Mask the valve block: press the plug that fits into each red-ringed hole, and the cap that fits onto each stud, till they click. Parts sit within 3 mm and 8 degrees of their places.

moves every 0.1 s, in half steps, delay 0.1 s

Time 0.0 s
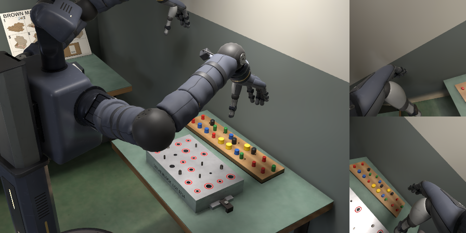C531 R551652518500600500569500573096t515488623i521606624m504606625r487607622l472604602e488622438 L502630632500600500431500427096t515512623i521394624m504394625r487393622l472396602e416614640

hold
R498500501 L498500501
R500500503 L497500503 B500500499
B500500497
R500500503 L497500503 B500500495
R500500506500498500500 L497500503500498500500 B500500494
R499500508 L493500504 B501500493
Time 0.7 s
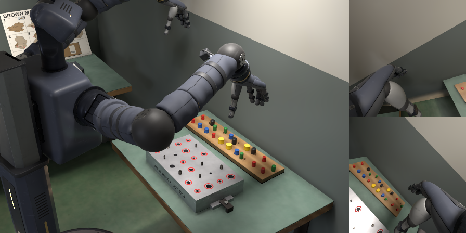C531 R551652518500600500569500572096t515488623i521606624m504606625r487607622l472604602e487622438 L503630631500600500431500428096t515512623i521394624m504394625r487393622l472396602e416614641

R501498510500498500500 L491500508500498500500 B501500492
R500498516500498500500 L491500511500498500500 B500500490
R499500517500496500500 L488500510500496500500 B500500489
R499500517500496500500 L485498510500496500500 B501500488
R501500520500496500500 L483498514500496500500 B501500487
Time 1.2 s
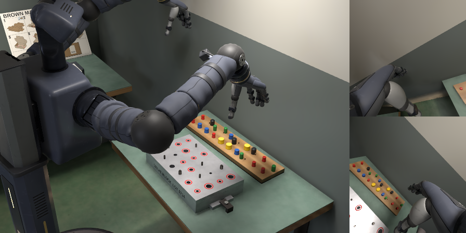C531 R550652516500600500570500572096t515488623i521606624m504606625r487607622l472604602e487622437 L504630630500600500430500428096t515512623i521394624m504394625r487393622l472396602e418614642

R504500526500496500500 L483500517500496500500 B501500486
R502500527500494500500 L482500518500494500500 B501500484
R501500528500494500500 L479500518500494500500 B501500483
R501500528500494500500e517492514 L477500520500494500500 B500500482
R502500533500494500500e519490516 L474500522500494500500 B501500482
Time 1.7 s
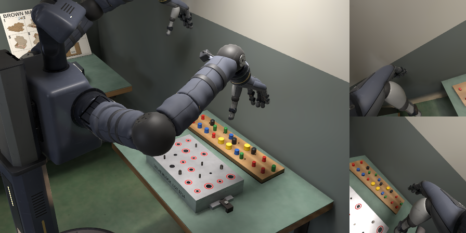C531 R550652515500600500570500571096t515488623i521606624m504606625r487607622l472604602e487621435 L505630629500600500429500429096t515512623i521394624m504394625r487393622l472396602e421615645

R500498537502494499500e520490517 L473498526500492500500 B501500481
R503498540502492499500e521490519 L473500526500492500500 B501500480
R503500540500492500500 L473500526500492500500 B501500479
R501500538500492500500 L470500526500492500500 B501500478
R501500541500492500500 L469500529498492501500 B501500478
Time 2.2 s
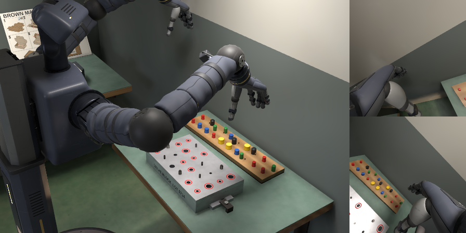C531 R550652514500600499571500571096t515488623i521606624m504606625r487607622l472604602e486619434 L505630628501600500429501429096t515512623i521394624m504394625r487393622l472396602e423615648

R501500544502492499500 L468500530500492503500 B501500477
R504500547502492499500 L466500532501492502500e470498518 B501500477
R504498547500490500500 L466500532500492500500e469498519 B501500476
R504498547501490502500 L466498532500490500500e470502520 B502500476
R502500548500490500500 L465500533500490500500e472502519 B502500475
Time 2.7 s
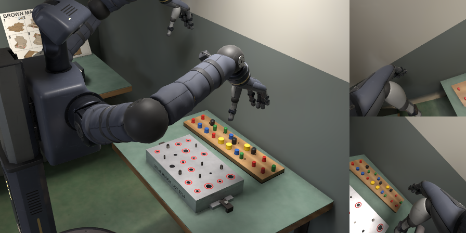C531 R550652513500600500571500570096t515488623i521606624m504606625r487607622l472604602e484611434 L505630628500600500429500430096t515512623i521394624m504394625r487393622l472396602e427616652

R503500550502490499500 L465500533500490500500 B501500475
R503500550502490499500 L465500533500490500500 B501500475
R502498548500490500500 L462498533500490500500 B501500475
R503500550500490500500 L462498535500490500500 B501500475
R503500553503490500500 L465500536500490500500 B501500475
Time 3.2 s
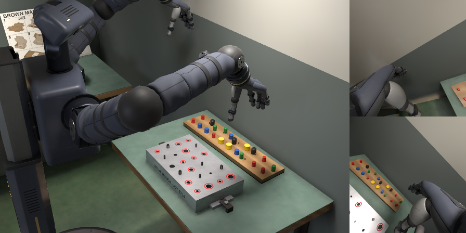C531 R550652513500600499571500570096t515488623i521606624m504606625r487607622l472604602e481606435 L506630628501600500429501430096t515512623i521394624m504394625r487393622l472396602e430617655

R503500553502490499500 L465500536500490500500 B502500475
R505500551500490500500 L463500534500490503500 B502500476
R503500550500490500500 L463500534500490503500 B501500476
R502500551500492500500 L465500536500490500500 B501500476
R502498548500492500500 L465498533500490500500e466502519 B501500476
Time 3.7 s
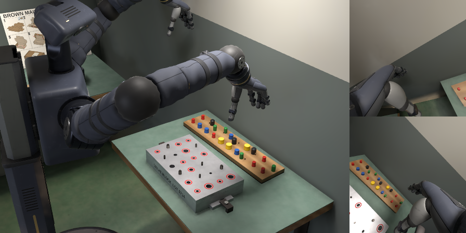C531 R550652513500600500571500570096t515488623i521606624m504606625r487607622l472604602e479601438 L506630628500600500429500430096t515512623i521394624m504394625r487393622l472396602e435620659

R502498548500490500500 L465498533500490500500e463498519 B501500477
R504500547502490499500 L466500532500492500500e462498517 B501500478
R504500547502490499500 L466500532500492500500e462498517 B501500478
R504500547500492500500 L466500532500490500500e463496516 B501500479
R502500546500492500500 L468500530500490500500e462494514 B501500480
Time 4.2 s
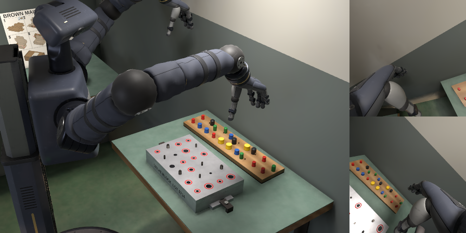C531 R550652514500600500571500571096t515488623i521606624m504606625r487607622l472604602e478599439 L505630629501600500429500430096t515512623i521394624m504394625r487393622l472396602e436619661

R502500543501492502500 L469502529501492502500e464496513 B501500481
R501500541501492502500 L471500528501492502500e465496512 B501500481
R503500540502492499500 L473498526500492500500e468498512 B501500482
R503500537502492499500 L474498525500492500500e468500512 B501500483
R502498536500492500500 L474500525500494500500e469498510 B501500485
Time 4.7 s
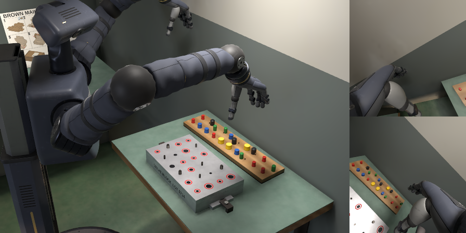C531 R550652515500600500570500571096t515488623i521606624m504606625r487607622l472604602e477598442 L505630629500600500430500429096t515512623i521394624m504394625r487393622l472396602e436618663

R502500536500494500500 L473500523500494500500e469498510 B501500486
R502500533500494500500 L477500522500494500500e474500509 B501500487
R502502530500494500500 L479500521500494500500e475500508 B500500488
R502500527500494500500 L480500517500494500500e478498505 B500500489
R501498523 L482498516500494500500e481500506 B501500490
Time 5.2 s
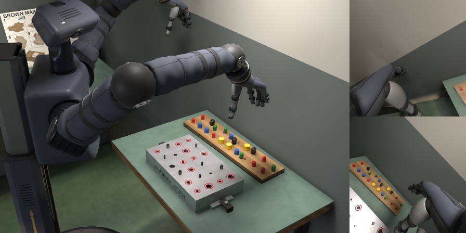C531 R551652517500600500570500572096t515488623i521606624m504606625r487607622l472604602e477597444 L504630630501600500430501428096t515512623i521394624m504394625r487393622l472396602e436618664

R500500521500496500500e514510507 L483498514e483500504 B501500492
R501500520500496500500e515514503 L486500515500496503500e484500506 B500500493
R502500517500496500500e514510504 L489500512e487500503 B500500495
R502498514e510506505 L489500509500498500500 B500500496
R502500511500498500500 L490500506 B500500497
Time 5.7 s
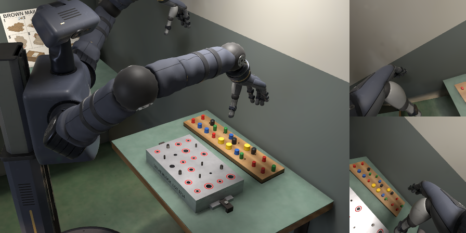C531 R551652518500600500569500573096t515488623i521606624m504606625r487607622l472604602e478599444 L503630631500600500431500428096t515512623i521394624m504394625r487393622l472396602e435618664

R501500510500498500500 L492500507500498500500
R498500507 L495500504500498500500
R500500506 L497500503500498500500
R500500506500498500500 L497500503
R500500503
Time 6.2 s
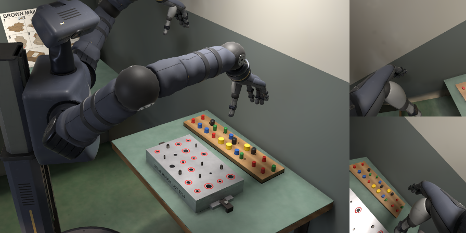C531 R551652520500600500568500573096t515488623i521606624m504606625r487607622l472604602e479599445 L501630632500600500432500427096t515512623i521394624m504394625r487393622l472396602e434619665

hold
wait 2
Li499500500m500507500r500502500
Li497500500m500533494r500520501l501508504
Li495500500m501555473r501552487l503537506
Li495500500m502550457r502562457l507561486
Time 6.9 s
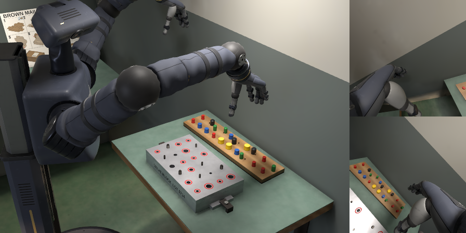C531 R551652520500600500568500574096t515488623i521606624m504606625r487607622l472604602e480599445 L501630633500600500432500427096t515512623i520394624m504406625r488399622l472397603e434619665

Lm502527461r502541447l506553460
Ll504526456
Lm500503492r501501488l500503474
Lm500500495r500500498l500500492
Lr500500498l501500498
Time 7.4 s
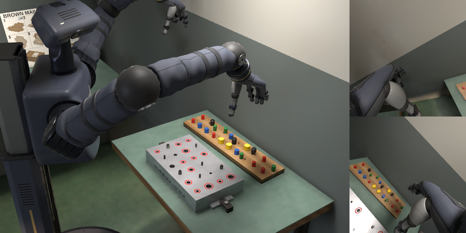C531 R551652520500600500568500574096t515488623i521606624m504606625r487607622l472604602e480599445 L501630633500600500432500427071t515512623i515395624m506457578r490460570l478461564e434619665

Lr500499496l501500496
Lm500500499r500500498l500499497
Lr500500499l500500498
Ll500500499
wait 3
L502506493500514500500t500494502i500512502e490502503
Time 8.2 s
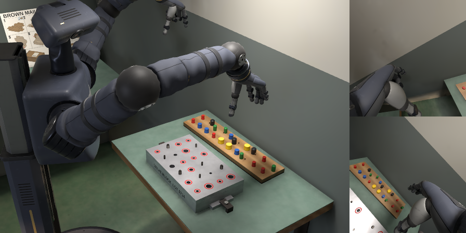C531 R551652520500600500568500574096t515488623i521606624m504606625r487607622l472604602e480599445 L501630633500600500432500427072t515512623i515395624m506456574r490460567l479461560e434619665

L505514485500530500500t500488502i500517502e482506507
L509522477500534500500t500489501i500515501e488510508
L512530471500534500500t500489500i500511500e494514508
L515534466500536500500t500491499i500511500
L517534464499536498500t500490500i500511500
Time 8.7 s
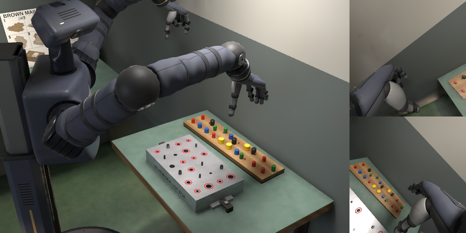C531 R551652520500600500568500574096t515488623i521606624m504606625r487607622l472604602e480599445 L504636627500600500415500448047t515498625i515415626m506456574r490460567l479461560e432622667

L515534466499534498500t500489500i500511500
L513534465500534500500t500489500i500512500
L514534464500536500500t500490500i500506500
L517536464499536498500t500491500i500505500
L517536464499534498500t500498500
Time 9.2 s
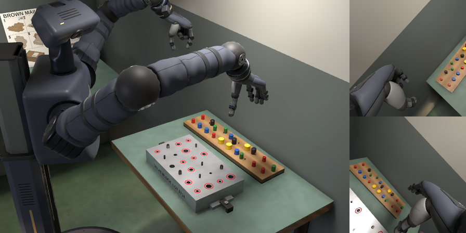C531 R551652520500600500568500574096t515488623i521606624m504606625r487607622l472604602e480599445 L507644618500600501403500475025t515483625i515430626m506456574r490460567l479461560e433626668

L514534464500534500500t500498499i500507498m500500499r500500499l500500499
L514534464500534500500t500497500i500501500m500500501l501500500
L514534464500536500500t500495500m500500501
L515534466498536501500m500500501
L515534466497534500500t500497499i500503499m500500499
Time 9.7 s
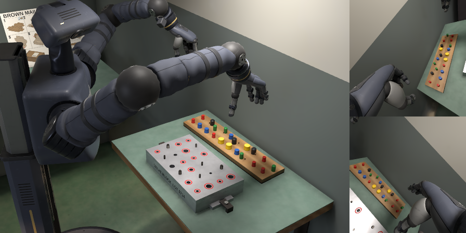C531 R551652520500600500568500574096t515488623i521606624m504606625r487607622l472604602e480599445 L511653609500600501400500508017t515477624i515433626m506457574r490460566l479461559e436630668

L517536464499534498500t500499500i499500500m500500499
L514536464500534500500i500499500m500499500
L514534464500534500500m500500501
L515532466499532498500
L514528470499520498500
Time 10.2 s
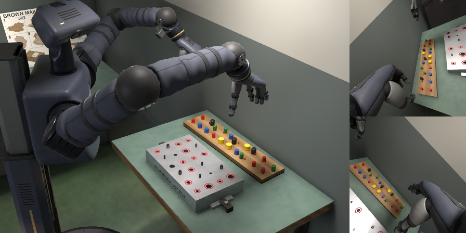C531 R551652520500600500568500574096t515488623i521606624m504606625r487607622l472604602e480599445 L515663599500600500408500539015t515475624i515432626m506456574r490460566l479461559e442633668

L510524478
L505516485500502500500
hold
L500502497
L500500500
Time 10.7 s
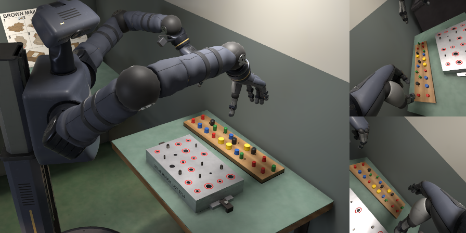C531 R551652520500600500568500574096t515488623i521606624m504606625r487607622l472604602e480599445 L518668593500600500412500548015t515475624i516432626m506457575r490460566l479461559e446634666

hold
hold
R497484497e499504493 L511518509t500497500i500502500e498500501
R495464491e500510484 L523538517t500493499i500507499m500500498r500500499l500500499
R493442485e499512480 L534554524t500498500i500502500m500500499r500499500l499500500
R489428481e499514480 L536568527t500495499i500506499m500500499r500500499l500500499
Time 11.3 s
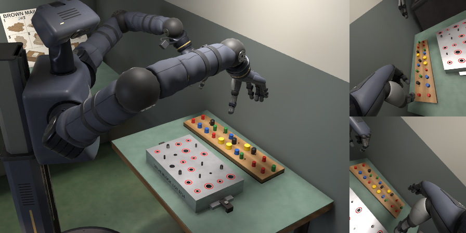C531 R550647519500600500568500574096t515488623i521606624m504606625r487607622l472604602e479601442 L521674596500600500412500548009t515470624i516436625m506457574r490460565l479461559e446636666

R486418478e497506487 L531578524t499501500i499499500m500500501r500500501l500500501
R488416476e489494496 L522580516
R486414478 L513576510t500502501
R485414479 L507568505
R489422481 L503548503
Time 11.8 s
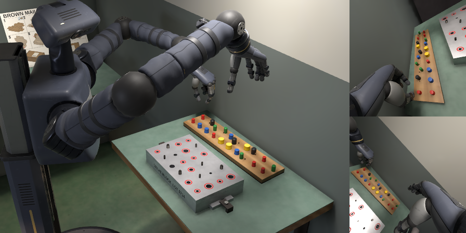C531 R547627513500600500568500573096t515488623i521606624m504606625r487607622l472604602e477600441 L528692600500600500412500548010t515471624i515435625m506457574r490460566l479461560e448642667

R490432482 L500528500
R493452485 L500514500
R495470491
R497486497
hold
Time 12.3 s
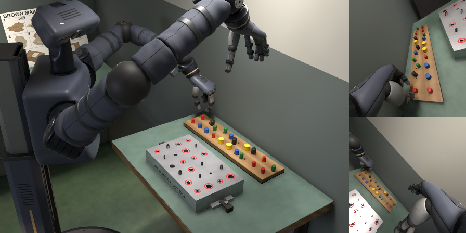C531 R545611509500600500568500573096t515488623i521606624m504606625r487607622l472604602e475596444 L528700601500600500412500548010t515471625i515435625m506457574r490460566l478461560e448645667

R500500500
hold
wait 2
L500520500
L500538500
L500538500
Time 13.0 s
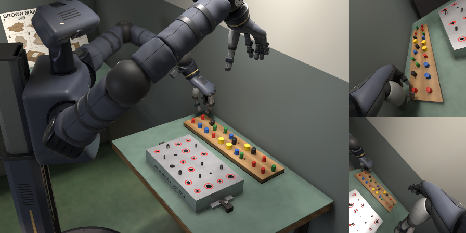C531 R545611509500600500568500573096t515488623i521606624m504606625r487607622l472604602e475596444 L528704601500600500412500548010t515471625i515435625m506457574r490460566l478461560e448647667

L500524500t500494499i500503500
L500512500i501504500
L500506500t500494500i501504500
Li501504500
Lt500498499i500503499r500500499l500500499
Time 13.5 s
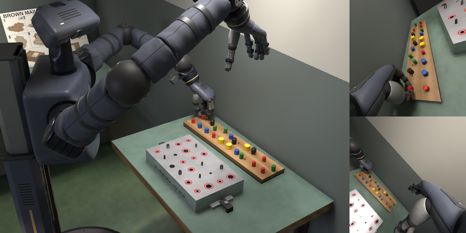C531 R545611509500600500568500573096t515488623i521606624m504606625r487607622l472604602e475596444 L528708601500600500412500548002t515465624i516439625m506457574r490460566l478461560e449648667

Lt501494498i501507498m500500497r500500497l500499498
Lt501490496i501510496l501500497
L499496498i501509497m500500497r500500497l501499497
L499478498t501490497i501509497m500500497r500500497e497484500
L499456498m500500497r500500497l501499498
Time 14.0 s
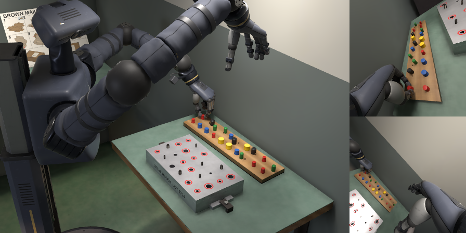C531 R545611509500600500568500573096t515488623i521606624m504606625r487607622l472604602e475596444 L528707600500600500412500548000t515464624i516441625m506456571r490460563l479460556e449648667

L497430490m500500497r500500497l500500498
L493416477m500500497r500500497l500500498
L484430451
L477454427m500500497r500499497l500499498
L474478412
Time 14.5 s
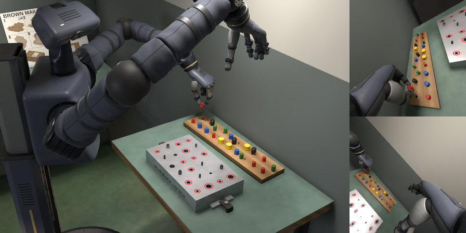C531 R544611509500600500568500573096t515488623i521606624m504606625r487607622l472604602e475596444 L525689591500600500412500548000t515464624i516441625m507456566r490460558l479460553e452640664

L470494404m500500497l500499498e551472467
L470498401
L470500401m500499498r499499499
L469502403
L469504405
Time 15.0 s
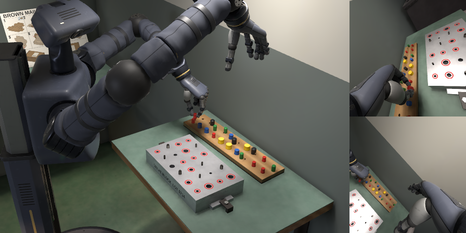C531 R545611509500600500568500573096t515488623i521606624m504606625r487607622l472604602e475596444 L517688565500600500412500548001t515464624i516441625m507455563r490459556l478459551e467634653

L475518419r500498499e554488443
L481532438
L488534465
L495528488
L499516498
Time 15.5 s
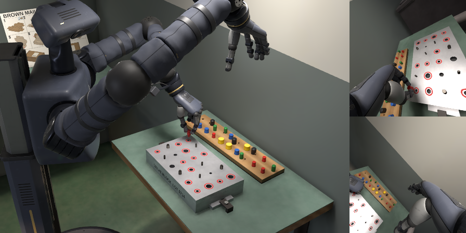C531 R545611509500600500568500573096t515488623i521606624m504606625r487607622l472604602e475596444 L512695551500600500412500548001t515464624i516441625m507455563r490457556l478459551e477635642

hold
hold
hold
L500504500
L498508501
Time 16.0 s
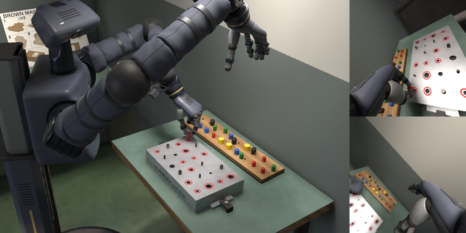C531 R545611509500600500568500573096t515488623i521606624m504606625r487607622l472604602e475596444 L512696551500600500412500548001t515464624i516441625m507455563r490457556l478459551e477635642

L498512501
L500512500
L500512500
L500512500
L500508500
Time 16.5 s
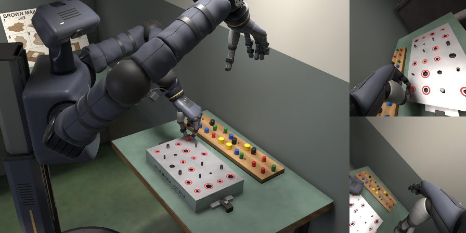C531 R545611509500600500568500573096t515488623i521606624m504606625r487607622l472604602e475596444 L512699551500600500412500548001t515464624i516441625m507455563r490457556l478459551e478638642

hold
hold
Lt500495499i501504499
L500498500t500499500i500501500
Lt500501500i500498500
L500494500t500502500i499497500
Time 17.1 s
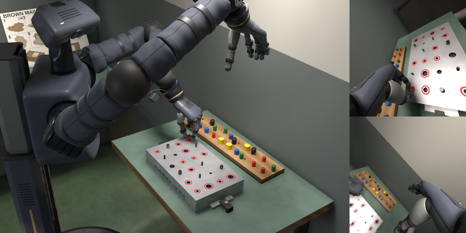C531 R545611509500600500568500573096t515488623i521606624m504606625r487607622l472604602e475596444 L512699551500600500412500548003t515466624i516440625m507455563r490457556l478459551e478638642

L500482500
L500472500i500502501m500501512r500503511l501502509
L500480500
L501494502i501504500
L501502502i501506500r500500502
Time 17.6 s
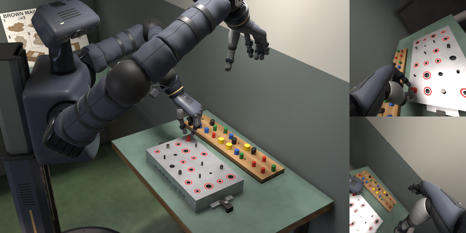C531 R545611509500600500568500573096t515488623i521606624m504606625r487607622l472604602e475596444 L512695551500600500412500548003t515467624i516440626m507457573r490460565l479461559e477636642

L500504500i501506500
L499504498i500506500
L499504498t500498500i500503499
L500502500t501493498i501507497m500500498r500500499l500500498
Lt500495500i500502499m499500500r500499500l500501500
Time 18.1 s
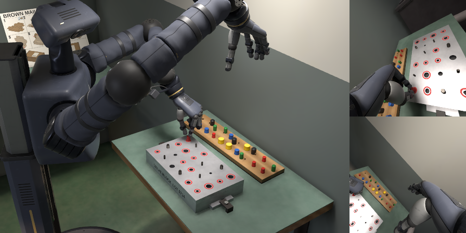C531 R545611509500600500568500573096t515488623i521606624m504606625r487607622l472604602e475596444 L512696551500600500412500548000t515465624i517451625m507456574r490460566l479461560e477636642

Lr500500501
Lt500496500m500500501r500500501l500500501
L500502500t500494500
L504510499t500494500
L507518499t500494500e505504493
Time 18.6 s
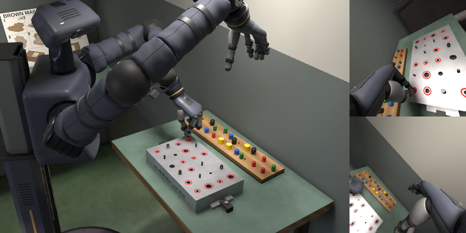C531 R545611509500600500568500573096t515488623i521606624m504606625r487607622l472604602e475596444 L512696551500600500412500548000t515463625i517451625m506456575r490460566l478461560e477636642

L504528502t500498499i500499500
L501538504t501489496i502509496m500500498r500500498l501500498
L502538506m500500497r500500497l501500497
Lm500500497r500500497
Lm500500497r500500497l500500497
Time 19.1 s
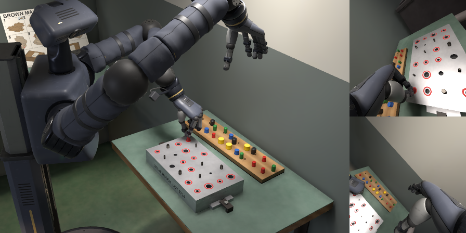C531 R543610509500600500568500573096t515488623i521606624m504606625r487607622l472604602e475596444 L513698551502600499412502548000t515464625i518453624m506456572r490460564l479461558e478637642

Lt501488497m500500497r500500497
L501532502
L502512499m500500497r500499498l500499499
L503492500t501491498i500505498m500500499
L505476515t500497499i500502499r500500501
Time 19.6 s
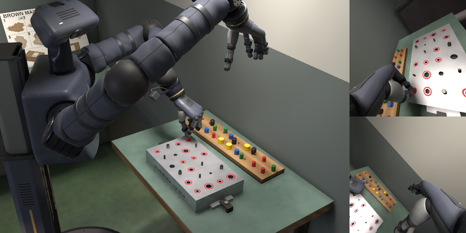C531 R545611509500600500568500573096t515488623i521606624m504606625r487607622l472604602e475596444 L513697551500600500412500548000t514464625i518455624m506456568r490459560l478460555e478636642

L506468537t500502499i499494502m500500503l500501501
L505476567t500509499i498484502m500500504r500501503l500501503e449492554
L507488591t501509499i498481502m500500504l501501503e433500566
L511498601t501505500i498486500m500500503r500500502l500500502
L511502601t501500500r500500502l500500502
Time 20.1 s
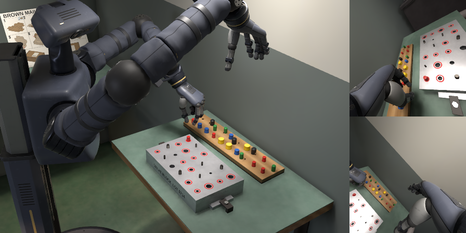C531 R544611509500600500568500573096t515488623i521606624m504606625r487607622l472604602e475596444 L515692569500600500412500548011t515473624i516438626m506456573r490460564l479461558e463636656

L510502600t500498500m500500502
L510504597r500500502
L508520580
L507538560
L505540533e479514513
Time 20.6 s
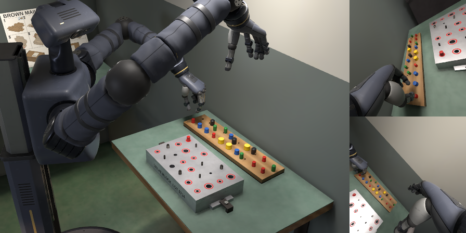C531 R544611509500600500568500573096t515488623i521606624m504606625r487607622l472604602e475596444 L518695591500600500412500548010t515471624i515436625m506456575r490460566l478461559e449642666

L502530511e496502501
L500514500e502500499
L499504498
hold
hold
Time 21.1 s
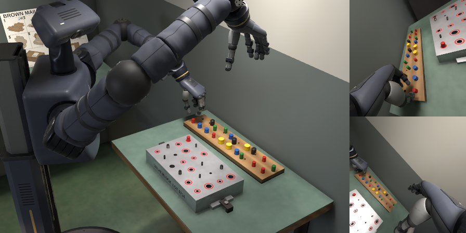C531 R545611509500600500568500573096t515488623i521606624m504606625r487607622l472604602e475596444 L518700594500600500412500548010t515471624i515436625m506456575r490460566l478461559e446643668

L501520502
L501536502
L500536500
L500524500t500496500i500504500
L500514500t500495500i500505500
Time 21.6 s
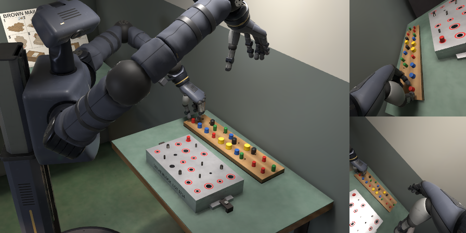C531 R545611509500600500568500573096t515488623i521606624m504606625r487607622l472604602e475596444 L518707594500600500412500548009t515470624i515436625m506456575r490460566l478461559e447646668

Lt500495500i500505500
Lt500498499
L500500500t500494498i501507498m500500498r500500499l501500499
Lt501490497i502510497m500500497r500500497l501500497
Lt501489497i502511496m500500497
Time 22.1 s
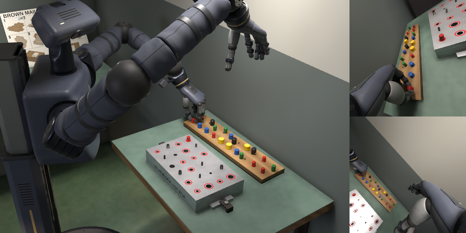C531 R545611509500600500568500573096t515488623i521606624m504606625r487607622l472604602e475596444 L518708594500600500412500548001t515465624i516442625m507456573r490460565l479461558e447647668

L500496500m500500497r500500497l501500497
L499478498m500500497r500500497l501499498
L497454497m500500497l500500498
L494428490500512500500m500500497r500500497l500500498
L488414476500524500500
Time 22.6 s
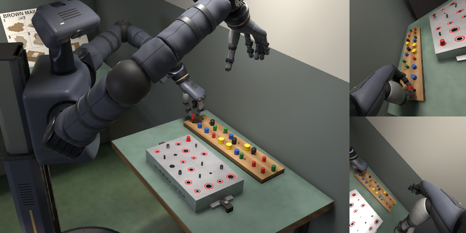C531 R545611509500600500568500573096t515488623i521606624m504606625r487607622l472604602e475596444 L518701593500600500413500549001t515465624i516442625m507456569r491460561l479461555e446645668

L474430448500530500500i501509497m500500497r500500497l500499498e514464488
L459458422500530500500e528472484
L451482410501530502500t502489497m500500497r499499498l500499498e542478475
L449496407500530503500
L448500405498530501500m500499497r499499499l500499499
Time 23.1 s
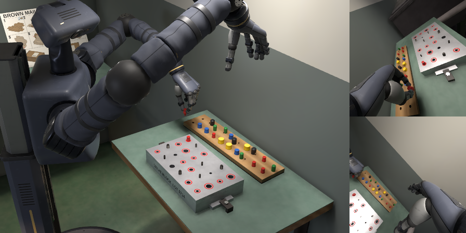C531 R545611509500600500568500573096t515488623i521606624m504606625r487607622l472604602e475596444 L507688573500600501431500573001t515465624i516442625m507456564r490460557l479459552e454637663

L449500404500530500500
L449500404500530500500r500498499
L449500404498530501500e562480444
L450500406497528500500e560480441
L450504408499528498500e562488431
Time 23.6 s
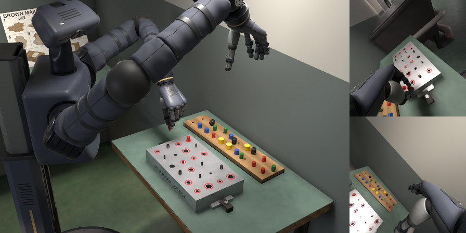C531 R545611509500600500568500573096t515488623i521606624m504606625r487607622l472604602e475596444 L494688550500600501451499587001t515465624i516442625m507455562r490458556l478459551e467633652

L456518422500530500500e556500439
L466532439498528501500e545512448
L480534464498518501500
L491528487
L499516498
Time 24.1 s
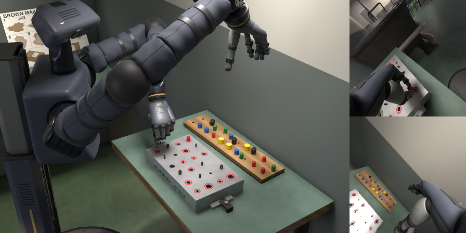C531 R545611509500600500568500573096t515488623i521606624m504606625r487607622l472604602e475596444 L485695534500600500472500596001t515465624i516442625m507455562r490458556l478459551e481634637

hold
hold
hold
L500502500
L500506500
L500510500
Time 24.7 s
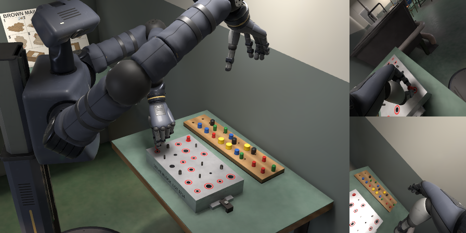C531 R545611509500600500568500573096t515488623i521606624m504606625r487607622l472604602e475596444 L485696534500600500471500596001t515465624i516442625m507455562r490458556l478459551e481635637

L500512500
L500514500
L500514500
hold
L500502500
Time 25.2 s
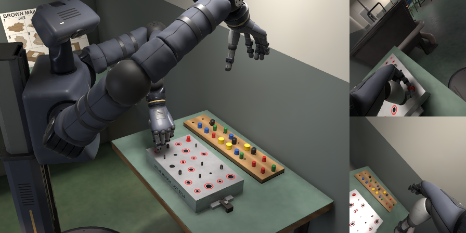C531 R545611509500600500568500573096t515488623i521606624m504606625r487607622l472604602e475596444 L485700534500600500471500596001t515465624i516442625m507455562r490458556l478459551e482637637

hold
hold
Lt501495499i501505499
L500498500t499500500i500501500
L500496500t500501500i500499500
L500494500t500503500i500497500
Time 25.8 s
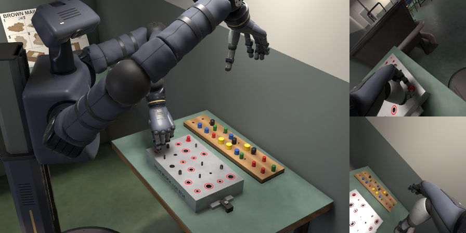C531 R545611509500600500568500573096t515488623i521606624m504606625r487607622l472604602e475596444 L485699534500600500471500596004t515466624i516441626m507455562r490458556l478459551e482637637

L500482500t500503500i499497500
L500472500t500498500i500502500m499502512r500502510l501502508
L500480500t501492498i501508498m499502511r500502509
Lt500496500i500504500m500501509r500501508
L500502500t500496500i501504500
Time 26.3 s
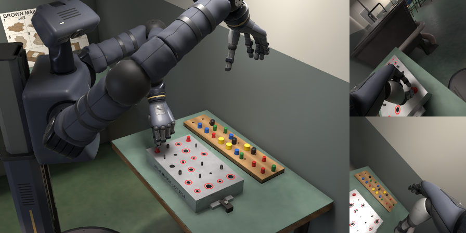C531 R545611509500600500568500573096t515488623i521606624m504606625r487607622l472604602e475596444 L485695534500600500471500596000t516463623i516444625m506457573r490460565l479461559e481635637

L500504500i500502501l500500501
L500504500t500497500i501504500
L500504500t499496500i500504500
hold
Lt500496500
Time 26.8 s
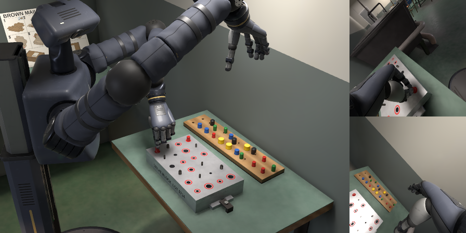C531 R545611509500600500568500573096t515488623i521606624m504606625r487607622l472604602e475596444 L485696534500600500471500596000t515460624i516447626m507457574r490460566l479461560e481635637

Lt501496499i501507498r500500499
Lt501491497i502511496m500500498r500500497l500500498
Lt501495498i501506498m500500497
L498508501m500500497r500500497l500500497
L498518504t501496498m500500497r500500497
L500526506t501493498i501507498r500499498l500499498
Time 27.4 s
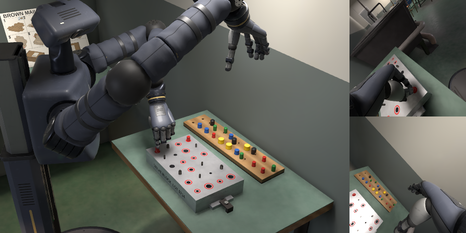C531 R545611509500600500568500573096t515488623i521606624m504606625r487607622l472604602e475596444 L485697534500600500471500596000t515459624i517449626m507457571r490460563l479461557e481636637

L499536508t501489497i502511496m500500497r500499498l501499498
L499536508t501487496i502512495m500500497r500499497l501499498
Lm500500497l500499498
L499536508m500500497r500499497l500500498
Ll500500498
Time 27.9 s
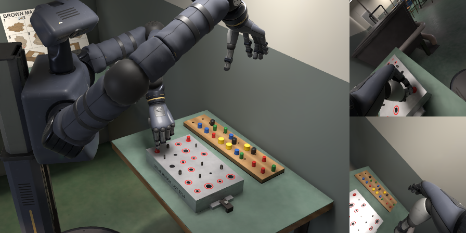C531 R544611509500600500568500573096t515488623i521606624m504606625r487607622l472604602e475596444 L485697534501600498472502596000t515459624i517450625m507457566r490459559l479459554e481637638

L499532508
L498514504m500499498r499499498l500499498e502496496
L501494502504498502500t502489496i502512496e499480496
L510478512501488502500t501495498i501506498m500500501r500500501l500500501
L522468529500476500500t501506500i500494500m500500506r501503504l501502505
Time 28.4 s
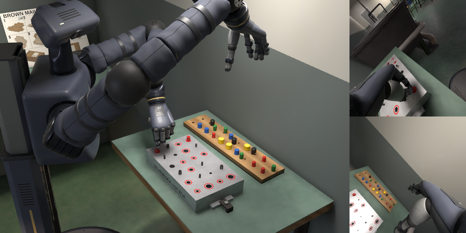C531 R545611509500600500568500573096t515488623i521606624m504606625r487607622l472604602e475596444 L485697534500600500471500596000t514459624i517449625m507456563r490457556l478459551e481635637

L536478554500470500500t500513500i498485500r500503507
R498498501 L551490572500470500500t500513500i498485500m500500506r500501507l500501506
L559498581500470500500m500500503
L561500580500470500500m500500502r500499503l500500502
L559500578500470500500m499500502l501500501
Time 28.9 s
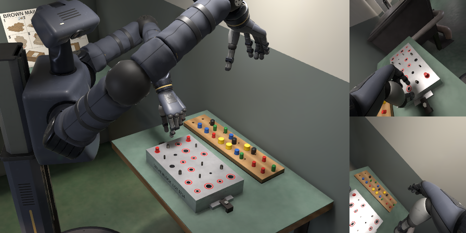C531 R545611509500600500568500574096t515488623i521606624m504606625r487607622l472604602e475596444 L496692549500600499448500585011t515472624i515434625m507456571r490460564l478461558e471635649

L558500579503470500500r500500501e459504535
L559500581502470499500m500500502e459504532
L559500578500470500500e464506528
L559502578500470500500m500500501e468510525
L558506577502470499500e473508521
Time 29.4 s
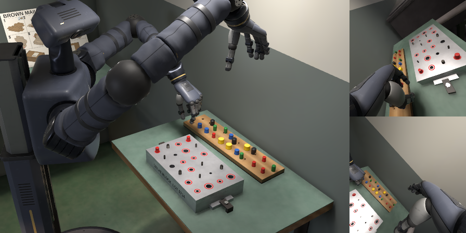C531 R545611509500600500568500573096t515488623i521606624m504606625r487607622l472604602e475596444 L513692570500600499426500567013t515473624i515433626m506456574r490460566l479461559e460637659

L548522565502470499500
L535536547500472500500
L518538524500484500500
L505530509502494499500
L500516500
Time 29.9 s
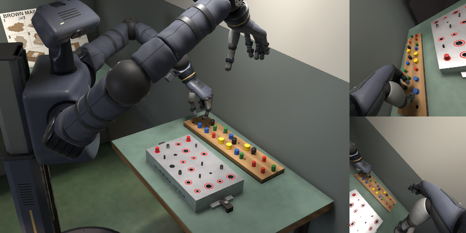C531 R545611509500600500568500573096t515488623i521606624m504606625r487607622l472604602e475596444 L524698585500600499412500548013t515473624i515433626m506456574r490460566l479461559e456641662

L499504498
hold
hold
L500518500
L500536500
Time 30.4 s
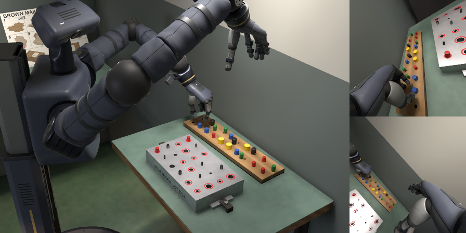C531 R545611509500600500568500573096t515488623i521606624m504606625r487607622l472604602e475596444 L524702585500600500412500547013t515473624i515433626m506456574r490460566l479461559e456642662

L500536500
L500524500t500497500i500505500
L500514500t500496500i500506500
L500506500t500496500i500506500
Lt500496501i500503500
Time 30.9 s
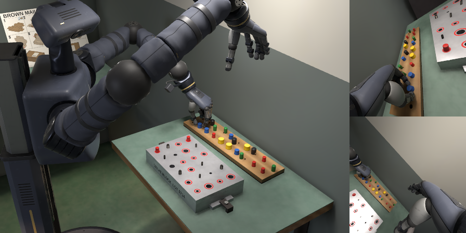C531 R545611509500600500568500573096t515488623i521606624m504606625r487607622l472604602e475596444 L524708585500600500412500547007t515470624i515438626m506456574r490460566l479461559e457645662

Lt500499500
Lt501497499i501506498
Lt501493498i502510497m500500497r500500497l500500498
L500496500t501490497i502512496
L500478500m500500497r500500497l501500497
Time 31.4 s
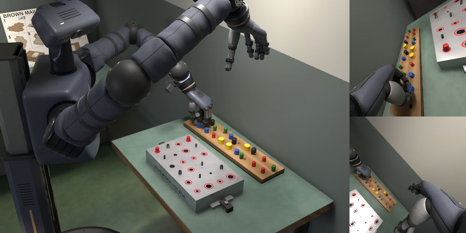C531 R545611509500600500568500573096t515488623i521606624m504606625r487607622l472604602e475596444 L524708585500600500412500547005t515469624i516441625m506456572r490460564l479461558e457645662

L499454498t501489497m500500497r500500497e496474498
L492426488m500500497r500500497l501500498e498458494
L485412473m500500497r500500497l500500498
L473430447m500500497r500500497l500500498
L462460422
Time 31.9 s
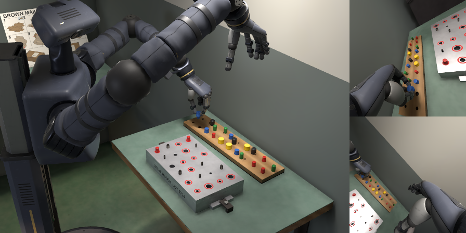C531 R545611509500600500568500573096t515488623i521606624m504606625r487607622l472604602e475596444 L522692581501600500412501547004t515468624i516442625m506456568r490460560l479460555e457638661

L456482409m500500497r500499497l500499498
L452494404e555472447
L451500403m500500497l500499498e558470439
L450504406
L456516419m500499498r499499499l500499499
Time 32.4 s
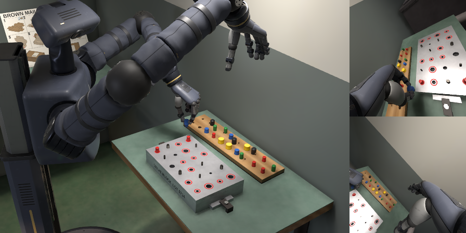C531 R545611509500600500568500573096t515488623i521606624m504606625r487607622l472604602e475596444 L509688557501600500412500547005t515468624i516442625m506456564r491459557l479459552e469630649

L466532437
L481536463
L494528487r500498499
L497516500
hold
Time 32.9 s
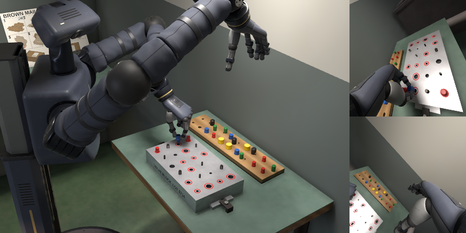C531 R545611509500600500568500573096t515488623i521606624m504606625r487607622l472604602e475596444 L503696545500600500412500547005t515468624i516442625m506455563r490457556l478458551e480632637

hold
hold
L502504499
L503508500
L503510500
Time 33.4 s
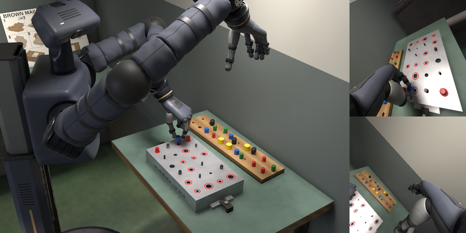C531 R545611509500600500568500573096t515488623i521606624m504606625r487607622l472604602e475596444 L503697545500600500412500547005t515468624i516442625m506455563r490457556l478458551e480633637

L500512500
L500514500
L500514500
hold
hold
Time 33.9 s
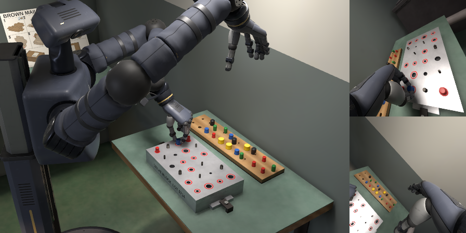C531 R545611509500600500568500573096t515488623i521606624m504606625r487607622l472604602e475596444 L503700545500600500412500547005t515468624i516442625m506455563r490457556l478458551e481634637

hold
Lt501494499i501505499
L500498500t501500500i500501500
L500496500t500502500i500499500
L500494500t500503500i500498500e497486500
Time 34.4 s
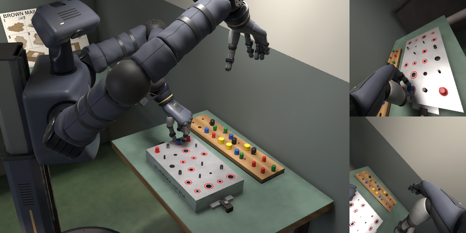C531 R545611509500600500568500573096t515488623i521606624m504606625r487607622l472604602e475596444 L503699545500600500412500547007t516469625i516441626m506455563r490457556l478458551e481635637

L500482500t500503500i500496500e494480500
L498472501t500494500i500504500m500502512r500503511l501503509
L498480501t500494500
Lt499494500r500502508
Lt500495500i501506500
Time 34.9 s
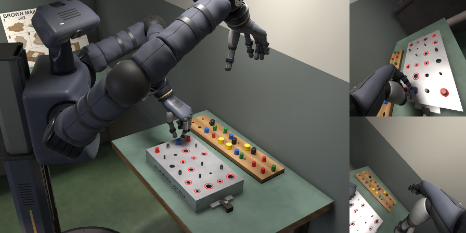C531 R545611509500600500568500573096t515488623i521606624m504606625r487607622l472604602e475596444 L503695545500600500412500547001t515466625i516443626m506457574r490460566l479462560e480631637

L500502500t500495500
L500504500t500495500i501505500
Lt500495500
L500502500t500499499
L500502500t501494498i501508498m500500499r500500499l500499499
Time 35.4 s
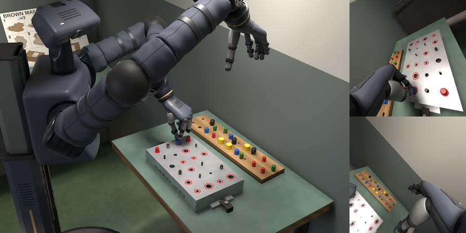C531 R545611509500600500568500573096t515488623i521606624m504606625r487607622l472604602e475596444 L503696545500600500412500547000t515460625i517448626m506457574r490460566l479461560e480631637

L500502500t501489496i502512496m500500497r500500497l500500497
Lt500491498i501510497l501500497
Lt500495499i500503499m500500497r500500497l501500497
Li499501499m500500497r500499498l500499498
Lt500497499i500499500m500500499r500499500l500499500
Lt500496499m500500501r500500502l500500501
Lt500497499i500499500m500500503l500500502
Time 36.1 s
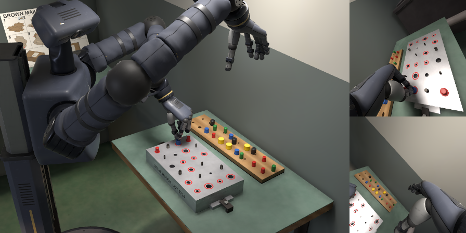C531 R545611509500600500568500573096t515488623i521606624m504606625r487607622l472604602e475596444 L503696545500600500412500547000t514461625i517450625m506457570r490459562l479460556e480632637

Lm500500503r500500502l500500502
Lr500500502l500500502
hold
Lm500500501
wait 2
L500506500
L503516500
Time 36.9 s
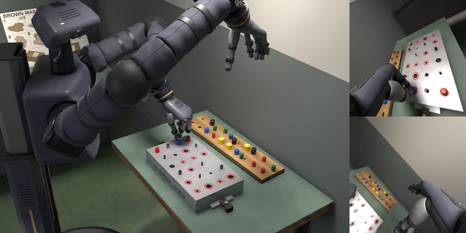C531 R545611509500600500568500573096t515488623i521606624m504606625r487607622l472604602e475596444 L503696545500600500412500547000t514462625i517450625m506457574r490460565l479461559e480632637

L501524502
L500534506t501494499i500501500
L500536506t502485495i502512495m500500499r500500499l500500499
Lm500500497r500500497l501500497
L504536505t503486496i503515494
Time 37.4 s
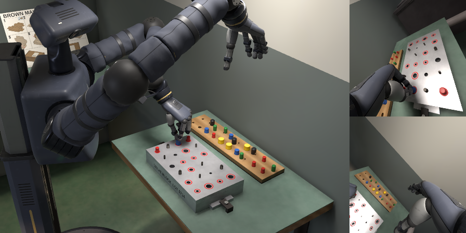C531 R543610509500600500568500573096t515488623i521606624m504606625r487607622l472604602e475596444 L503697545502600499412502547000t514460624i517448626m506457573r490460565l479461559e480633637

Lm500500497r500500497
L501534504t502486496m500500497r500500497l500500498
L502520499
L503500495m500500497l500500498
L511484506t500492497i498511496m500500499l500500499
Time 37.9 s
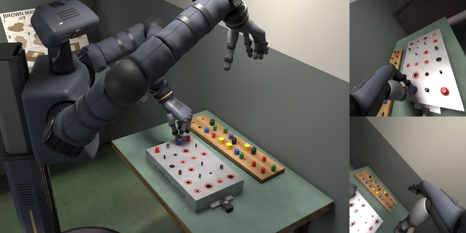C531 R544611509500600500568500573096t515488623i521606624m504606625r487607622l472604602e475596444 L504697545500600500412500547000t515459625i521450626m506457568r491460560l479461555e480633637

L521470524t500503499i496498499m500500503r500500502l500500502
L535472549t500513499i495485500m500500506r500500504l500500504e463486545
L549488572t501513500i497481501m500500506l500500503
L559498581i498485499l500500502
L560502583r499500502l500500502
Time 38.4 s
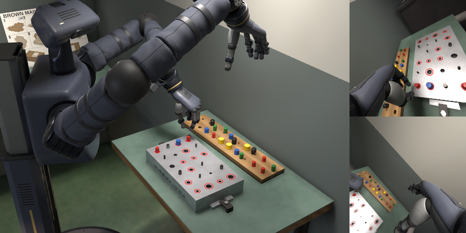C531 R544611509500600500568500573096t515488623i521606624m504606625r487607622l472604602e475596444 L513692557500600500412500547009t515471624i516436626m507457574r491460564l479461558e473631645

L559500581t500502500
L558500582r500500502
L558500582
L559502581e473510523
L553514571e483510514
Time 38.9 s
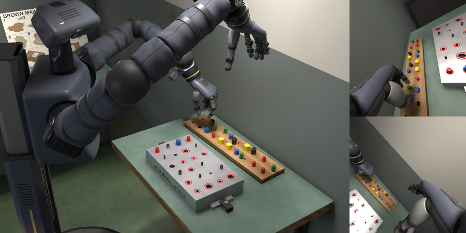C531 R545611509500600500568500573096t515488623i521606624m504606625r487607622l472604602e475596444 L531692581500600500412500547014t515474624i515433625m507457574r490460566l478461559e461637658

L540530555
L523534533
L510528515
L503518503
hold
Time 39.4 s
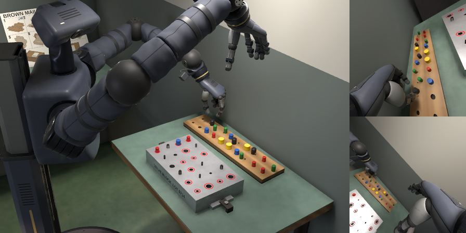C531 R545611509500600500568500573096t515488623i521606624m504606625r487607622l472604602e475596444 L537699590500600500412500547014t515474624i515433625m507457574r490460566l478461559e460641659

hold
hold
L479496491
L463494484
L466498485
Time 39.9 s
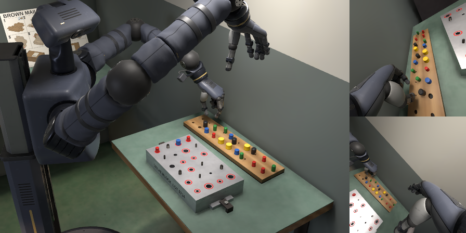C531 R545611509500600500568500573096t515488623i521606624m504606625r487607622l472604602e475596444 L534699588500600500412500547014t515474624i515433625m507457574r490460566l478461559e460641660

L478502490
L488504495
L496502498
hold
hold
L500520500
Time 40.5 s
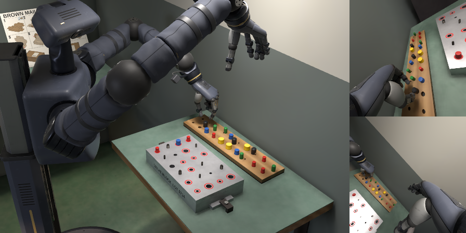C531 R545611509500600500568500573096t515488623i521606624m504606625r487607622l472604602e475596444 L530699587500600500412500547014t515474624i515433625m507457574r490460566l478461559e458641661

L500538500501502502500
L500536500
L500524500500500500500t500495500i500502500e505500496
L500514500i500503500e502498499
Lt500495500i500503500
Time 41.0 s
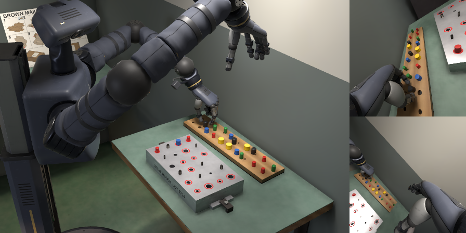C531 R545611509500600500568500573096t515488623i521606624m504606625r487607622l472604602e475596444 L530707587500600501412499548011t515472624i515434625m507457574r490460566l478461559e459643660

L500500500t500497500i500503500
Li500503500
Li500503500
Lt500496499i500503499m500500499r500500499
L500496500t501491497i501507498m500500497r500500497l501500498
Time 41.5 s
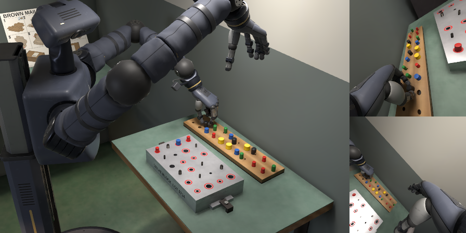C531 R545611509500600500568500573096t515488623i521606624m504606625r487607622l472604602e475596444 L530707587500600500412500548006t515468625i515437625m507457574r490460566l478461559e459643660

L500480500t501488496i502509497
L497456497m500500497r500500497l501500497
L487432485500506500500t500491497i501510497m500500497r500500497
L477422470500510500500m500500497r500500497l500500498
L463442448500512500500t501491498m500500497r500500497l500500498
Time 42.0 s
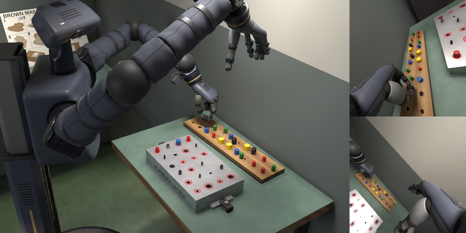C531 R545611509500600500568500573096t515488623i521606624m504606625r487607622l472604602e475596444 L528696584500600500413500550003t515466624i516438625m507457570r490460562l479461556e458638660

L447470427500512500500m500500497r500500497l500500498e518472482
L440490417500512500500e526476475
L438498416500512500500i501509497m500500497r500499498l500499498e532480470
L438500416498512501500
L438498416498512501500
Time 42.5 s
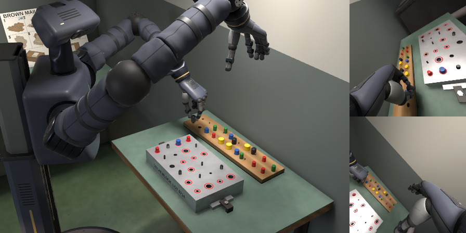C531 R545611509500600500568500573096t515488623i521606624m504606625r487607622l472604602e475596444 L513690565500600500419500559004t515466624i515438625m507456565r491460558l479460553e466632653

L437500417500512500500t501490497m500499498r499499499l500499498
L438502419501510502500
L445506426498510501500
L454512437498512501500r500499499e538490449
L470518459
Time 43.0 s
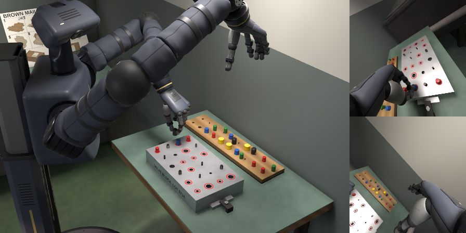C531 R545611509500600500568500573096t515488623i521606624m504606625r487607622l472604602e475596444 L497691544500600500426500567004t515466624i515438625m507455563r490459557l478459551e477629639

L486518481
L495512494
hold
L498502501
hold
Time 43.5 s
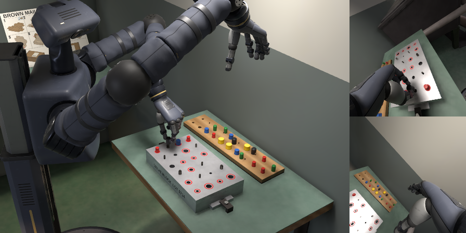C531 R545611509500600500568500573096t515488623i521606624m504606625r487607622l472604602e475596444 L494694539499600500427500569004t515466624i515438625m507455563r490458556l478459551e480630636

hold
L500504500
L498508501
L498512501
L498514501
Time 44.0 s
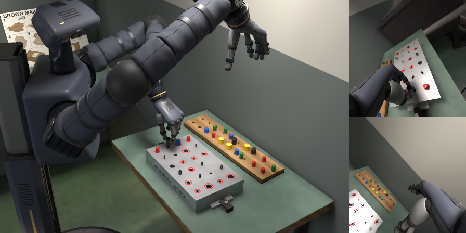C531 R545611509500600500568500573096t515488623i521606624m504606625r487607622l472604602e475596444 L494695540499600500427500569004t515466624i515438625m507455563r490458556l478459551e480630636

L500516500
L500516500
L500510500
hold
hold
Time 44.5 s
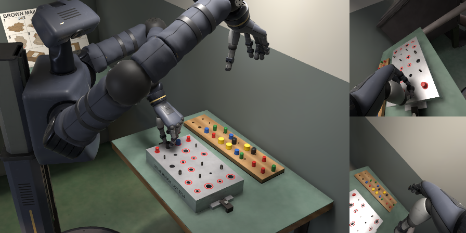C531 R545611509500600500568500573096t515488623i521606624m504606625r487607622l472604602e475596444 L494699540499600500427500569004t515466624i515438625m507455563r490458556l478459551e481633636

L500498500t501492498i501506498r500499499
Lt500497499i500502499r500499500
L500496500t500501500i500499500r500501500
L500494500t500502500i500498500r500501500
L502480499t500503500i500497500
L504468499t500498500i500499501m499501511r500501510l501502509
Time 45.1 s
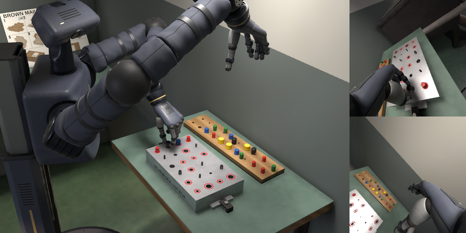C531 R545611509500600500568500573096t515488623i521606624m504606625r487607622l472604602e475596444 L494698540499600500427500569007t515468624i515436625m507455563r490458556l478459551e481633636

L503476500t501493499i501504500m499501510r500501509l501502508
L500494500502500499500t501489497i501509498m500500504r500500504l500501504
Lt500496500i500504500m500499503r500500502l500500502
L500504500i499501501
Li499500502m500500503
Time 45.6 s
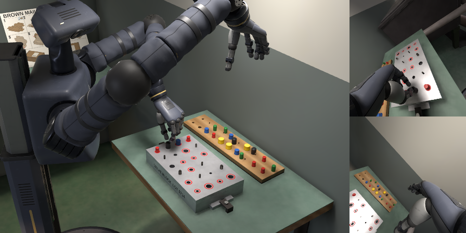C531 R545611509500600500568500573096t515488623i521606624m504606625r487607622l472604602e475596444 L494694540500600500427500569000t516461623i516440625m506456572r490460564l479461558e480630636

L498504501t499498501i500504501r500500501
Li501506500
L500502500t500496500i501508499
Lt501497499
Lt501493497i501508497m500500498r500500499l500500499
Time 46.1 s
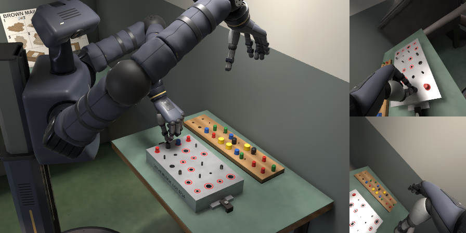C531 R545611509500600500568500573096t515488623i521606624m504606625r487607622l472604602e475596444 L494695540500600500427500569000t515459625i516446626m506456574r490460566l479461559e480631636

Lt501488496i502512496m500500497r500500497l500500497
Lt501495499i501505499m500500497l501500497
L500502500m500500497r500500497
L498508501t501496499i501505498m500500497r500500497l500499498
L498516504m500500497
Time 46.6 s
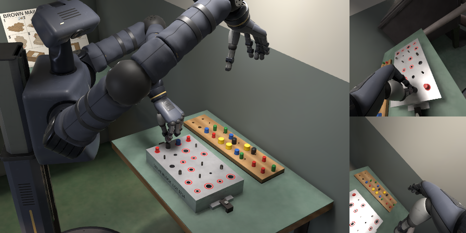C531 R545611509500600500568500573096t515488623i521606624m504606625r487607622l472604602e475596444 L494695540500600500427500569000t515459625i517448626m506456570r490460562l479461556e480631636

L498526504t501490497i501509497r499499498
L498534507t501491497i501508497l500500499
L500534506m500500499
hold
hold
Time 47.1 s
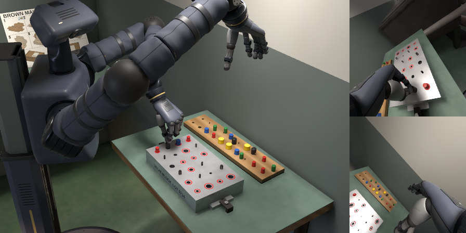C531 R544610509500600500568500573096t515488623i521606624m504606625r487607622l472604602e475596444 L494696540502600499427502569000t515458624i516447626m506456567r490459560l478460554e480632637

hold
L501514502e502496496
L504496502t501492498
L515486514500496503500t501498499i501504499m500500502r500500501l501500501
L528480529500490500500t500508500i499493500m500500505r500500502l501501503
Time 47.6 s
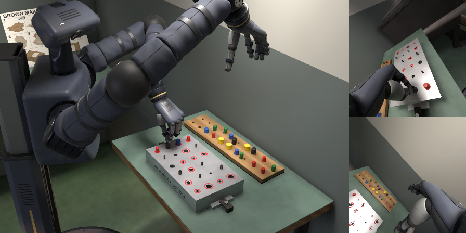C531 R545611509500600500568500573096t515488623i521606624m504606625r487607622l472604602e475596444 L496694541500600500427499568000t515458624i516447626m506456567r490459560l478460554e479630638

L545484549500488500500t500514500i498487500m500500506l500501504
L559492563500488500500t500514500i498487500m500500505r500500502l500501504
L564498569500488500500t500509500i499491500r500500502l500500502
L564500569500488500500r500500502l501500501e466508540
L566500567500488500500r500500502e469508535
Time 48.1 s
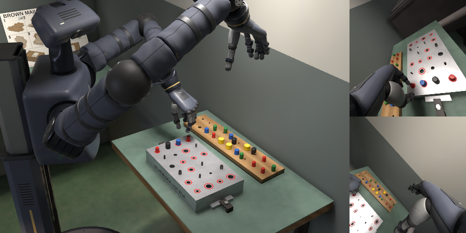C531 R545611509500600500568500573096t515488623i521606624m504606625r487607622l472604602e475596444 L509692555500600500420499560012t515473624i515434626m507456574r490459563l478461559e472632647

L566500567500488500500e474510528
L564502569500488500500e475512527
L563506567502490499500r500501501e482510518
L551524553502490499500
L535538538499488498500
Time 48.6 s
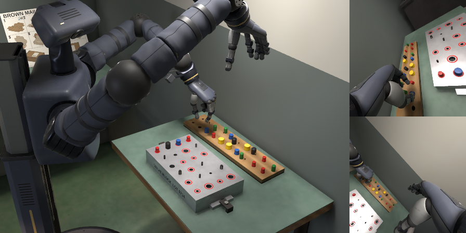C531 R545611509500600500568500573096t515488623i521606624m504606625r487607622l472604602e475596444 L526693573500600500414499552013t515473624i515433626m506456574r490460565l479461559e465634654

L518538521
L507528508
L501514502502500499500
hold
hold
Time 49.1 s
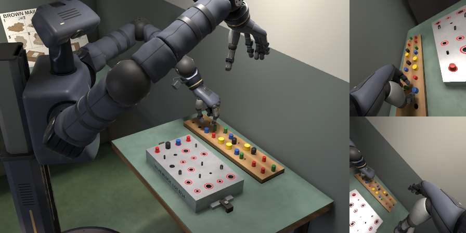C531 R545611509500600500568500573096t515488623i521606624m504606625r487607622l472604602e475596444 L530701577500600500412500548013t515473624i515433626m506456574r490460566l479461559e465639655

L499518498
L500536500
L500536500
L500524500t500496500i500505500
L500514500t500495500
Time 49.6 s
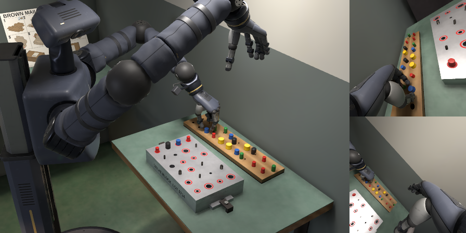C531 R545611509500600500568500573096t515488623i521606624m504606625r487607622l472604602e475596444 L530707577500600500412500548012t515473624i515434626m507456574r490460566l479461559e466642655

Li501506500
L500502500t500496500
Li501505499
Lt501493498i501508497m500500497r500499498l500500498
Lt501489497i501512496r500500497
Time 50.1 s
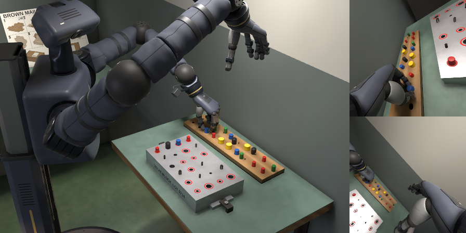C531 R545611509500600500568500573096t515488623i521606624m504606625r487607622l472604602e475596444 L530708577500600500412500548005t515468624i516440625m507456574r490460565l479461559e466643655

L499496498i501510497m500500497r500500497l501500497
L499478498t501489497i502510497m500500497r500500497
L500452497m500500497r500500497l501499497e496472498
L498426489m500500497r500500497e496460495
L495412470e504454486
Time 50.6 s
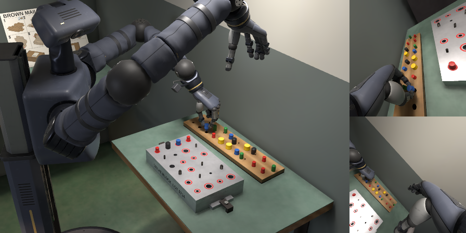C531 R545611509500600500568500573096t515488623i521606624m504606625r487607622l472604602e475596444 L530699576500600500412500548004t515468624i516441625m507456569r490460560l479460554e466638655

L492430438m500500497r500499497l500500498e527458464
L491460410e547466444
L489484396e558474429
L488494391m500500497r500499498l500499499e558482424
L487498390e556484415
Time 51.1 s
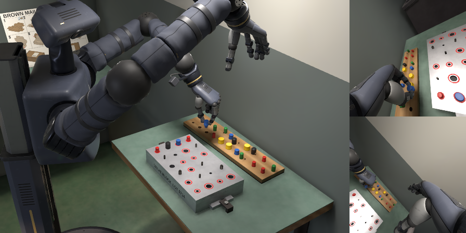C531 R545611509500600500568500573096t515488623i521606624m504606625r487607622l472604602e475596444 L528688556500600501412500548004t515468624i516441625m507456566r490459558l479460552e474630644

L487504393e550488414
L489518407m500499499r499499499l500499499
L491532428
L494534460
L498528486
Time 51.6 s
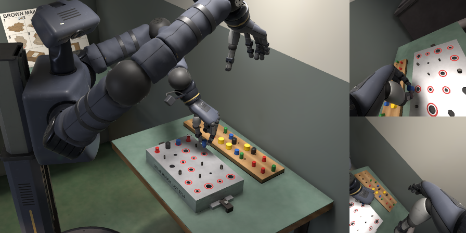C531 R545611509500600500568500573096t515488623i521606624m504606625r487607622l472604602e475596444 L524693531500600501412500548005t515467624i516441625m507455563r490458556l478458551e487629623

L500516497
hold
hold
L498500501
hold
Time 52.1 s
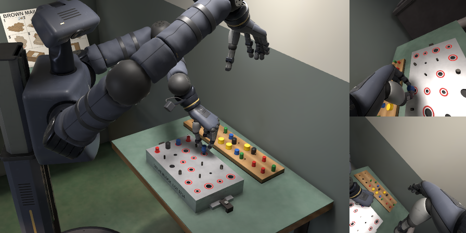C531 R545611509500600500568500573096t515488623i521606624m504606625r487607622l472604602e475596444 L524696530500600500412500548005t515467624i516441625m507455563r490458556l478458551e488631621

L501504502
L501508502
L501510502
L500512500
L500514500
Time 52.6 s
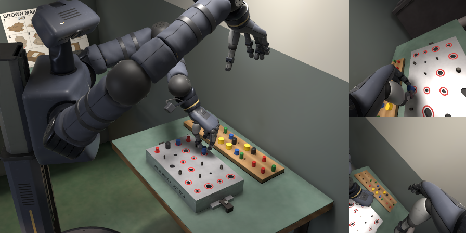C531 R545611509500600500568500573096t515488623i521606624m504606625r487607622l472604602e475596444 L525698531500600500412500548005t515467624i516441625m507455563r490458556l478458551e488633621

L500512500
L500508500
Lt502489497i501510497r500499500
hold
hold
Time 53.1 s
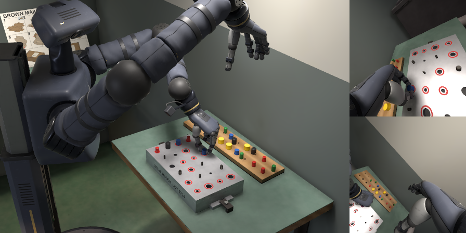C531 R545611509500600500568500573096t515488623i521606624m504606625r487607622l472604602e475596444 L525700531500600500412500548004t515467624i516441625m507455563r490457556l478458551e489634621

L500498500t501495498i501505498
Lt499500500i501500500r500501500
L500498500t499502500i500499500
L500494500t500503500i500497500
L500480500t500504500i499496500e496482498
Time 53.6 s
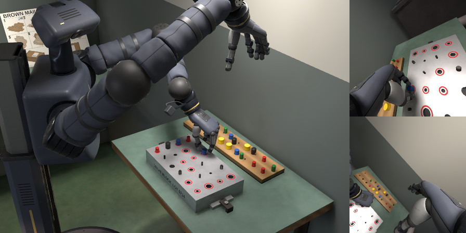C531 R545611509500600500568500573096t515488623i521606624m504606625r487607622l472604602e475596444 L525699531500600500412500548008t515470624i516439625m507455563r490458556l478458551e489634621

L498470501t500495500i500505500m499501511r500502510l501503509
L497480500t500495500i500505500
Lt500494500i500506500
L500502500t500495500i500506500m500500503
Lt500496500
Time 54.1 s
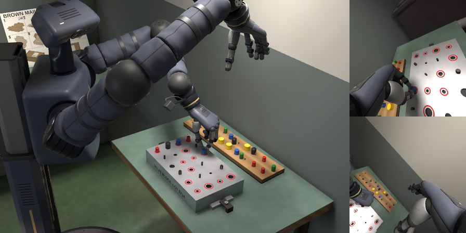C531 R545611509500600500568500573096t515488623i521606624m504606625r487607622l472604602e475596444 L524695531500600500412500548000t515465624i516443626m506456574r490460566l479461560e488631621

L500504500t500496500i501506499
Lt500495500
L500502500t500495500
L500502500t500498500i500501500
Lt500495498i501505498m500500499r500500499l500499499
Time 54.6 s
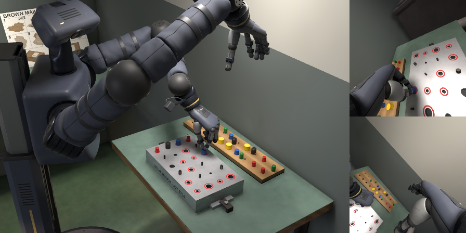C531 R545611509500600500568500573096t515488623i521606624m504606625r487607622l472604602e475596444 L524696531500600500412500548000t515460625i516447626m506456574r490460566l479461560e488631621

Li501506498m500500497r500500497l500500498
Lt501491497i502510497l501500497
Lt501492497i501509497m500500497r500500497l501500497
Lt501491497i501510497m500500497r500500497
L500502500t501490497m500500497r500500497l500500498
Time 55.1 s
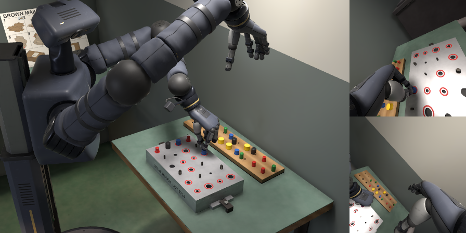C531 R545611509500600500568500573096t515488623i521606624m504606625r487607622l472604602e475596444 L524696531500600500412500548000t515461625i517451625m506456570r490460562l479461556e488631621

L501508502t501492498i501503499r500499498l500499499
L501518504t502486496i502510496m500500498l500499499
L501530507t502485496i502511496m500500497r500499498l500499498
L499540508r500499497
L499542508t501487496m500500497l500499498
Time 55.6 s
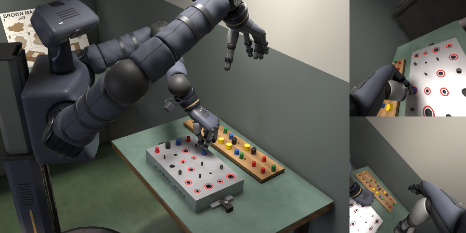C531 R544610509500600500568500573096t515488623i521606624m504606625r487607622l472604602e475596444 L525697531502600499412502548000t515460625i517451625m506456566r490459559l479460553e488632622

Lt500497499i499498500m500500501r500499501l500500501
Lm500500504r500500504l501501503
L501540507m500500507r500501505l501501504
L501536507m500500506r500501505l500501504
L501518504m500500504
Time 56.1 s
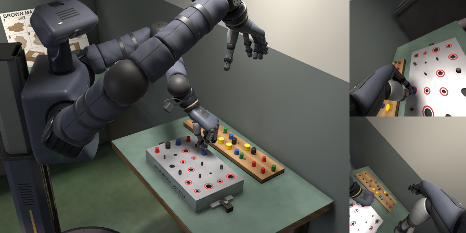C531 R544610509500600500568500573096t515488623i521606624m504606625r487607622l472604602e475596444 L524697531502600499412502548000t514460625i517450625m506457570r490459562l479460556e488633622

L503498503m500500502l500500502
L506482516t501501500i500496501r500500501e491482511
L510472536t501507500i499490501m500500501r500500501
L514476562t501510499i498483501m500500501r500500501l500500501
L519488581t500509499i498486500
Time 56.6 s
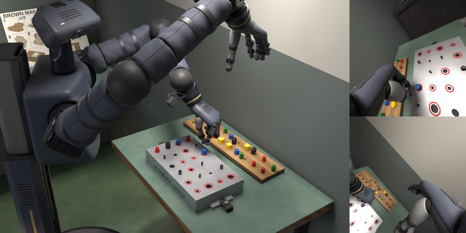C531 R545611509500600500568500574096t515488623i521606624m504606625r487607622l472604602e475596444 L526693536500600500412500548000t515464625i517446626m506457574r490459565l479461559e486630624

L524498590
L526500591e458506568
L524500590e457504561
L523498591
L523502591
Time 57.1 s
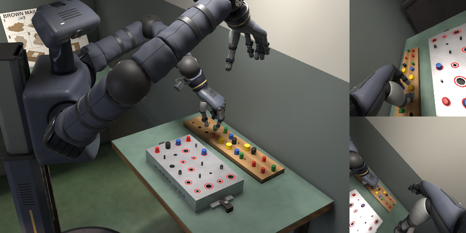C531 R545611509500600500568500573096t515488623i521606624m504606625r487607622l472604602e475596444 L533692560500600500412500548011t515471624i515435626m506456574r490459566l478461560e476632642

L523506588
L520518572
L514532554
L508534530e491510511
L503526513e498504501
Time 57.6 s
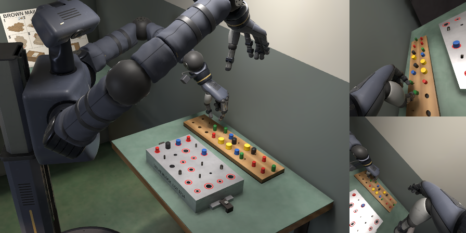C531 R545611509500600500568500573096t515488623i521606624m504606625r487607622l472604602e475596444 L538697579500600500412500548011t515471624i515435626m506456574r490459566l478461560e467637653

L500514503e502502499
Le500502500
hold
hold
L500518500
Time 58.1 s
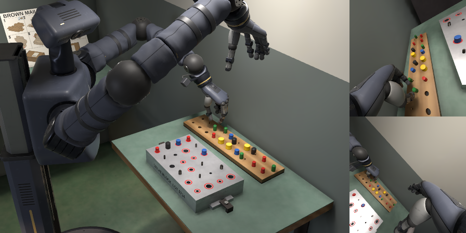C531 R545611509500600500568500573096t515488623i521606624m504606625r487607622l472604602e475596444 L538700580500600500412500548011t515471624i515435626m506456574r490459566l478461560e467638654

L500536500
L500536500
L502524499t500496500i500505500
L499514498t500495500i500506500
L500506500
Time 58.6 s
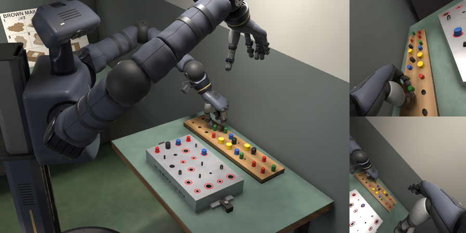C531 R545611509500600500568500573096t515488623i521606624m504606625r487607622l472604602e475596444 L538707580500600500412500548006t515469624i515438626m506457574r490459566l478461560e468642653

Lt501500500
L500500500t501496499i501506498m500500499l501500499
Lt501491498i502510497m500500497r500500497l501500497
Lt501489497i502512496
L500496500i502510497m500500497r500500497l501500497
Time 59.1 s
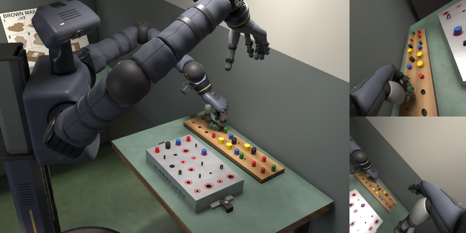C531 R545611509500600500568500573096t515488623i521606624m504606625r487607622l472604602e475596444 L538707580500600500412500548002t516466624i516443625m506456572r490459563l479461557e468642653

L499478498t500489497m500500497r500500497l501500498
L497454497m500500497l500500498
L487430485m500500497r500500497l500500498
L473422468t502490497i501511496m500500497l500500498e496458493
L456442446m500500497r500499497l500499498e505460485
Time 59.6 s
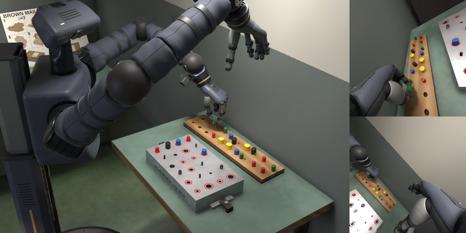C531 R545611509500600500568500573096t515488623i521606624m504606625r487607622l472604602e475596444 L535694576500600500412500548001t515466624i517442625m506456567r490460559l479461554e467636653

L440472427e516470476
L432492418m500500497r499499498l500499498e525478468
L434498417e530480464
L434500417e534482457
L431500417m500499499r500499499l500499499e538480446
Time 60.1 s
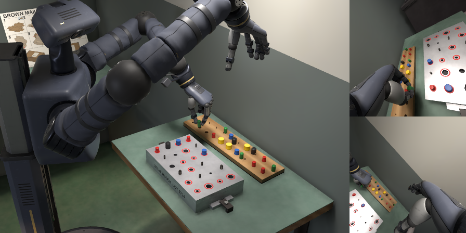C531 R545611509500600500568500573096t515488623i521606624m504606625r487607622l472604602e475596444 L518690556500600500412500548001t516466624i516443625m506456564r490459557l478459552e473629644

L431500417e540480439
L431500417e541480431
L431500417e540480421
L432502418e538480415
L440506427
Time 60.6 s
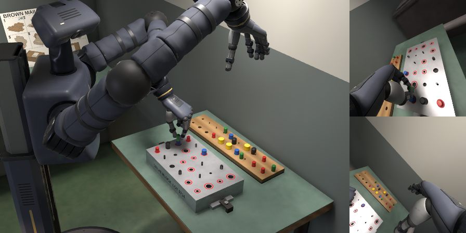C531 R545611509500600500568500573096t515488623i521606624m504606625r487607622l472604602e475596444 L499690533500600500412500548002t516466624i516443625m506455563r490458556l478458551e484623624

L449512438
L466518461
L483520480498500501500
L495512494
hold
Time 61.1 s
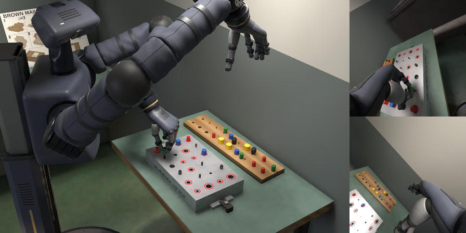C531 R545611509500600500568500573096t515488623i521606624m504606625r487607622l472604602e475596444 L491694524500600500412500548002t516466624i516443625m506455563r490458556l478458551e489624612

hold
hold
L501504502
L500508503
L500512503
L500514500
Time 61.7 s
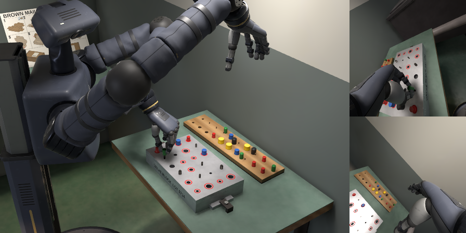C531 R545611509500600500568500573096t515488623i521606624m504606625r487607622l472604602e475596444 L491695524500600500412500548002t516466624i516443625m506455563r490458556l478458551e489625612

L500516500
L500516500
L500512500
hold
hold
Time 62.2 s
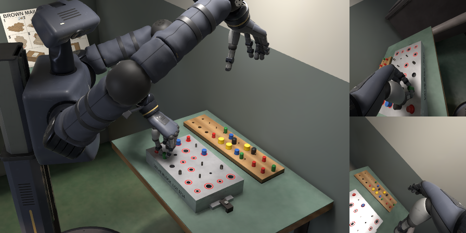C531 R545611509500600500568500573096t515488623i521606624m504606625r487607622l472604602e475596444 L491699524500600500412500548002t516466624i516443625m506455563r490458556l478458551e490627612

hold
L500498500t501495498i501505498
L500496500t500499500i500501500
Lt500501500i500498500
L500494500t500502500i500497500
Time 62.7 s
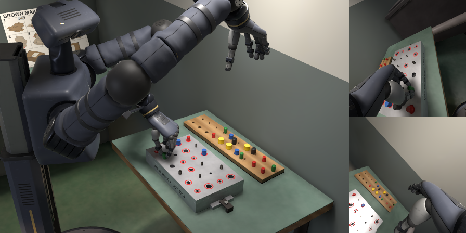C531 R545611509500600500568500573096t515488623i521606624m504606625r487607622l472604602e475596444 L491699524500600500412500548003t516467624i516442625m506455563r490458556l478458551e490627612

L500480500t500504500i499496500
L500468500t500498500i500501500m500501511r500502510l501503509e490472503
L500476500t500492499i501507499m500501510r500502509l501503508e491478502
L500494500t500488497i501512497m500500505r500500504l500501503
Lt499496500i500504500m500500503r500500503l500500502
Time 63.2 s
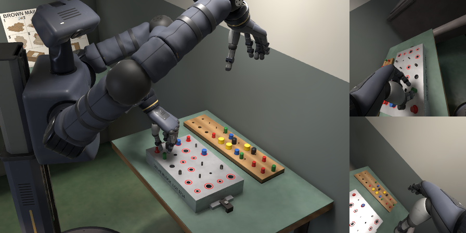C531 R545611509500600500568500573096t515488623i521606624m504606625r487607622l472604602e475596444 L492694524500600500412500548002t516466624i516441625m507457571r490460564l479461557e488623612

L501504502t499499501i500501501r500500502
L500504500
Lt500497501i500503501
Lt500496500i500503500
Lt500499500i500501500
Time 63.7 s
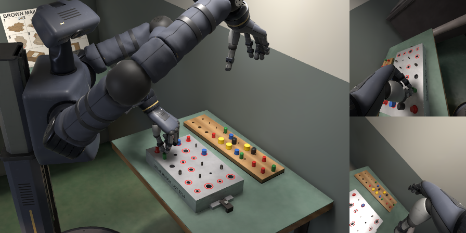C531 R545611509500600500568500573096t515488623i521606624m504606625r487607622l472604602e475596444 L492695524500600500412500548000t515461624i516447625m506457574r490460566l479461559e488624612

Lt501493498i501507498m500500499r500500499l500500499
Lt501489496i502511496m500500497r500500497l501500498
L498502501t501491497i502509497l501499497
L498508501t501495499i501505499m500500497r500500497
L498516501t500496499i500504499m500500497r500500497l500500498
L498524504t501494498i501506498m500500497l500499498
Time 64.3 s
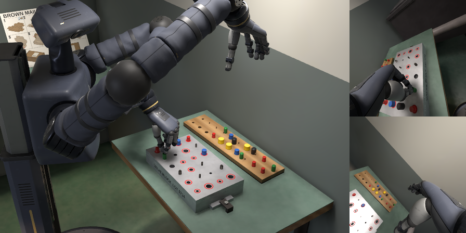C531 R545611509500600500568500573096t515488623i521606624m504606625r487607622l472604602e475596444 L492695524500600500412500548000t515459624i517448626m507457571r490460563l479460557e489624612

L497530505t502489496i502511496m500500497r500499498
L497530505t502487495i502512495m500500497r500499497l500499498
Lm500500497l500500498
Lm500500497r500499497l500499498
Lt502488496m500499498l500499498
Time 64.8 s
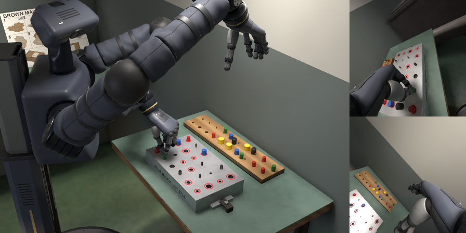C531 R544611509500600500568500573096t515488623i521606624m504606625r487607622l472604602e475596444 L491696524501600498412502548000t514459624i517449625m507456566r490459559l479459553e489626613

L500526506
L500510503m500499498r499499498
L503494503i502512496m500499499l500500499
L519484516t501494498i501506498m500500502r500500501l501501501
L537478537t501505500i500495500m500500506r500502506l501501504
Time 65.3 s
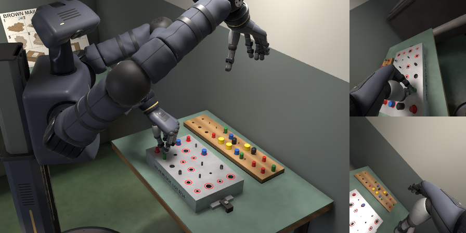C531 R545611509500600500568500573096t515488623i521606624m504606625r487607622l472604602e475596444 L492695525500600500412500548000t514458624i517448626m507455563r490457556l478458551e489625613

L557484560t500511500i498486500m500501510l500501505e472496572
L571494573t501510500i498483501m500501508l500501504
L579498580i499490499r500502503
L580500581r500501503l500500502
L579500580l500500502
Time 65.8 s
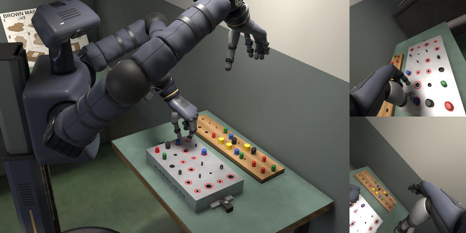C531 R545611509500600500568500573096t515488623i521606624m504606625r487607622l472604602e475596444 L512692544499600500412500548009t515470624i515436625m507456574r490461564l478460557e480628635

L578500578e468514551
L579500580r500499501e470510542
L578504578r500499501l501500501
L565520566
L549536550502500499500l501501501
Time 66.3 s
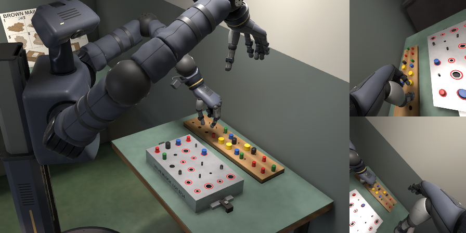C531 R545611509500600500568500573096t515488623i521606624m504606625r487607622l472604602e475596444 L531693563499600500412500548010t515471624i515436625m507456574r490460566l479460559e473631645

L526540527
L511530509
L501516502
L499506498
hold
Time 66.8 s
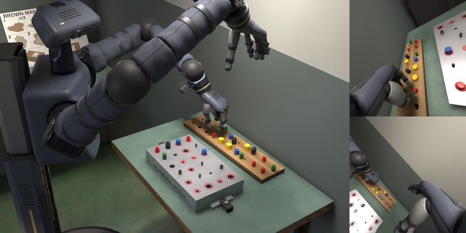C531 R545611509500600500568500573096t515488623i521606624m504606625r487607622l472604602e475596444 L536701568500600500412500548010t515471624i515436625m507456574r490460566l479461560e473637647

hold
L500518500
L500536500
L500536500e504512499
L500524500t500495500i500504500
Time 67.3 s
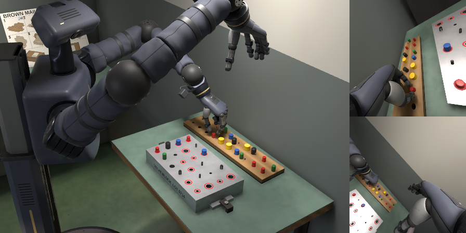C531 R545611509500600500568500573096t515488623i521606624m504606625r487607622l472604602e475596444 L536706568500600500412500548010t515471624i515436625m507456574r490460566l479461560e474639647

L499512498
Lt499495500i500505500
L500502500t500497499
Lt500493498i501507498m500500498r500500498l500500498
Lt501489496i502511496m500500497r500500497
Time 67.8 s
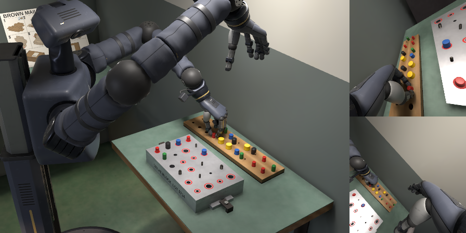C531 R545611509500600500568500573096t515488623i521606624m504606625r487607622l472604602e475596444 L536708568500600500412500548002t515466624i516440626m507456574r490460566l479461560e474640647

Li502511496m500500497l501500497
L500496500t501489497m500500497r500500497
L500476500m500500497r500500497l501499497
L499452498m500500497
L492428488m500500497r500500497l500500498
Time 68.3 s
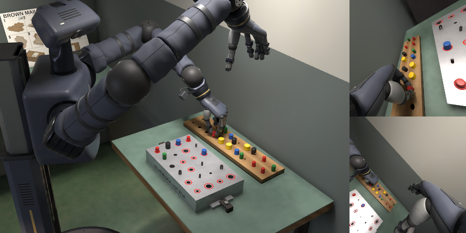C531 R545611509500600500568500573096t515488623i521606624m504606625r487607622l472604602e475596444 L536703568500600500412500548001t515465624i516442625m507456568r490460561l479460555e474638647

L483414475m500500497l500500498e493452492
L470430450m500500497r500499497l500500498e506452476
L457458426e520462462
L448484412m500500497r500499498l500499498
L444494408
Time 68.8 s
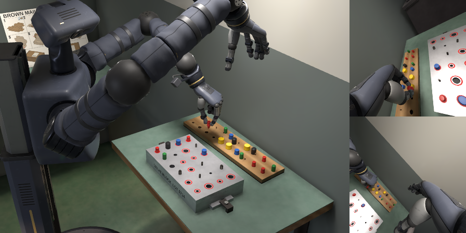C531 R545611509500600500568500573096t515488623i521606624m504606625r487607622l472604602e475596444 L528689555500600500412500548001t515465624i516442625m507456565r490459558l479460552e475629642

L444498408
L444500408t502490497m500499499r499499499l500499499e534478426
L443500406
L446504409
L455518423
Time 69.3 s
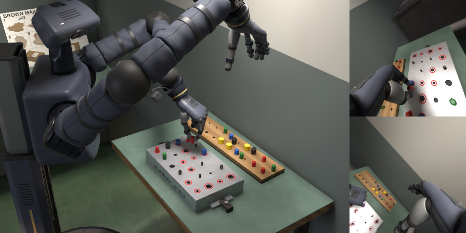C531 R545611509500600500568500573096t515488623i521606624m504606625r487607622l472604602e475596444 L513688530500600500412500548001t516465624i516442625m507455562r490458556l478459551e484623624

L463532439
L478534466
L492528488e508508482
L497516500
hold
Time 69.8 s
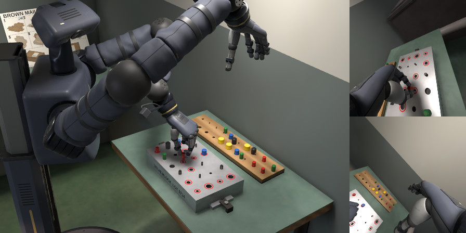C531 R545611509500600500568500573096t515488623i521606624m504606625r487607622l472604602e475596444 L506696519500600500412500548001t516465624i516442625m507455562r490458556l478458551e490625610

hold
L500500500
hold
L500504500
L500508500
L501510502
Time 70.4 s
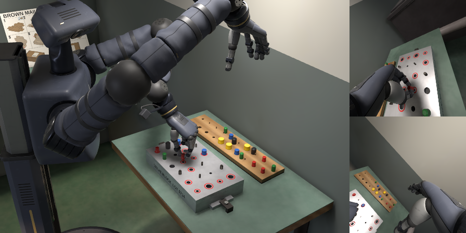C531 R545611509500600500568500573096t515488623i521606624m504606625r487607622l472604602e475596444 L506697520500600500412500548001t516465624i516442625m507455562r490458556l478458551e490626610

L501512502
L500512500
L499512498
L500508500
hold
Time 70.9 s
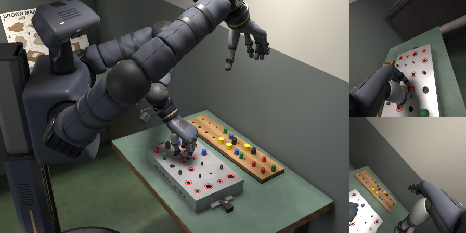C531 R545611509500600500568500573096t515488623i521606624m504606625r487607622l472604602e475596444 L506700520500600500412500548001t516465624i516442625m507455562r490458556l478458551e491628609

hold
Lt501492498i501507498r500499500
L500498500t500497499i500502499
Lt500501500i500499500r500501500
L500494500t500502500i500498500r500501500
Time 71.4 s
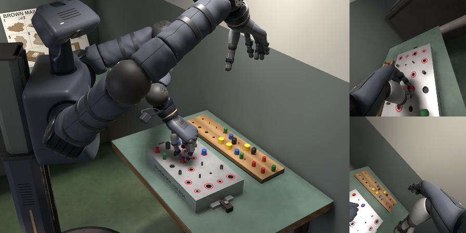C531 R545611509500600500568500573096t515488623i521606624m504606625r487607622l472604602e475596444 L506699520500600500412500548002t516465624i516441625m507455562r490457556l478458551e490628609

L500482500t500503500i500497500
L500470500t500498500i500501500m499502512r500501510l501502509
Lt500493499i500506499m499502511r500501509l501502508
Lt500489497i501510497m500500505r500500504l501501504
L500504500t499496500i500503500m500499503r500500503l500500502
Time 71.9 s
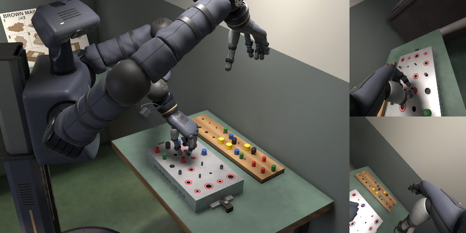C531 R545611509500600500568500573096t515488623i521606624m504606625r487607622l472604602e475596444 L507695520500600500412500548000t516461623i516445624m506457572r490459564l479461558e490625610

Li500500501
L500504500t500501502i500499502
Lt500498501i500502501l500500501
L500502500t500496500i500504500
Lt500497499i500503499
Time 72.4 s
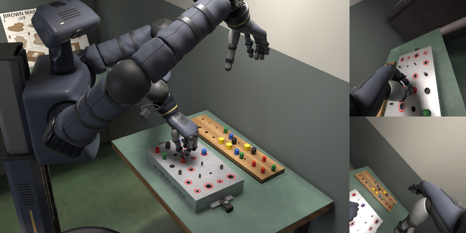C531 R545611509500600500568500573096t515488623i521606624m504606625r487607622l472604602e475596444 L507696520500600500412500548000t515460625i516445626m506456574r490460566l478461559e490626610

Lt500493498i501507498m500500499r500500499l500500499
Lt501494498i501505498m500500497r500500497l501500497
hold
L498508501m500500497r500500497l501500497
L498518504t500496499m500500497r500500497l500499498
L498526504r500499498
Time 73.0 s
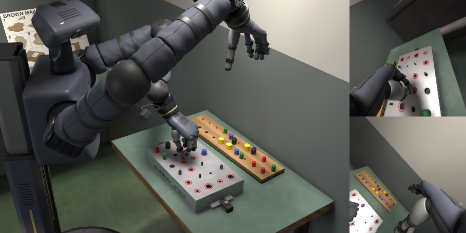C531 R545611509500600500568500573096t515488623i521606624m504606625r487607622l472604602e475596444 L507697520500600500412500548000t515458624i516447625m506456571r490460563l479461557e490626610

L500534506t501492497i501509497r500499498
L500534506t501491497i502511497m500500497r500499498l500500498
Lt501490497i502512496r500500497
Li502513495m500500497r500499497l500499498
Lm500500497l500499498
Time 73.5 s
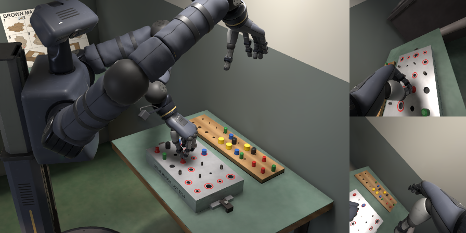C531 R544610509500600500568500573096t515488623i521606624m504606625r487607622l472604602e475596444 L506697520501600499412502548000t515456624i517446626m506456567r490459560l478460554e490627610

L501530504r500499498e503506495
L501514502
L504494502m500499499l500500499
L513478515t501497498i501507497m500500501r500500501l500500501
L524470534t501507499i500496499m500502504r500501504l500500503
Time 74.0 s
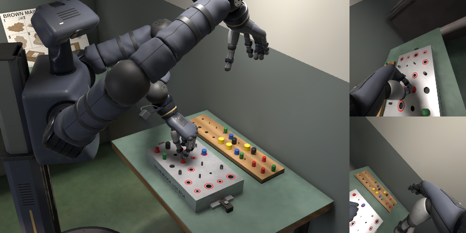C531 R545611509500600500568500573096t515488623i521606624m504606625r487607622l472604602e475596444 L507696520500600500412500548000t515456624i516447626m506456564r490458557l478459551e489625611

L540476558t501514500i499489500m500501506r500502508l501502507
L554490578t500513501i498488501e473500570
L563498586m500500503
L563500586m500500502r500500502l500500502
L562500587i500499500m500500502
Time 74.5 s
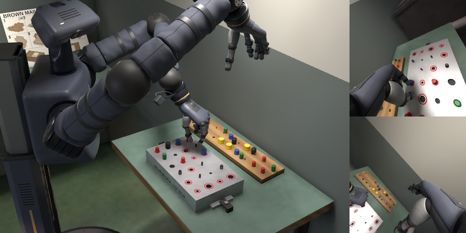C531 R545611509500600500568500573096t515488623i521606624m504606625r487607622l472604602e475596444 L520692538500600500412500548010t515471625i515435626m506457570r490460565l479461559e482626630

L562500587t500501500m500500502l500500501
L560500585m500500502
L562500584m500500502e474512541
L563500586e476512536
L560502583e479516531
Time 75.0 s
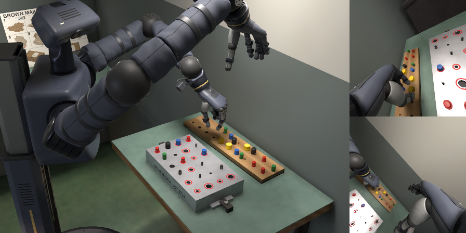C531 R545611509500600500568500573096t515488623i521606624m504606625r487607622l472604602e475596444 L537692561500600500412500548011t515472625i515434626m507457573r490460566l479461560e475631643

L550518570
L538532557
L523534533
L509528513
L500516500
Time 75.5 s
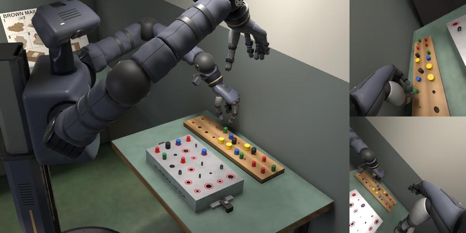C531 R545611509500600500568500573096t515488623i521606624m504606625r487607622l472604602e475596444 L548698576500600500412500548011t515472625i515434626m507457574r490460566l479461560e473636647

L499506498
hold
hold
L500518500
L499536498
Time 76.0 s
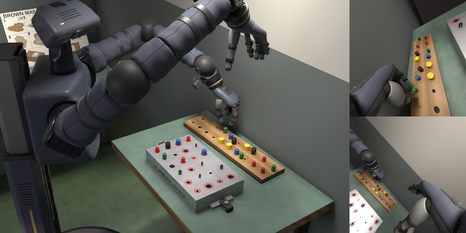C531 R545611509500600500568500573096t515488623i521606624m504606625r487607622l472604602e475596444 L548701576500600500412500548011t515472625i515434626m507457574r490460566l479461560e474638647

L500536500
L500524500t500495500i500506500
L500512500t500494500
Lt500496500i500504500
L500502500t500494498i501506498l500500499e502492496
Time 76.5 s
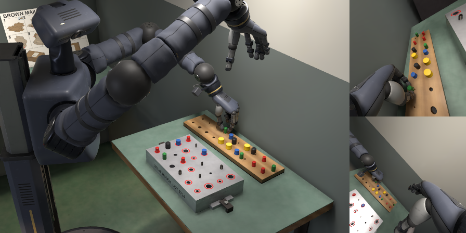C531 R545611509500600500568500573096t515488623i521606624m504606625r487607622l472604602e475596444 L548707576500600500412500548004t515467625i515439626m507457574r490460566l479461560e475641647

Lt500498500i500502500l501500500e502492496
Li500501500
Lt500497499i500504499
L500496500t501493497i502508497m500500498r500500498l500500498
L500480500t501489496i502512496m500500497r500500497
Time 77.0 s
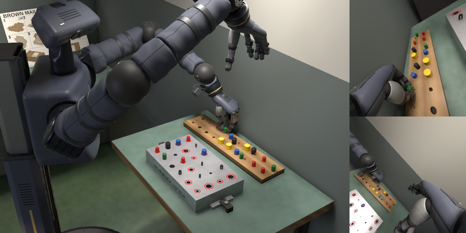C531 R545611509500600500568500573096t515488623i521606624m504606625r487607622l472604602e475596444 L548707576500600500412500548002t515466624i516441625m507457573r490460566l479461559e475640646

L497456497m500500497l500500497
L488434486t501489497m500500497r500500497
L477424473m500500497r500500497l501500498
L461440452t502489497m500500497r500500497l501499498
L445468434e507466481
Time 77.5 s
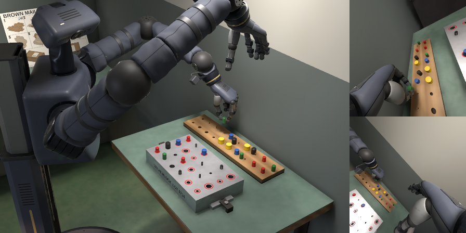C531 R545611509500600500568500573096t515488623i521606624m504606625r487607622l472604602e475596444 L544693572500600500412500548001t515466624i516442625m507457569r491460561l479461556e473634646

L438488424m500500497r500500497l500500498e513470473
L435498421e518476469
L435502421m500500497r500499497l500500498e521482463
L438500424e523482459
L441506432e523486459
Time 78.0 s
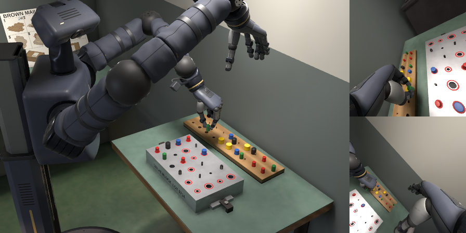C531 R545611509500600500568500573096t515488623i521606624m504606625r487607622l472604602e475596444 L526690549500600500412500548001t515466624i516442625m507456565r491459557l479460552e478626637

L450512442m500499498r499499499l500499499
L469518464
L484520482
Lr500498499l500499499
L500504500
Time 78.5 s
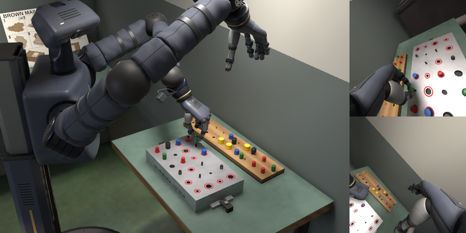C531 R545611509500600500568500573096t515488623i521606624m504606625r487607622l472604602e475596444 L518694541500600500412500548002t515466624i516442625m507455563r490458556l478459551e482626630

hold
hold
L500504500
L500508500
L500512500
L500514500
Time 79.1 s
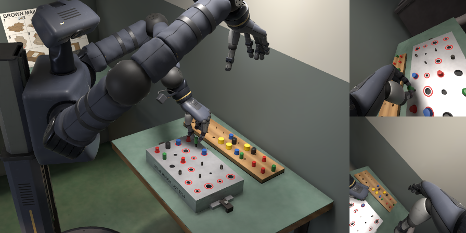C531 R545611509500600500568500573096t515488623i521606624m504606625r487607622l472604602e475596444 L518695541500600500412500548002t515466624i516442625m507455563r490457556l478458551e482627630

L500516500
L500516500
L500510500
hold
hold
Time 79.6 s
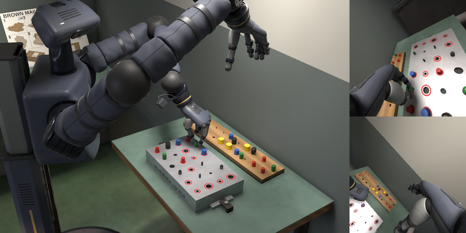C531 R545611509500600500568500573096t515488623i521606624m504606625r487607622l472604602e475596444 L518699541500600500412500548002t515466624i516442625m507455563r490457556l478458551e483629630

Lt502492498i501507498
L500498500t500497499i500503499
L500496500t500501500i500499500
L500492500t500502500i500498500
L500480500t500503500i500497500
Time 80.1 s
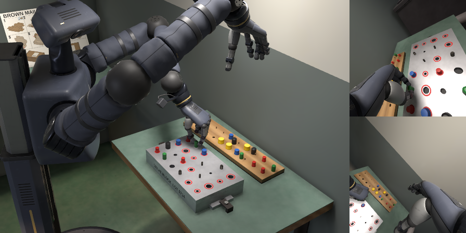C531 R545611509500600500568500573096t515488623i521606624m504606625r487607622l472604602e475596444 L518698541500600500412500548004t515467624i516441626m507455563r490457556l478458551e483629630

L498468501t500498500i500502500m499501511r500503510l501503509
L500476503t501493498i501507498m499501510r500503509l501503508
L500494500t501488497i501512496m500500505r500501504l500501504
L500504500t500497500i500504500m500500503r500500503l500500502
L500504500i500499502
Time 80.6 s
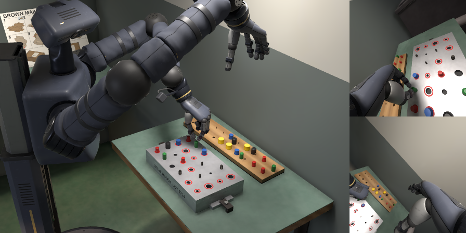C531 R545611509500600500568500573096t515488623i521606624m504606625r487607622l472604602e475596444 L518694541500600500412500548000t515462623i517447624m506457572r490460564l479461558e482627631

L500504500t500501502i500499502m500500503e500498497
Lt500498501i500503500e499492496
Lt500496501
Lt500495500
Lt500495498i501505499m500500499
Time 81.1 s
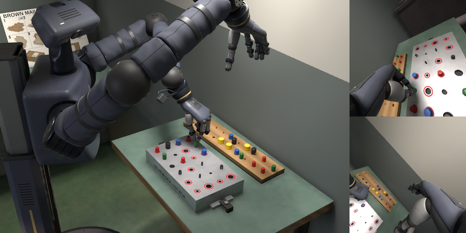C531 R545611509500600500568500573096t515488623i521606624m504606625r487607622l472604602e475596444 L518695541500600500412500548000t515461625i516448625m506457574r490460566l479461559e482626630

Lt501491496i502510497m500500497r500500498l500499498
L500502500t500495498i501506498r500500497l501500497
L498510501m500500497r500500497l501500497
L500518503m500500497r500500497l500500498
L500526506t501493498i501506498r500499498
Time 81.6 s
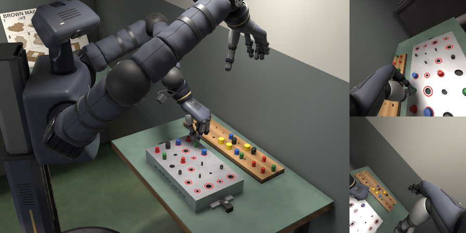C531 R545611509500600500568500573096t515488623i521606624m504606625r487607622l472604602e475596444 L518695541500600500412500548000t515460624i517449625m506456571r490460563l479461556e482627630

L498536507t502489496i502510496m500500497r500499498l500499498
L498536507t502487496i502511496m500500497r500499497
Lt501491497i501507498m500500497l500499498
Lm500499498r499499498
Li501506498m500499500r499499500
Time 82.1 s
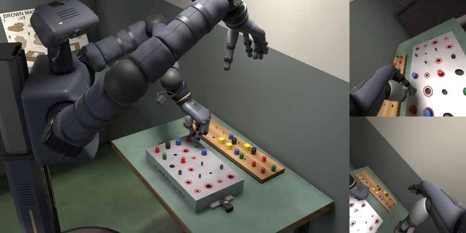C531 R544610509500600500568500573096t515488623i521606624m504606625r487607622l472604602e475596444 L519696541502600499412502548000t515460625i517451625m506456567r490459559l479460554e482628631

L498532507
L498514504
L503494503i501506498l501500501
L518484511t501496499i500501499m500501502r500500502
L532478525t500505500i498491501m500501505r500501504l500500502
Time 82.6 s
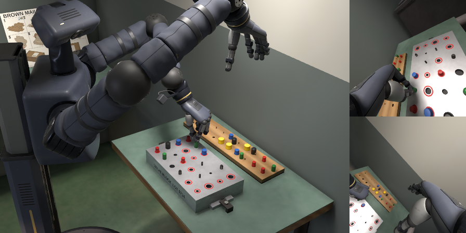C531 R545611509500600500568500573096t515488623i521606624m504606625r487607622l472604602e475596444 L520694542500600500412500548000t515461624i517450625m506456567r490458560l479459554e482627631

L552484542t500512500i498482501m500501507r500500504l501502504
L568494552t500511500i498481501r500500502e487508527
L576500558i499489499m500500503r500500502l501501503e488510523
L578500560l500500502e491512521
L575502559i500500499r500500502e494518518
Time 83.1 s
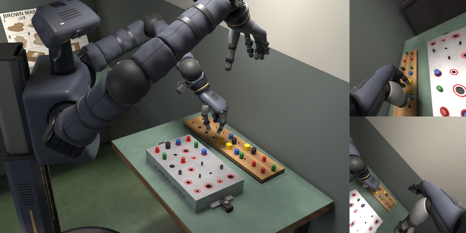C531 R545611509500600500568500573096t515488623i521606624m504606625r487607622l472604602e475596444 L536692554500600500412500548012t515472625i515433626m506457574r490459564l479461558e479629636

L572506556r500501501e499520511
L559522547r500501501
L544536533
L524538519
L508528506
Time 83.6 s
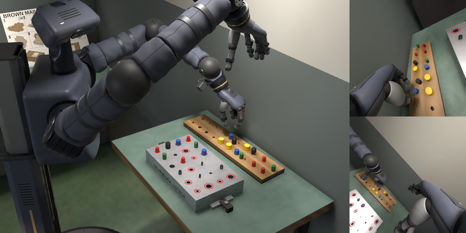C531 R545611509500600500568500573096t515488623i521606624m504606625r487607622l472604602e475596444 L551698566499600500412499548013t515473625i515434625m506457574r490460566l479461559e480635639

L500516500
hold
hold
hold
L500518500
L500536500
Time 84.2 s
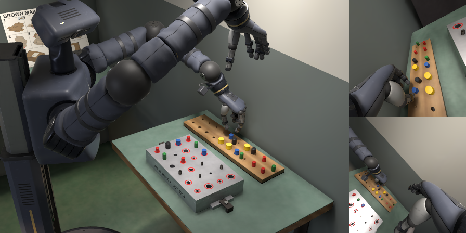C531 R545611509500600500568500573096t515488623i521606624m504606625r487607622l472604602e475596444 L552701566500600500412500548013t515473625i515434625m506457574r490460566l479461559e480638639

L500536500
L500522500t500495500i500503500
L499512498t500494500i500504501
L499506498i500504500
Lt500499500e502494496
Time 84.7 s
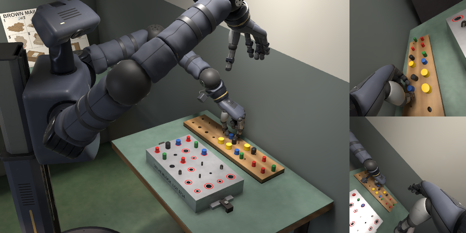C531 R545611509500600500568500573096t515488623i521606624m504606625r487607622l472604602e475596444 L552708566500600500412500548007t515469625i515436626m506457574r490460566l479461559e481641638

Lt501494498i501505498m500500499
Lt501490497i501509497m500500497r500500497l500500498
Lt501488496i501511497l501500497
L498496501t501489497m500500497r500500497
L498478501m500500497r500500497l501499497
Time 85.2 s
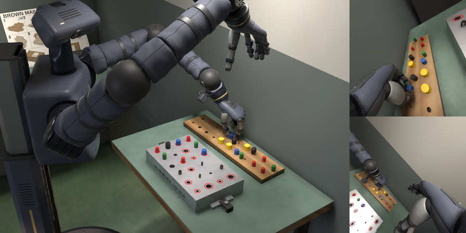C531 R545611509500600500568500573096t515488623i521606624m504606625r487607622l472604602e475596444 L552708566500600500412500548003t515466624i515439625m506456572r490460563l479461557e481640638

L499454498i502510497m500500497
L494426490m500500497r500500497l500500498
L485412476m500500497r500499497l500500498e492454494
L467430452e498454483
L450458427m500500497r500499497l500499498e508462469
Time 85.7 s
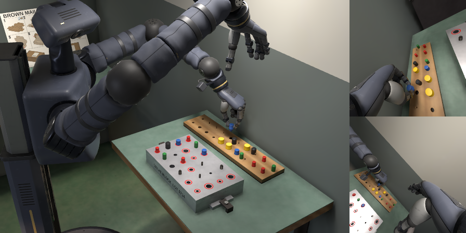C531 R545611509500600500568500573096t515488623i521606624m504606625r487607622l472604602e475596444 L550692562500600500412500548003t515466624i516439625m507456567r490459559l479460554e480631637

L443482415e514470461
L440496412e519478455
L439500410m500499498r500499499l500499499e521480448
L439500410e521480442
L439500410e520480435
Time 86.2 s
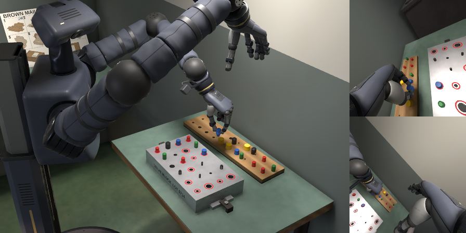C531 R545611509500600500568500573096t515488623i521606624m504606625r487607622l472604602e475596444 L535688542500600500412500548003t515466624i516439625m507456564r490458557l478459552e483625627

L439500410
L439500410
L440502412
L448518424
L460530442e513506439
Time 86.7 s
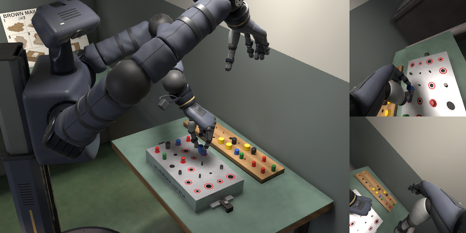C531 R545611509500600500568500573096t515488623i521606624m504606625r487607622l472604602e475596444 L518689518500600500412500548004t515466624i516439625m507455563r490458556l478459551e488621608

L477534467e509508461
L491528487
L497518497
hold
L500500503
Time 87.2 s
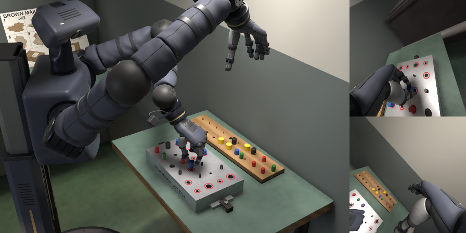C531 R545611509500600500568500573096t515488623i521606624m504606625r487607622l472604602e475596444 L513696509500600500412500548004t515466624i516439625m507455563r490458556l478459551e491624599

hold
hold
L500504500
L500508500
L498510501
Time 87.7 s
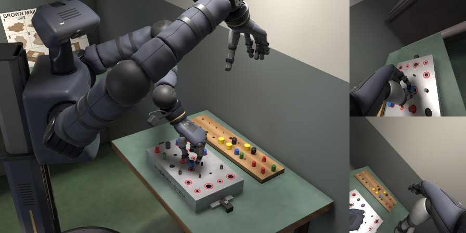C531 R545611509500600500568500573096t515488623i521606624m504606625r487607622l472604602e475596444 L513696509500600500412500548004t515466624i516439625m507455563r490458556l478459551e491624599

L498512501
L500514500
L500512500
L500508500
hold
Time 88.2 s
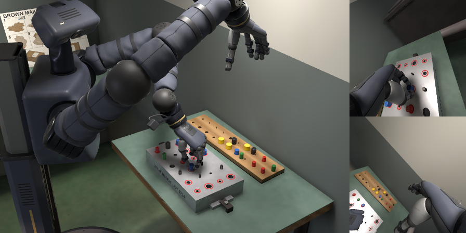C531 R545611509500600500568500573096t515488623i521606624m504606625r487607622l472604602e475596444 L513700510500600500412500548004t515466624i516439625m507455563r490458556l478459551e491626599

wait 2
L500498500t501495499i501505499
Lt500499500i500501500
L500496500t500501500i500499500
L500494500t500503500i500497500
L501482502t500504500i500496500
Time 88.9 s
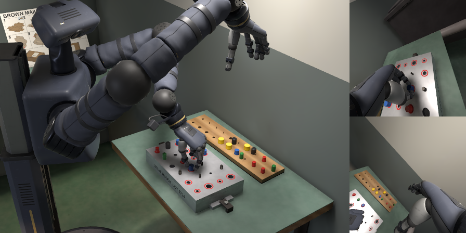C531 R545611509500600500568500573096t515488623i521606624m504606625r487607622l472604602e475596444 L513699509500600500412500548006t515468625i516438626m507455563r490458556l478459551e491626599

L501472502t500499500i500505500m499501511r500502510l501502508
L501478502t500499500i499505500
L500494500t500499500i500506500
L500502500i500506500m500500503
L500504500i501506500l500500501
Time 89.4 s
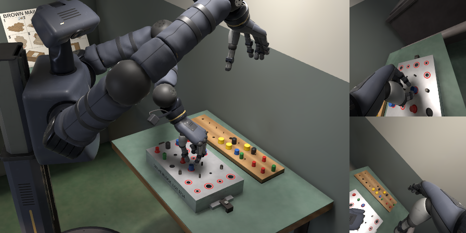C531 R545611509500600500568500573096t515488623i521606624m504606625r487607622l472604602e475596444 L513695510500600500412500548004t515468624i516441626m506456574r490460566l479461559e491624600

Li501506500
L500502500t500496499i500504499
L500504500t501491498i501507497m500500498r500500498l500500499
Lt500495500i500502500m500499500r499500500l500501500
Lt500497501l500501500
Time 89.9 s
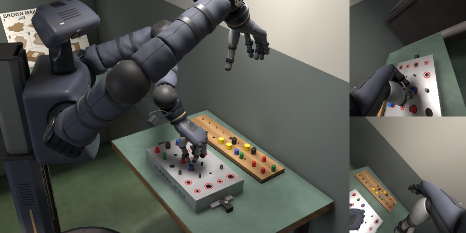C531 R545611509500600500568500573096t515488623i521606624m504606625r487607622l472604602e475596444 L513696510500600500412500548000t515465624i517450625m506457574r490460566l479461560e491624600

Lt500498501m500500501r500500501l500500501
Lt500495500
Lt500494500
L500502500t500495499i501504499r500500499l501500499
L500508500t500495498i501506498m500500497r500500497l501500498
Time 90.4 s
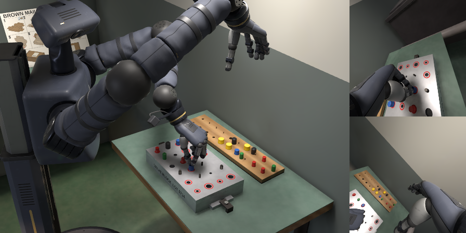C531 R545611509500600500568500573096t515488623i521606624m504606625r487607622l472604602e475596444 L513696510500600500412500548000t515460625i516448626m506456574r490460566l478461560e491625600

L503516500l501500497e502504496
L501526502t501491497i501509497m500500497r500500497e503508495
L501536504t501487496i502512496m500500497r500500497l500500497e506516498
L501538504i502513495m500500497r500500497e506518498
Lt502488496m500500497r500500497l501499498
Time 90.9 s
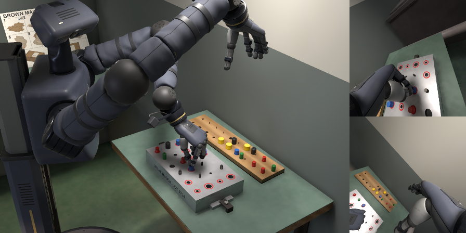C531 R544610509500600500568500573096t515488623i521606624m504606625r487607622l472604602e475596444 L513697510501600499412501548000t514460624i517449625m506456570r490460562l479461557e491625599

Lm500500497r500500497l501499498
hold
L503532503m500500497r500499497l500500498
L503516500
L504496502i502512495m500500498l500500499
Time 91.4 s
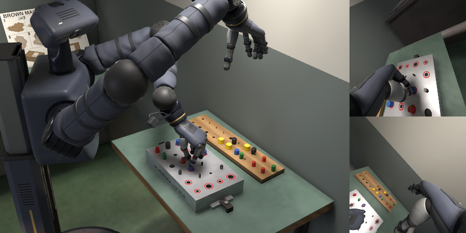C531 R544611509500600500568500573096t515488623i521606624m504606625r487607622l472604602e475596444 L513697510500600500412500548000t514460624i517449625m506456565r490459558l479460553e491625599

L513480515t501495498i501505498m500500501r500500502l500500501
L522468534t500506499i499491500m500500506r499499504l500501503
L532474562t500515500i498482500m500501508r500501505l500501507e487488561
L543490584i498482500m500500506e483498578
L552500595t500510501m500501503r500500502e480506584
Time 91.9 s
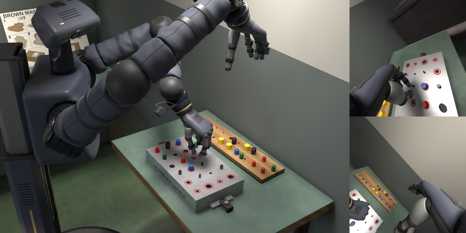C531 R544610509500600500568500574096t515488623i521606624m504606625r487607622l472604602e475596444 L519692519500600500412500548006t515469624i516439625m506457571r490460562l479461557e489623607

L554500593m500500502r500500502e478512579
L553500592r500500502e476512573
L550500592r500500502e473514570
L551500593r500500502e473516563
L550506589e475518556
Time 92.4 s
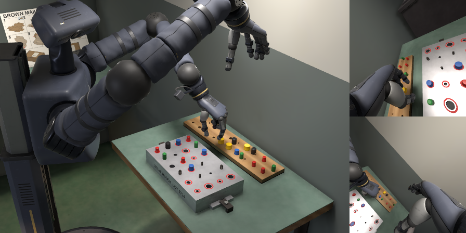C531 R545611509500600500568500573096t515488623i521606624m504606625r487607622l472604602e475596444 L533692544500600500412500548017t515476625i515430625m506457574r490460565l479461559e483625628

L543522574e483522541
L530536556
L516538531
L506530510
L501518502
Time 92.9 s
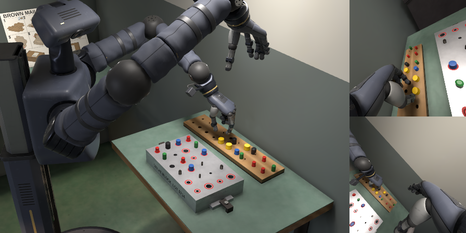C531 R545611509500600500568500573096t515488623i521606624m504606625r487607622l472604602e475596444 L542699559500600500412500548017t515476625i515430625m506457574r490460566l479461559e479631638

hold
hold
L499518498
L499536498
L500536500
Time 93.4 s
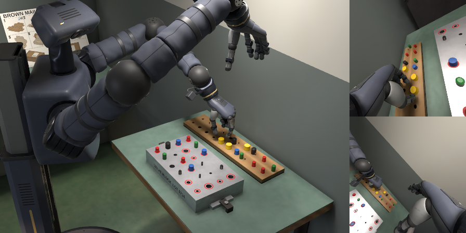C531 R545611509500600500568500573096t515488623i521606624m504606625r487607622l472604602e475596444 L542703559500600500412500548017t515476625i515430625m506457574r490460566l479461559e480633638

L501522502t500494499i500504500
L500512500
L499506498t500495500i500504500
Li500505500
Lt501498499i501504499
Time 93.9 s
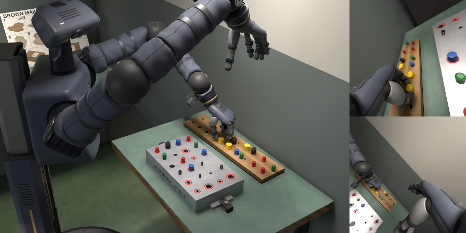C531 R545611509500600500568500573096t515488623i521606624m504606625r487607622l472604602e475596444 L542708559500600500412500548009t515470624i515435625m506457574r490460566l479461559e481637638

L500500500t501493498i501507498m500500498r500500498l500499498
Lt501490497i501509497m500500497r500500497l501500497
L500496500m500500497l501499497
L500478500i501509498m500500497r500500497l501499497
L499456498t501490498m500500497r500500497e491472502
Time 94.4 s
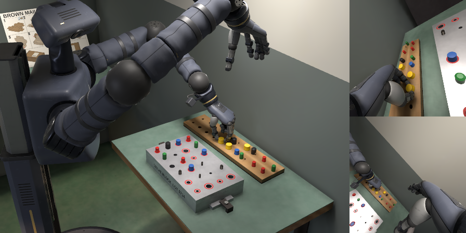C531 R545611509500600500568500573096t515488623i521606624m504606625r487607622l472604602e475596444 L542706559500600500412500548007t515469624i515437625m506457571r490460563l479460556e481636638

L492432494m500500497r500500497l500500498e487458500
L481418487t501490497i502510497m500500497r500500497l500500498e486454499
L460428471e489458494
L440452454m500500497r500499497l500499498e494462487
L426478445e501470480
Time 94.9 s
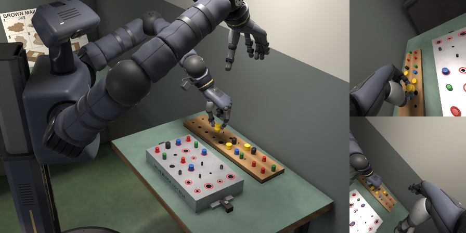C531 R545611509500600500568500573096t515488623i521606624m504606625r487607622l472604602e475596444 L534689553500600500412500548007t515469624i516437625m506457566r491460558l479459553e478625637

L421492439e508476472
L418500439m500499498r499499499l500499499e511480467
L421506442e514482461
L434518451e519492460
L450532461m500499499r500498499e521504466
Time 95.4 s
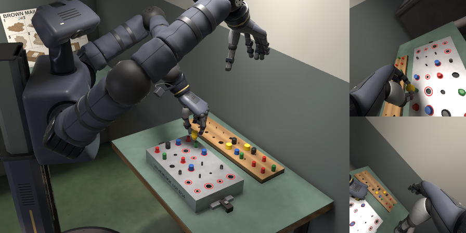C531 R545611509500600500568500574096t515488623i521606624m504606625r487607622l472604602e475596444 L513690538500600500412500548007t515469624i516437625m506456563r490459557l478458551e481620628

L470536478
L488528492
L497514500
hold
L500500500
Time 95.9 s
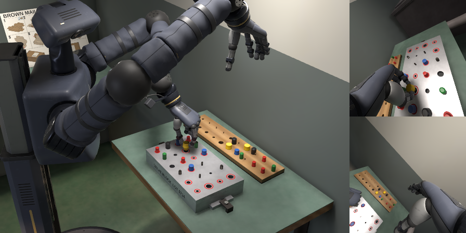C531 R545611509500600500568500573096t515488623i521606624m504606625r487607622l472604602e475596444 L509696535500600500412500548008t515469624i516437625m506455563r490457556l478458551e484622624

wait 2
L500500500
L500502500
L498506501
L498510501
L500512500
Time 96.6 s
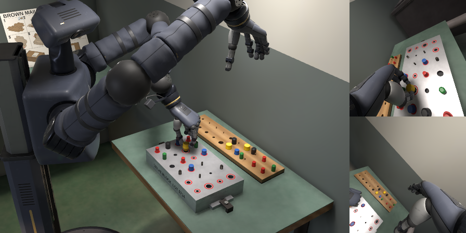C531 R545611509500600500568500573096t515488623i521606624m504606625r487607622l472604602e475596444 L509697535500600500412500548008t515469624i516437625m506455563r490457556l478458551e484623624

L500512500
L500514500
L498512501
hold
hold
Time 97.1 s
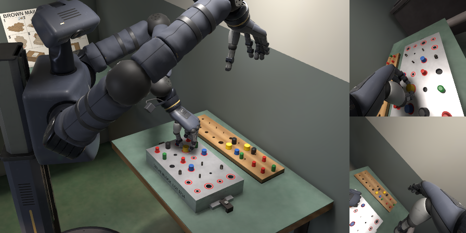C531 R545611509500600500568500573096t515488623i521606624m504606625r487607622l472604602e475596444 L509700535500600500412500548008t515469624i516437625m506455563r490457556l478458551e485625624

hold
Lt500495499i500505499
L500498500t501500500i500501500
L500496500t500502500i500499500
L500494500t500503500i500497500
L502482499
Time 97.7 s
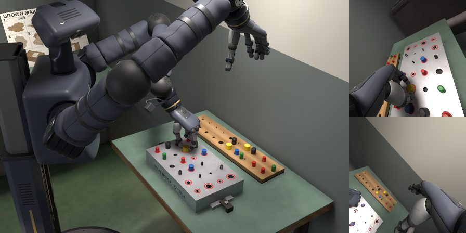C531 R545611509500600500568500573096t515488623i521606624m504606625r487607622l472604602e475596444 L509700535500600500412500548010t515470624i516436625m506455563r490457556l478458551e485625624

L503470500t500496500i500504500m500502512r500503510l501503508
L501478502i500504500
L500494500i500504500
L500502500t500497500i500505500l500500502
L500504500t499497500
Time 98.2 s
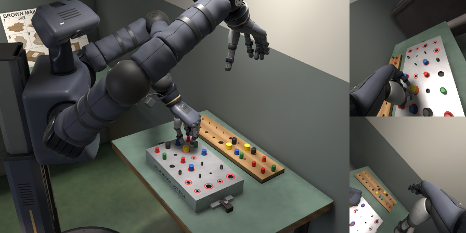C531 R545611509500600500568500573096t515488623i521606624m504606625r487607622l472604602e475596444 L509695535500600500412500548005t515467624i516438625m506457574r490460565l479461559e484623625

Li500505500
L499502498t500497500i501505500
L499504498t500497500i500505500
Lt500496500i500505500e500496497
Lt500496500i501504499
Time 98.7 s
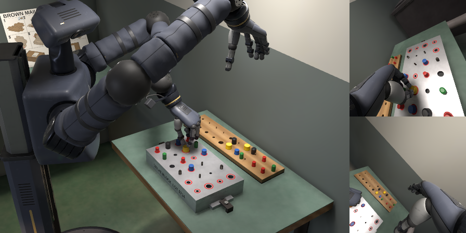C531 R545611509500600500568500573096t515488623i521606624m504606625r487607622l472604602e475596444 L509696535500600500412500548000t515464624i516445626m506457574r490460566l479461559e484623625

Lt500496500
Lt500496500i500501500
Lt500499500i500501500
L501502502t501494498i501507498m500500499r500500499l500500499
L501510502t501490496i502513495m500500497r500500497l500500497
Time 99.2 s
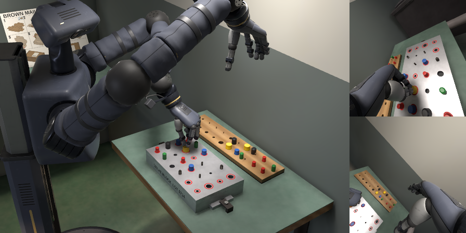C531 R545611509500600500568500573096t515488623i521606624m504606625r487607622l472604602e475596444 L509696535500600500412500548000t515460625i516447626m506457574r490460566l479461559e484623624

L500518503t501488496i502514495l501500497
L500530506m500500497r500500497
L498540507m500500497r500500497l501499498
L499540508m500500497l501499498
L501540507m500500497r500500497l500500498
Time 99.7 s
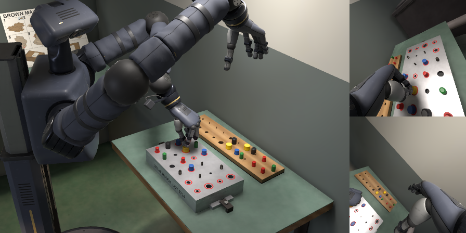C531 R544610509500600500568500573096t515488623i521606624m504606625r487607622l472604602e475596444 L509697535501600499412502548000t515458624i517449626m506457570r490460562l479461556e484624625

L501540507503498503500m500500497l500500498
Lm500500497r500499497l500500498
Lm500500497l500499498
L502536506m500500497
L503520503m500499498r500499499l500499499
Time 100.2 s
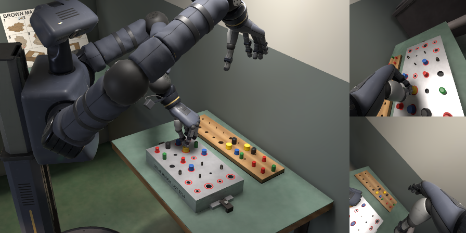C531 R544610509500600500568500573096t515488623i521606624m504606625r487607622l472604602e475596444 L509697535501600499412502547000t515458624i517449626m507457565r490459558l479460552e484624625

L505500503
L519484510t501496498i501506497m500500502r500500501l500500501e491484505
L540472521t500506500i499493500m500500506l500501503e485484516
L564476535t500513500i498484500m500499508r500501506l501502507e485496526
L587490546t500514500i498484500m500501504e489510530
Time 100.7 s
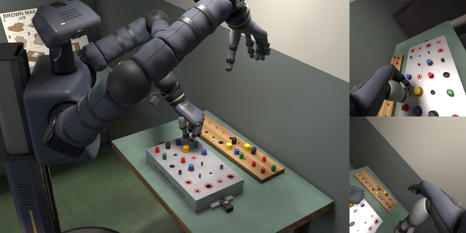C531 R545611509500600500568500573096t515488623i521606624m504606625r487607622l472604602e475596444 L514694537500600500412500547000t515460624i517448625m507456566r490459558l478459553e482622626

L600498551m500500502
L601500553i500496500m500500502r500500502l500500502
L598500553r500500502
L594502551m500500502e505522506
L582516543r500500502e510526499
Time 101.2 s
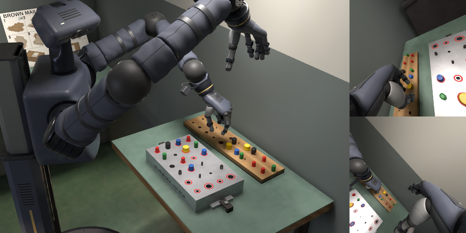C531 R545611509500600500568500573096t515488623i521606624m504606625r487607622l472604602e475596444 L539692550499600500412500547015t515474624i515433625m507456572r491460564l479461559e481627632

L563532533m500500501e513528494
L537536518
L515528508
L501516502
hold
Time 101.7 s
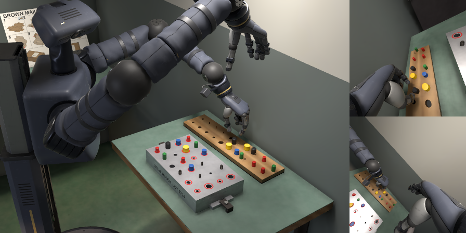C531 R545611509500600500568500573096t515488623i521606624m504606625r487607622l472604602e475596444 L554700558500600500412500547015t515474624i515433625m507456574r491460566l479461560e484634632

L500500500
hold
L500502500
L500518500
L500534500
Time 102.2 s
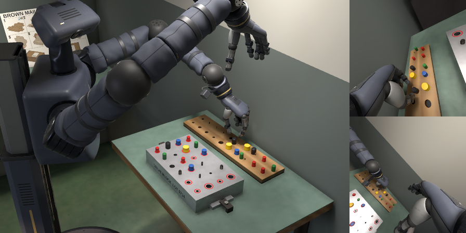C531 R545611509500600500568500573096t515488623i521606624m504606625r487607622l472604602e475596444 L554701558500600500412500547015t515474624i515433625m507456574r491460566l479461560e484634632

L500536500
L500524500t500497500i500503500
L500512500i500504500
L500506500t500497500i500504500
Lt500497500i500504500
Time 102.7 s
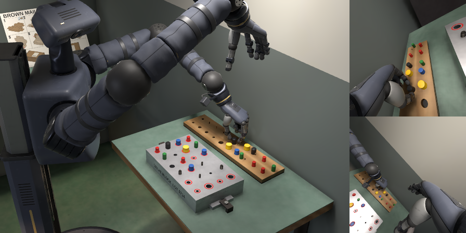C531 R545611509500600500568500573096t515488623i521606624m504606625r487607622l472604602e475596444 L554707558500600500412500547011t515472624i515435625m507456574r491460566l479461560e485637631

L498502501i500503500
Lt500497500
Lt500499501i500501500
Lt501498500i501505499r500500499l500500499
L500498500t500496499i501508498m500500497r500500497l500500498
L499478498l501500497
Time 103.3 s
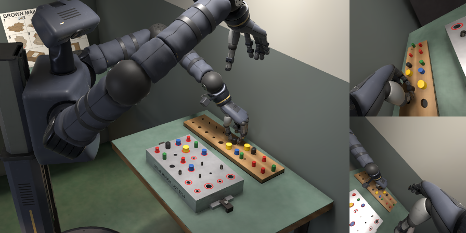C531 R545611509500600500568500573096t515488623i521606624m504606625r487607622l472604602e475596444 L554707558500600500412500547007t515468624i515437626m507456574r491460565l479461559e485638631

L496454495t500494498i501510497m500500497r500500497e494474500
L485430486t501492498i501507498m500500497r499500497l501500497e490458498
L471420469t501495499i501504499m500500497e491452492
L453440448m500500497r500499498l500499498e496458483
L437472430e502466472
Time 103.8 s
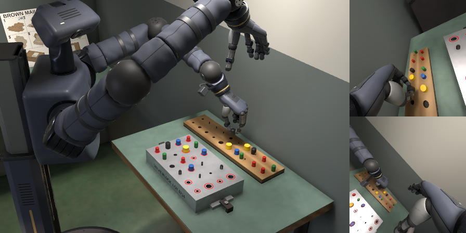C531 R545611509500600500568500573096t515488623i521606624m504606625r487607622l472604602e475596444 L549692553500600500412500547006t515468624i516440625m507456568r490460561l479461555e483628630

L429492421i500504499r500499499l500499499e508472464
L428498419t500494499i500505499e512476458
L428500419t501493498i501507498m500500499r499499498l500499499e512478453
L425500419t500492498i501508498m500500498l500499498e513480444
L427498421t500494498i501507498m500500497r500499498e512480440
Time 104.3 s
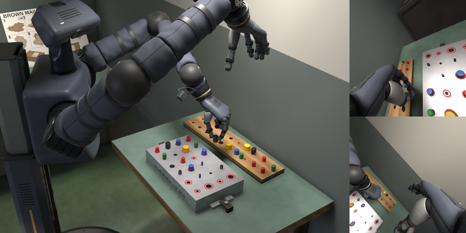C531 R545611509500600500568500573096t515488623i521606624m504606625r487607622l472604602e475596444 L530690532500600500412500547005t516468624i516440625m507456567r490458559l478459554e486621618

L428500419t500495498i501506498e512484434
L428500419t500494498i501507498e511486430
L428502422t500496499i500504499m500500501e508486427
L434506430r500500501l500501501
L446512441i501504499m499500502e511512443
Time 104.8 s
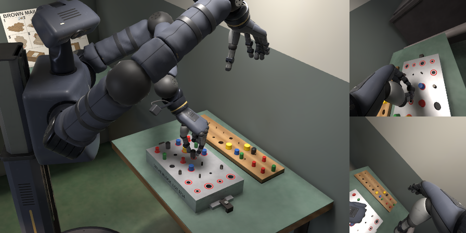C531 R545611509500600500568500574096t515488623i521606624m504606625r487607622l472604602e475596444 L510690511500600500412500547006t515468624i515440626m507456565r490458558l478459552e488617599

L465516462e514528464
L483520480r500500501e514530483
L495514494
hold
L498500501
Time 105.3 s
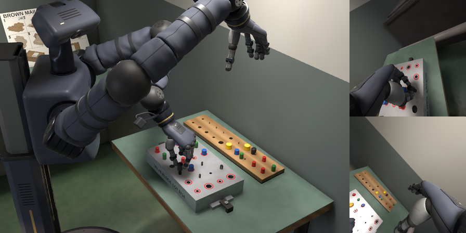C531 R545611509500600500568500573096t515488623i521606624m504606625r487607622l472604602e475596444 L504694504500600500412500547006t515468624i516439626m506456566r490458559l478460553e490622593

hold
hold
L501502502e504512505
L501508502e508522506
L501512502e510526505
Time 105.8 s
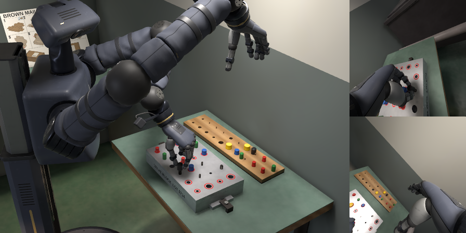C531 R545611509500600500568500573096t515488623i521606624m504606625r487607622l472604602e475596444 L504695504500600500412500547006t515468624i516439626m506456566r490458559l478460553e491625594

L503514500e510526505
L500516500e508528501
L500516500e508528503
L500510500
L500504500t501495499m500500501l501500501
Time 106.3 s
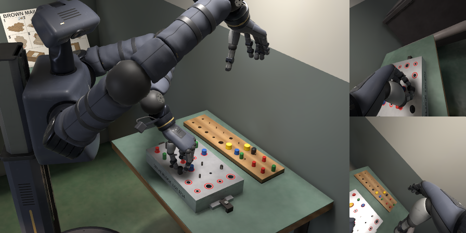C531 R545611509500600500568500573096t515488623i521606624m504606625r487607622l472604602e475596444 L504699504500600500412500547006t515468624i516440626m506456566r490458559l478460553e493631595

hold
hold
L500498500t500498499i500502499e503510503
Lt499500500i500501500m500500499l500500499e504516505
L500498500t500502500i500499500e504518505
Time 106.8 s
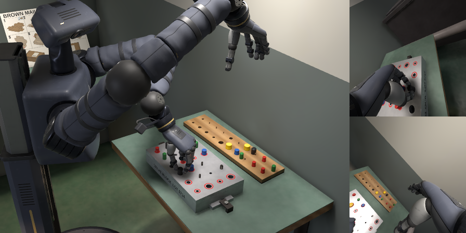C531 R545611509500600500568500573096t515488623i521606624m504606625r487607622l472604602e475596444 L504699504500600500412500547006t516469624i516439626m506456567r490458559l479460554e494632595

L500494500t500503500i500497500e504516505
L500480500t500504500i500496500
L498470501t500496500i500505500m500501508r500502507l500501506
L497478500i500505500
Li500506499
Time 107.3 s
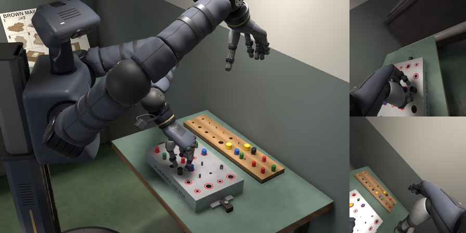C531 R545611509500600500568500573096t515488623i521606624m504606625r487607622l472604602e475596444 L504695504500600500412500547010t515472624i516437626m506457568r490459561l478460554e494634596

L500502500t500496500i501506500
Lt500497500i500505500
L500502500t499497500i500505500
L500502500t499496500i500504499
L500504500t500496500
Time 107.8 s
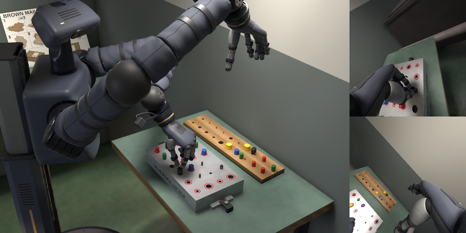C531 R545611509500600500568500573096t515488623i521606624m504606625r487607622l472604602e475596444 L504694504500600500412500547000t515465624i516446626m506457574r490460566l478461559e494633596

Lt500496500i500502500
Lt500496500
Lt500496500
Lt501497499i501504499
Lt501492497i501509497m500500498r500500498l501500499
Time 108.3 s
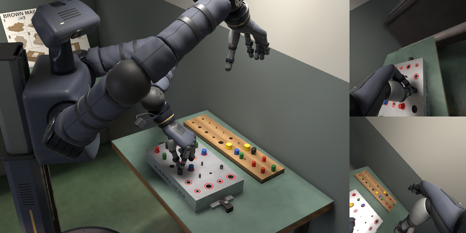C531 R545611509500600500568500573096t515488623i521606624m504606625r487607622l472604602e475596444 L504695504500600500412500547000t515460624i517448626m506457574r490460566l478461559e494634596

L500502500t501495498i501506498m500500497r500500497l501500497
L500508500m500500497r500500497
L498516501m500500497r500500497
L498524504t501491497i501509497r500499498l500499498
L500534506t501488496i502512495m500500497r500500497
L501534504t501493498i501509497m500500497r500499498l500499498
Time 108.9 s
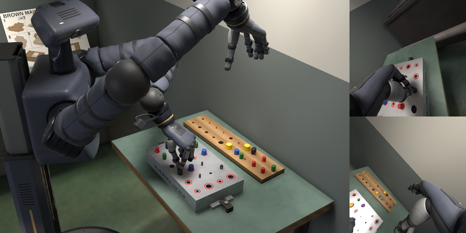C531 R544610509500600500568500573096t515488623i521606624m504606625r487607622l472604602e475596444 L504696504501600499412501547000t514459624i517449625m506457569r490460562l479460555e494635596

L501534504m500499498
Lr499499499
hold
L501530504
L501514502
L504496502i501508497
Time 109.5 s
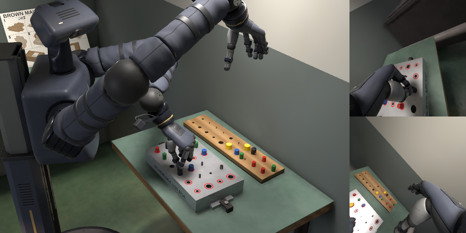C531 R544611509500600500568500573096t515488623i521606624m504606625r487607622l472604602e475596444 L504696504501600499412501547000t514459624i517449625m506456567r490459560l478459554e494635596

L515486514t501499499i500502499m500500502r500500501l501500501
L529480533t501508500i499490501m500501505r500500502l500500503e494488536
L546484553t501514500i498477502m500500506l501502505e491490558
L559492565t500513500i498480500m500500505r500500502
L567498572r500500502l500501503
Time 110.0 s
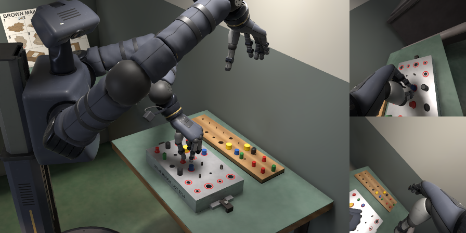C531 R544611509500600500568500574096t515488623i521606624m504606625r487607622l472604602e475596444 L512692512500600500412500547008t515470624i516438627m506456572r490459562l479461558e493633603

L568500573r500500502
L567500572i500499500r500500502l500500501
L564500571r500500502e483508557
L565500573e480504554
L567500572r500501501
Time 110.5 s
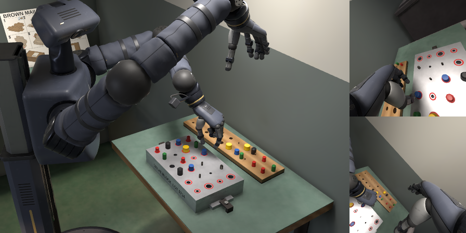C531 R545611509500600500568500573096t515488623i521606624m504606625r487607622l472604602e475596444 L532692533500600500412500547018t515476624i515431625m506456574r490459565l478461560e488636623

L567502572
L564506569
L552522558
L538538541
L520538523
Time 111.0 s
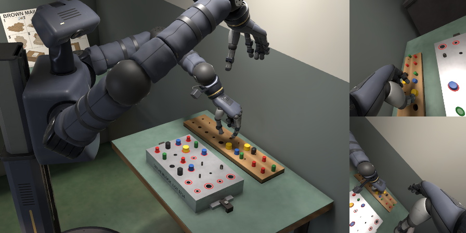C531 R545611509500600500568500573096t515488623i521606624m504606625r487607622l472604602e475596444 L547697550500600500412500547018t515476624i515431625m506456574r490460566l478461560e486642631

L507528508
L500516500
hold
hold
hold
hold
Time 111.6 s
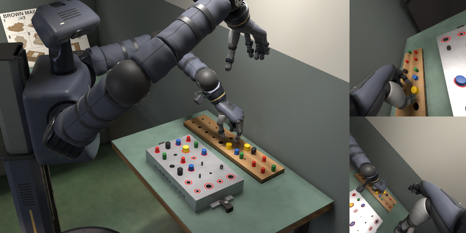C531 R545611509500600500568500573096t515488623i521606624m504606625r487607622l472604602e475596444 L548701551500600500412500547018t515476624i515431625m506456574r490460566l478461560e486644632

L500518500e500500500
L500534500
L500534500
L500524500t500496500i499504500
L500514500t500495500i499505500
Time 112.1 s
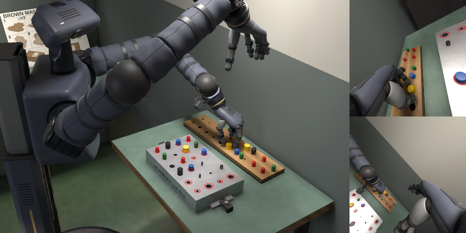C531 R545611509500600500568500573096t515488623i521606624m504606625r487607622l472604602e475596444 L548707550500600500412500547016t515475624i515431626m506456574r490460566l478461560e486647631

L500506500i500505500
Lt500496500i500504500
Li501505499l500500499
Lt501493498i502509497m500500498r500499498l501499498
Lt501489497i502512496m500500497r500500497l501500497
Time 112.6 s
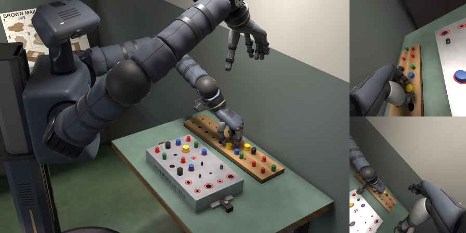C531 R545611509500600500568500573096t515488623i521606624m504606625r487607622l472604602e475596444 L548708550500600500412500547009t515471624i516438625m506456574r490460565l479461559e486647631

L498498501i501510497m500500497r500500497l501499497
L498480501m500500497r500500497
L499454498m500500497r500500497l501500498
L497428490m500500497r500500497l500500498
L492414475
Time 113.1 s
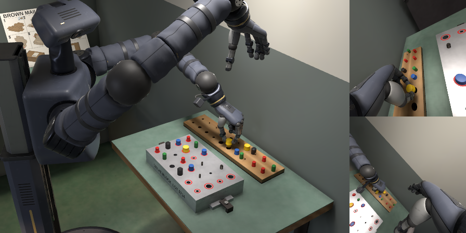C531 R545611509500600500568500573096t515488623i521606624m504606625r487607622l472604602e475596444 L548702550500600500412500547008t515470624i515438625m506456569r490460561l479460555e486645632

L481428448m500500497r500499497l500500498e509458468
L472454424e518466450
L466480408m500500497r500499498l500499498e523476435
L466494402e524484429
L466500402m500499497r500499498e523488422
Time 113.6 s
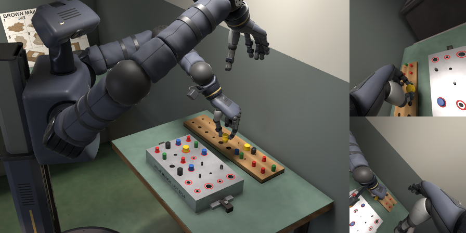C531 R545611509500600500568500573096t515488623i521606624m504606625r487607622l472604602e475596444 L540688530500600500412500547008t515470624i515438625m507456565r490459557l478459552e490635618

L463500402e518492423
L463500402r500499499l500499499e516496418
L463500402e512496416
L463500402e511510414
L466504405e508524417
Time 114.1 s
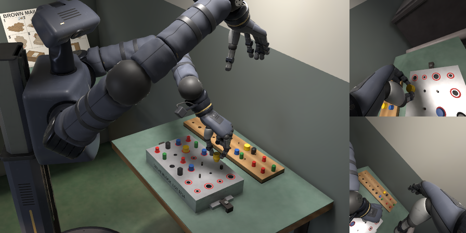C531 R545611509500600500568500573096t515488623i521606624m504606625r487607622l472604602e475596444 L530688503500600500412500547008t515470624i515438625m507455563r490458556l478458551e494634595

L471518420
L478530437
L487534464
L494528487e504530489
L499516498
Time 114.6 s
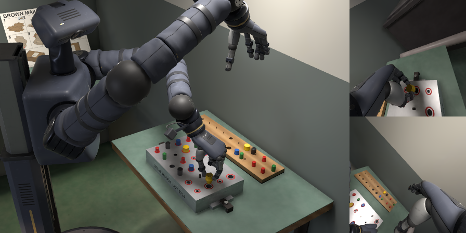C531 R545611509500600500568500574096t515488623i521606624m504606625r487607622l472604602e475596444 L525695489500600500412500547008t515470624i515438625m507455563r490458556l478458551e495641582

hold
hold
hold
L501502502
L501506502
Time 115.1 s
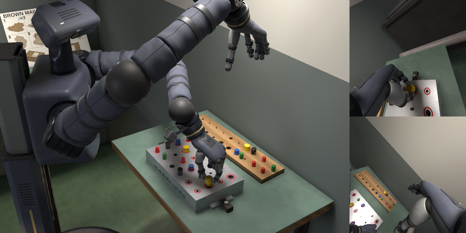C531 R545611509500600500568500573096t515488623i521606624m504606625r487607622l472604602e475596444 L525696489500600500412500547008t515470624i515438625m507455563r490458556l478458551e495642582

L500510503
L498512501e503522503
L500514500e503530500
L500514500e502524499
L500508500e501516502
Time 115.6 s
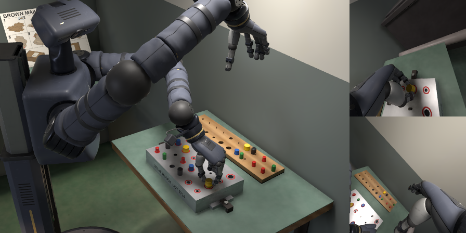C531 R545611509500600500568500573096t515488623i521606624m504606625r487607622l472604602e475596444 L525699489500600500412500547008t515470624i515438625m507455563r490458556l478458551e495646582

Re502500499 Le500506500
hold
hold
hold
Lt502489497i501509498r499499500
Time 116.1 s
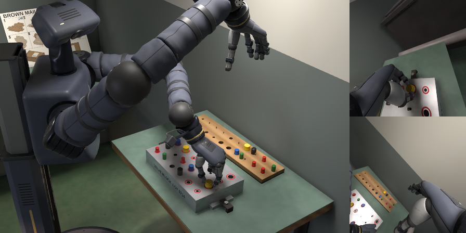C531 R545611509500600500568500573096t515488623i521606624m504606625r487607622l472604602e475596444 L525700489500600500412500547008t515470624i515438625m507455563r490458556l478458551e495648582

Lt501494499i501504499r500499500
L500498500t500501500i500501500r500501500
Lt500502500i500499500r500501500
L500496500t500503500i500498500
L500488500t500503500i500497500
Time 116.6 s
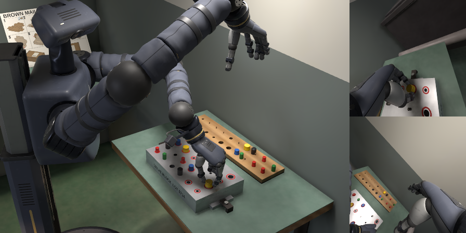C531 R545611509500600500568500573096t515488623i521606624m504606625r487607622l472604602e475596444 L525699489500600500412500547011t515472624i515437625m507455563r490458556l478458551e495648582

L500474500
L500474500t500495500i500505500m500502512r500501510l501503509
Lt500495500i500505500
L498500501t500495500i500505500r500501508
Lt500496500i501505500
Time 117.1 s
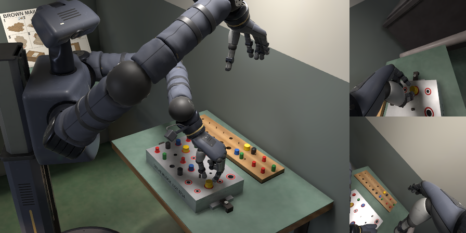C531 R545611509500600500568500573096t515488623i521606624m504606625r487607622l472604602e475596444 L525695489500600500412500547006t515469624i515439626m507457573r490460565l479461559e495646582

L501504502t500496500i501505500
Lt500496500i501506500
L500504500t500496500i501505500
Lt500496500i501505500
Lt500496500i500504499
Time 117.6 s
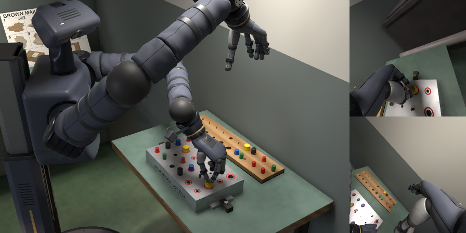C531 R545611509500600500568500573096t515488623i521606624m504606625r487607622l472604602e475596444 L525696490500600500412500547000t515464624i517446626m507457574r490460566l479461560e495647582

Lt500496500i500503499
Lt500496500
Lt500499500
Lt500494498i501506498m500500499r500500499l500500499
L500506500t501490496i502511496m500500497r500500497l501500497
L501514502t501488496i502513496
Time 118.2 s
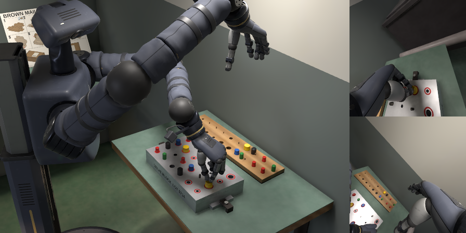C531 R545611509500600500568500573096t515488623i521606624m504606625r487607622l472604602e475596444 L525696489500600500412500547000t515460625i517448625m507457574r490460566l479461560e495647582

L503524503m500500497r500500497l501500497
L504536505m500500497r500500497l501500497
L505540503m500500497r500500497
Lm500500497r500500497l500500498
Lm500500497r500500497l500500498
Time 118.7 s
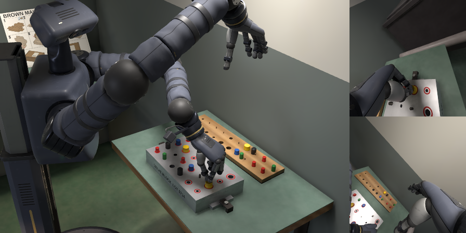C531 R543610510500600500568500573096t515488623i521606624m504606625r487607622l472604602e475596444 L525697490501600499412501547000t515459624i517450625m507457569r490460561l480461555e495648583

Lm500500497l500500498
Lm500500497r500499498l500499498
L505528503m500500497
L506510500m500499498l500499499
L511492509503498500500t501491497i501509497m500499500e500486506
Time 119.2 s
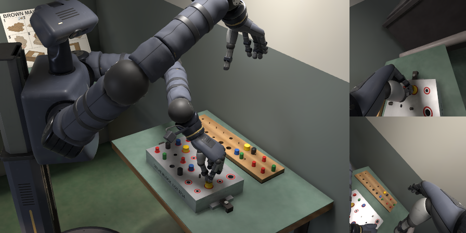C531 R544611509500600500568500573096t515488623i521606624m504606625r487607622l472604602e475596444 L525696490500600499412500547000t515459624i517450625m507457564r491460558l479460552e495648582

L518476527500492500500t501499499i500499500m500500504r499500503l500500502e500476518
L527472553499488498500t500509500i498487501m500500506r500501504l500501505
L538482578499488498500t501513500i498481501m500500506r500500507
L547494594500488500500t500511500i498486499m500500506
L552500598501488502500m500500502l500500502
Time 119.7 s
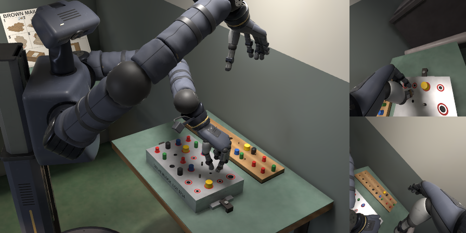C531 R544611509500600500568500574096t515488623i521606624m504606625r487607622l472604602e475596444 L532692502500600499408501540008t515470624i515437626m507456570r490460563l479461557e496645595

L552502598501488502500i500498500m500500502r500500502
L551500596500488500500m499500502l500500502e491500569
L551500596500488500500e488500566
L549500597500488500500m500500501e485500563
L546512587500488500500
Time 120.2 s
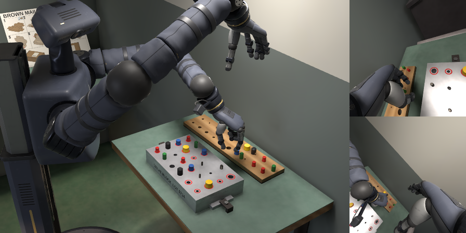C531 R545611509500600500568500573096t515488623i521606624m504606625r487607622l472604602e475596444 L545692526500600500405500530014t515473624i515433626m506456574r490460566l478461559e494645610

L537530571502488499500
L524540546502490499500
L510536521
L504522505
L500512500
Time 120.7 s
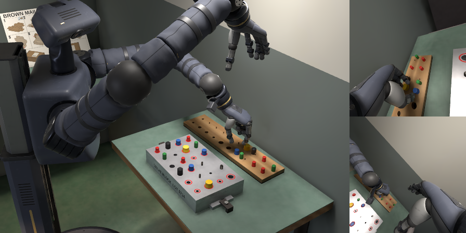C531 R545611509500600500568500573096t515488623i521606624m504606625r487607622l472604602e475596444 L554699542500600500402500522014t515473624i515433626m507456574r490460566l478461559e492650619

hold
hold
hold
L500518500
L500534500
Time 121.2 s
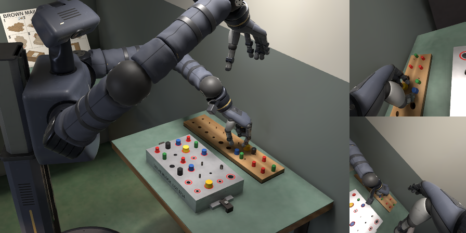C531 R545611509500600500568500573096t515488623i521606624m504606625r487607622l472604602e475596444 L554701542500600500402500522014t515473624i515433626m507456574r490460566l478461559e492651619

L500536500
L500524500t500496500i500506499
L500512500
L497506500t500496500i500506500
Lt500496500
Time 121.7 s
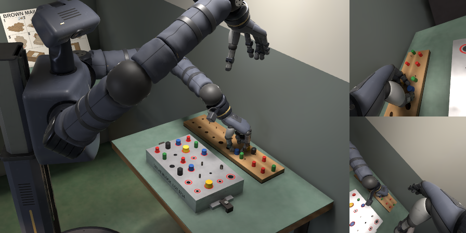C531 R545611509500600500568500573096t515488623i521606624m504606625r487607622l472604602e475596444 L554708542500600500402500522007t515470624i515438625m507456574r490460566l478461559e492655619

Lt500498499i500502499
L501500502t501493498i501507497m500500498r500500498l501500499
Lt501490497i502510496m500500497r500500497l501499497
L500496500t501489497m500500497
L499478498m500500497r500500497l501500497e502482499
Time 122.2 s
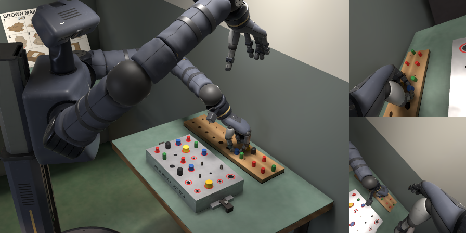C531 R545611509500600500568500573096t515488623i521606624m504606625r487607622l472604602e475596444 L554708542500600500402500522004t515467624i516441624m507456571r490460563l479460557e492655619

L499456498m500500497r500500497l500500498e500472500
L493430492500504500500m500500497l500500498e500458497
L484416482500508500500m500500497r500500497l500500498
L463428460500510500500
L445454439500512500500m500500497r499499497l500499498
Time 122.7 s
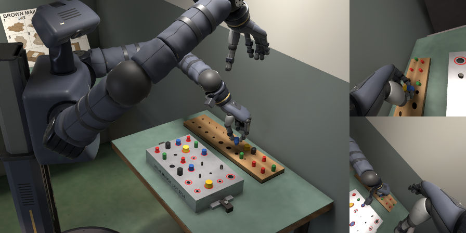C531 R545611509500600500568500573096t515488623i521606624m504606625r487607622l472604602e475596444 L550691538500600500404501526004t515467624i516440624m507456567r491460559l479460553e492645618

L435478427501512502500
L432494424501510502500m500500497
L431500422500510500500i501509498r500499499l500499499e511490454
L431500422500510500500e509488450
L431500422498510501500m500499499r500499499l500499499e508490445
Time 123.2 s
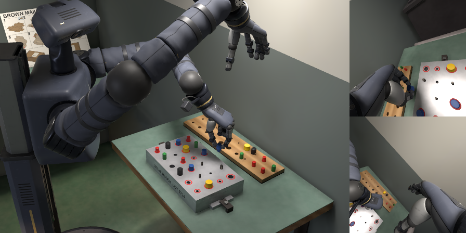C531 R545611509500600500568500573096t515488623i521606624m504606625r487607622l472604602e475596444 L533688520500600500406500535004t515467624i516440625m507456564r490459557l478459552e494642609

L431500422498512501500
L431500422500512500500
L432504424500510500500r500499499
L442518436500510500500
L455532451498510501500
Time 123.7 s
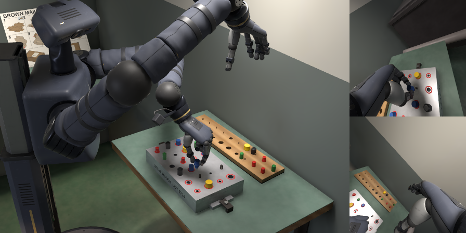C531 R545611509500600500568500573096t515488623i521606624m504606625r487607622l472604602e475596444 L514690498500600500411500545004t515467624i516440625m507455563r490458556l478458551e495641590

L474534473498506501500
L489528491500502500500
L497516500
hold
L500500500
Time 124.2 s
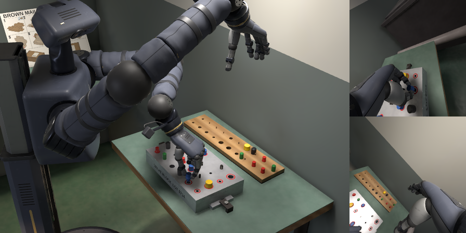C531 R545611509500600500568500573096t515488623i521606624m504606625r487607622l472604602e475596444 L510696494500600500412500548004t515467624i516440625m507455563r490457556l478458551e496645587

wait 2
L500502500
L502506499e500496503
L503510500
L501512502
L498514501
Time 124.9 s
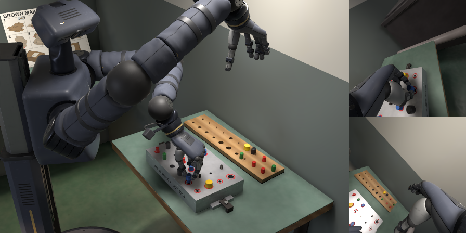C531 R545611509500600500568500573096t515488623i521606624m504606625r487607622l472604602e475596444 L510697494500600500412500547004t515467624i516440625m507455563r490457556l478458551e496645587

L498514501
L500508500
hold
hold
Lt501493498i501507497
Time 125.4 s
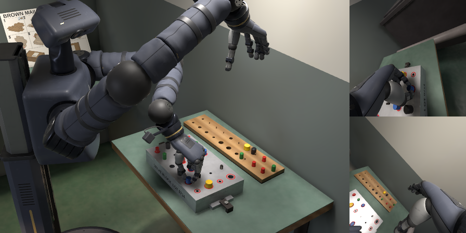C531 R545611509500600500568500573096t515488623i521606624m504606625r487607622l472604602e475596444 L510700494500600500412500547004t515467624i516440625m507455563r490457556l478458551e496646587

L500498500t500498499i500502499
L500496500t500501500i500499500
L500492500t500502500i500498500
L500482500t500503500i500497500
L500472500t500499500i500501500m499501511r500502510l501503509
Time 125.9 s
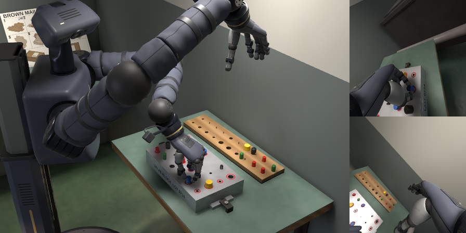C531 R545611509500600500568500573096t515488623i521606624m504606625r487607622l472604602e475596444 L510699494500600500412500547007t515469624i516439625m507455563r490457556l478458551e496646587

L500480500t500494499i500506499m499501510r500502509l501503508
Lt501490498i501510497m500501505r500501504l501501503
L501502502t500497501i500503501m500500503r500500503l500500502
hold
L498504501t500501502i500500502
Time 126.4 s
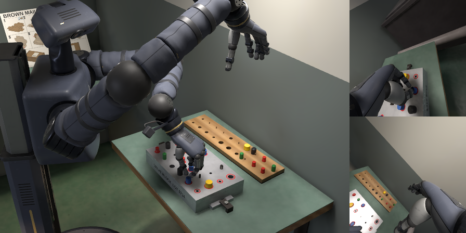C531 R545611509500600500568500573096t515488623i521606624m504606625r487607622l472604602e475596444 L510695494500600500412500547000t515463623i516445624m506457572r490460564l479461557e496644587

Lt500497500i501505500
L500504500t500495500i501506500
Lt500494500
Lt500495500i500503499
Lt500496499i500505499
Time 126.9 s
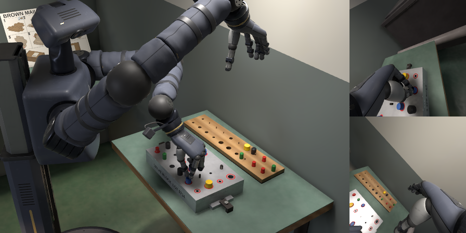C531 R545611509500600500568500573096t515488623i521606624m504606625r487607622l472604602e475596444 L510696494500600500412500547000t515461625i517448626m506457574r490460566l479461559e496645587

L497500500t500495498m500500498r500500498l500500498
Li501504499
L500502500t501494498i501505498m500500497r500500497l500500498
L501508502i501506498m500500497r500500497l500499498
L501516502m500500497
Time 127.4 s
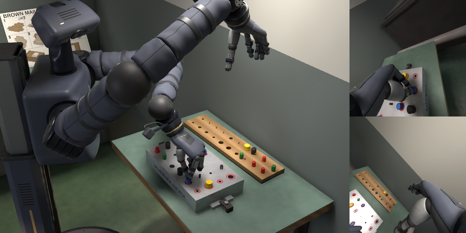C531 R545611509500600500568500573096t515488623i521606624m504606625r487607622l472604602e475596444 L510697494500600500412500548000t515460624i517449626m506456571r490460563l478461557e496645587

L501526504t501491497i502511496r500499498l501499498
L501534504t501487496i502514495m500500497r500499497l501499498
L501536504m500500497l500499498
Lm500500497r500500497l500500498
Lm500500497r500499497l500500498
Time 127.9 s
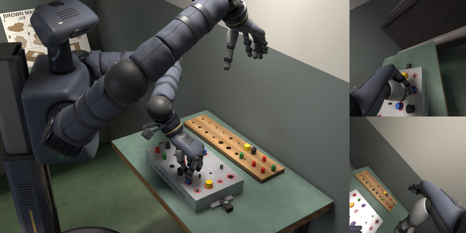C531 R544610509500600500568500573096t515488623i521606624m504606625r487607622l472604602e475596444 L510697494501600499412501548000t514458624i516448626m506456566r490459559l478459554e496646587

Ll500499498
L505530503m500499498l500499498
L504514502r499499498
L506496500t502489496m500499499r499499499e499488498
L516480513500494500500t501496498i501507498m500500502r500500501l501501501
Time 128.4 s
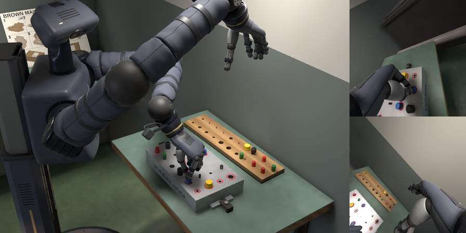C531 R544611509500600500568500573096t515488623i521606624m504606625r487607622l472604602e475596444 L510697494500600500412500548000t515459624i517449625m506455563r490457556l478458551e496646587

L528470529500488500500t500507499i499492500m500501507r500502506l501503503
L543476550500486500500t501515500i498479501l501502507
L562488566500486500500t500515500i498482500m500500506r500501507
L571498573500486500500m500500505l500500504
L571500573500486500500t500504500r500501503e496500556
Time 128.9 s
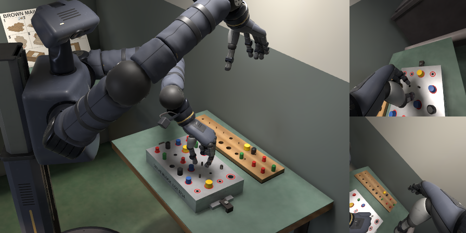C531 R545611509500600500568500574096t515488623i521606624m504606625r487607622l472604602e475596444 L524692507500600500407500536016t515475624i515432626m506456572r490459564l479461558e495643598

L568500573500486500500r500500502l500500501e493498556
L568500573502486499500r500500501l500500501e492498549
L568500573502486499500
L571500573500486500500
L570500572500486500500
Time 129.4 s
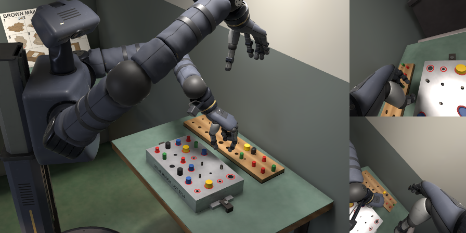C531 R545611509500600500568500573096t515488623i521606624m504606625r487607622l472604602e475596444 L541692525500600500403500525017t515476624i515431625m506456574r490460566l478461559e494643609

L570500572500486500500
L568500573499486498500
L566506570499486498500e492504525
L557522560502486499500
L542536543502488499500
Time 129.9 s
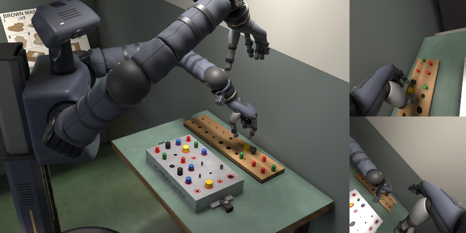C531 R545611509500600500568500573096t515488623i521606624m504606625r487607622l472604602e475596444 L559693544500600499401500512017t515476624i515431625m506456574r490460566l478461560e492646617

L522538523500492500500
L508530509
L501516502
hold
hold
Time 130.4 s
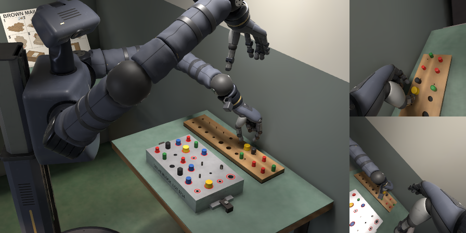C531 R545611509500600500568500573096t515488623i521606624m504606625r487607622l472604602e475596444 L564701549500600500400500508017t515476624i515431625m506456574r490460566l478461560e492650617

hold
hold
L497518500
L498536501
L500536500
L500524500t500495500i500505500
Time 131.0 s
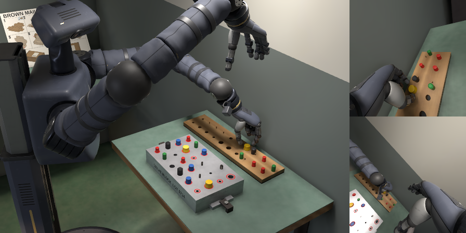C531 R545611509500600500568500573096t515488623i521606624m504606625r487607622l472604602e475596444 L564706549500600500400500508017t515476624i515431625m506456574r490460566l478461560e492653617

L500514500
Lt500495500i500505500
Li500503499
Lt500494498i501507498m500500499r500500499l500500499
Lt501490497i502511497m500500497r500500497l501500497
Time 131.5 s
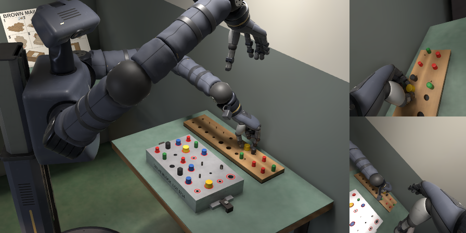C531 R545611509500600500568500573096t515488623i521606624m504606625r487607622l472604602e475596444 L564708549500600500400500508009t515471624i515437625m506456574r490460566l478461559e492654617

Lt501489497i502511497
L500498500m500500497r500500497l501499497
L500480500m500500497r500500497l501500498
L499456498m500500497r500500497l500500498e498470501
L495428491502508499500m500500497r500500497l500500498
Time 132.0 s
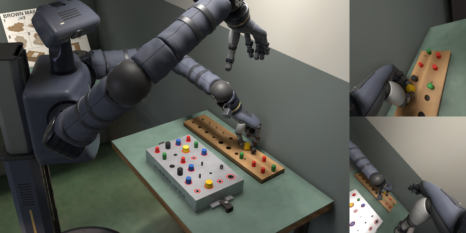C531 R545611509500600500568500573096t515488623i521606624m504606625r487607622l472604602e475596444 L564704549500600500400500508008t515470624i516438625m506456569r490460561l479461555e492651617

L489416478500516500500
L480428452500518500500m500500497r500499497l500499498
L470454428500518500500
L464478412500520500500m500500497l500499498e512484453
L463494408500520500500m500500497r499499498e512490447
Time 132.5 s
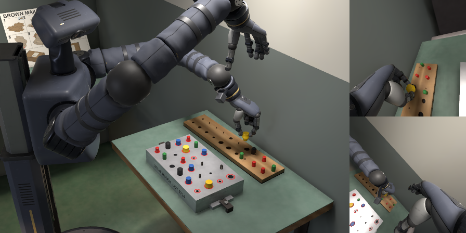C531 R545611509500600500568500574096t515488623i521606624m504606625r487607622l472604602e475596444 L559688537500600500402500522008t515470624i516438625m507456565r490459558l479459552e493644614

L460500405500518500500e510498447
L459500406500518500500e509498442
L460500408500518500500m500499499r500498499l500499499e507498438
L461504409500518500500e504504441
L466518421498518501500e504512446
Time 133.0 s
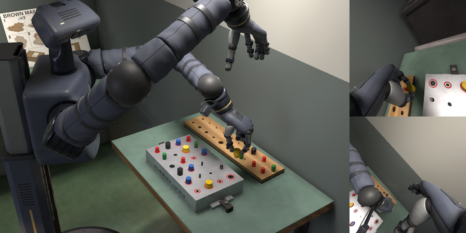C531 R545611509500600500568500573096t515488623i521606624m504606625r487607622l472604602e475596444 L547689509500600501408500540008t515470624i516438625m507455562r490457556l478458551e496643595

L475532440498518501500
L485534468
L495528488499504498500
L499516498
hold
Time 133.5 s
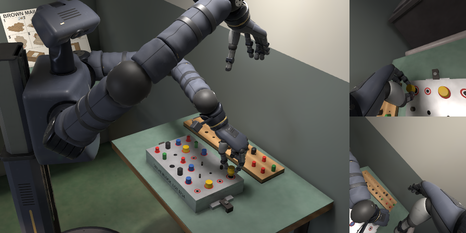C531 R545611509500600500568500573096t515488623i521606624m504606625r487607622l472604602e475596444 L543696500500600500412500548008t515470624i516438625m507455562r490457556l478458550e496647590

hold
hold
L500502500
L500506500
L500510500
L500512500
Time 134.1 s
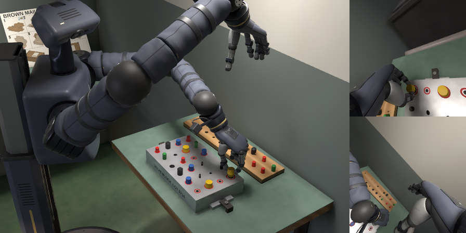C531 R545611509500600500568500573096t515488623i521606624m504606625r487607622l472604602e475596444 L543697500500600500412500548008t515470624i516438625m507455562r490457556l478458550e496648590

L500512500t502489497i501509497
L500512500
L500508500
hold
hold
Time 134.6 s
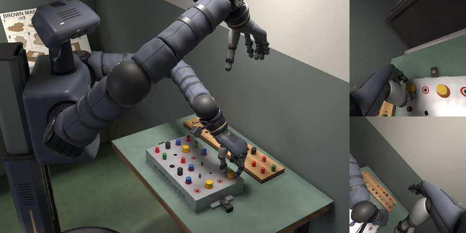C531 R545611509500600500568500573096t515488623i521606624m504606625r487607622l472604602e475596444 L543700500500600500412500548008t516470624i515438625m507455562r490457556l478458550e496650590

Lt501492498i501507498
L500498500t500497499i500502499
L500496500t500501500i500499500
L500494500t500502500i500498500
L500482500t500503500i500497500
L500472500t499499500i500500501m500501512r500503510l501503509
L500480500t500493499i501505499m500501511r500503509l501503508
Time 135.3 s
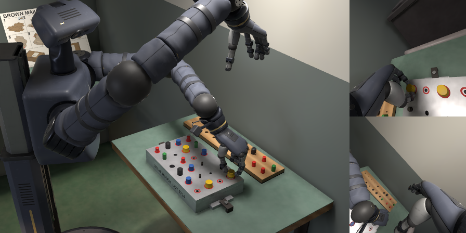C531 R545611509500600500568500573096t515488623i521606624m504606625r487607622l472604602e475596444 L543698500500600500412500548012t516472624i515435625m507455562r490457556l478458550e496649590

Lt500489498i501510498m500500505r500501504l501501504
Lt500497500i500505500m499500503r500500503l500500503
L501502502t499500501l500500502
L498504501t499501501i500501501
L498504501t500498501i501504501m500500501
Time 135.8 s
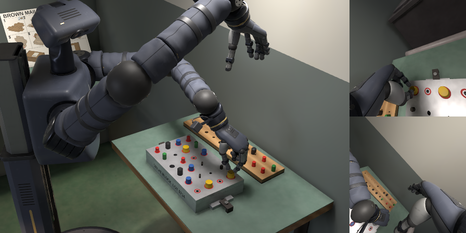C531 R545611509500600500568500573096t515488623i521606624m504606625r487607622l472604602e475596444 L543695500500600500412500548002t515466624i516441625m506457574r490460566l479461559e496648590

Lt500496500
L500502500t500496500i500506500
Lt500495500i500506499
hold
L500500500t500496500
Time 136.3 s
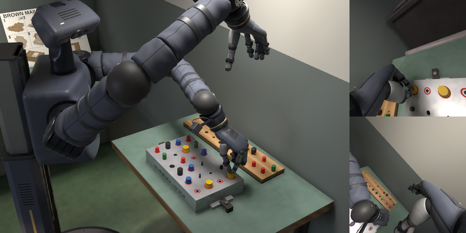C531 R545611509500600500568500573096t515488623i521606624m504606625r487607622l472604602e475596444 L543696500500600500412500548000t515462624i516447626m506457574r490460566l479461560e496648590

Lt500497499i501505499
L500502500t501494497i502509497m500500498r500500498l500500498
L501510502m500500497r500500497l501500497
L503518500t501493497m500500497
L503530503m500500497r500500497l501500497e500508503
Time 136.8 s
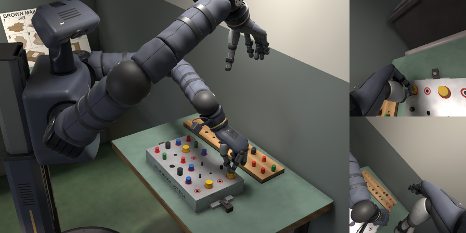C531 R544611509500600500568500573096t515488623i521606624m504606625r487607622l472604602e475596444 L543696500501600499412501548000t515462624i518451625m506457572r490460564l479461557e496649590

L504540505m500500497r500500497
L504542505m500500497r500499498l500499498
Lr500499498
hold
hold
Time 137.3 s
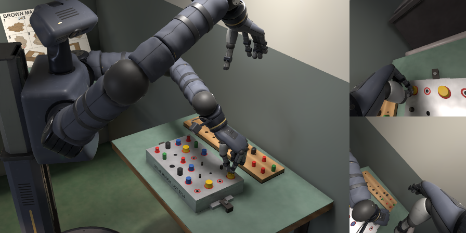C531 R543610509500600500568500573096t515488623i521606624m504606625r487607622l472604602e475596444 L543697500501600498412502548000t515462624i518451625m506457568r490459560l479460554e496648590

L503520500
L503500503t500492498
L510484518t500496499i499501499m500500501r500500501l500500501
L517470541t500504500i498491501m500500504r500500502l500500502
L524474571t500510500i498485500m500500506
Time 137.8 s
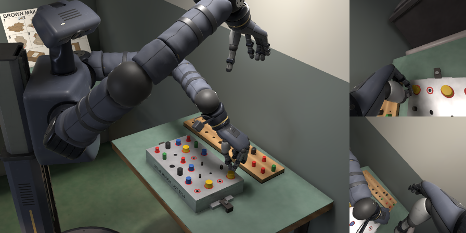C531 R545611509500600500568500573096t515488623i521606624m504606625r487607622l472604602e475596444 L545694504500600500412500548000t515462624i517449625m506457569r490459561l479460555e496647593

L533490596i498486500m500500505r500500502l500500502e496498572
L539500604i499491500r500500502e491502579
L539504601r500500502l500500502e487502574
L533516588r500500502
L525528568r500500502
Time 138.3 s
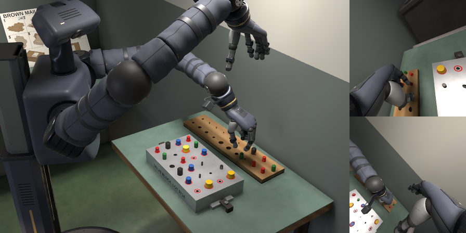C531 R545611509500600500568500573096t515488623i521606624m504606625r487607622l472604602e475596444 L555694530500600500412501548010t515471624i515435625m506457574r490459564l478460558e494648612

L514532541l500501501
L506530516r500501501
L501518502r500501501
Ll501500501
hold
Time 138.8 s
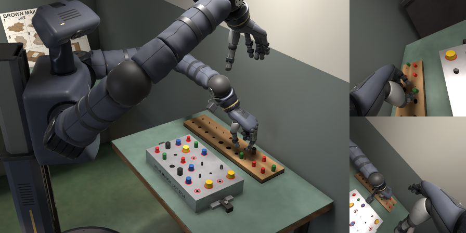C531 R545611509500600500568500573096t515488623i521606624m504606625r487607622l472604602e475596444 L557700535500600500412500548010t515471624i515435625m506457574r490460566l478461559e493652616

hold
L500520500
L500538500
L498538501
L498522501t500497500i500504500
L499512498t500496500
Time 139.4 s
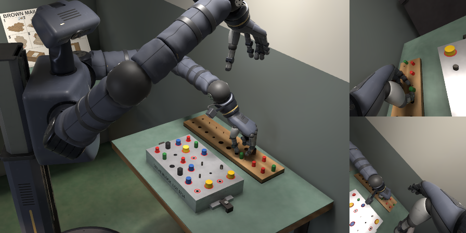C531 R545611509500600500568500573096t515488623i521606624m504606625r487607622l472604602e475596444 L557705535500600500412500548010t515471624i515435625m506457574r490460566l479461560e493655616

L499506498i500505500
L500502500t500497500
Lt500501500i500501500
Lt500497499i501505498m500500499r500500499l500500499
Lt501493498i502509497m500500497r500500497l500500497
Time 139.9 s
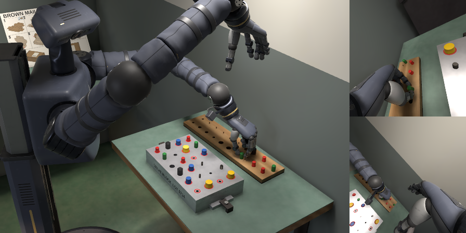C531 R545611509500600500568500573096t515488623i521606624m504606625r487607622l472604602e475596444 L557707535500600500412500548004t515467624i515439626m506457574r490460566l479461560e493656616

L498498501t501491497i502511496
L497478500m500500497r500500497l501500497
L493452498i501512496m500500497r500500497l501499498
L480426489t500492498i501510497m500500497r500500497l501499498e500456500
L462418477i501508498m500500497r500500497l500500498e499446498
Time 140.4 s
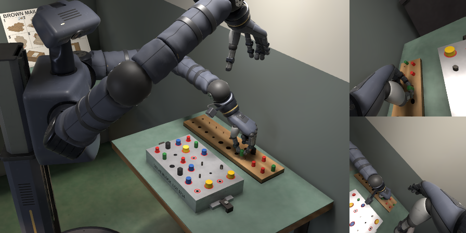C531 R545611509500600500568500573096t515488623i521606624m504606625r487607622l472604602e475596444 L556700535500600500412500548002t515466623i516442624m506456570r490460561l479460556e493651616

L435442461m500500497r500500497l500500498
L413476448501500502500t501491497m500500497l500500498
L404494443t502490497i502510497m500500497r500499498l500499498
L405498445
L413504451m500499497r499499499l500499498e505486475
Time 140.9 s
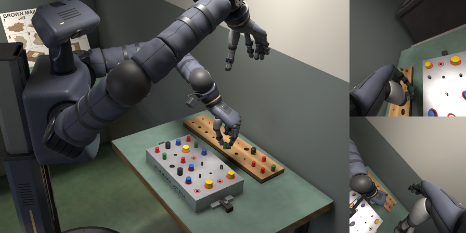C531 R545611509500600500568500573096t515488623i521606624m504606625r487607622l472604602e475596444 L538690524500600500412500548001t515465623i516442625m506456566r491460558l479460553e493645614

L427510458
L451518471r499499499l500499499
L476520484
L492514497
L497506500r500498499
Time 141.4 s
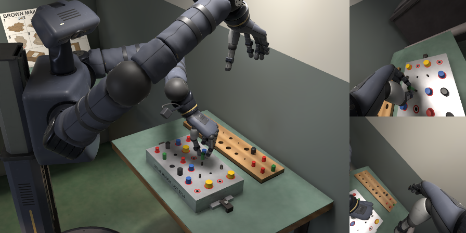C531 R545611509500600500568500573096t515488623i521606624m504606625r487607622l472604602e475596444 L522694515500600500412500548002t516465623i516442625m506455563r490458557l478458551e494644608

hold
hold
L503504500
L503508500
L503512500
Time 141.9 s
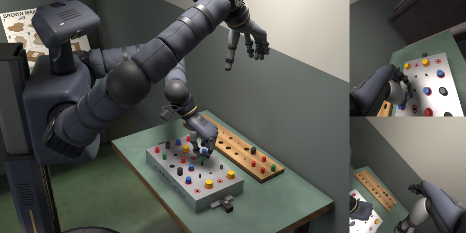C531 R545611509500600500568500573096t515488623i521606624m504606625r487607622l472604602e475596444 L522695515500600500412500548002t516465623i516442625m506455563r490457556l478458551e494645608

L500512500
L499516498
L499516498
L500510500
hold
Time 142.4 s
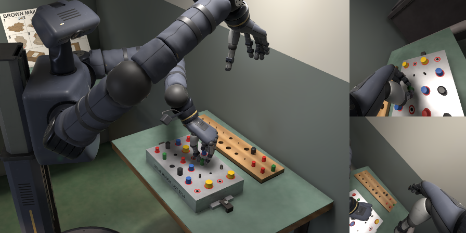C531 R545611509500600500568500573096t515488623i521606624m504606625r487607622l472604602e475596444 L522698515500600500412500548002t515465623i516442625m506455563r490457556l478458551e494647608

hold
hold
Lt501495499i501505499
L500498500t501500500i500501500
Lt500501500i500499500
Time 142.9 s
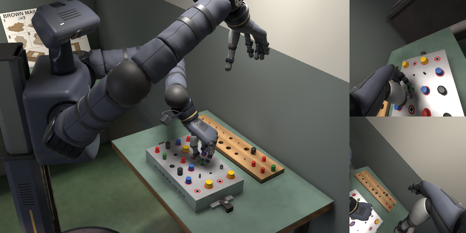C531 R545611509500600500568500573096t515488623i521606624m504606625r487607622l472604602e475596444 L522698515500600500412500548003t516466624i517441626m506455563r490457556l478458551e494647608

L500494500t500503500i500497500
L498480501
L500468503t499501501i499505500m500501512r500503510l501503509
Lt499501501i499505500
L500494500i500507500
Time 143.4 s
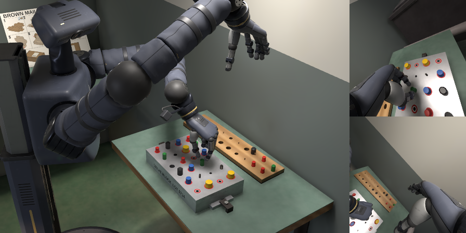C531 R545611509500600500568500573096t515488623i521606624m504606625r487607622l472604602e475596444 L522694515500600500412500548004t515469624i516443626m506457572r490460564l479461558e494645608

L500502500t500501500i501507500l500500502
L500504500t501495499i501505499m499500500
L500504500t501489498i502509497m500500498r500500498l500500498
Lt500494500i500501500m500501500r500500501l501500500
L500502500t499497500m500500501r500500501l500500501
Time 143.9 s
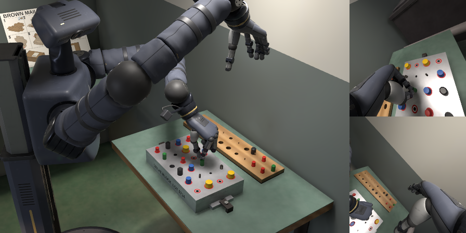C531 R545611509500600500568500573096t515488623i521606624m504606625r487607622l472604602e475596444 L522695515500600500412500548000t515465624i518453624m506456573r490460565l479461559e494645608

Lt500496500m500500501l500500501
Lt500495500
Lt500495500
hold
L502508499t501495498i501505498m500500498r500500499l500500499
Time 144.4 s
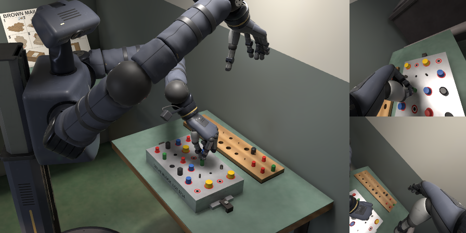C531 R545611509500600500568500573096t515488623i521606624m504606625r487607622l472604602e475596444 L522695515500600500412500548000t515461625i517449626m506456574r490460566l479461560e494645608

L503516500m500500497r500500497l501500497
L503524503i501503499m500500497
L501534504t501491498i501504499l500499498e500508503
L501534504t501489497i501508497m500500497r500499498l500499498e500508503
Lm500500497r500499498e501516502
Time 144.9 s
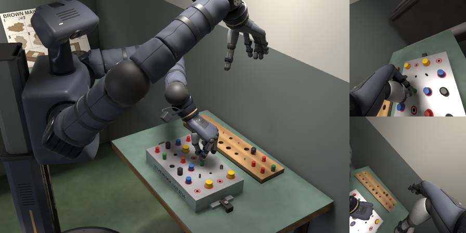C531 R544610509500600500568500573096t515488623i521606624m504606625r487607622l472604602e475596444 L522696515501600499412502548000t515463625i518452625m506456571r490460563l479461557e494646608

Lm500500497r500499498l500499498
Lr500499498
L501528504
L501512502
L503494500t501492498i501506498
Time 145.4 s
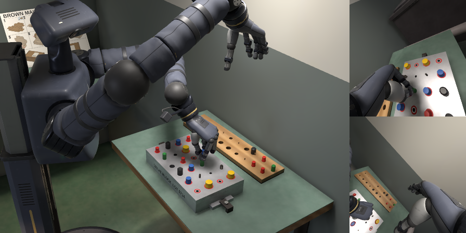C531 R544611509500600500568500573096t515488623i521606624m504606625r487607622l472604602e475596444 L522696515501600499412501548000t514462625i517452625m506456568r490458560l478459555e494646609

L519482510t500498499i500502499
L537478521t500504500i499493501m500500503r500500502l500500502
L558484537t501512500i498484501m500500504e494494524
L575494547t501513500i498478502m500500505e492498531
L583498550t501508499i499486499r500500502l500500502
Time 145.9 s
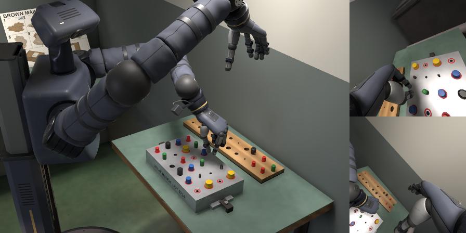C531 R544611509500600500568500573096t515488623i521606624m504606625r487607622l472604602e475596444 L534692522500600500412500548009t515472625i516439626m506456572r490458562l478459556e493645613

L584500552t500502500m500500502
L583500550m500500501r500500502
L583500550m500500501l500501501
L581500549r500501501
L579504548r500501501l501501501e502508496
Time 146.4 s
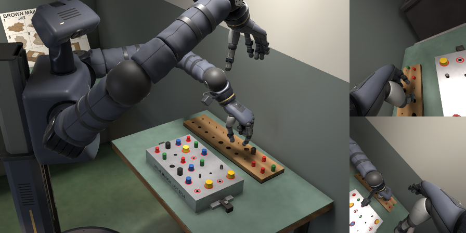C531 R545611509500600500568500573096t515488623i521606624m504606625r487607622l472604602e475596444 L557692535499600500412499548014t515474625i515433625m506456574r490459565l478460558e493648615

L568518542r500501501e503512492
L551532532r500501501e502516493
L528536518l500500501e500520497
L511526506
L501514502
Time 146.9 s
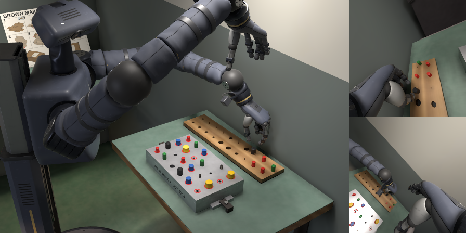C531 R545611509500600500568500574096t515488623i521606624m504606625r487607622l472604602e475596444 L569699542500600500412500548014t515474625i515433625m506456574r490460566l478461560e493652614

hold
hold
hold
L500518500
L499536498
L499536498
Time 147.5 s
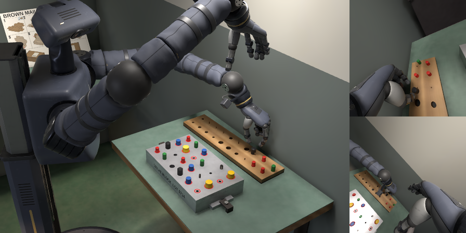C531 R545611509500600500568500573096t515488623i521606624m504606625r487607622l472604602e475596444 L569701542500600500412500548014t515474625i515433625m506456574r490460566l478461560e493653614

L500522500t500494499i500503500
L500512500i500504500
L500506500t500494500
Lt500497500i500504500
L500502500t500499499i500502499l501500499
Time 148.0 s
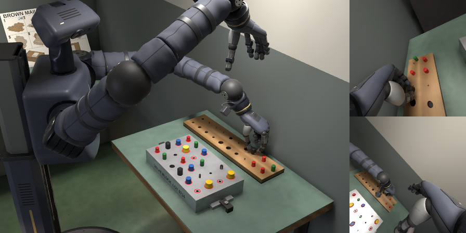C531 R545611509500600500568500573096t515488623i521606624m504606625r487607622l472604602e475596444 L569707542500600500412500548008t515469624i516436625m506456574r490460566l478461560e493656614

Lt501495498i501505498m500500498r500499498l501500498
Lt501491497i501508497m500500497r500500497l501500497
L497496500m500500497r500500497
L497478500m500500497r500500497l500500497
L497456497i501507498m500500497r500500497
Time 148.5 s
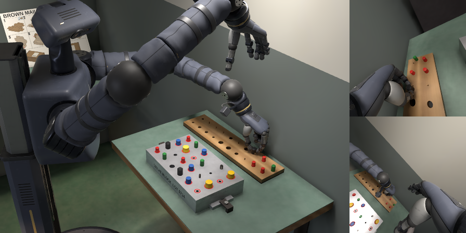C531 R545611509500600500568500573096t515488623i521606624m504606625r487607622l472604602e475596444 L568707542500600500412500548004t515467623i516439624m506456572r490460563l479461557e493656614

L490434488t501492498m500500497r500500497l500500498
L476424476m500500497r500500497l500499498e499456498
L458440457e499460496
L441468440i501508498m500500497r500499497l500499498e501472489
L433488431e503482482
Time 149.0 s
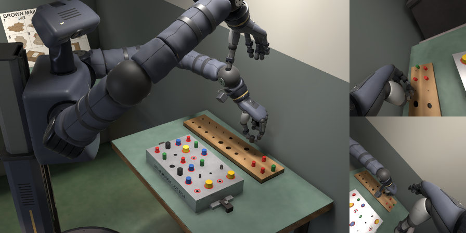C531 R545611509500600500568500573096t515488623i521606624m504606625r487607622l472604602e475596444 L562691535500600500412500548004t515467623i516439624m506456567r490460559l479459553e494647612

L432496430m500500497l500499498e505486475
L432500430t501492498i501509498r499499499
L432500430
L438506437t501491498m500499499r500498499
L447512448
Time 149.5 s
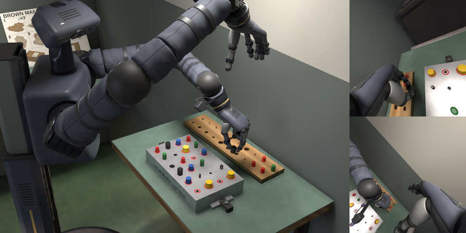C531 R545611509500600500568500573096t515488623i521606624m504606625r487607622l472604602e475596444 L545690518500600500412500548004t515467624i515439625m507456564r490459556l478458551e495644606

L466518466t501490497i502510497
L483520483
L495514497
hold
hold
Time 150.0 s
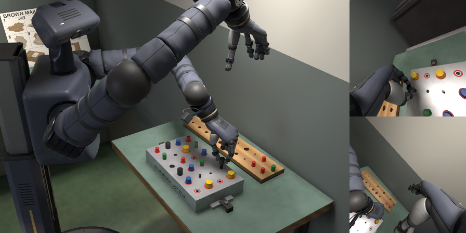C531 R545611509500600500568500573096t515488623i521606624m504606625r487607622l472604602e475596444 L537694510500600500412500548004t515466624i516439625m507455563r490457556l478458551e495646601

hold
hold
L501500502499500498500
L500500503492500497500
L498500504486500493500e497504527
L497500505482500492500
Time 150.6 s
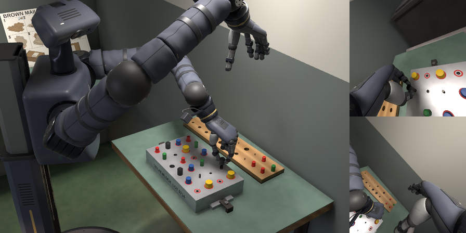C531 R545611509500600500568500573096t515488623i521606624m504606625r487607622l472604602e475596444 L537694511502600496412503547004t515466624i516439625m507455563r490457556l478458551e495647604

L497500503482500492500
L498500501489500496500
hold
hold
hold
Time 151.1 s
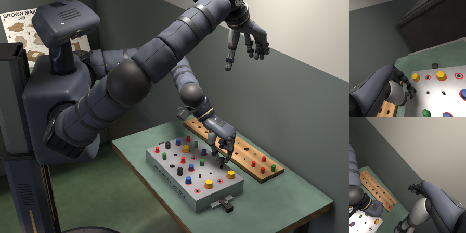C531 R545611509500600500568500573096t515488623i521606624m504606625r487607622l472604602e475596444 L537694511506599487412512547004t515466624i516439625m507455563r490457556l478458551e494649609

hold
L500502500
L500506500
L499512498
L499514498
L500516500
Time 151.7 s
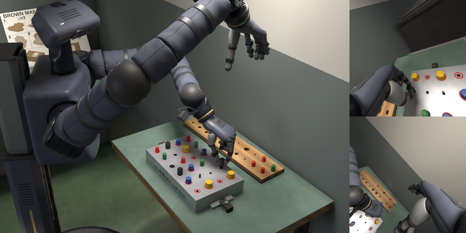C531 R545611509500600500568500573096t515488623i521606624m504606625r487607622l472604602e475596444 L536696511506599487412511547004t515466624i516439625m507455563r490457556l478458551e495650608

L500516500
L500510500
L500504500
hold
hold
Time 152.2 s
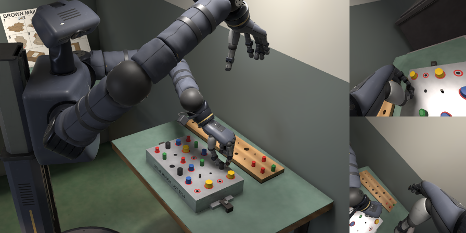C531 R545611509500600500568500573096t515488623i521606624m504606625r487607622l472604602e475596444 L536699511506599487412511547004t515466624i516439625m507455563r490457556l478458551e495652608

L500498500t501493498i501508497
Lt500498499i500503499
L500496500t500501500i500499500
L500494500t500502500i500498500
L501480502t500503500i500496500
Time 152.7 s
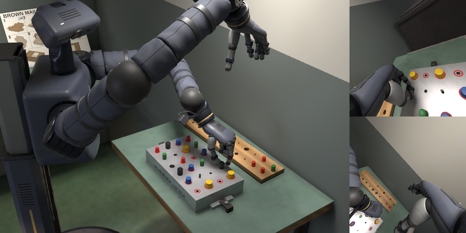C531 R545611509500600500568500573096t515488623i521606624m504606625r487607622l472604602e475596444 L537698511506599487412511547006t515468624i516438625m507455563r490457556l478458551e495651608

L503466500
L502472499507500502500t500502500m500500502r500501501l500501501
L500488497514500507500t500502500m500501505r500503503l500502504
L502498496518500508500i499499500m500500506r500502506l500501503
L502500496518498508500t500497501i499502501m500501509r500501509l501501507
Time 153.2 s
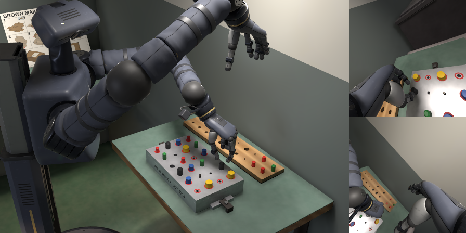C531 R545611509500600500568500573096t515488623i521606624m504606625r487607622l472604602e475596444 L537693511503600493412506547011t515471624i516434625m507456566r490459558l478460554e495647606

Li499503501
L500502500t500496500i500505500
L500506503t500495500i501507500
Lt500495500i501507500
L500502500i501506500
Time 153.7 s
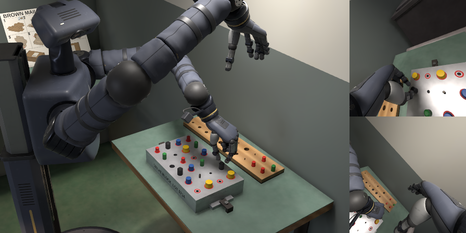C531 R545611509500600500568500573096t515488623i521606624m504606625r487607622l472604602e475596444 L537694511500600500412500547001t515465625i516441626m507457574r490460566l479461559e495646601

L500502500t500495500i501507500
L500502500t500495500i501506499
L500502500t500495500
Lt500498499i500503499
Lt501494498i501507498m500500499r500500499l500500499
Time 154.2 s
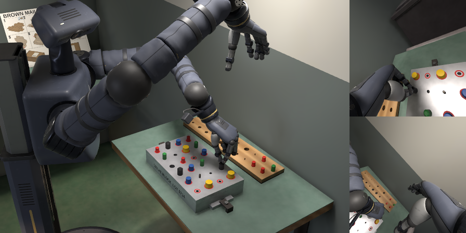C531 R545611509500600500568500573096t515488623i521606624m504606625r487607622l472604602e475596444 L537695511500600499412500547000t515460625i517448626m507457574r490460566l479461559e495646601

Lt501495498m500500497r500500497l500500497
Lt501496499i501505499
L500502500m500500497r500500497l500500498
L500510500m500500497r499500497l500499498
L501518502t500494498i500505498r499499498e500502503
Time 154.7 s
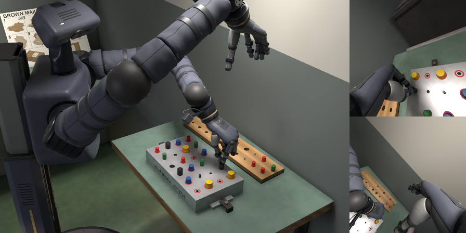C531 R545611509500600500568500573096t515488623i521606624m504606625r487607622l472604602e475596444 L537695510500600499412501547000t515461625i517450625m507456570r490460562l479460556e495646601

L500528503t501493498i501506498
L501540504t501492498
L502540506i501504499m500500501l501501501
Lt501490498i501509497m500500499r500500499l501500500
Ll500500499
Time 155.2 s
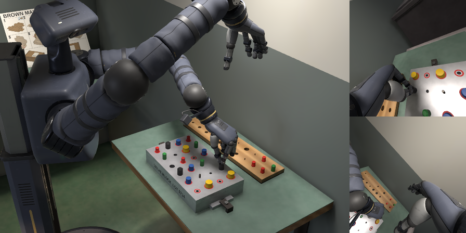C531 R544610509500600500568500573096t515488623i521606624m504606625r487607622l472604602e475596444 L537696510501600498412502547000t514459625i517449625m507456569r490459561l479460555e495646602

hold
L504536505
L504518502r500499499
L506496500i502509497
L521486509t501497498i501504498m500500501r500500501l501500501
L540480519t501505499i499494500m500500504r500500503
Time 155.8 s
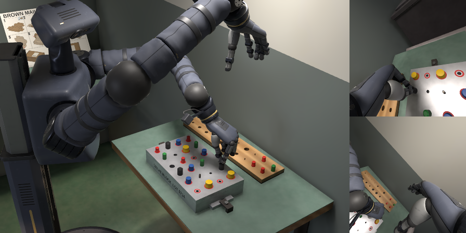C531 R545611509500600500568500573096t515488623i521606624m504606625r487607622l472604602e475596444 L539694511500600500412500547000t514460625i517450625m507456568r490459560l478460555e495646601

L559484531500502500500t501511499i498486500m499500506r500499504l500500503
L576492540i497483501r500499503
L586500545t500507500i499490499m500500503r500500502e500504503
L585506543l500500501
L570522535r500501501
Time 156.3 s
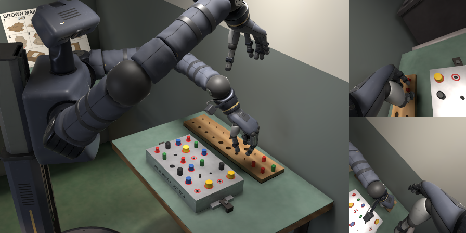C531 R545611509500600500568500573096t515488623i521606624m504606625r487607622l472604602e475596444 L559693521499600500412500547009t515471624i515436625m506457575r490458564l478460558e495647602

L548538525i500499500
L526538515r500501501l501501501
L510528505r500501501
L502514499
Ll500500501
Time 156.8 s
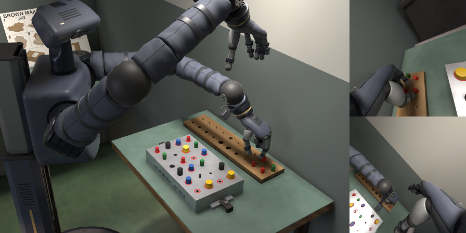C531 R545611509500600500568500573096t515488623i521606624m504606625r487607622l472604602e475596444 L566700525500600500412500548010t515471624i515436625m506457575r490460566l479461559e496652601

hold
hold
L498520501
L498538501
L500538503
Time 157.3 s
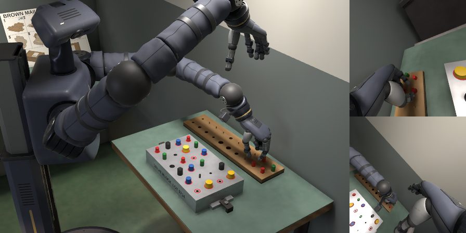C531 R545611509500600500568500573096t515488623i521606624m504606625r487607622l472604602e475596444 L565704524500600500412500548010t515471624i515436625m506457575r490460566l478461560e496655601

L501524502t500496500i500504500
L500512500t500495500i500505500
L499506498i500505500
Lt500496500i500503500
Lt500497499i501504499m500500499
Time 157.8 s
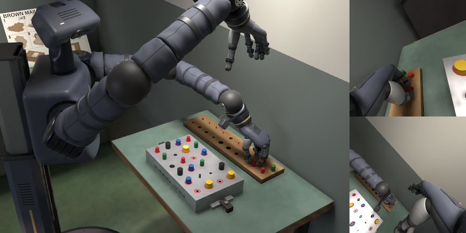C531 R545611509500600500568500573096t515488623i521606624m504606625r487607622l472604602e475596444 L566708525500600500412500547003t515467624i516440626m506457575r490460566l478461560e496657601

Lt500493498i501508497m500500497r500500498l501500498
Lt501490497i502511496r500500497
L500496500t501490497m500500497l501500497
L500478500t501489497m500500497r500500497e502484499
L498456501m500500497r500500497l501500498e503470500
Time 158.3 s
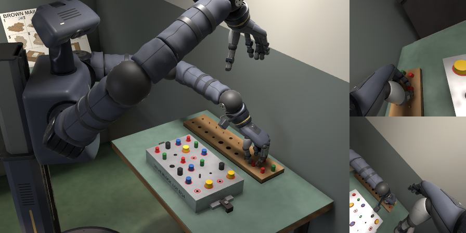C531 R545611509500600500568500573096t515488623i521606624m504606625r487607622l472604602e475596444 L566707525500600500412500547001t515465624i516442625m507456571r490460563l479461557e496655601

L490432501t501490497m500500497r500500497l500500498e498460510
L479420500e498456513
L453428501m500500497r500499497l500500498
L428450502
L409476502m500500497r500499498l500499498
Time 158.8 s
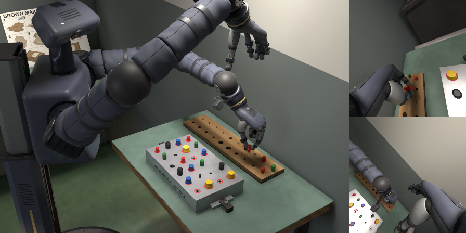C531 R545611509500600500568500573096t515488623i521606624m504606625r487607622l472604602e475596444 L558690525500600500412500547001t515465624i516442625m507456567r490460559l479460554e495647604

L402492500
L399500500m500499497r500499498l500499498e489482536
L399502500
L399502500
L403506501r499498499l500499499
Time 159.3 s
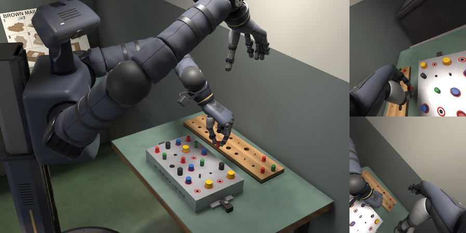C531 R545611509500600500568500573096t515488623i521606624m504606625r487607622l472604602e475596444 L529688525501600500412501547001t515465624i516442625m507455563r490458556l478459551e492641617

L418520500
L436534499
L463536500e501512502
L486528499e502506499
L497516500
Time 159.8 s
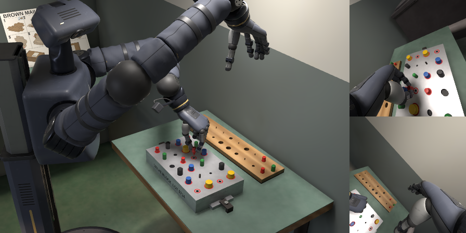C531 R545611509500600500568500573096t515488623i521606624m504606625r487607622l472604602e475596444 L516695525500600500412500547001t515465624i516442625m507455563r490457556l478458551e491643619

hold
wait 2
L500502500
L500506500t502490497i501509497
L501510502
L500512500
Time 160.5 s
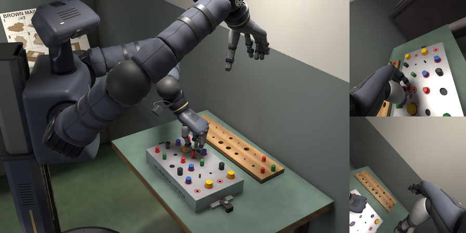C531 R545611509500600500568500573096t515488623i521606624m504606625r487607622l472604602e475596444 L515697525500600500412500547001t515465624i516442625m507455563r490457556l478458551e491644619

L500514500
L500514500
hold
L500502500502500499500
hold
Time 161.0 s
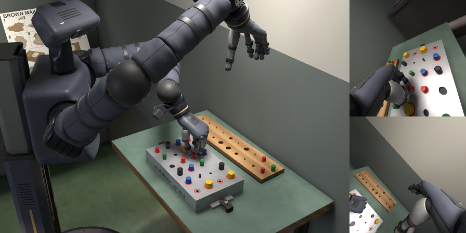C531 R545611509500600500568500573096t515488623i521606624m504606625r487607622l472604602e475596444 L515700525500600500412500547002t516465624i516442625m507455563r490457556l478458551e492646618

hold
L498498501t501495499i501505499
Lt499500500i500501500
L500496500t500502500i500499500
L500494500t500503500i500498500
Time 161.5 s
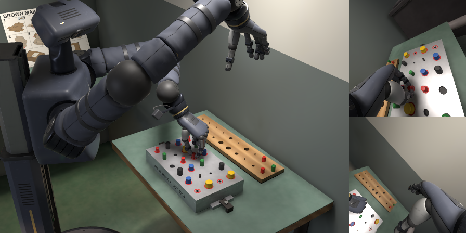C531 R545611509500600500568500573096t515488623i521606624m504606625r487607622l472604602e475596444 L515700525500600500412500548002t516466624i516441625m507455563r490457556l478458551e492646618

L500482500t500503500i499497500
L500470500t499495500i500504500m499501512r500503511l501503509
L502478499
L500496500t500495500r500502508
L500504500t501495500i501505500
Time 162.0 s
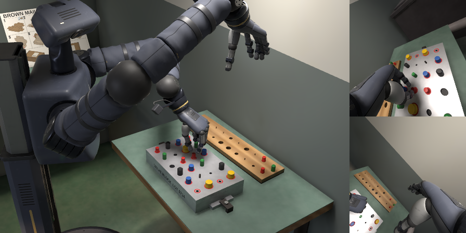C531 R545611509500600500568500573096t515488623i521606624m504606625r487607622l472604602e475596444 L516695525500600500412500547000t515465624i516442626m506457572r490460564l479461558e491644618

L500504500t500496500i500505500
L500504500t500496500i501505500
Lt500498500i500502500
L500502500t500494498i501507498m500500499r500500499l500500499
Lt501489496i502512496m501500497r500500497l501500498
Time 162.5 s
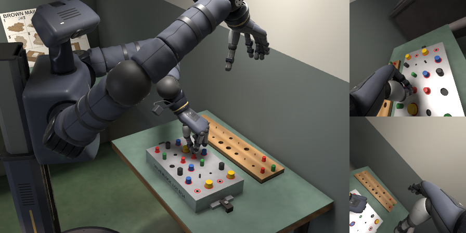C531 R545611509500600500568500573096t515488623i521606624m504606625r487607622l472604602e475596444 L516696525500600500412500548000t515460625i516448626m506456574r490460566l479461559e492644618

Lt501491497i502510497l501499497
Lt501495499i501505499m500500497r500500497
Lm500500497r500500497l500500497
L501508502i500503499m500500497r500499498l500499498
L501518502t500495498
L501528504t500493498i501507498
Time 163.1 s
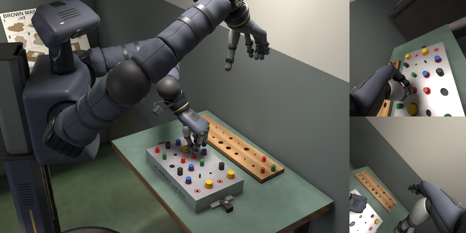C531 R545611509500600500568500573096t515488623i521606624m504606625r487607622l472604602e475596444 L516697525500600500412500548000t515459625i517448626m506456569r490460561l479460555e492645618

L501538504t501489496i502511496m500500498r500499499
L502538506t501488496i502513495m500500497r500499498l500499498
Lt502488496m500500497r500499497
Lt501495499i501505498m500500499r500500499l500500499
Li501504499m500500502r500500502l501501502
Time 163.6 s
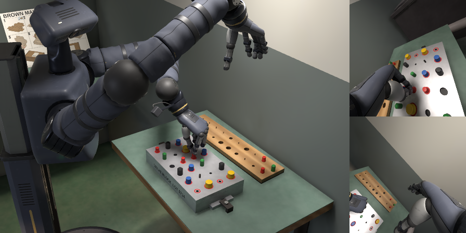C531 R544610509500600500568500573096t515488623i521606624m504606625r487607622l472604602e475596444 L516697525502600499412502548000t514458624i517449625m507456566r490458559l478459553e492646619

L504534505t501495499m500500504r500501503l501501503
L504516502t501492498i501507497m500500504r500501503
L507494499t502488496i502513495m500500501r499500500l501500500e500488497
L524480500t501494498i501508497m500500501r500500501l500500501e499480498
L544470505t501504500i499496500m500500503r500500502l500500502
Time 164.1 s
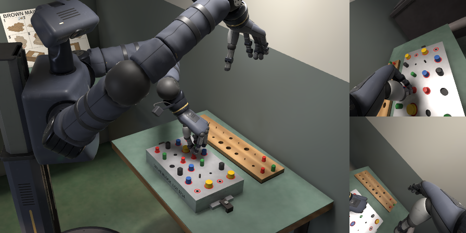C531 R545611509500600500568500573096t515488623i521606624m504606625r487607622l472604602e475596444 L517696525500600500412500548000t514458624i517448626m506456569r490459561l479460555e492644618

L570476508t501512500i499488500m500500505r500501503l500501504
L595488513t501512500i499488500r500501503
L608498512i499491500r500500502
L611500513e507510481
L610500514r500500501e509506471
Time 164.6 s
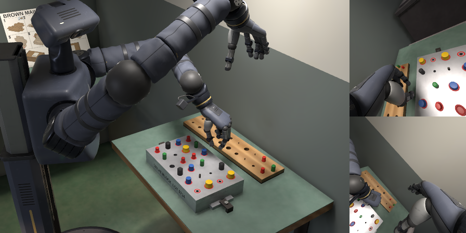C531 R545611509500600500568500573096t515488623i521606624m504606625r487607622l472604602e475596444 L540692527500600501412499548009t515470624i516436625m507456574r490460565l479461559e493645615

L608500512e511508461
L608500512e512514453
L605504512499500498500e513514444
L589522511
L567536508
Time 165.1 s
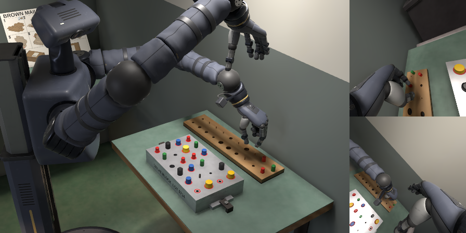C531 R545611509500600500568500573096t515488623i521606624m504606625r487607622l472604602e475596444 L568693531499600500412499548010t515471624i515436625m507456574r490460566l479461560e495649602

L538538504
L514530501
L503516500
L499506498
hold
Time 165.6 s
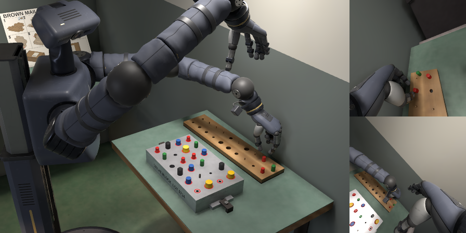C531 R545611509500600500568500573096t515488623i521606624m504606625r487607622l472604602e475596444 L576700532500600500412500548010t515471624i515436625m507456574r490460566l479461560e496653598

hold
L500520500
L498538501
L497536500
L500522500t500496500i500504500
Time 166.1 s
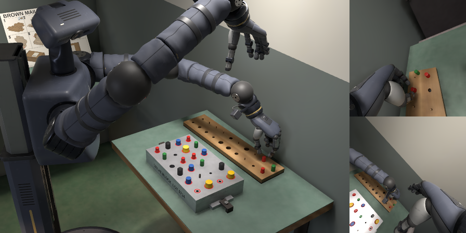C531 R545611509500600500568500573096t515488623i521606624m504606625r487607622l472604602e475596444 L575706531500600500412500548010t515471624i515436625m507456574r490460566l479461560e496656599

L500512500t500495500i501505500
L500506500i501505500
Lt499500500i500501500
Lt500496499i500505499m500500499r500500499l500500499
Lt501491497i501509497m500500497r500500497l500500497
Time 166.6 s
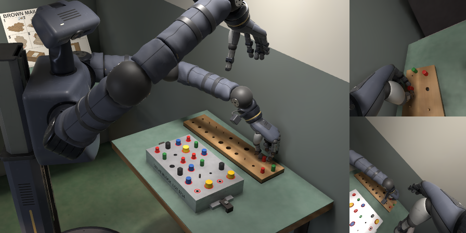C531 R545611509500600500568500573096t515488623i521606624m504606625r487607622l472604602e475596444 L576708531500600500412500548004t515467624i516440626m507456574r490460566l479461560e496657598

Lt501489497i502511496l501500497
L497498500m500500497r500500497
L497480500t501490497m500500497r500500497l501499498
L499456498m500500497l500500498
L492428494m500500497r500500497l500500498e500456503
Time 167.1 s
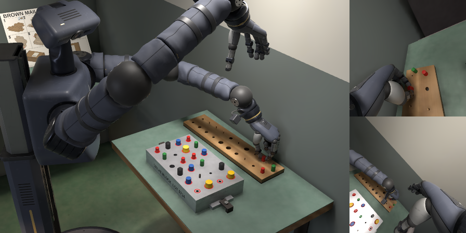C531 R545611509500600500568500573096t515488623i521606624m504606625r487607622l472604602e475596444 L575707531500600500412500548001t515466624i516443625m507456570r490460562l479460556e496656599

L481414484m500500497r500500497l500500498
L460426469
L438454450m500500497r500499498l500499498
L427478439
L421494436m500500497r500499498l500499498e498480494
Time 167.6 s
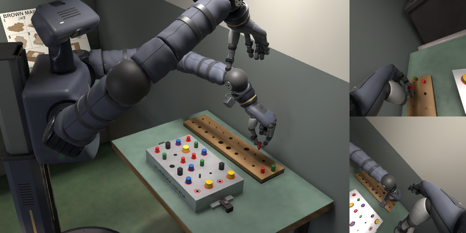C531 R545611509500600500568500573096t515488623i521606624m504606625r487607622l472604602e475596444 L565688523501600500412500548001t515465624i516442625m507456566r490460558l479460553e496645599

L418500436e500480484
L418500436e500486479
L419500433m500499499r499498499l500499499e501490470
L419500433e500488463
L420500434e499486459
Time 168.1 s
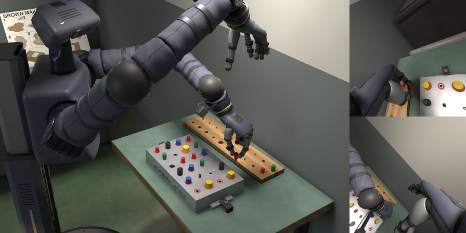C531 R545611509500600500568500573096t515488623i521606624m504606625r487607622l472604602e475596444 L543688505500600500412500547001t515465624i516442625m507455563r490458556l478458551e495641593

L420500434e498488454
L420500434e495486451
L421504436
L433518447
L448530458
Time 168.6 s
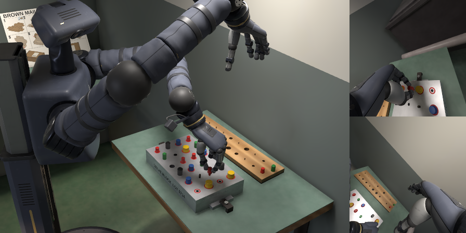C531 R545611509500600500568500573096t515488623i521606624m504606625r487607622l472604602e475596444 L522689488500600500412500548002t515465624i516442625m507455563r490457556l478458550e494639580

L472534477
L488530492
L497516500
hold
hold
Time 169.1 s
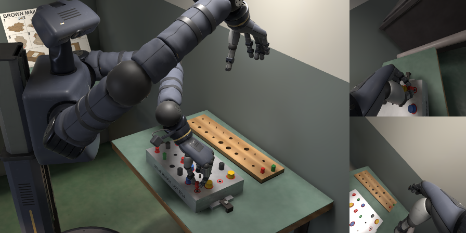C531 R545611509500600500568500573096t515488623i521606624m504606625r487607622l472604602e475596444 L516696484500600500412500548002t515465624i516442625m507455563r490457556l478458550e494642577

L500504500
L503508500e502514499
L503510500e503526497
L500512500e503526500
L498512501e501516502
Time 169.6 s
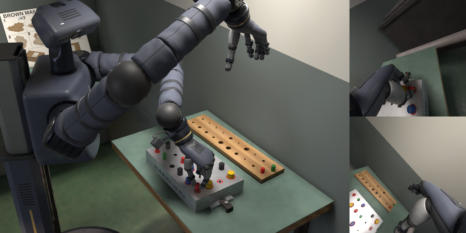C531 R545611509500600500568500574096t515488623i521606624m504606625r487607622l472604602e475596444 L516697484500600500412500548002t515465624i516442625m507455563r490457556l478458550e494645577

L498514501
L500508500
hold
hold
Lt502492498i501507498
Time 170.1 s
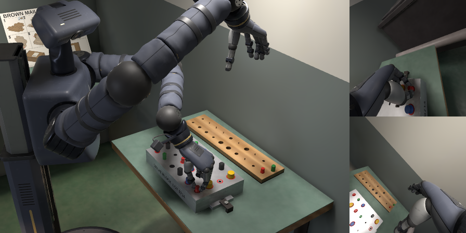C531 R545611509500600500568500573096t515488623i521606624m504606625r487607622l472604602e475596444 L516700484500600500412500548002t515465624i516442625m507455563r490457556l478458550e495647577

L500498500t500497499i500502499
L500496500t500501500i500499500
L500494500t500502500i500498500
L500482500t500503500i500497500
L501472502t500499500i499500500m499502512r500502510l501503509
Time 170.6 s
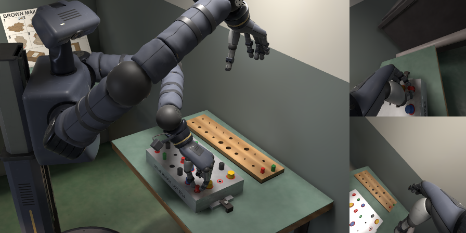C531 R545611509500600500568500573096t515488623i521606624m504606625r487607622l472604602e475596444 L516698484500600500412500548005t515468624i516440625m507455563r490457556l478458550e495646577

L501480502t500494499i500505499m499502510r500502509l501503508
Lt501489497i501510497m500500505r500501504l501501504
L500502500t500497501i500503501m500499503r500500503l500500503
L500504500i500500502l500500502
L498504501t500501502i500500502
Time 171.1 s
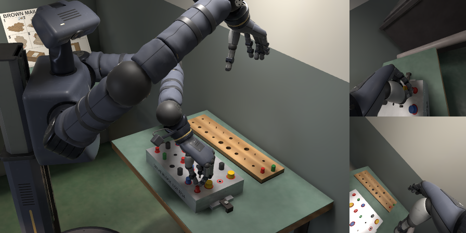C531 R545611509500600500568500573096t515488623i521606624m504606625r487607622l472604602e475596444 L517695484500600500412500548000t515461624i516445625m506456573r490460565l479461559e494645577

L498504501t500496500i501505500m500500501
L500502500t500494500
Lt500496499i501505498
Lt500491497i501510497m500500498r500500498l501500498
Lt500492497i501509497m500500497r500500497l501500497
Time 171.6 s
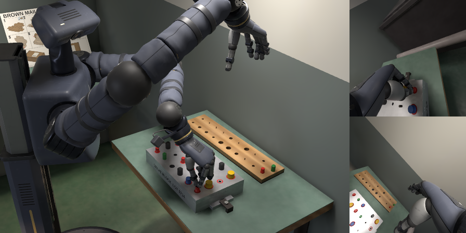C531 R545611509500600500568500573096t515488623i521606624m504606625r487607622l472604602e475596444 L516696484500600500412500548000t515459625i517448626m506456574r490460566l478461560e494646577

L500500500t500495498i500506498m500500497r500500497
L498508501t501495499m500500497r500500497l500500497
L500518503t500496499i500501500r500499498l500499499
L501526504m500501500r500500501l500500501
L501536504t501494499i500501500m500500502l500500502
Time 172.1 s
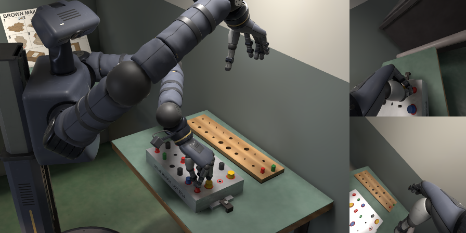C531 R544611509500600500568500573096t515488623i521606624m504606625r487607622l472604602e475596444 L516697484501600499412501548000t514460625i517450625m506456570r490459562l479460556e495646578

Lt502487497i502509497m500500501r500500501l500500501
L503534503t502486496i502510496m500500497r500500497l500499498
Lt502488496
L503536503t501489497i501509497m500500497l501499498
L503532503t502487496i502512496m500500497r500499498l501499498
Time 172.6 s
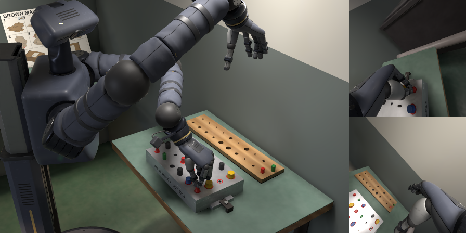C531 R544610509500600500568500573096t515488623i521606624m504606625r487607622l472604602e475596444 L516697484501600498412502548000t514459625i517449625m506457568r490460561l478460555e495647578

L503514500
L506494500t502490497i501509497m500500498r500500498l500500498
L517480507t501495498i500504499m500500501r500501500l500501500
L533470517t500505499i498494500m500500505r500501504l500502503
L556476534t500511499i498487500m500501507l500501503e504488529
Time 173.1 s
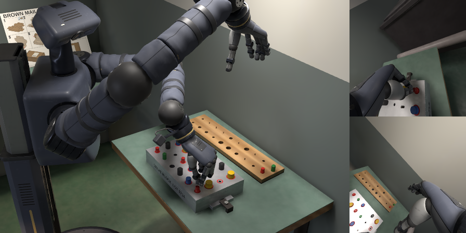C531 R545611509500600500568500573096t515488623i521606624m504606625r487607622l472604602e475596444 L520694486500600500412500548000t515460625i517448626m506457568r490460560l479460554e495645579

L575488547t500511500m500500506e504492536
L584498552t500508500m500499504r500500502l500500502
L586502550m500499502r500500502
L586500550i499498500r500500502l500500502
L584500552r500500502l500500502
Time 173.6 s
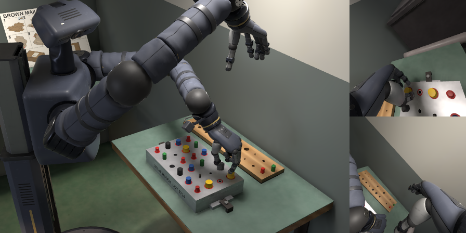C531 R545611509500600500568500573096t515488623i521606624m504606625r487607622l472604602e475596444 L540692497500600500412500548009t515471624i516436626m506456574r490460564l478461558e496646587

L583500550
L584500549l501500501e499504508
L584500549
L581504549
L566522540
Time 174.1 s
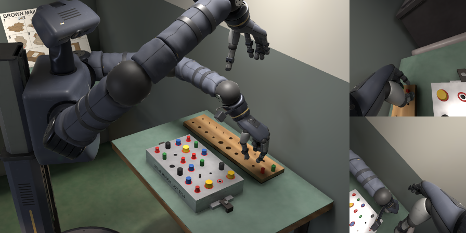C531 R545611509500600500568500573096t515488623i521606624m504606625r487607622l472604602e475596444 L565693512500600500412500548010t515471624i515436626m506456574r490460566l479461559e496649589

L549538529
L526540515
L510528505
L500514500
hold
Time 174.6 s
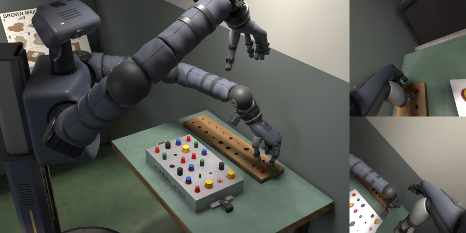C531 R545611509500600500568500573096t515488623i521606624m504606625r487607622l472604602e475596444 L572700516500600500412500548010t515471624i515436626m506456574r490460566l479461559e496654587

hold
hold
L500520500
L500538500
L500536500
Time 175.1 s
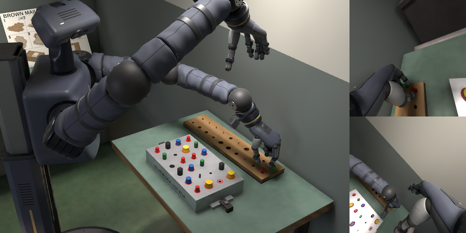C531 R545611509500600500568500573096t515488623i521606624m504606625r487607622l472604602e475596444 L571703516500600500412500548010t515471624i515436626m506456574r490460566l479461559e496655587

L500522500t500496500i501505500
L500512500t500495500i501506500
L500506500t500495500
Lt500498499i500503499
Lt501494498i501507498m500500499r500500499l500500499
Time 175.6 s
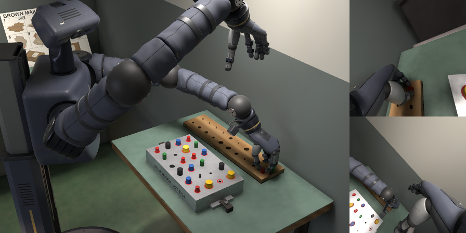C531 R545611509500600500568500573096t515488623i521606624m504606625r487607622l472604602e475596444 L572708516500600500412500548003t515467624i516441626m506456574r490460566l479461559e496658587

Lt501490497i502510496m500500497r500500497l500500497
Lt501489497i502511496
L498496501m500500497r500500497l501500497
L498478501m500500497r500500497
L497454500m500500497r500500497l501499498e501470504
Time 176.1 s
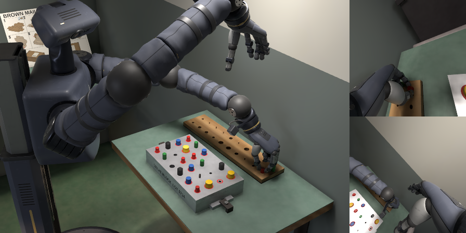C531 R545611509500600500568500573096t515488623i521606624m504606625r487607622l472604602e475596444 L572706516500600500412500548001t515466624i517443625m506456570r490460562l479460556e496658587

L490428495m500500497r500500497l500500498e503456503
L478416487e501450502
L452430472m500500497r500499497l500500498
L429456461
L416478454i501509497m500500497l500499498
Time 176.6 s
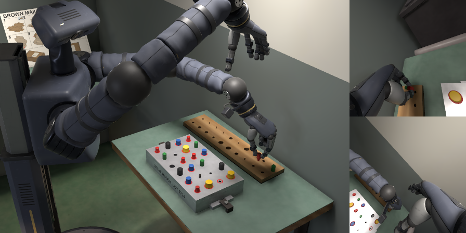C531 R545611509500600500568500573096t515488623i521606624m504606625r487607622l472604602e475596444 L562689510501600500412501548001t515466624i517443625m506456566r491460558l479460553e496647590

L410494451
L409500446m500499497r499499499l500499499e499486490
L412504447e498486486
L422518456e500498482
L441534469r500498499l500499499e501512483
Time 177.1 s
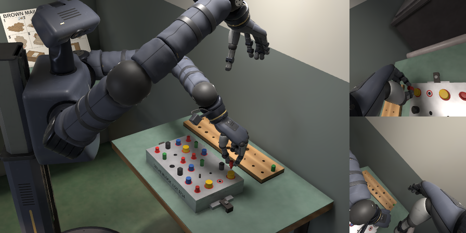C531 R545611509500600500568500573096t515488623i521606624m504606625r487607622l472604602e475596444 L539690497501600500412501548002t515465624i516442625m507455563r490459557l478459551e496644588

L466536482e501514489
L486528493
L497516500
L500504500
hold
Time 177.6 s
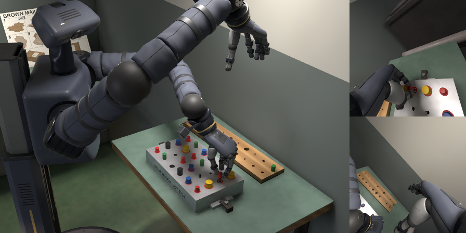C531 R545611509500600500568500573096t515488623i521606624m504606625r487607622l472604602e475596444 L534696495500600500412500548002t515465624i516442625m507455563r490457556l478458550e496647587

hold
L500502500
L500506500
L500510500
L500512500
L500514500
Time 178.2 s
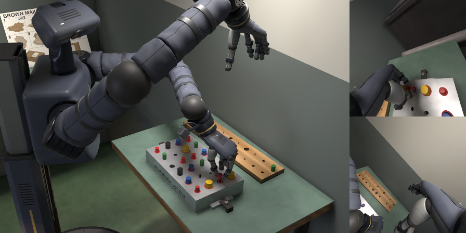C531 R545611509500600500568500573096t515488623i521606624m504606625r487607622l472604602e475596444 L534698495500600500412500548002t515465624i516442625m507455563r490457556l478458550e496648586

L501514502
hold
hold
hold
Lt501495499i501505499
L500498500t500499500i500501500
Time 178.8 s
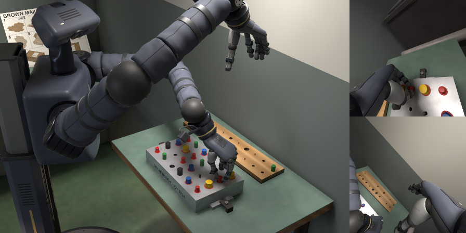C531 R545611509500600500568500573096t515488623i521606624m504606625r487607622l472604602e475596444 L534700495500600500412500548002t515465624i516442625m507455563r490457556l478458550e496649587

L500496500t500502500i500499500
L500494500t500503500i500497500
L500482500t500503500
L500472500t500495500i500504500m500502512r500503510l501503509
L500478500t500495500
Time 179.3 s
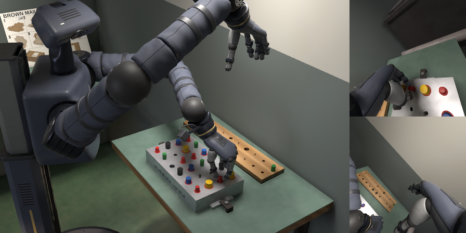C531 R545611509500600500568500573096t515488623i521606624m504606625r487607622l472604602e475596444 L534698495500600500412500548006t515469624i516439625m507455562r490457556l478458550e496648586

L500494500t500495500i500505500
L500504500t500496500i500505500
Lt500496500i500505500r500500501
L498504501t500496500
Lt500496500
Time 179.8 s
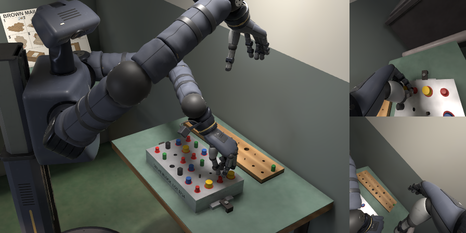C531 R545611509500600500568500573096t515488623i521606624m504606625r487607622l472604602e475596444 L534696495500600500412500548000t515462624i516446626m507457574r490460566l479461559e496647586

L500502500t500498499i501504499
Lt501493498i502509497m500500498r500500498l500500499
Li501508498m500500497r500500497l500500497
Lt500495498i500505498m500500497r500500497
Lm500500497r500500497l501500497
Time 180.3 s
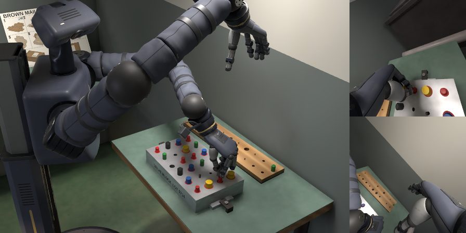C531 R545611509500600500568500573096t515488623i521606624m504606625r487607622l472604602e475596444 L534696495500600500412500548000t515460625i517450625m507457572r490460563l479461557e496647586

L501508502t500496499i500502499r500499498l500499499
L503518503m500500499r500499500
L504528505m500500501l500500501
L502536506m500500502r500500502l500501502
L504536505t501493498i501502499
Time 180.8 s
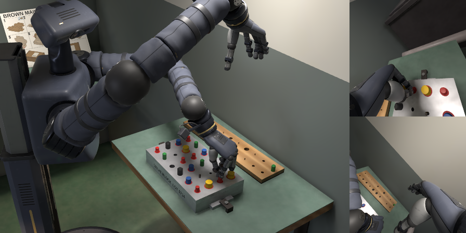C531 R544610509500600500568500573096t515488623i521606624m504606625r487607622l472604602e475596444 L534697495501600499412501548000t514462625i517452625m507457570r490459562l479460556e496649587

Lt501489497i501508497m500500499r500500499l500500499
Lm500500497r500500497
Ll501499498
L503532503
L503514500m500499498r500499499l500499499e499492498
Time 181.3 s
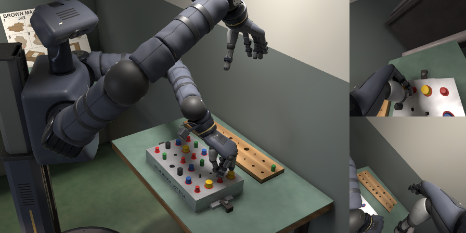C531 R544610509500600500568500573096t515488623i521606624m504606625r487607622l472604602e475596444 L534698495501600499412502548000t514462625i517452625m507457569r490459561l479460555e496649587

L506492500t501492498i501505498m500500499e499484498
L517478507501498502500t500498499i500502499r499500500
L531470515500494500500t500503500i499493502m500501503r500500502l500500501
L553476528500494500500t501511500i498484502m500500505l500500502
L574488540500494500500t501511500i498480502m500500505r500500503
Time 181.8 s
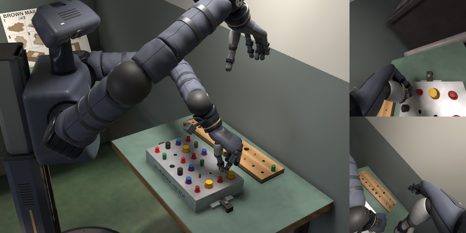C531 R545611509500600500568500573096t515488623i521606624m504606625r487607622l472604602e475596444 L539693497500600500411500545000t514465625i517450625m507457569r490459561l478460555e496646587

L585498543500494500500t501506499i499488499l500500502
L585500543500494500500t500501499m500500502r500500502
L585500543500494500500r500500502e498500494
L585500543500494497500l500500501
L583498542500494497500
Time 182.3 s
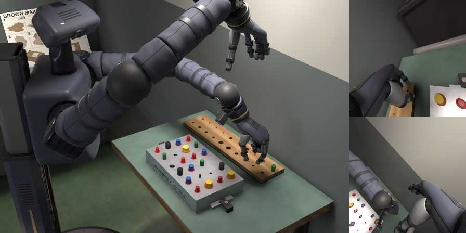C531 R545611509500600500568500573096t515488623i521606624m504606625r487607622l472604602e475596444 L562692509499600500409499540011t515472624i516435625m507457574r490459565l478460558e496647587

L581504541500494500500r500501501l501501501
L568518536500492500500
L552532527500492497500
L529534515l500501501
L512526505
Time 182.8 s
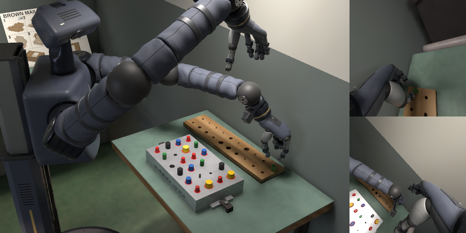C531 R545611509500600500568500573096t515488623i521606624m504606625r487607622l472604602e475596444 L580698518500600500406500535011t515472624i516435625m507457574r490460566l479461559e495652576

L504514502
hold
hold
hold
L497520500
L497538500
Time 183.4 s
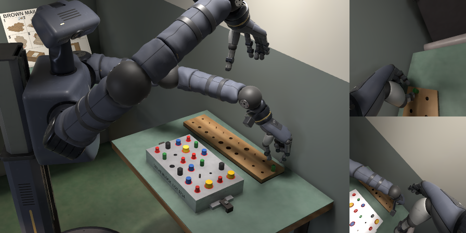C531 R545611509500600500568500573096t515488623i521606624m504606625r487607622l472604602e475596444 L581700518500600500406500535011t515472624i516435625m507457574r490460566l478461560e494653576

L498536501
L501524502t500496500i500503500
L500512500i500504500
L497506500t500496500
Lt500496500i500504500
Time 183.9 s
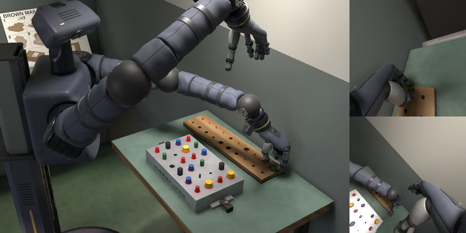C531 R545611509500600500568500573096t515488623i521606624m504606625r487607622l472604602e475596444 L581707518500600500406500535006t515469624i516438625m507457574r490460566l478461560e494657576

Lt500499500i500501500
L500500500t500495499i500505499m500500499r500500499l501499499
Lt501491497i502509497m500500497r500500497l501500497
L500496500t501490497i502510497l501500497
L499478498t501490497i502510497m500500497r500500497l501500497
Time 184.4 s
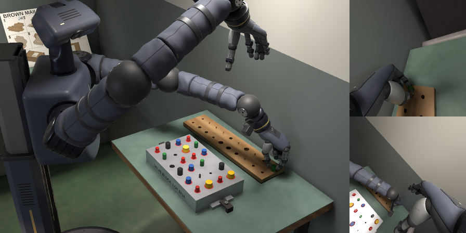C531 R545611509500600500568500573096t515488623i521606624m504606625r487607622l472604602e475596444 L581707518500600500406500535001t515465624i516441625m507457572r490460564l479461557e495657576

L496454498m500500497r500500497l501500497
L479428494m500500497r500500497e504458526
L457418487i501509497m500500497r500500497l500500498e505448543
L429440479e506456553
L404474472m500500497r500499497l500499498
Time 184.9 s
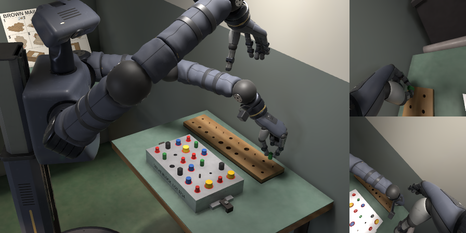C531 R545611509500600500568500573096t515488623i521606624m504606625r487607622l472604602e475596444 L572691515501600500406501535001t515465624i516442625m507456568r490460560l479461554e496647585

L395494469
L393500468m500500497l500499498
L392500466e499484520
L391500465m500499498r499499499l500499499e498482510
L391500465e499486498
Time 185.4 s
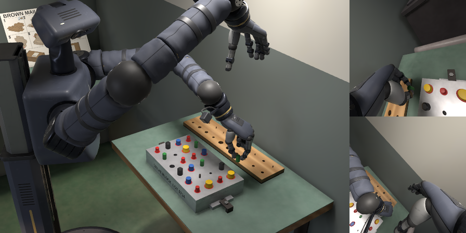C531 R545611509500600500568500573096t515488623i521606624m504606625r487607622l472604602e475596444 L546690508501600500406501535001t515465624i516442625m507456564r491459557l479460552e496644593

L395500467e499490490
L404506469m500499499r500498499l500499500e498490483
L420512474
L447518485
L475518492
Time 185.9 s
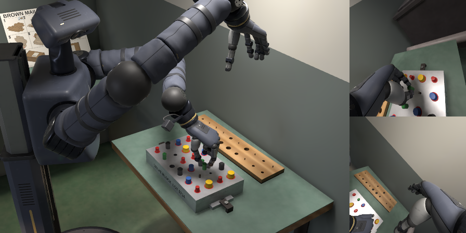C531 R545611509500600500568500573096t515488623i521606624m504606625r487607622l472604602e475596444 L521692500501600500406501535002t515465624i516442625m507455563r490457556l478458551e495641591

L489514496
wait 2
L500500500
hold
L501504502
L501508502
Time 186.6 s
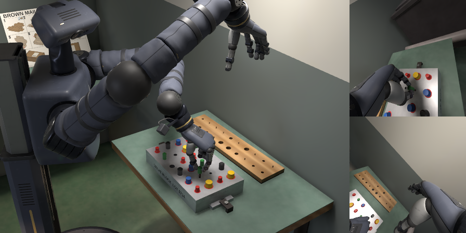C531 R545611509500600500568500573096t515488623i521606624m504606625r487607622l472604602e475596444 L519694499500600500406500535002t515465624i516442625m507455563r490457556l478458551e495642590

L501510502
L500512500
L500516500
L500518500
hold
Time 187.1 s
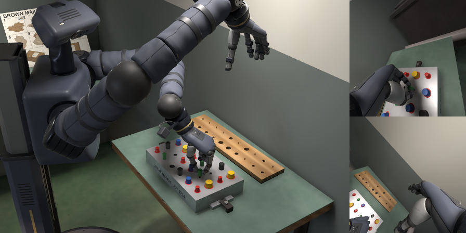C531 R545611509500600500568500573096t515488623i521606624m504606625r487607622l472604602e475596444 L519697500500600500406500535002t515465624i516442625m507455563r490457556l478458551e496644590

hold
hold
Lt501495499i501505499
L500498500t500501500i500501500
L500496500t500502500i500499500
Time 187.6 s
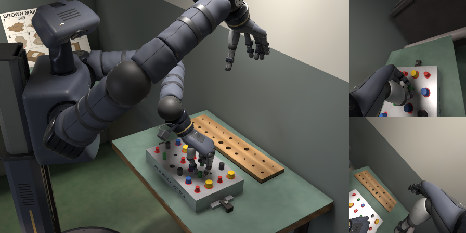C531 R545611509500600500568500573096t515488623i521606624m504606625r487607622l472604602e475596444 L519699500500600500406500535002t515465624i516441625m507455563r490457556l478458551e496645590

L500494500t500503500i500497500
L500480500t500502500
L500470500t500496500i500504500m499502512r500503510l501503508
L500478500i500504500
L500494500i500505500
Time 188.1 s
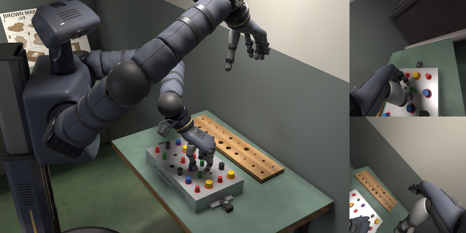C531 R545611509500600500568500573096t515488623i521606624m504606625r487607622l472604602e475596444 L519694500500600500406500535003t515467624i516441626m506457569r490459561l479460555e496643590

L501502502t500496500i500505500l500500502
L501504502i500505500
L500504500t499497501i500505500
Lt500496500
Lt500495500
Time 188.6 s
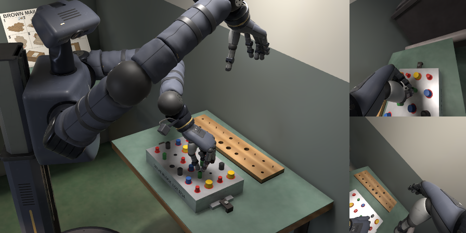C531 R545611509500600500568500573096t515488623i521606624m504606625r487607622l472604602e475596444 L519694500500600500406500535000t515462624i516447626m506457574r490460566l479461559e496643590

Lt500496499i501505499
Lt501492497i502510497m500500498r500500498l500500499
Lt500495498i501507498m500500497r500500497l500500497
L500502500m500500497r500500497
L501510502m500500497r500500497l501499498
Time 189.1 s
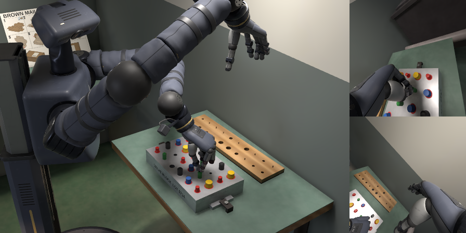C531 R545611509500600500568500573096t515488623i521606624m504606625r487607622l472604602e475596444 L519695500500600500406500535000t515460624i517449625m506457572r490460564l478461557e496643590

L500518503m500500497r500499498l501499498
L500526503t501493498i501507498
L500536506t501489496i502511496m500500498r500499498
L501536504t502488496i502512496m501500497r500500497l500500498
Le502524499
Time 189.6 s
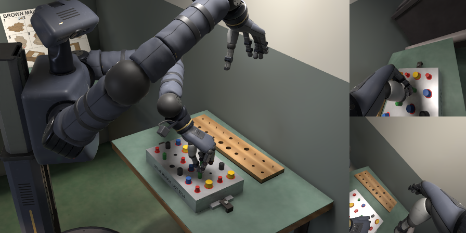C531 R544610509500600500568500573096t515488623i521606624m504606625r487607622l472604602e475596444 L519696500502600499406502535000t515460624i517450625m506456568r490459561l479460555e496645590

Lt501490497i501508497m500500497r500499497l500500498
Lt501493499i501504499m500499500r500499500l500499500
L500532503m500500502r500500502l500500502
L498514501t501494499i500502500m500500504r500500503
L500494500t501494498i500504499
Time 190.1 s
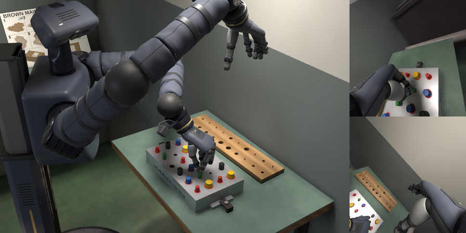C531 R544610509500600500568500573096t515488623i521606624m504606625r487607622l472604602e475597444 L519696500501600499406502535000t514460625i517449625m507456567r490459560l478460554e496646590

L496476501508500501500t501501499i500498500m500500503r500500502l500500502
L487462509515500495500t501513500i499485501m500500504r500501503
L470456520518500493500t500521500i498478500m500500505r500501505l500500503
L458458534518500493500t500519500i499480499r500501503l500500502
L451466542518500493500r500500502e492452509
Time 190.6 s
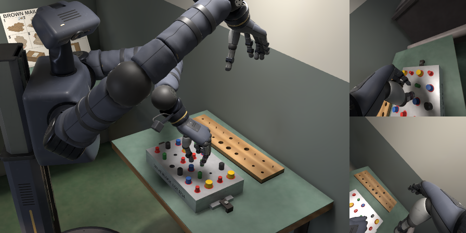C531 R544611509500600500568500574096t515488623i521606624m504606625r487607622l472604602e475597444 L514687504505599511406500535019t515477625i515429626m507456574r490460565l478460558e495638589

L451476545519500494500l501501502
L456486541519500494500
L461492531519500494500
L474496519519500494500
L487498509517500496500
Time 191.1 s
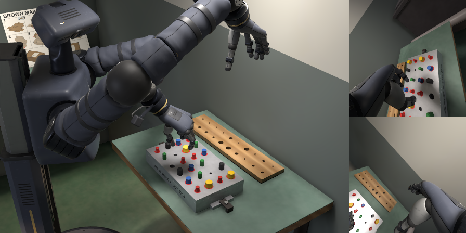C531 R545611509500600500568500573096t515488623i521606624m504606625r487607622l472604602e475596444 L504683514510596526406501535025t515481624i516425625m506456575r490460566l479461560e493630590

L494500502
L498500501504500499500
hold
hold
hold
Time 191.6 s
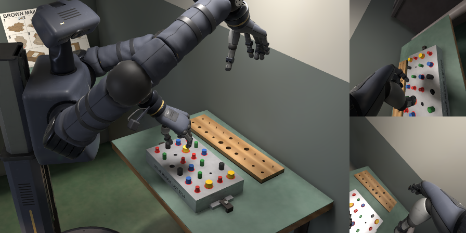C531 R545611509500600500568500573096t515488623i521606624m504606625r487607622l472604602e475596444 L503683515512594532406500535025t515481624i515425625m506456575r490460566l479461560e492628587

hold
hold
hold
hold
hold
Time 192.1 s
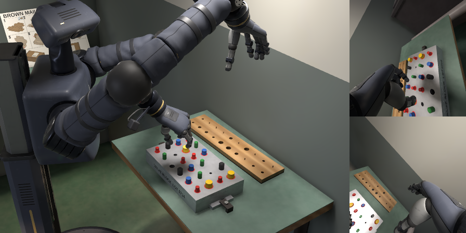C531 R545611509500600500568500573096t515488623i521606624m504606625r487607622l472604602e475596444 L503683515512594532406500535025t515481624i516425625m506456575r490460566l479461560e492628587

hold
hold
hold
hold
hold
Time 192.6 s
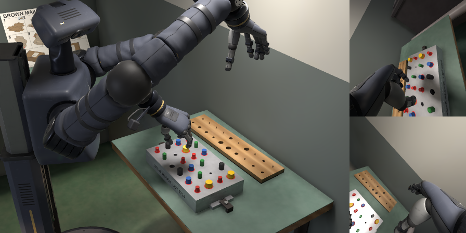C531 R545611509500600500568500573096t515488623i521606624m504606625r487607622l472604602e475596444 L503683515512594532406500535025t515481624i515425625m506456575r490460566l479461560e492628587

done
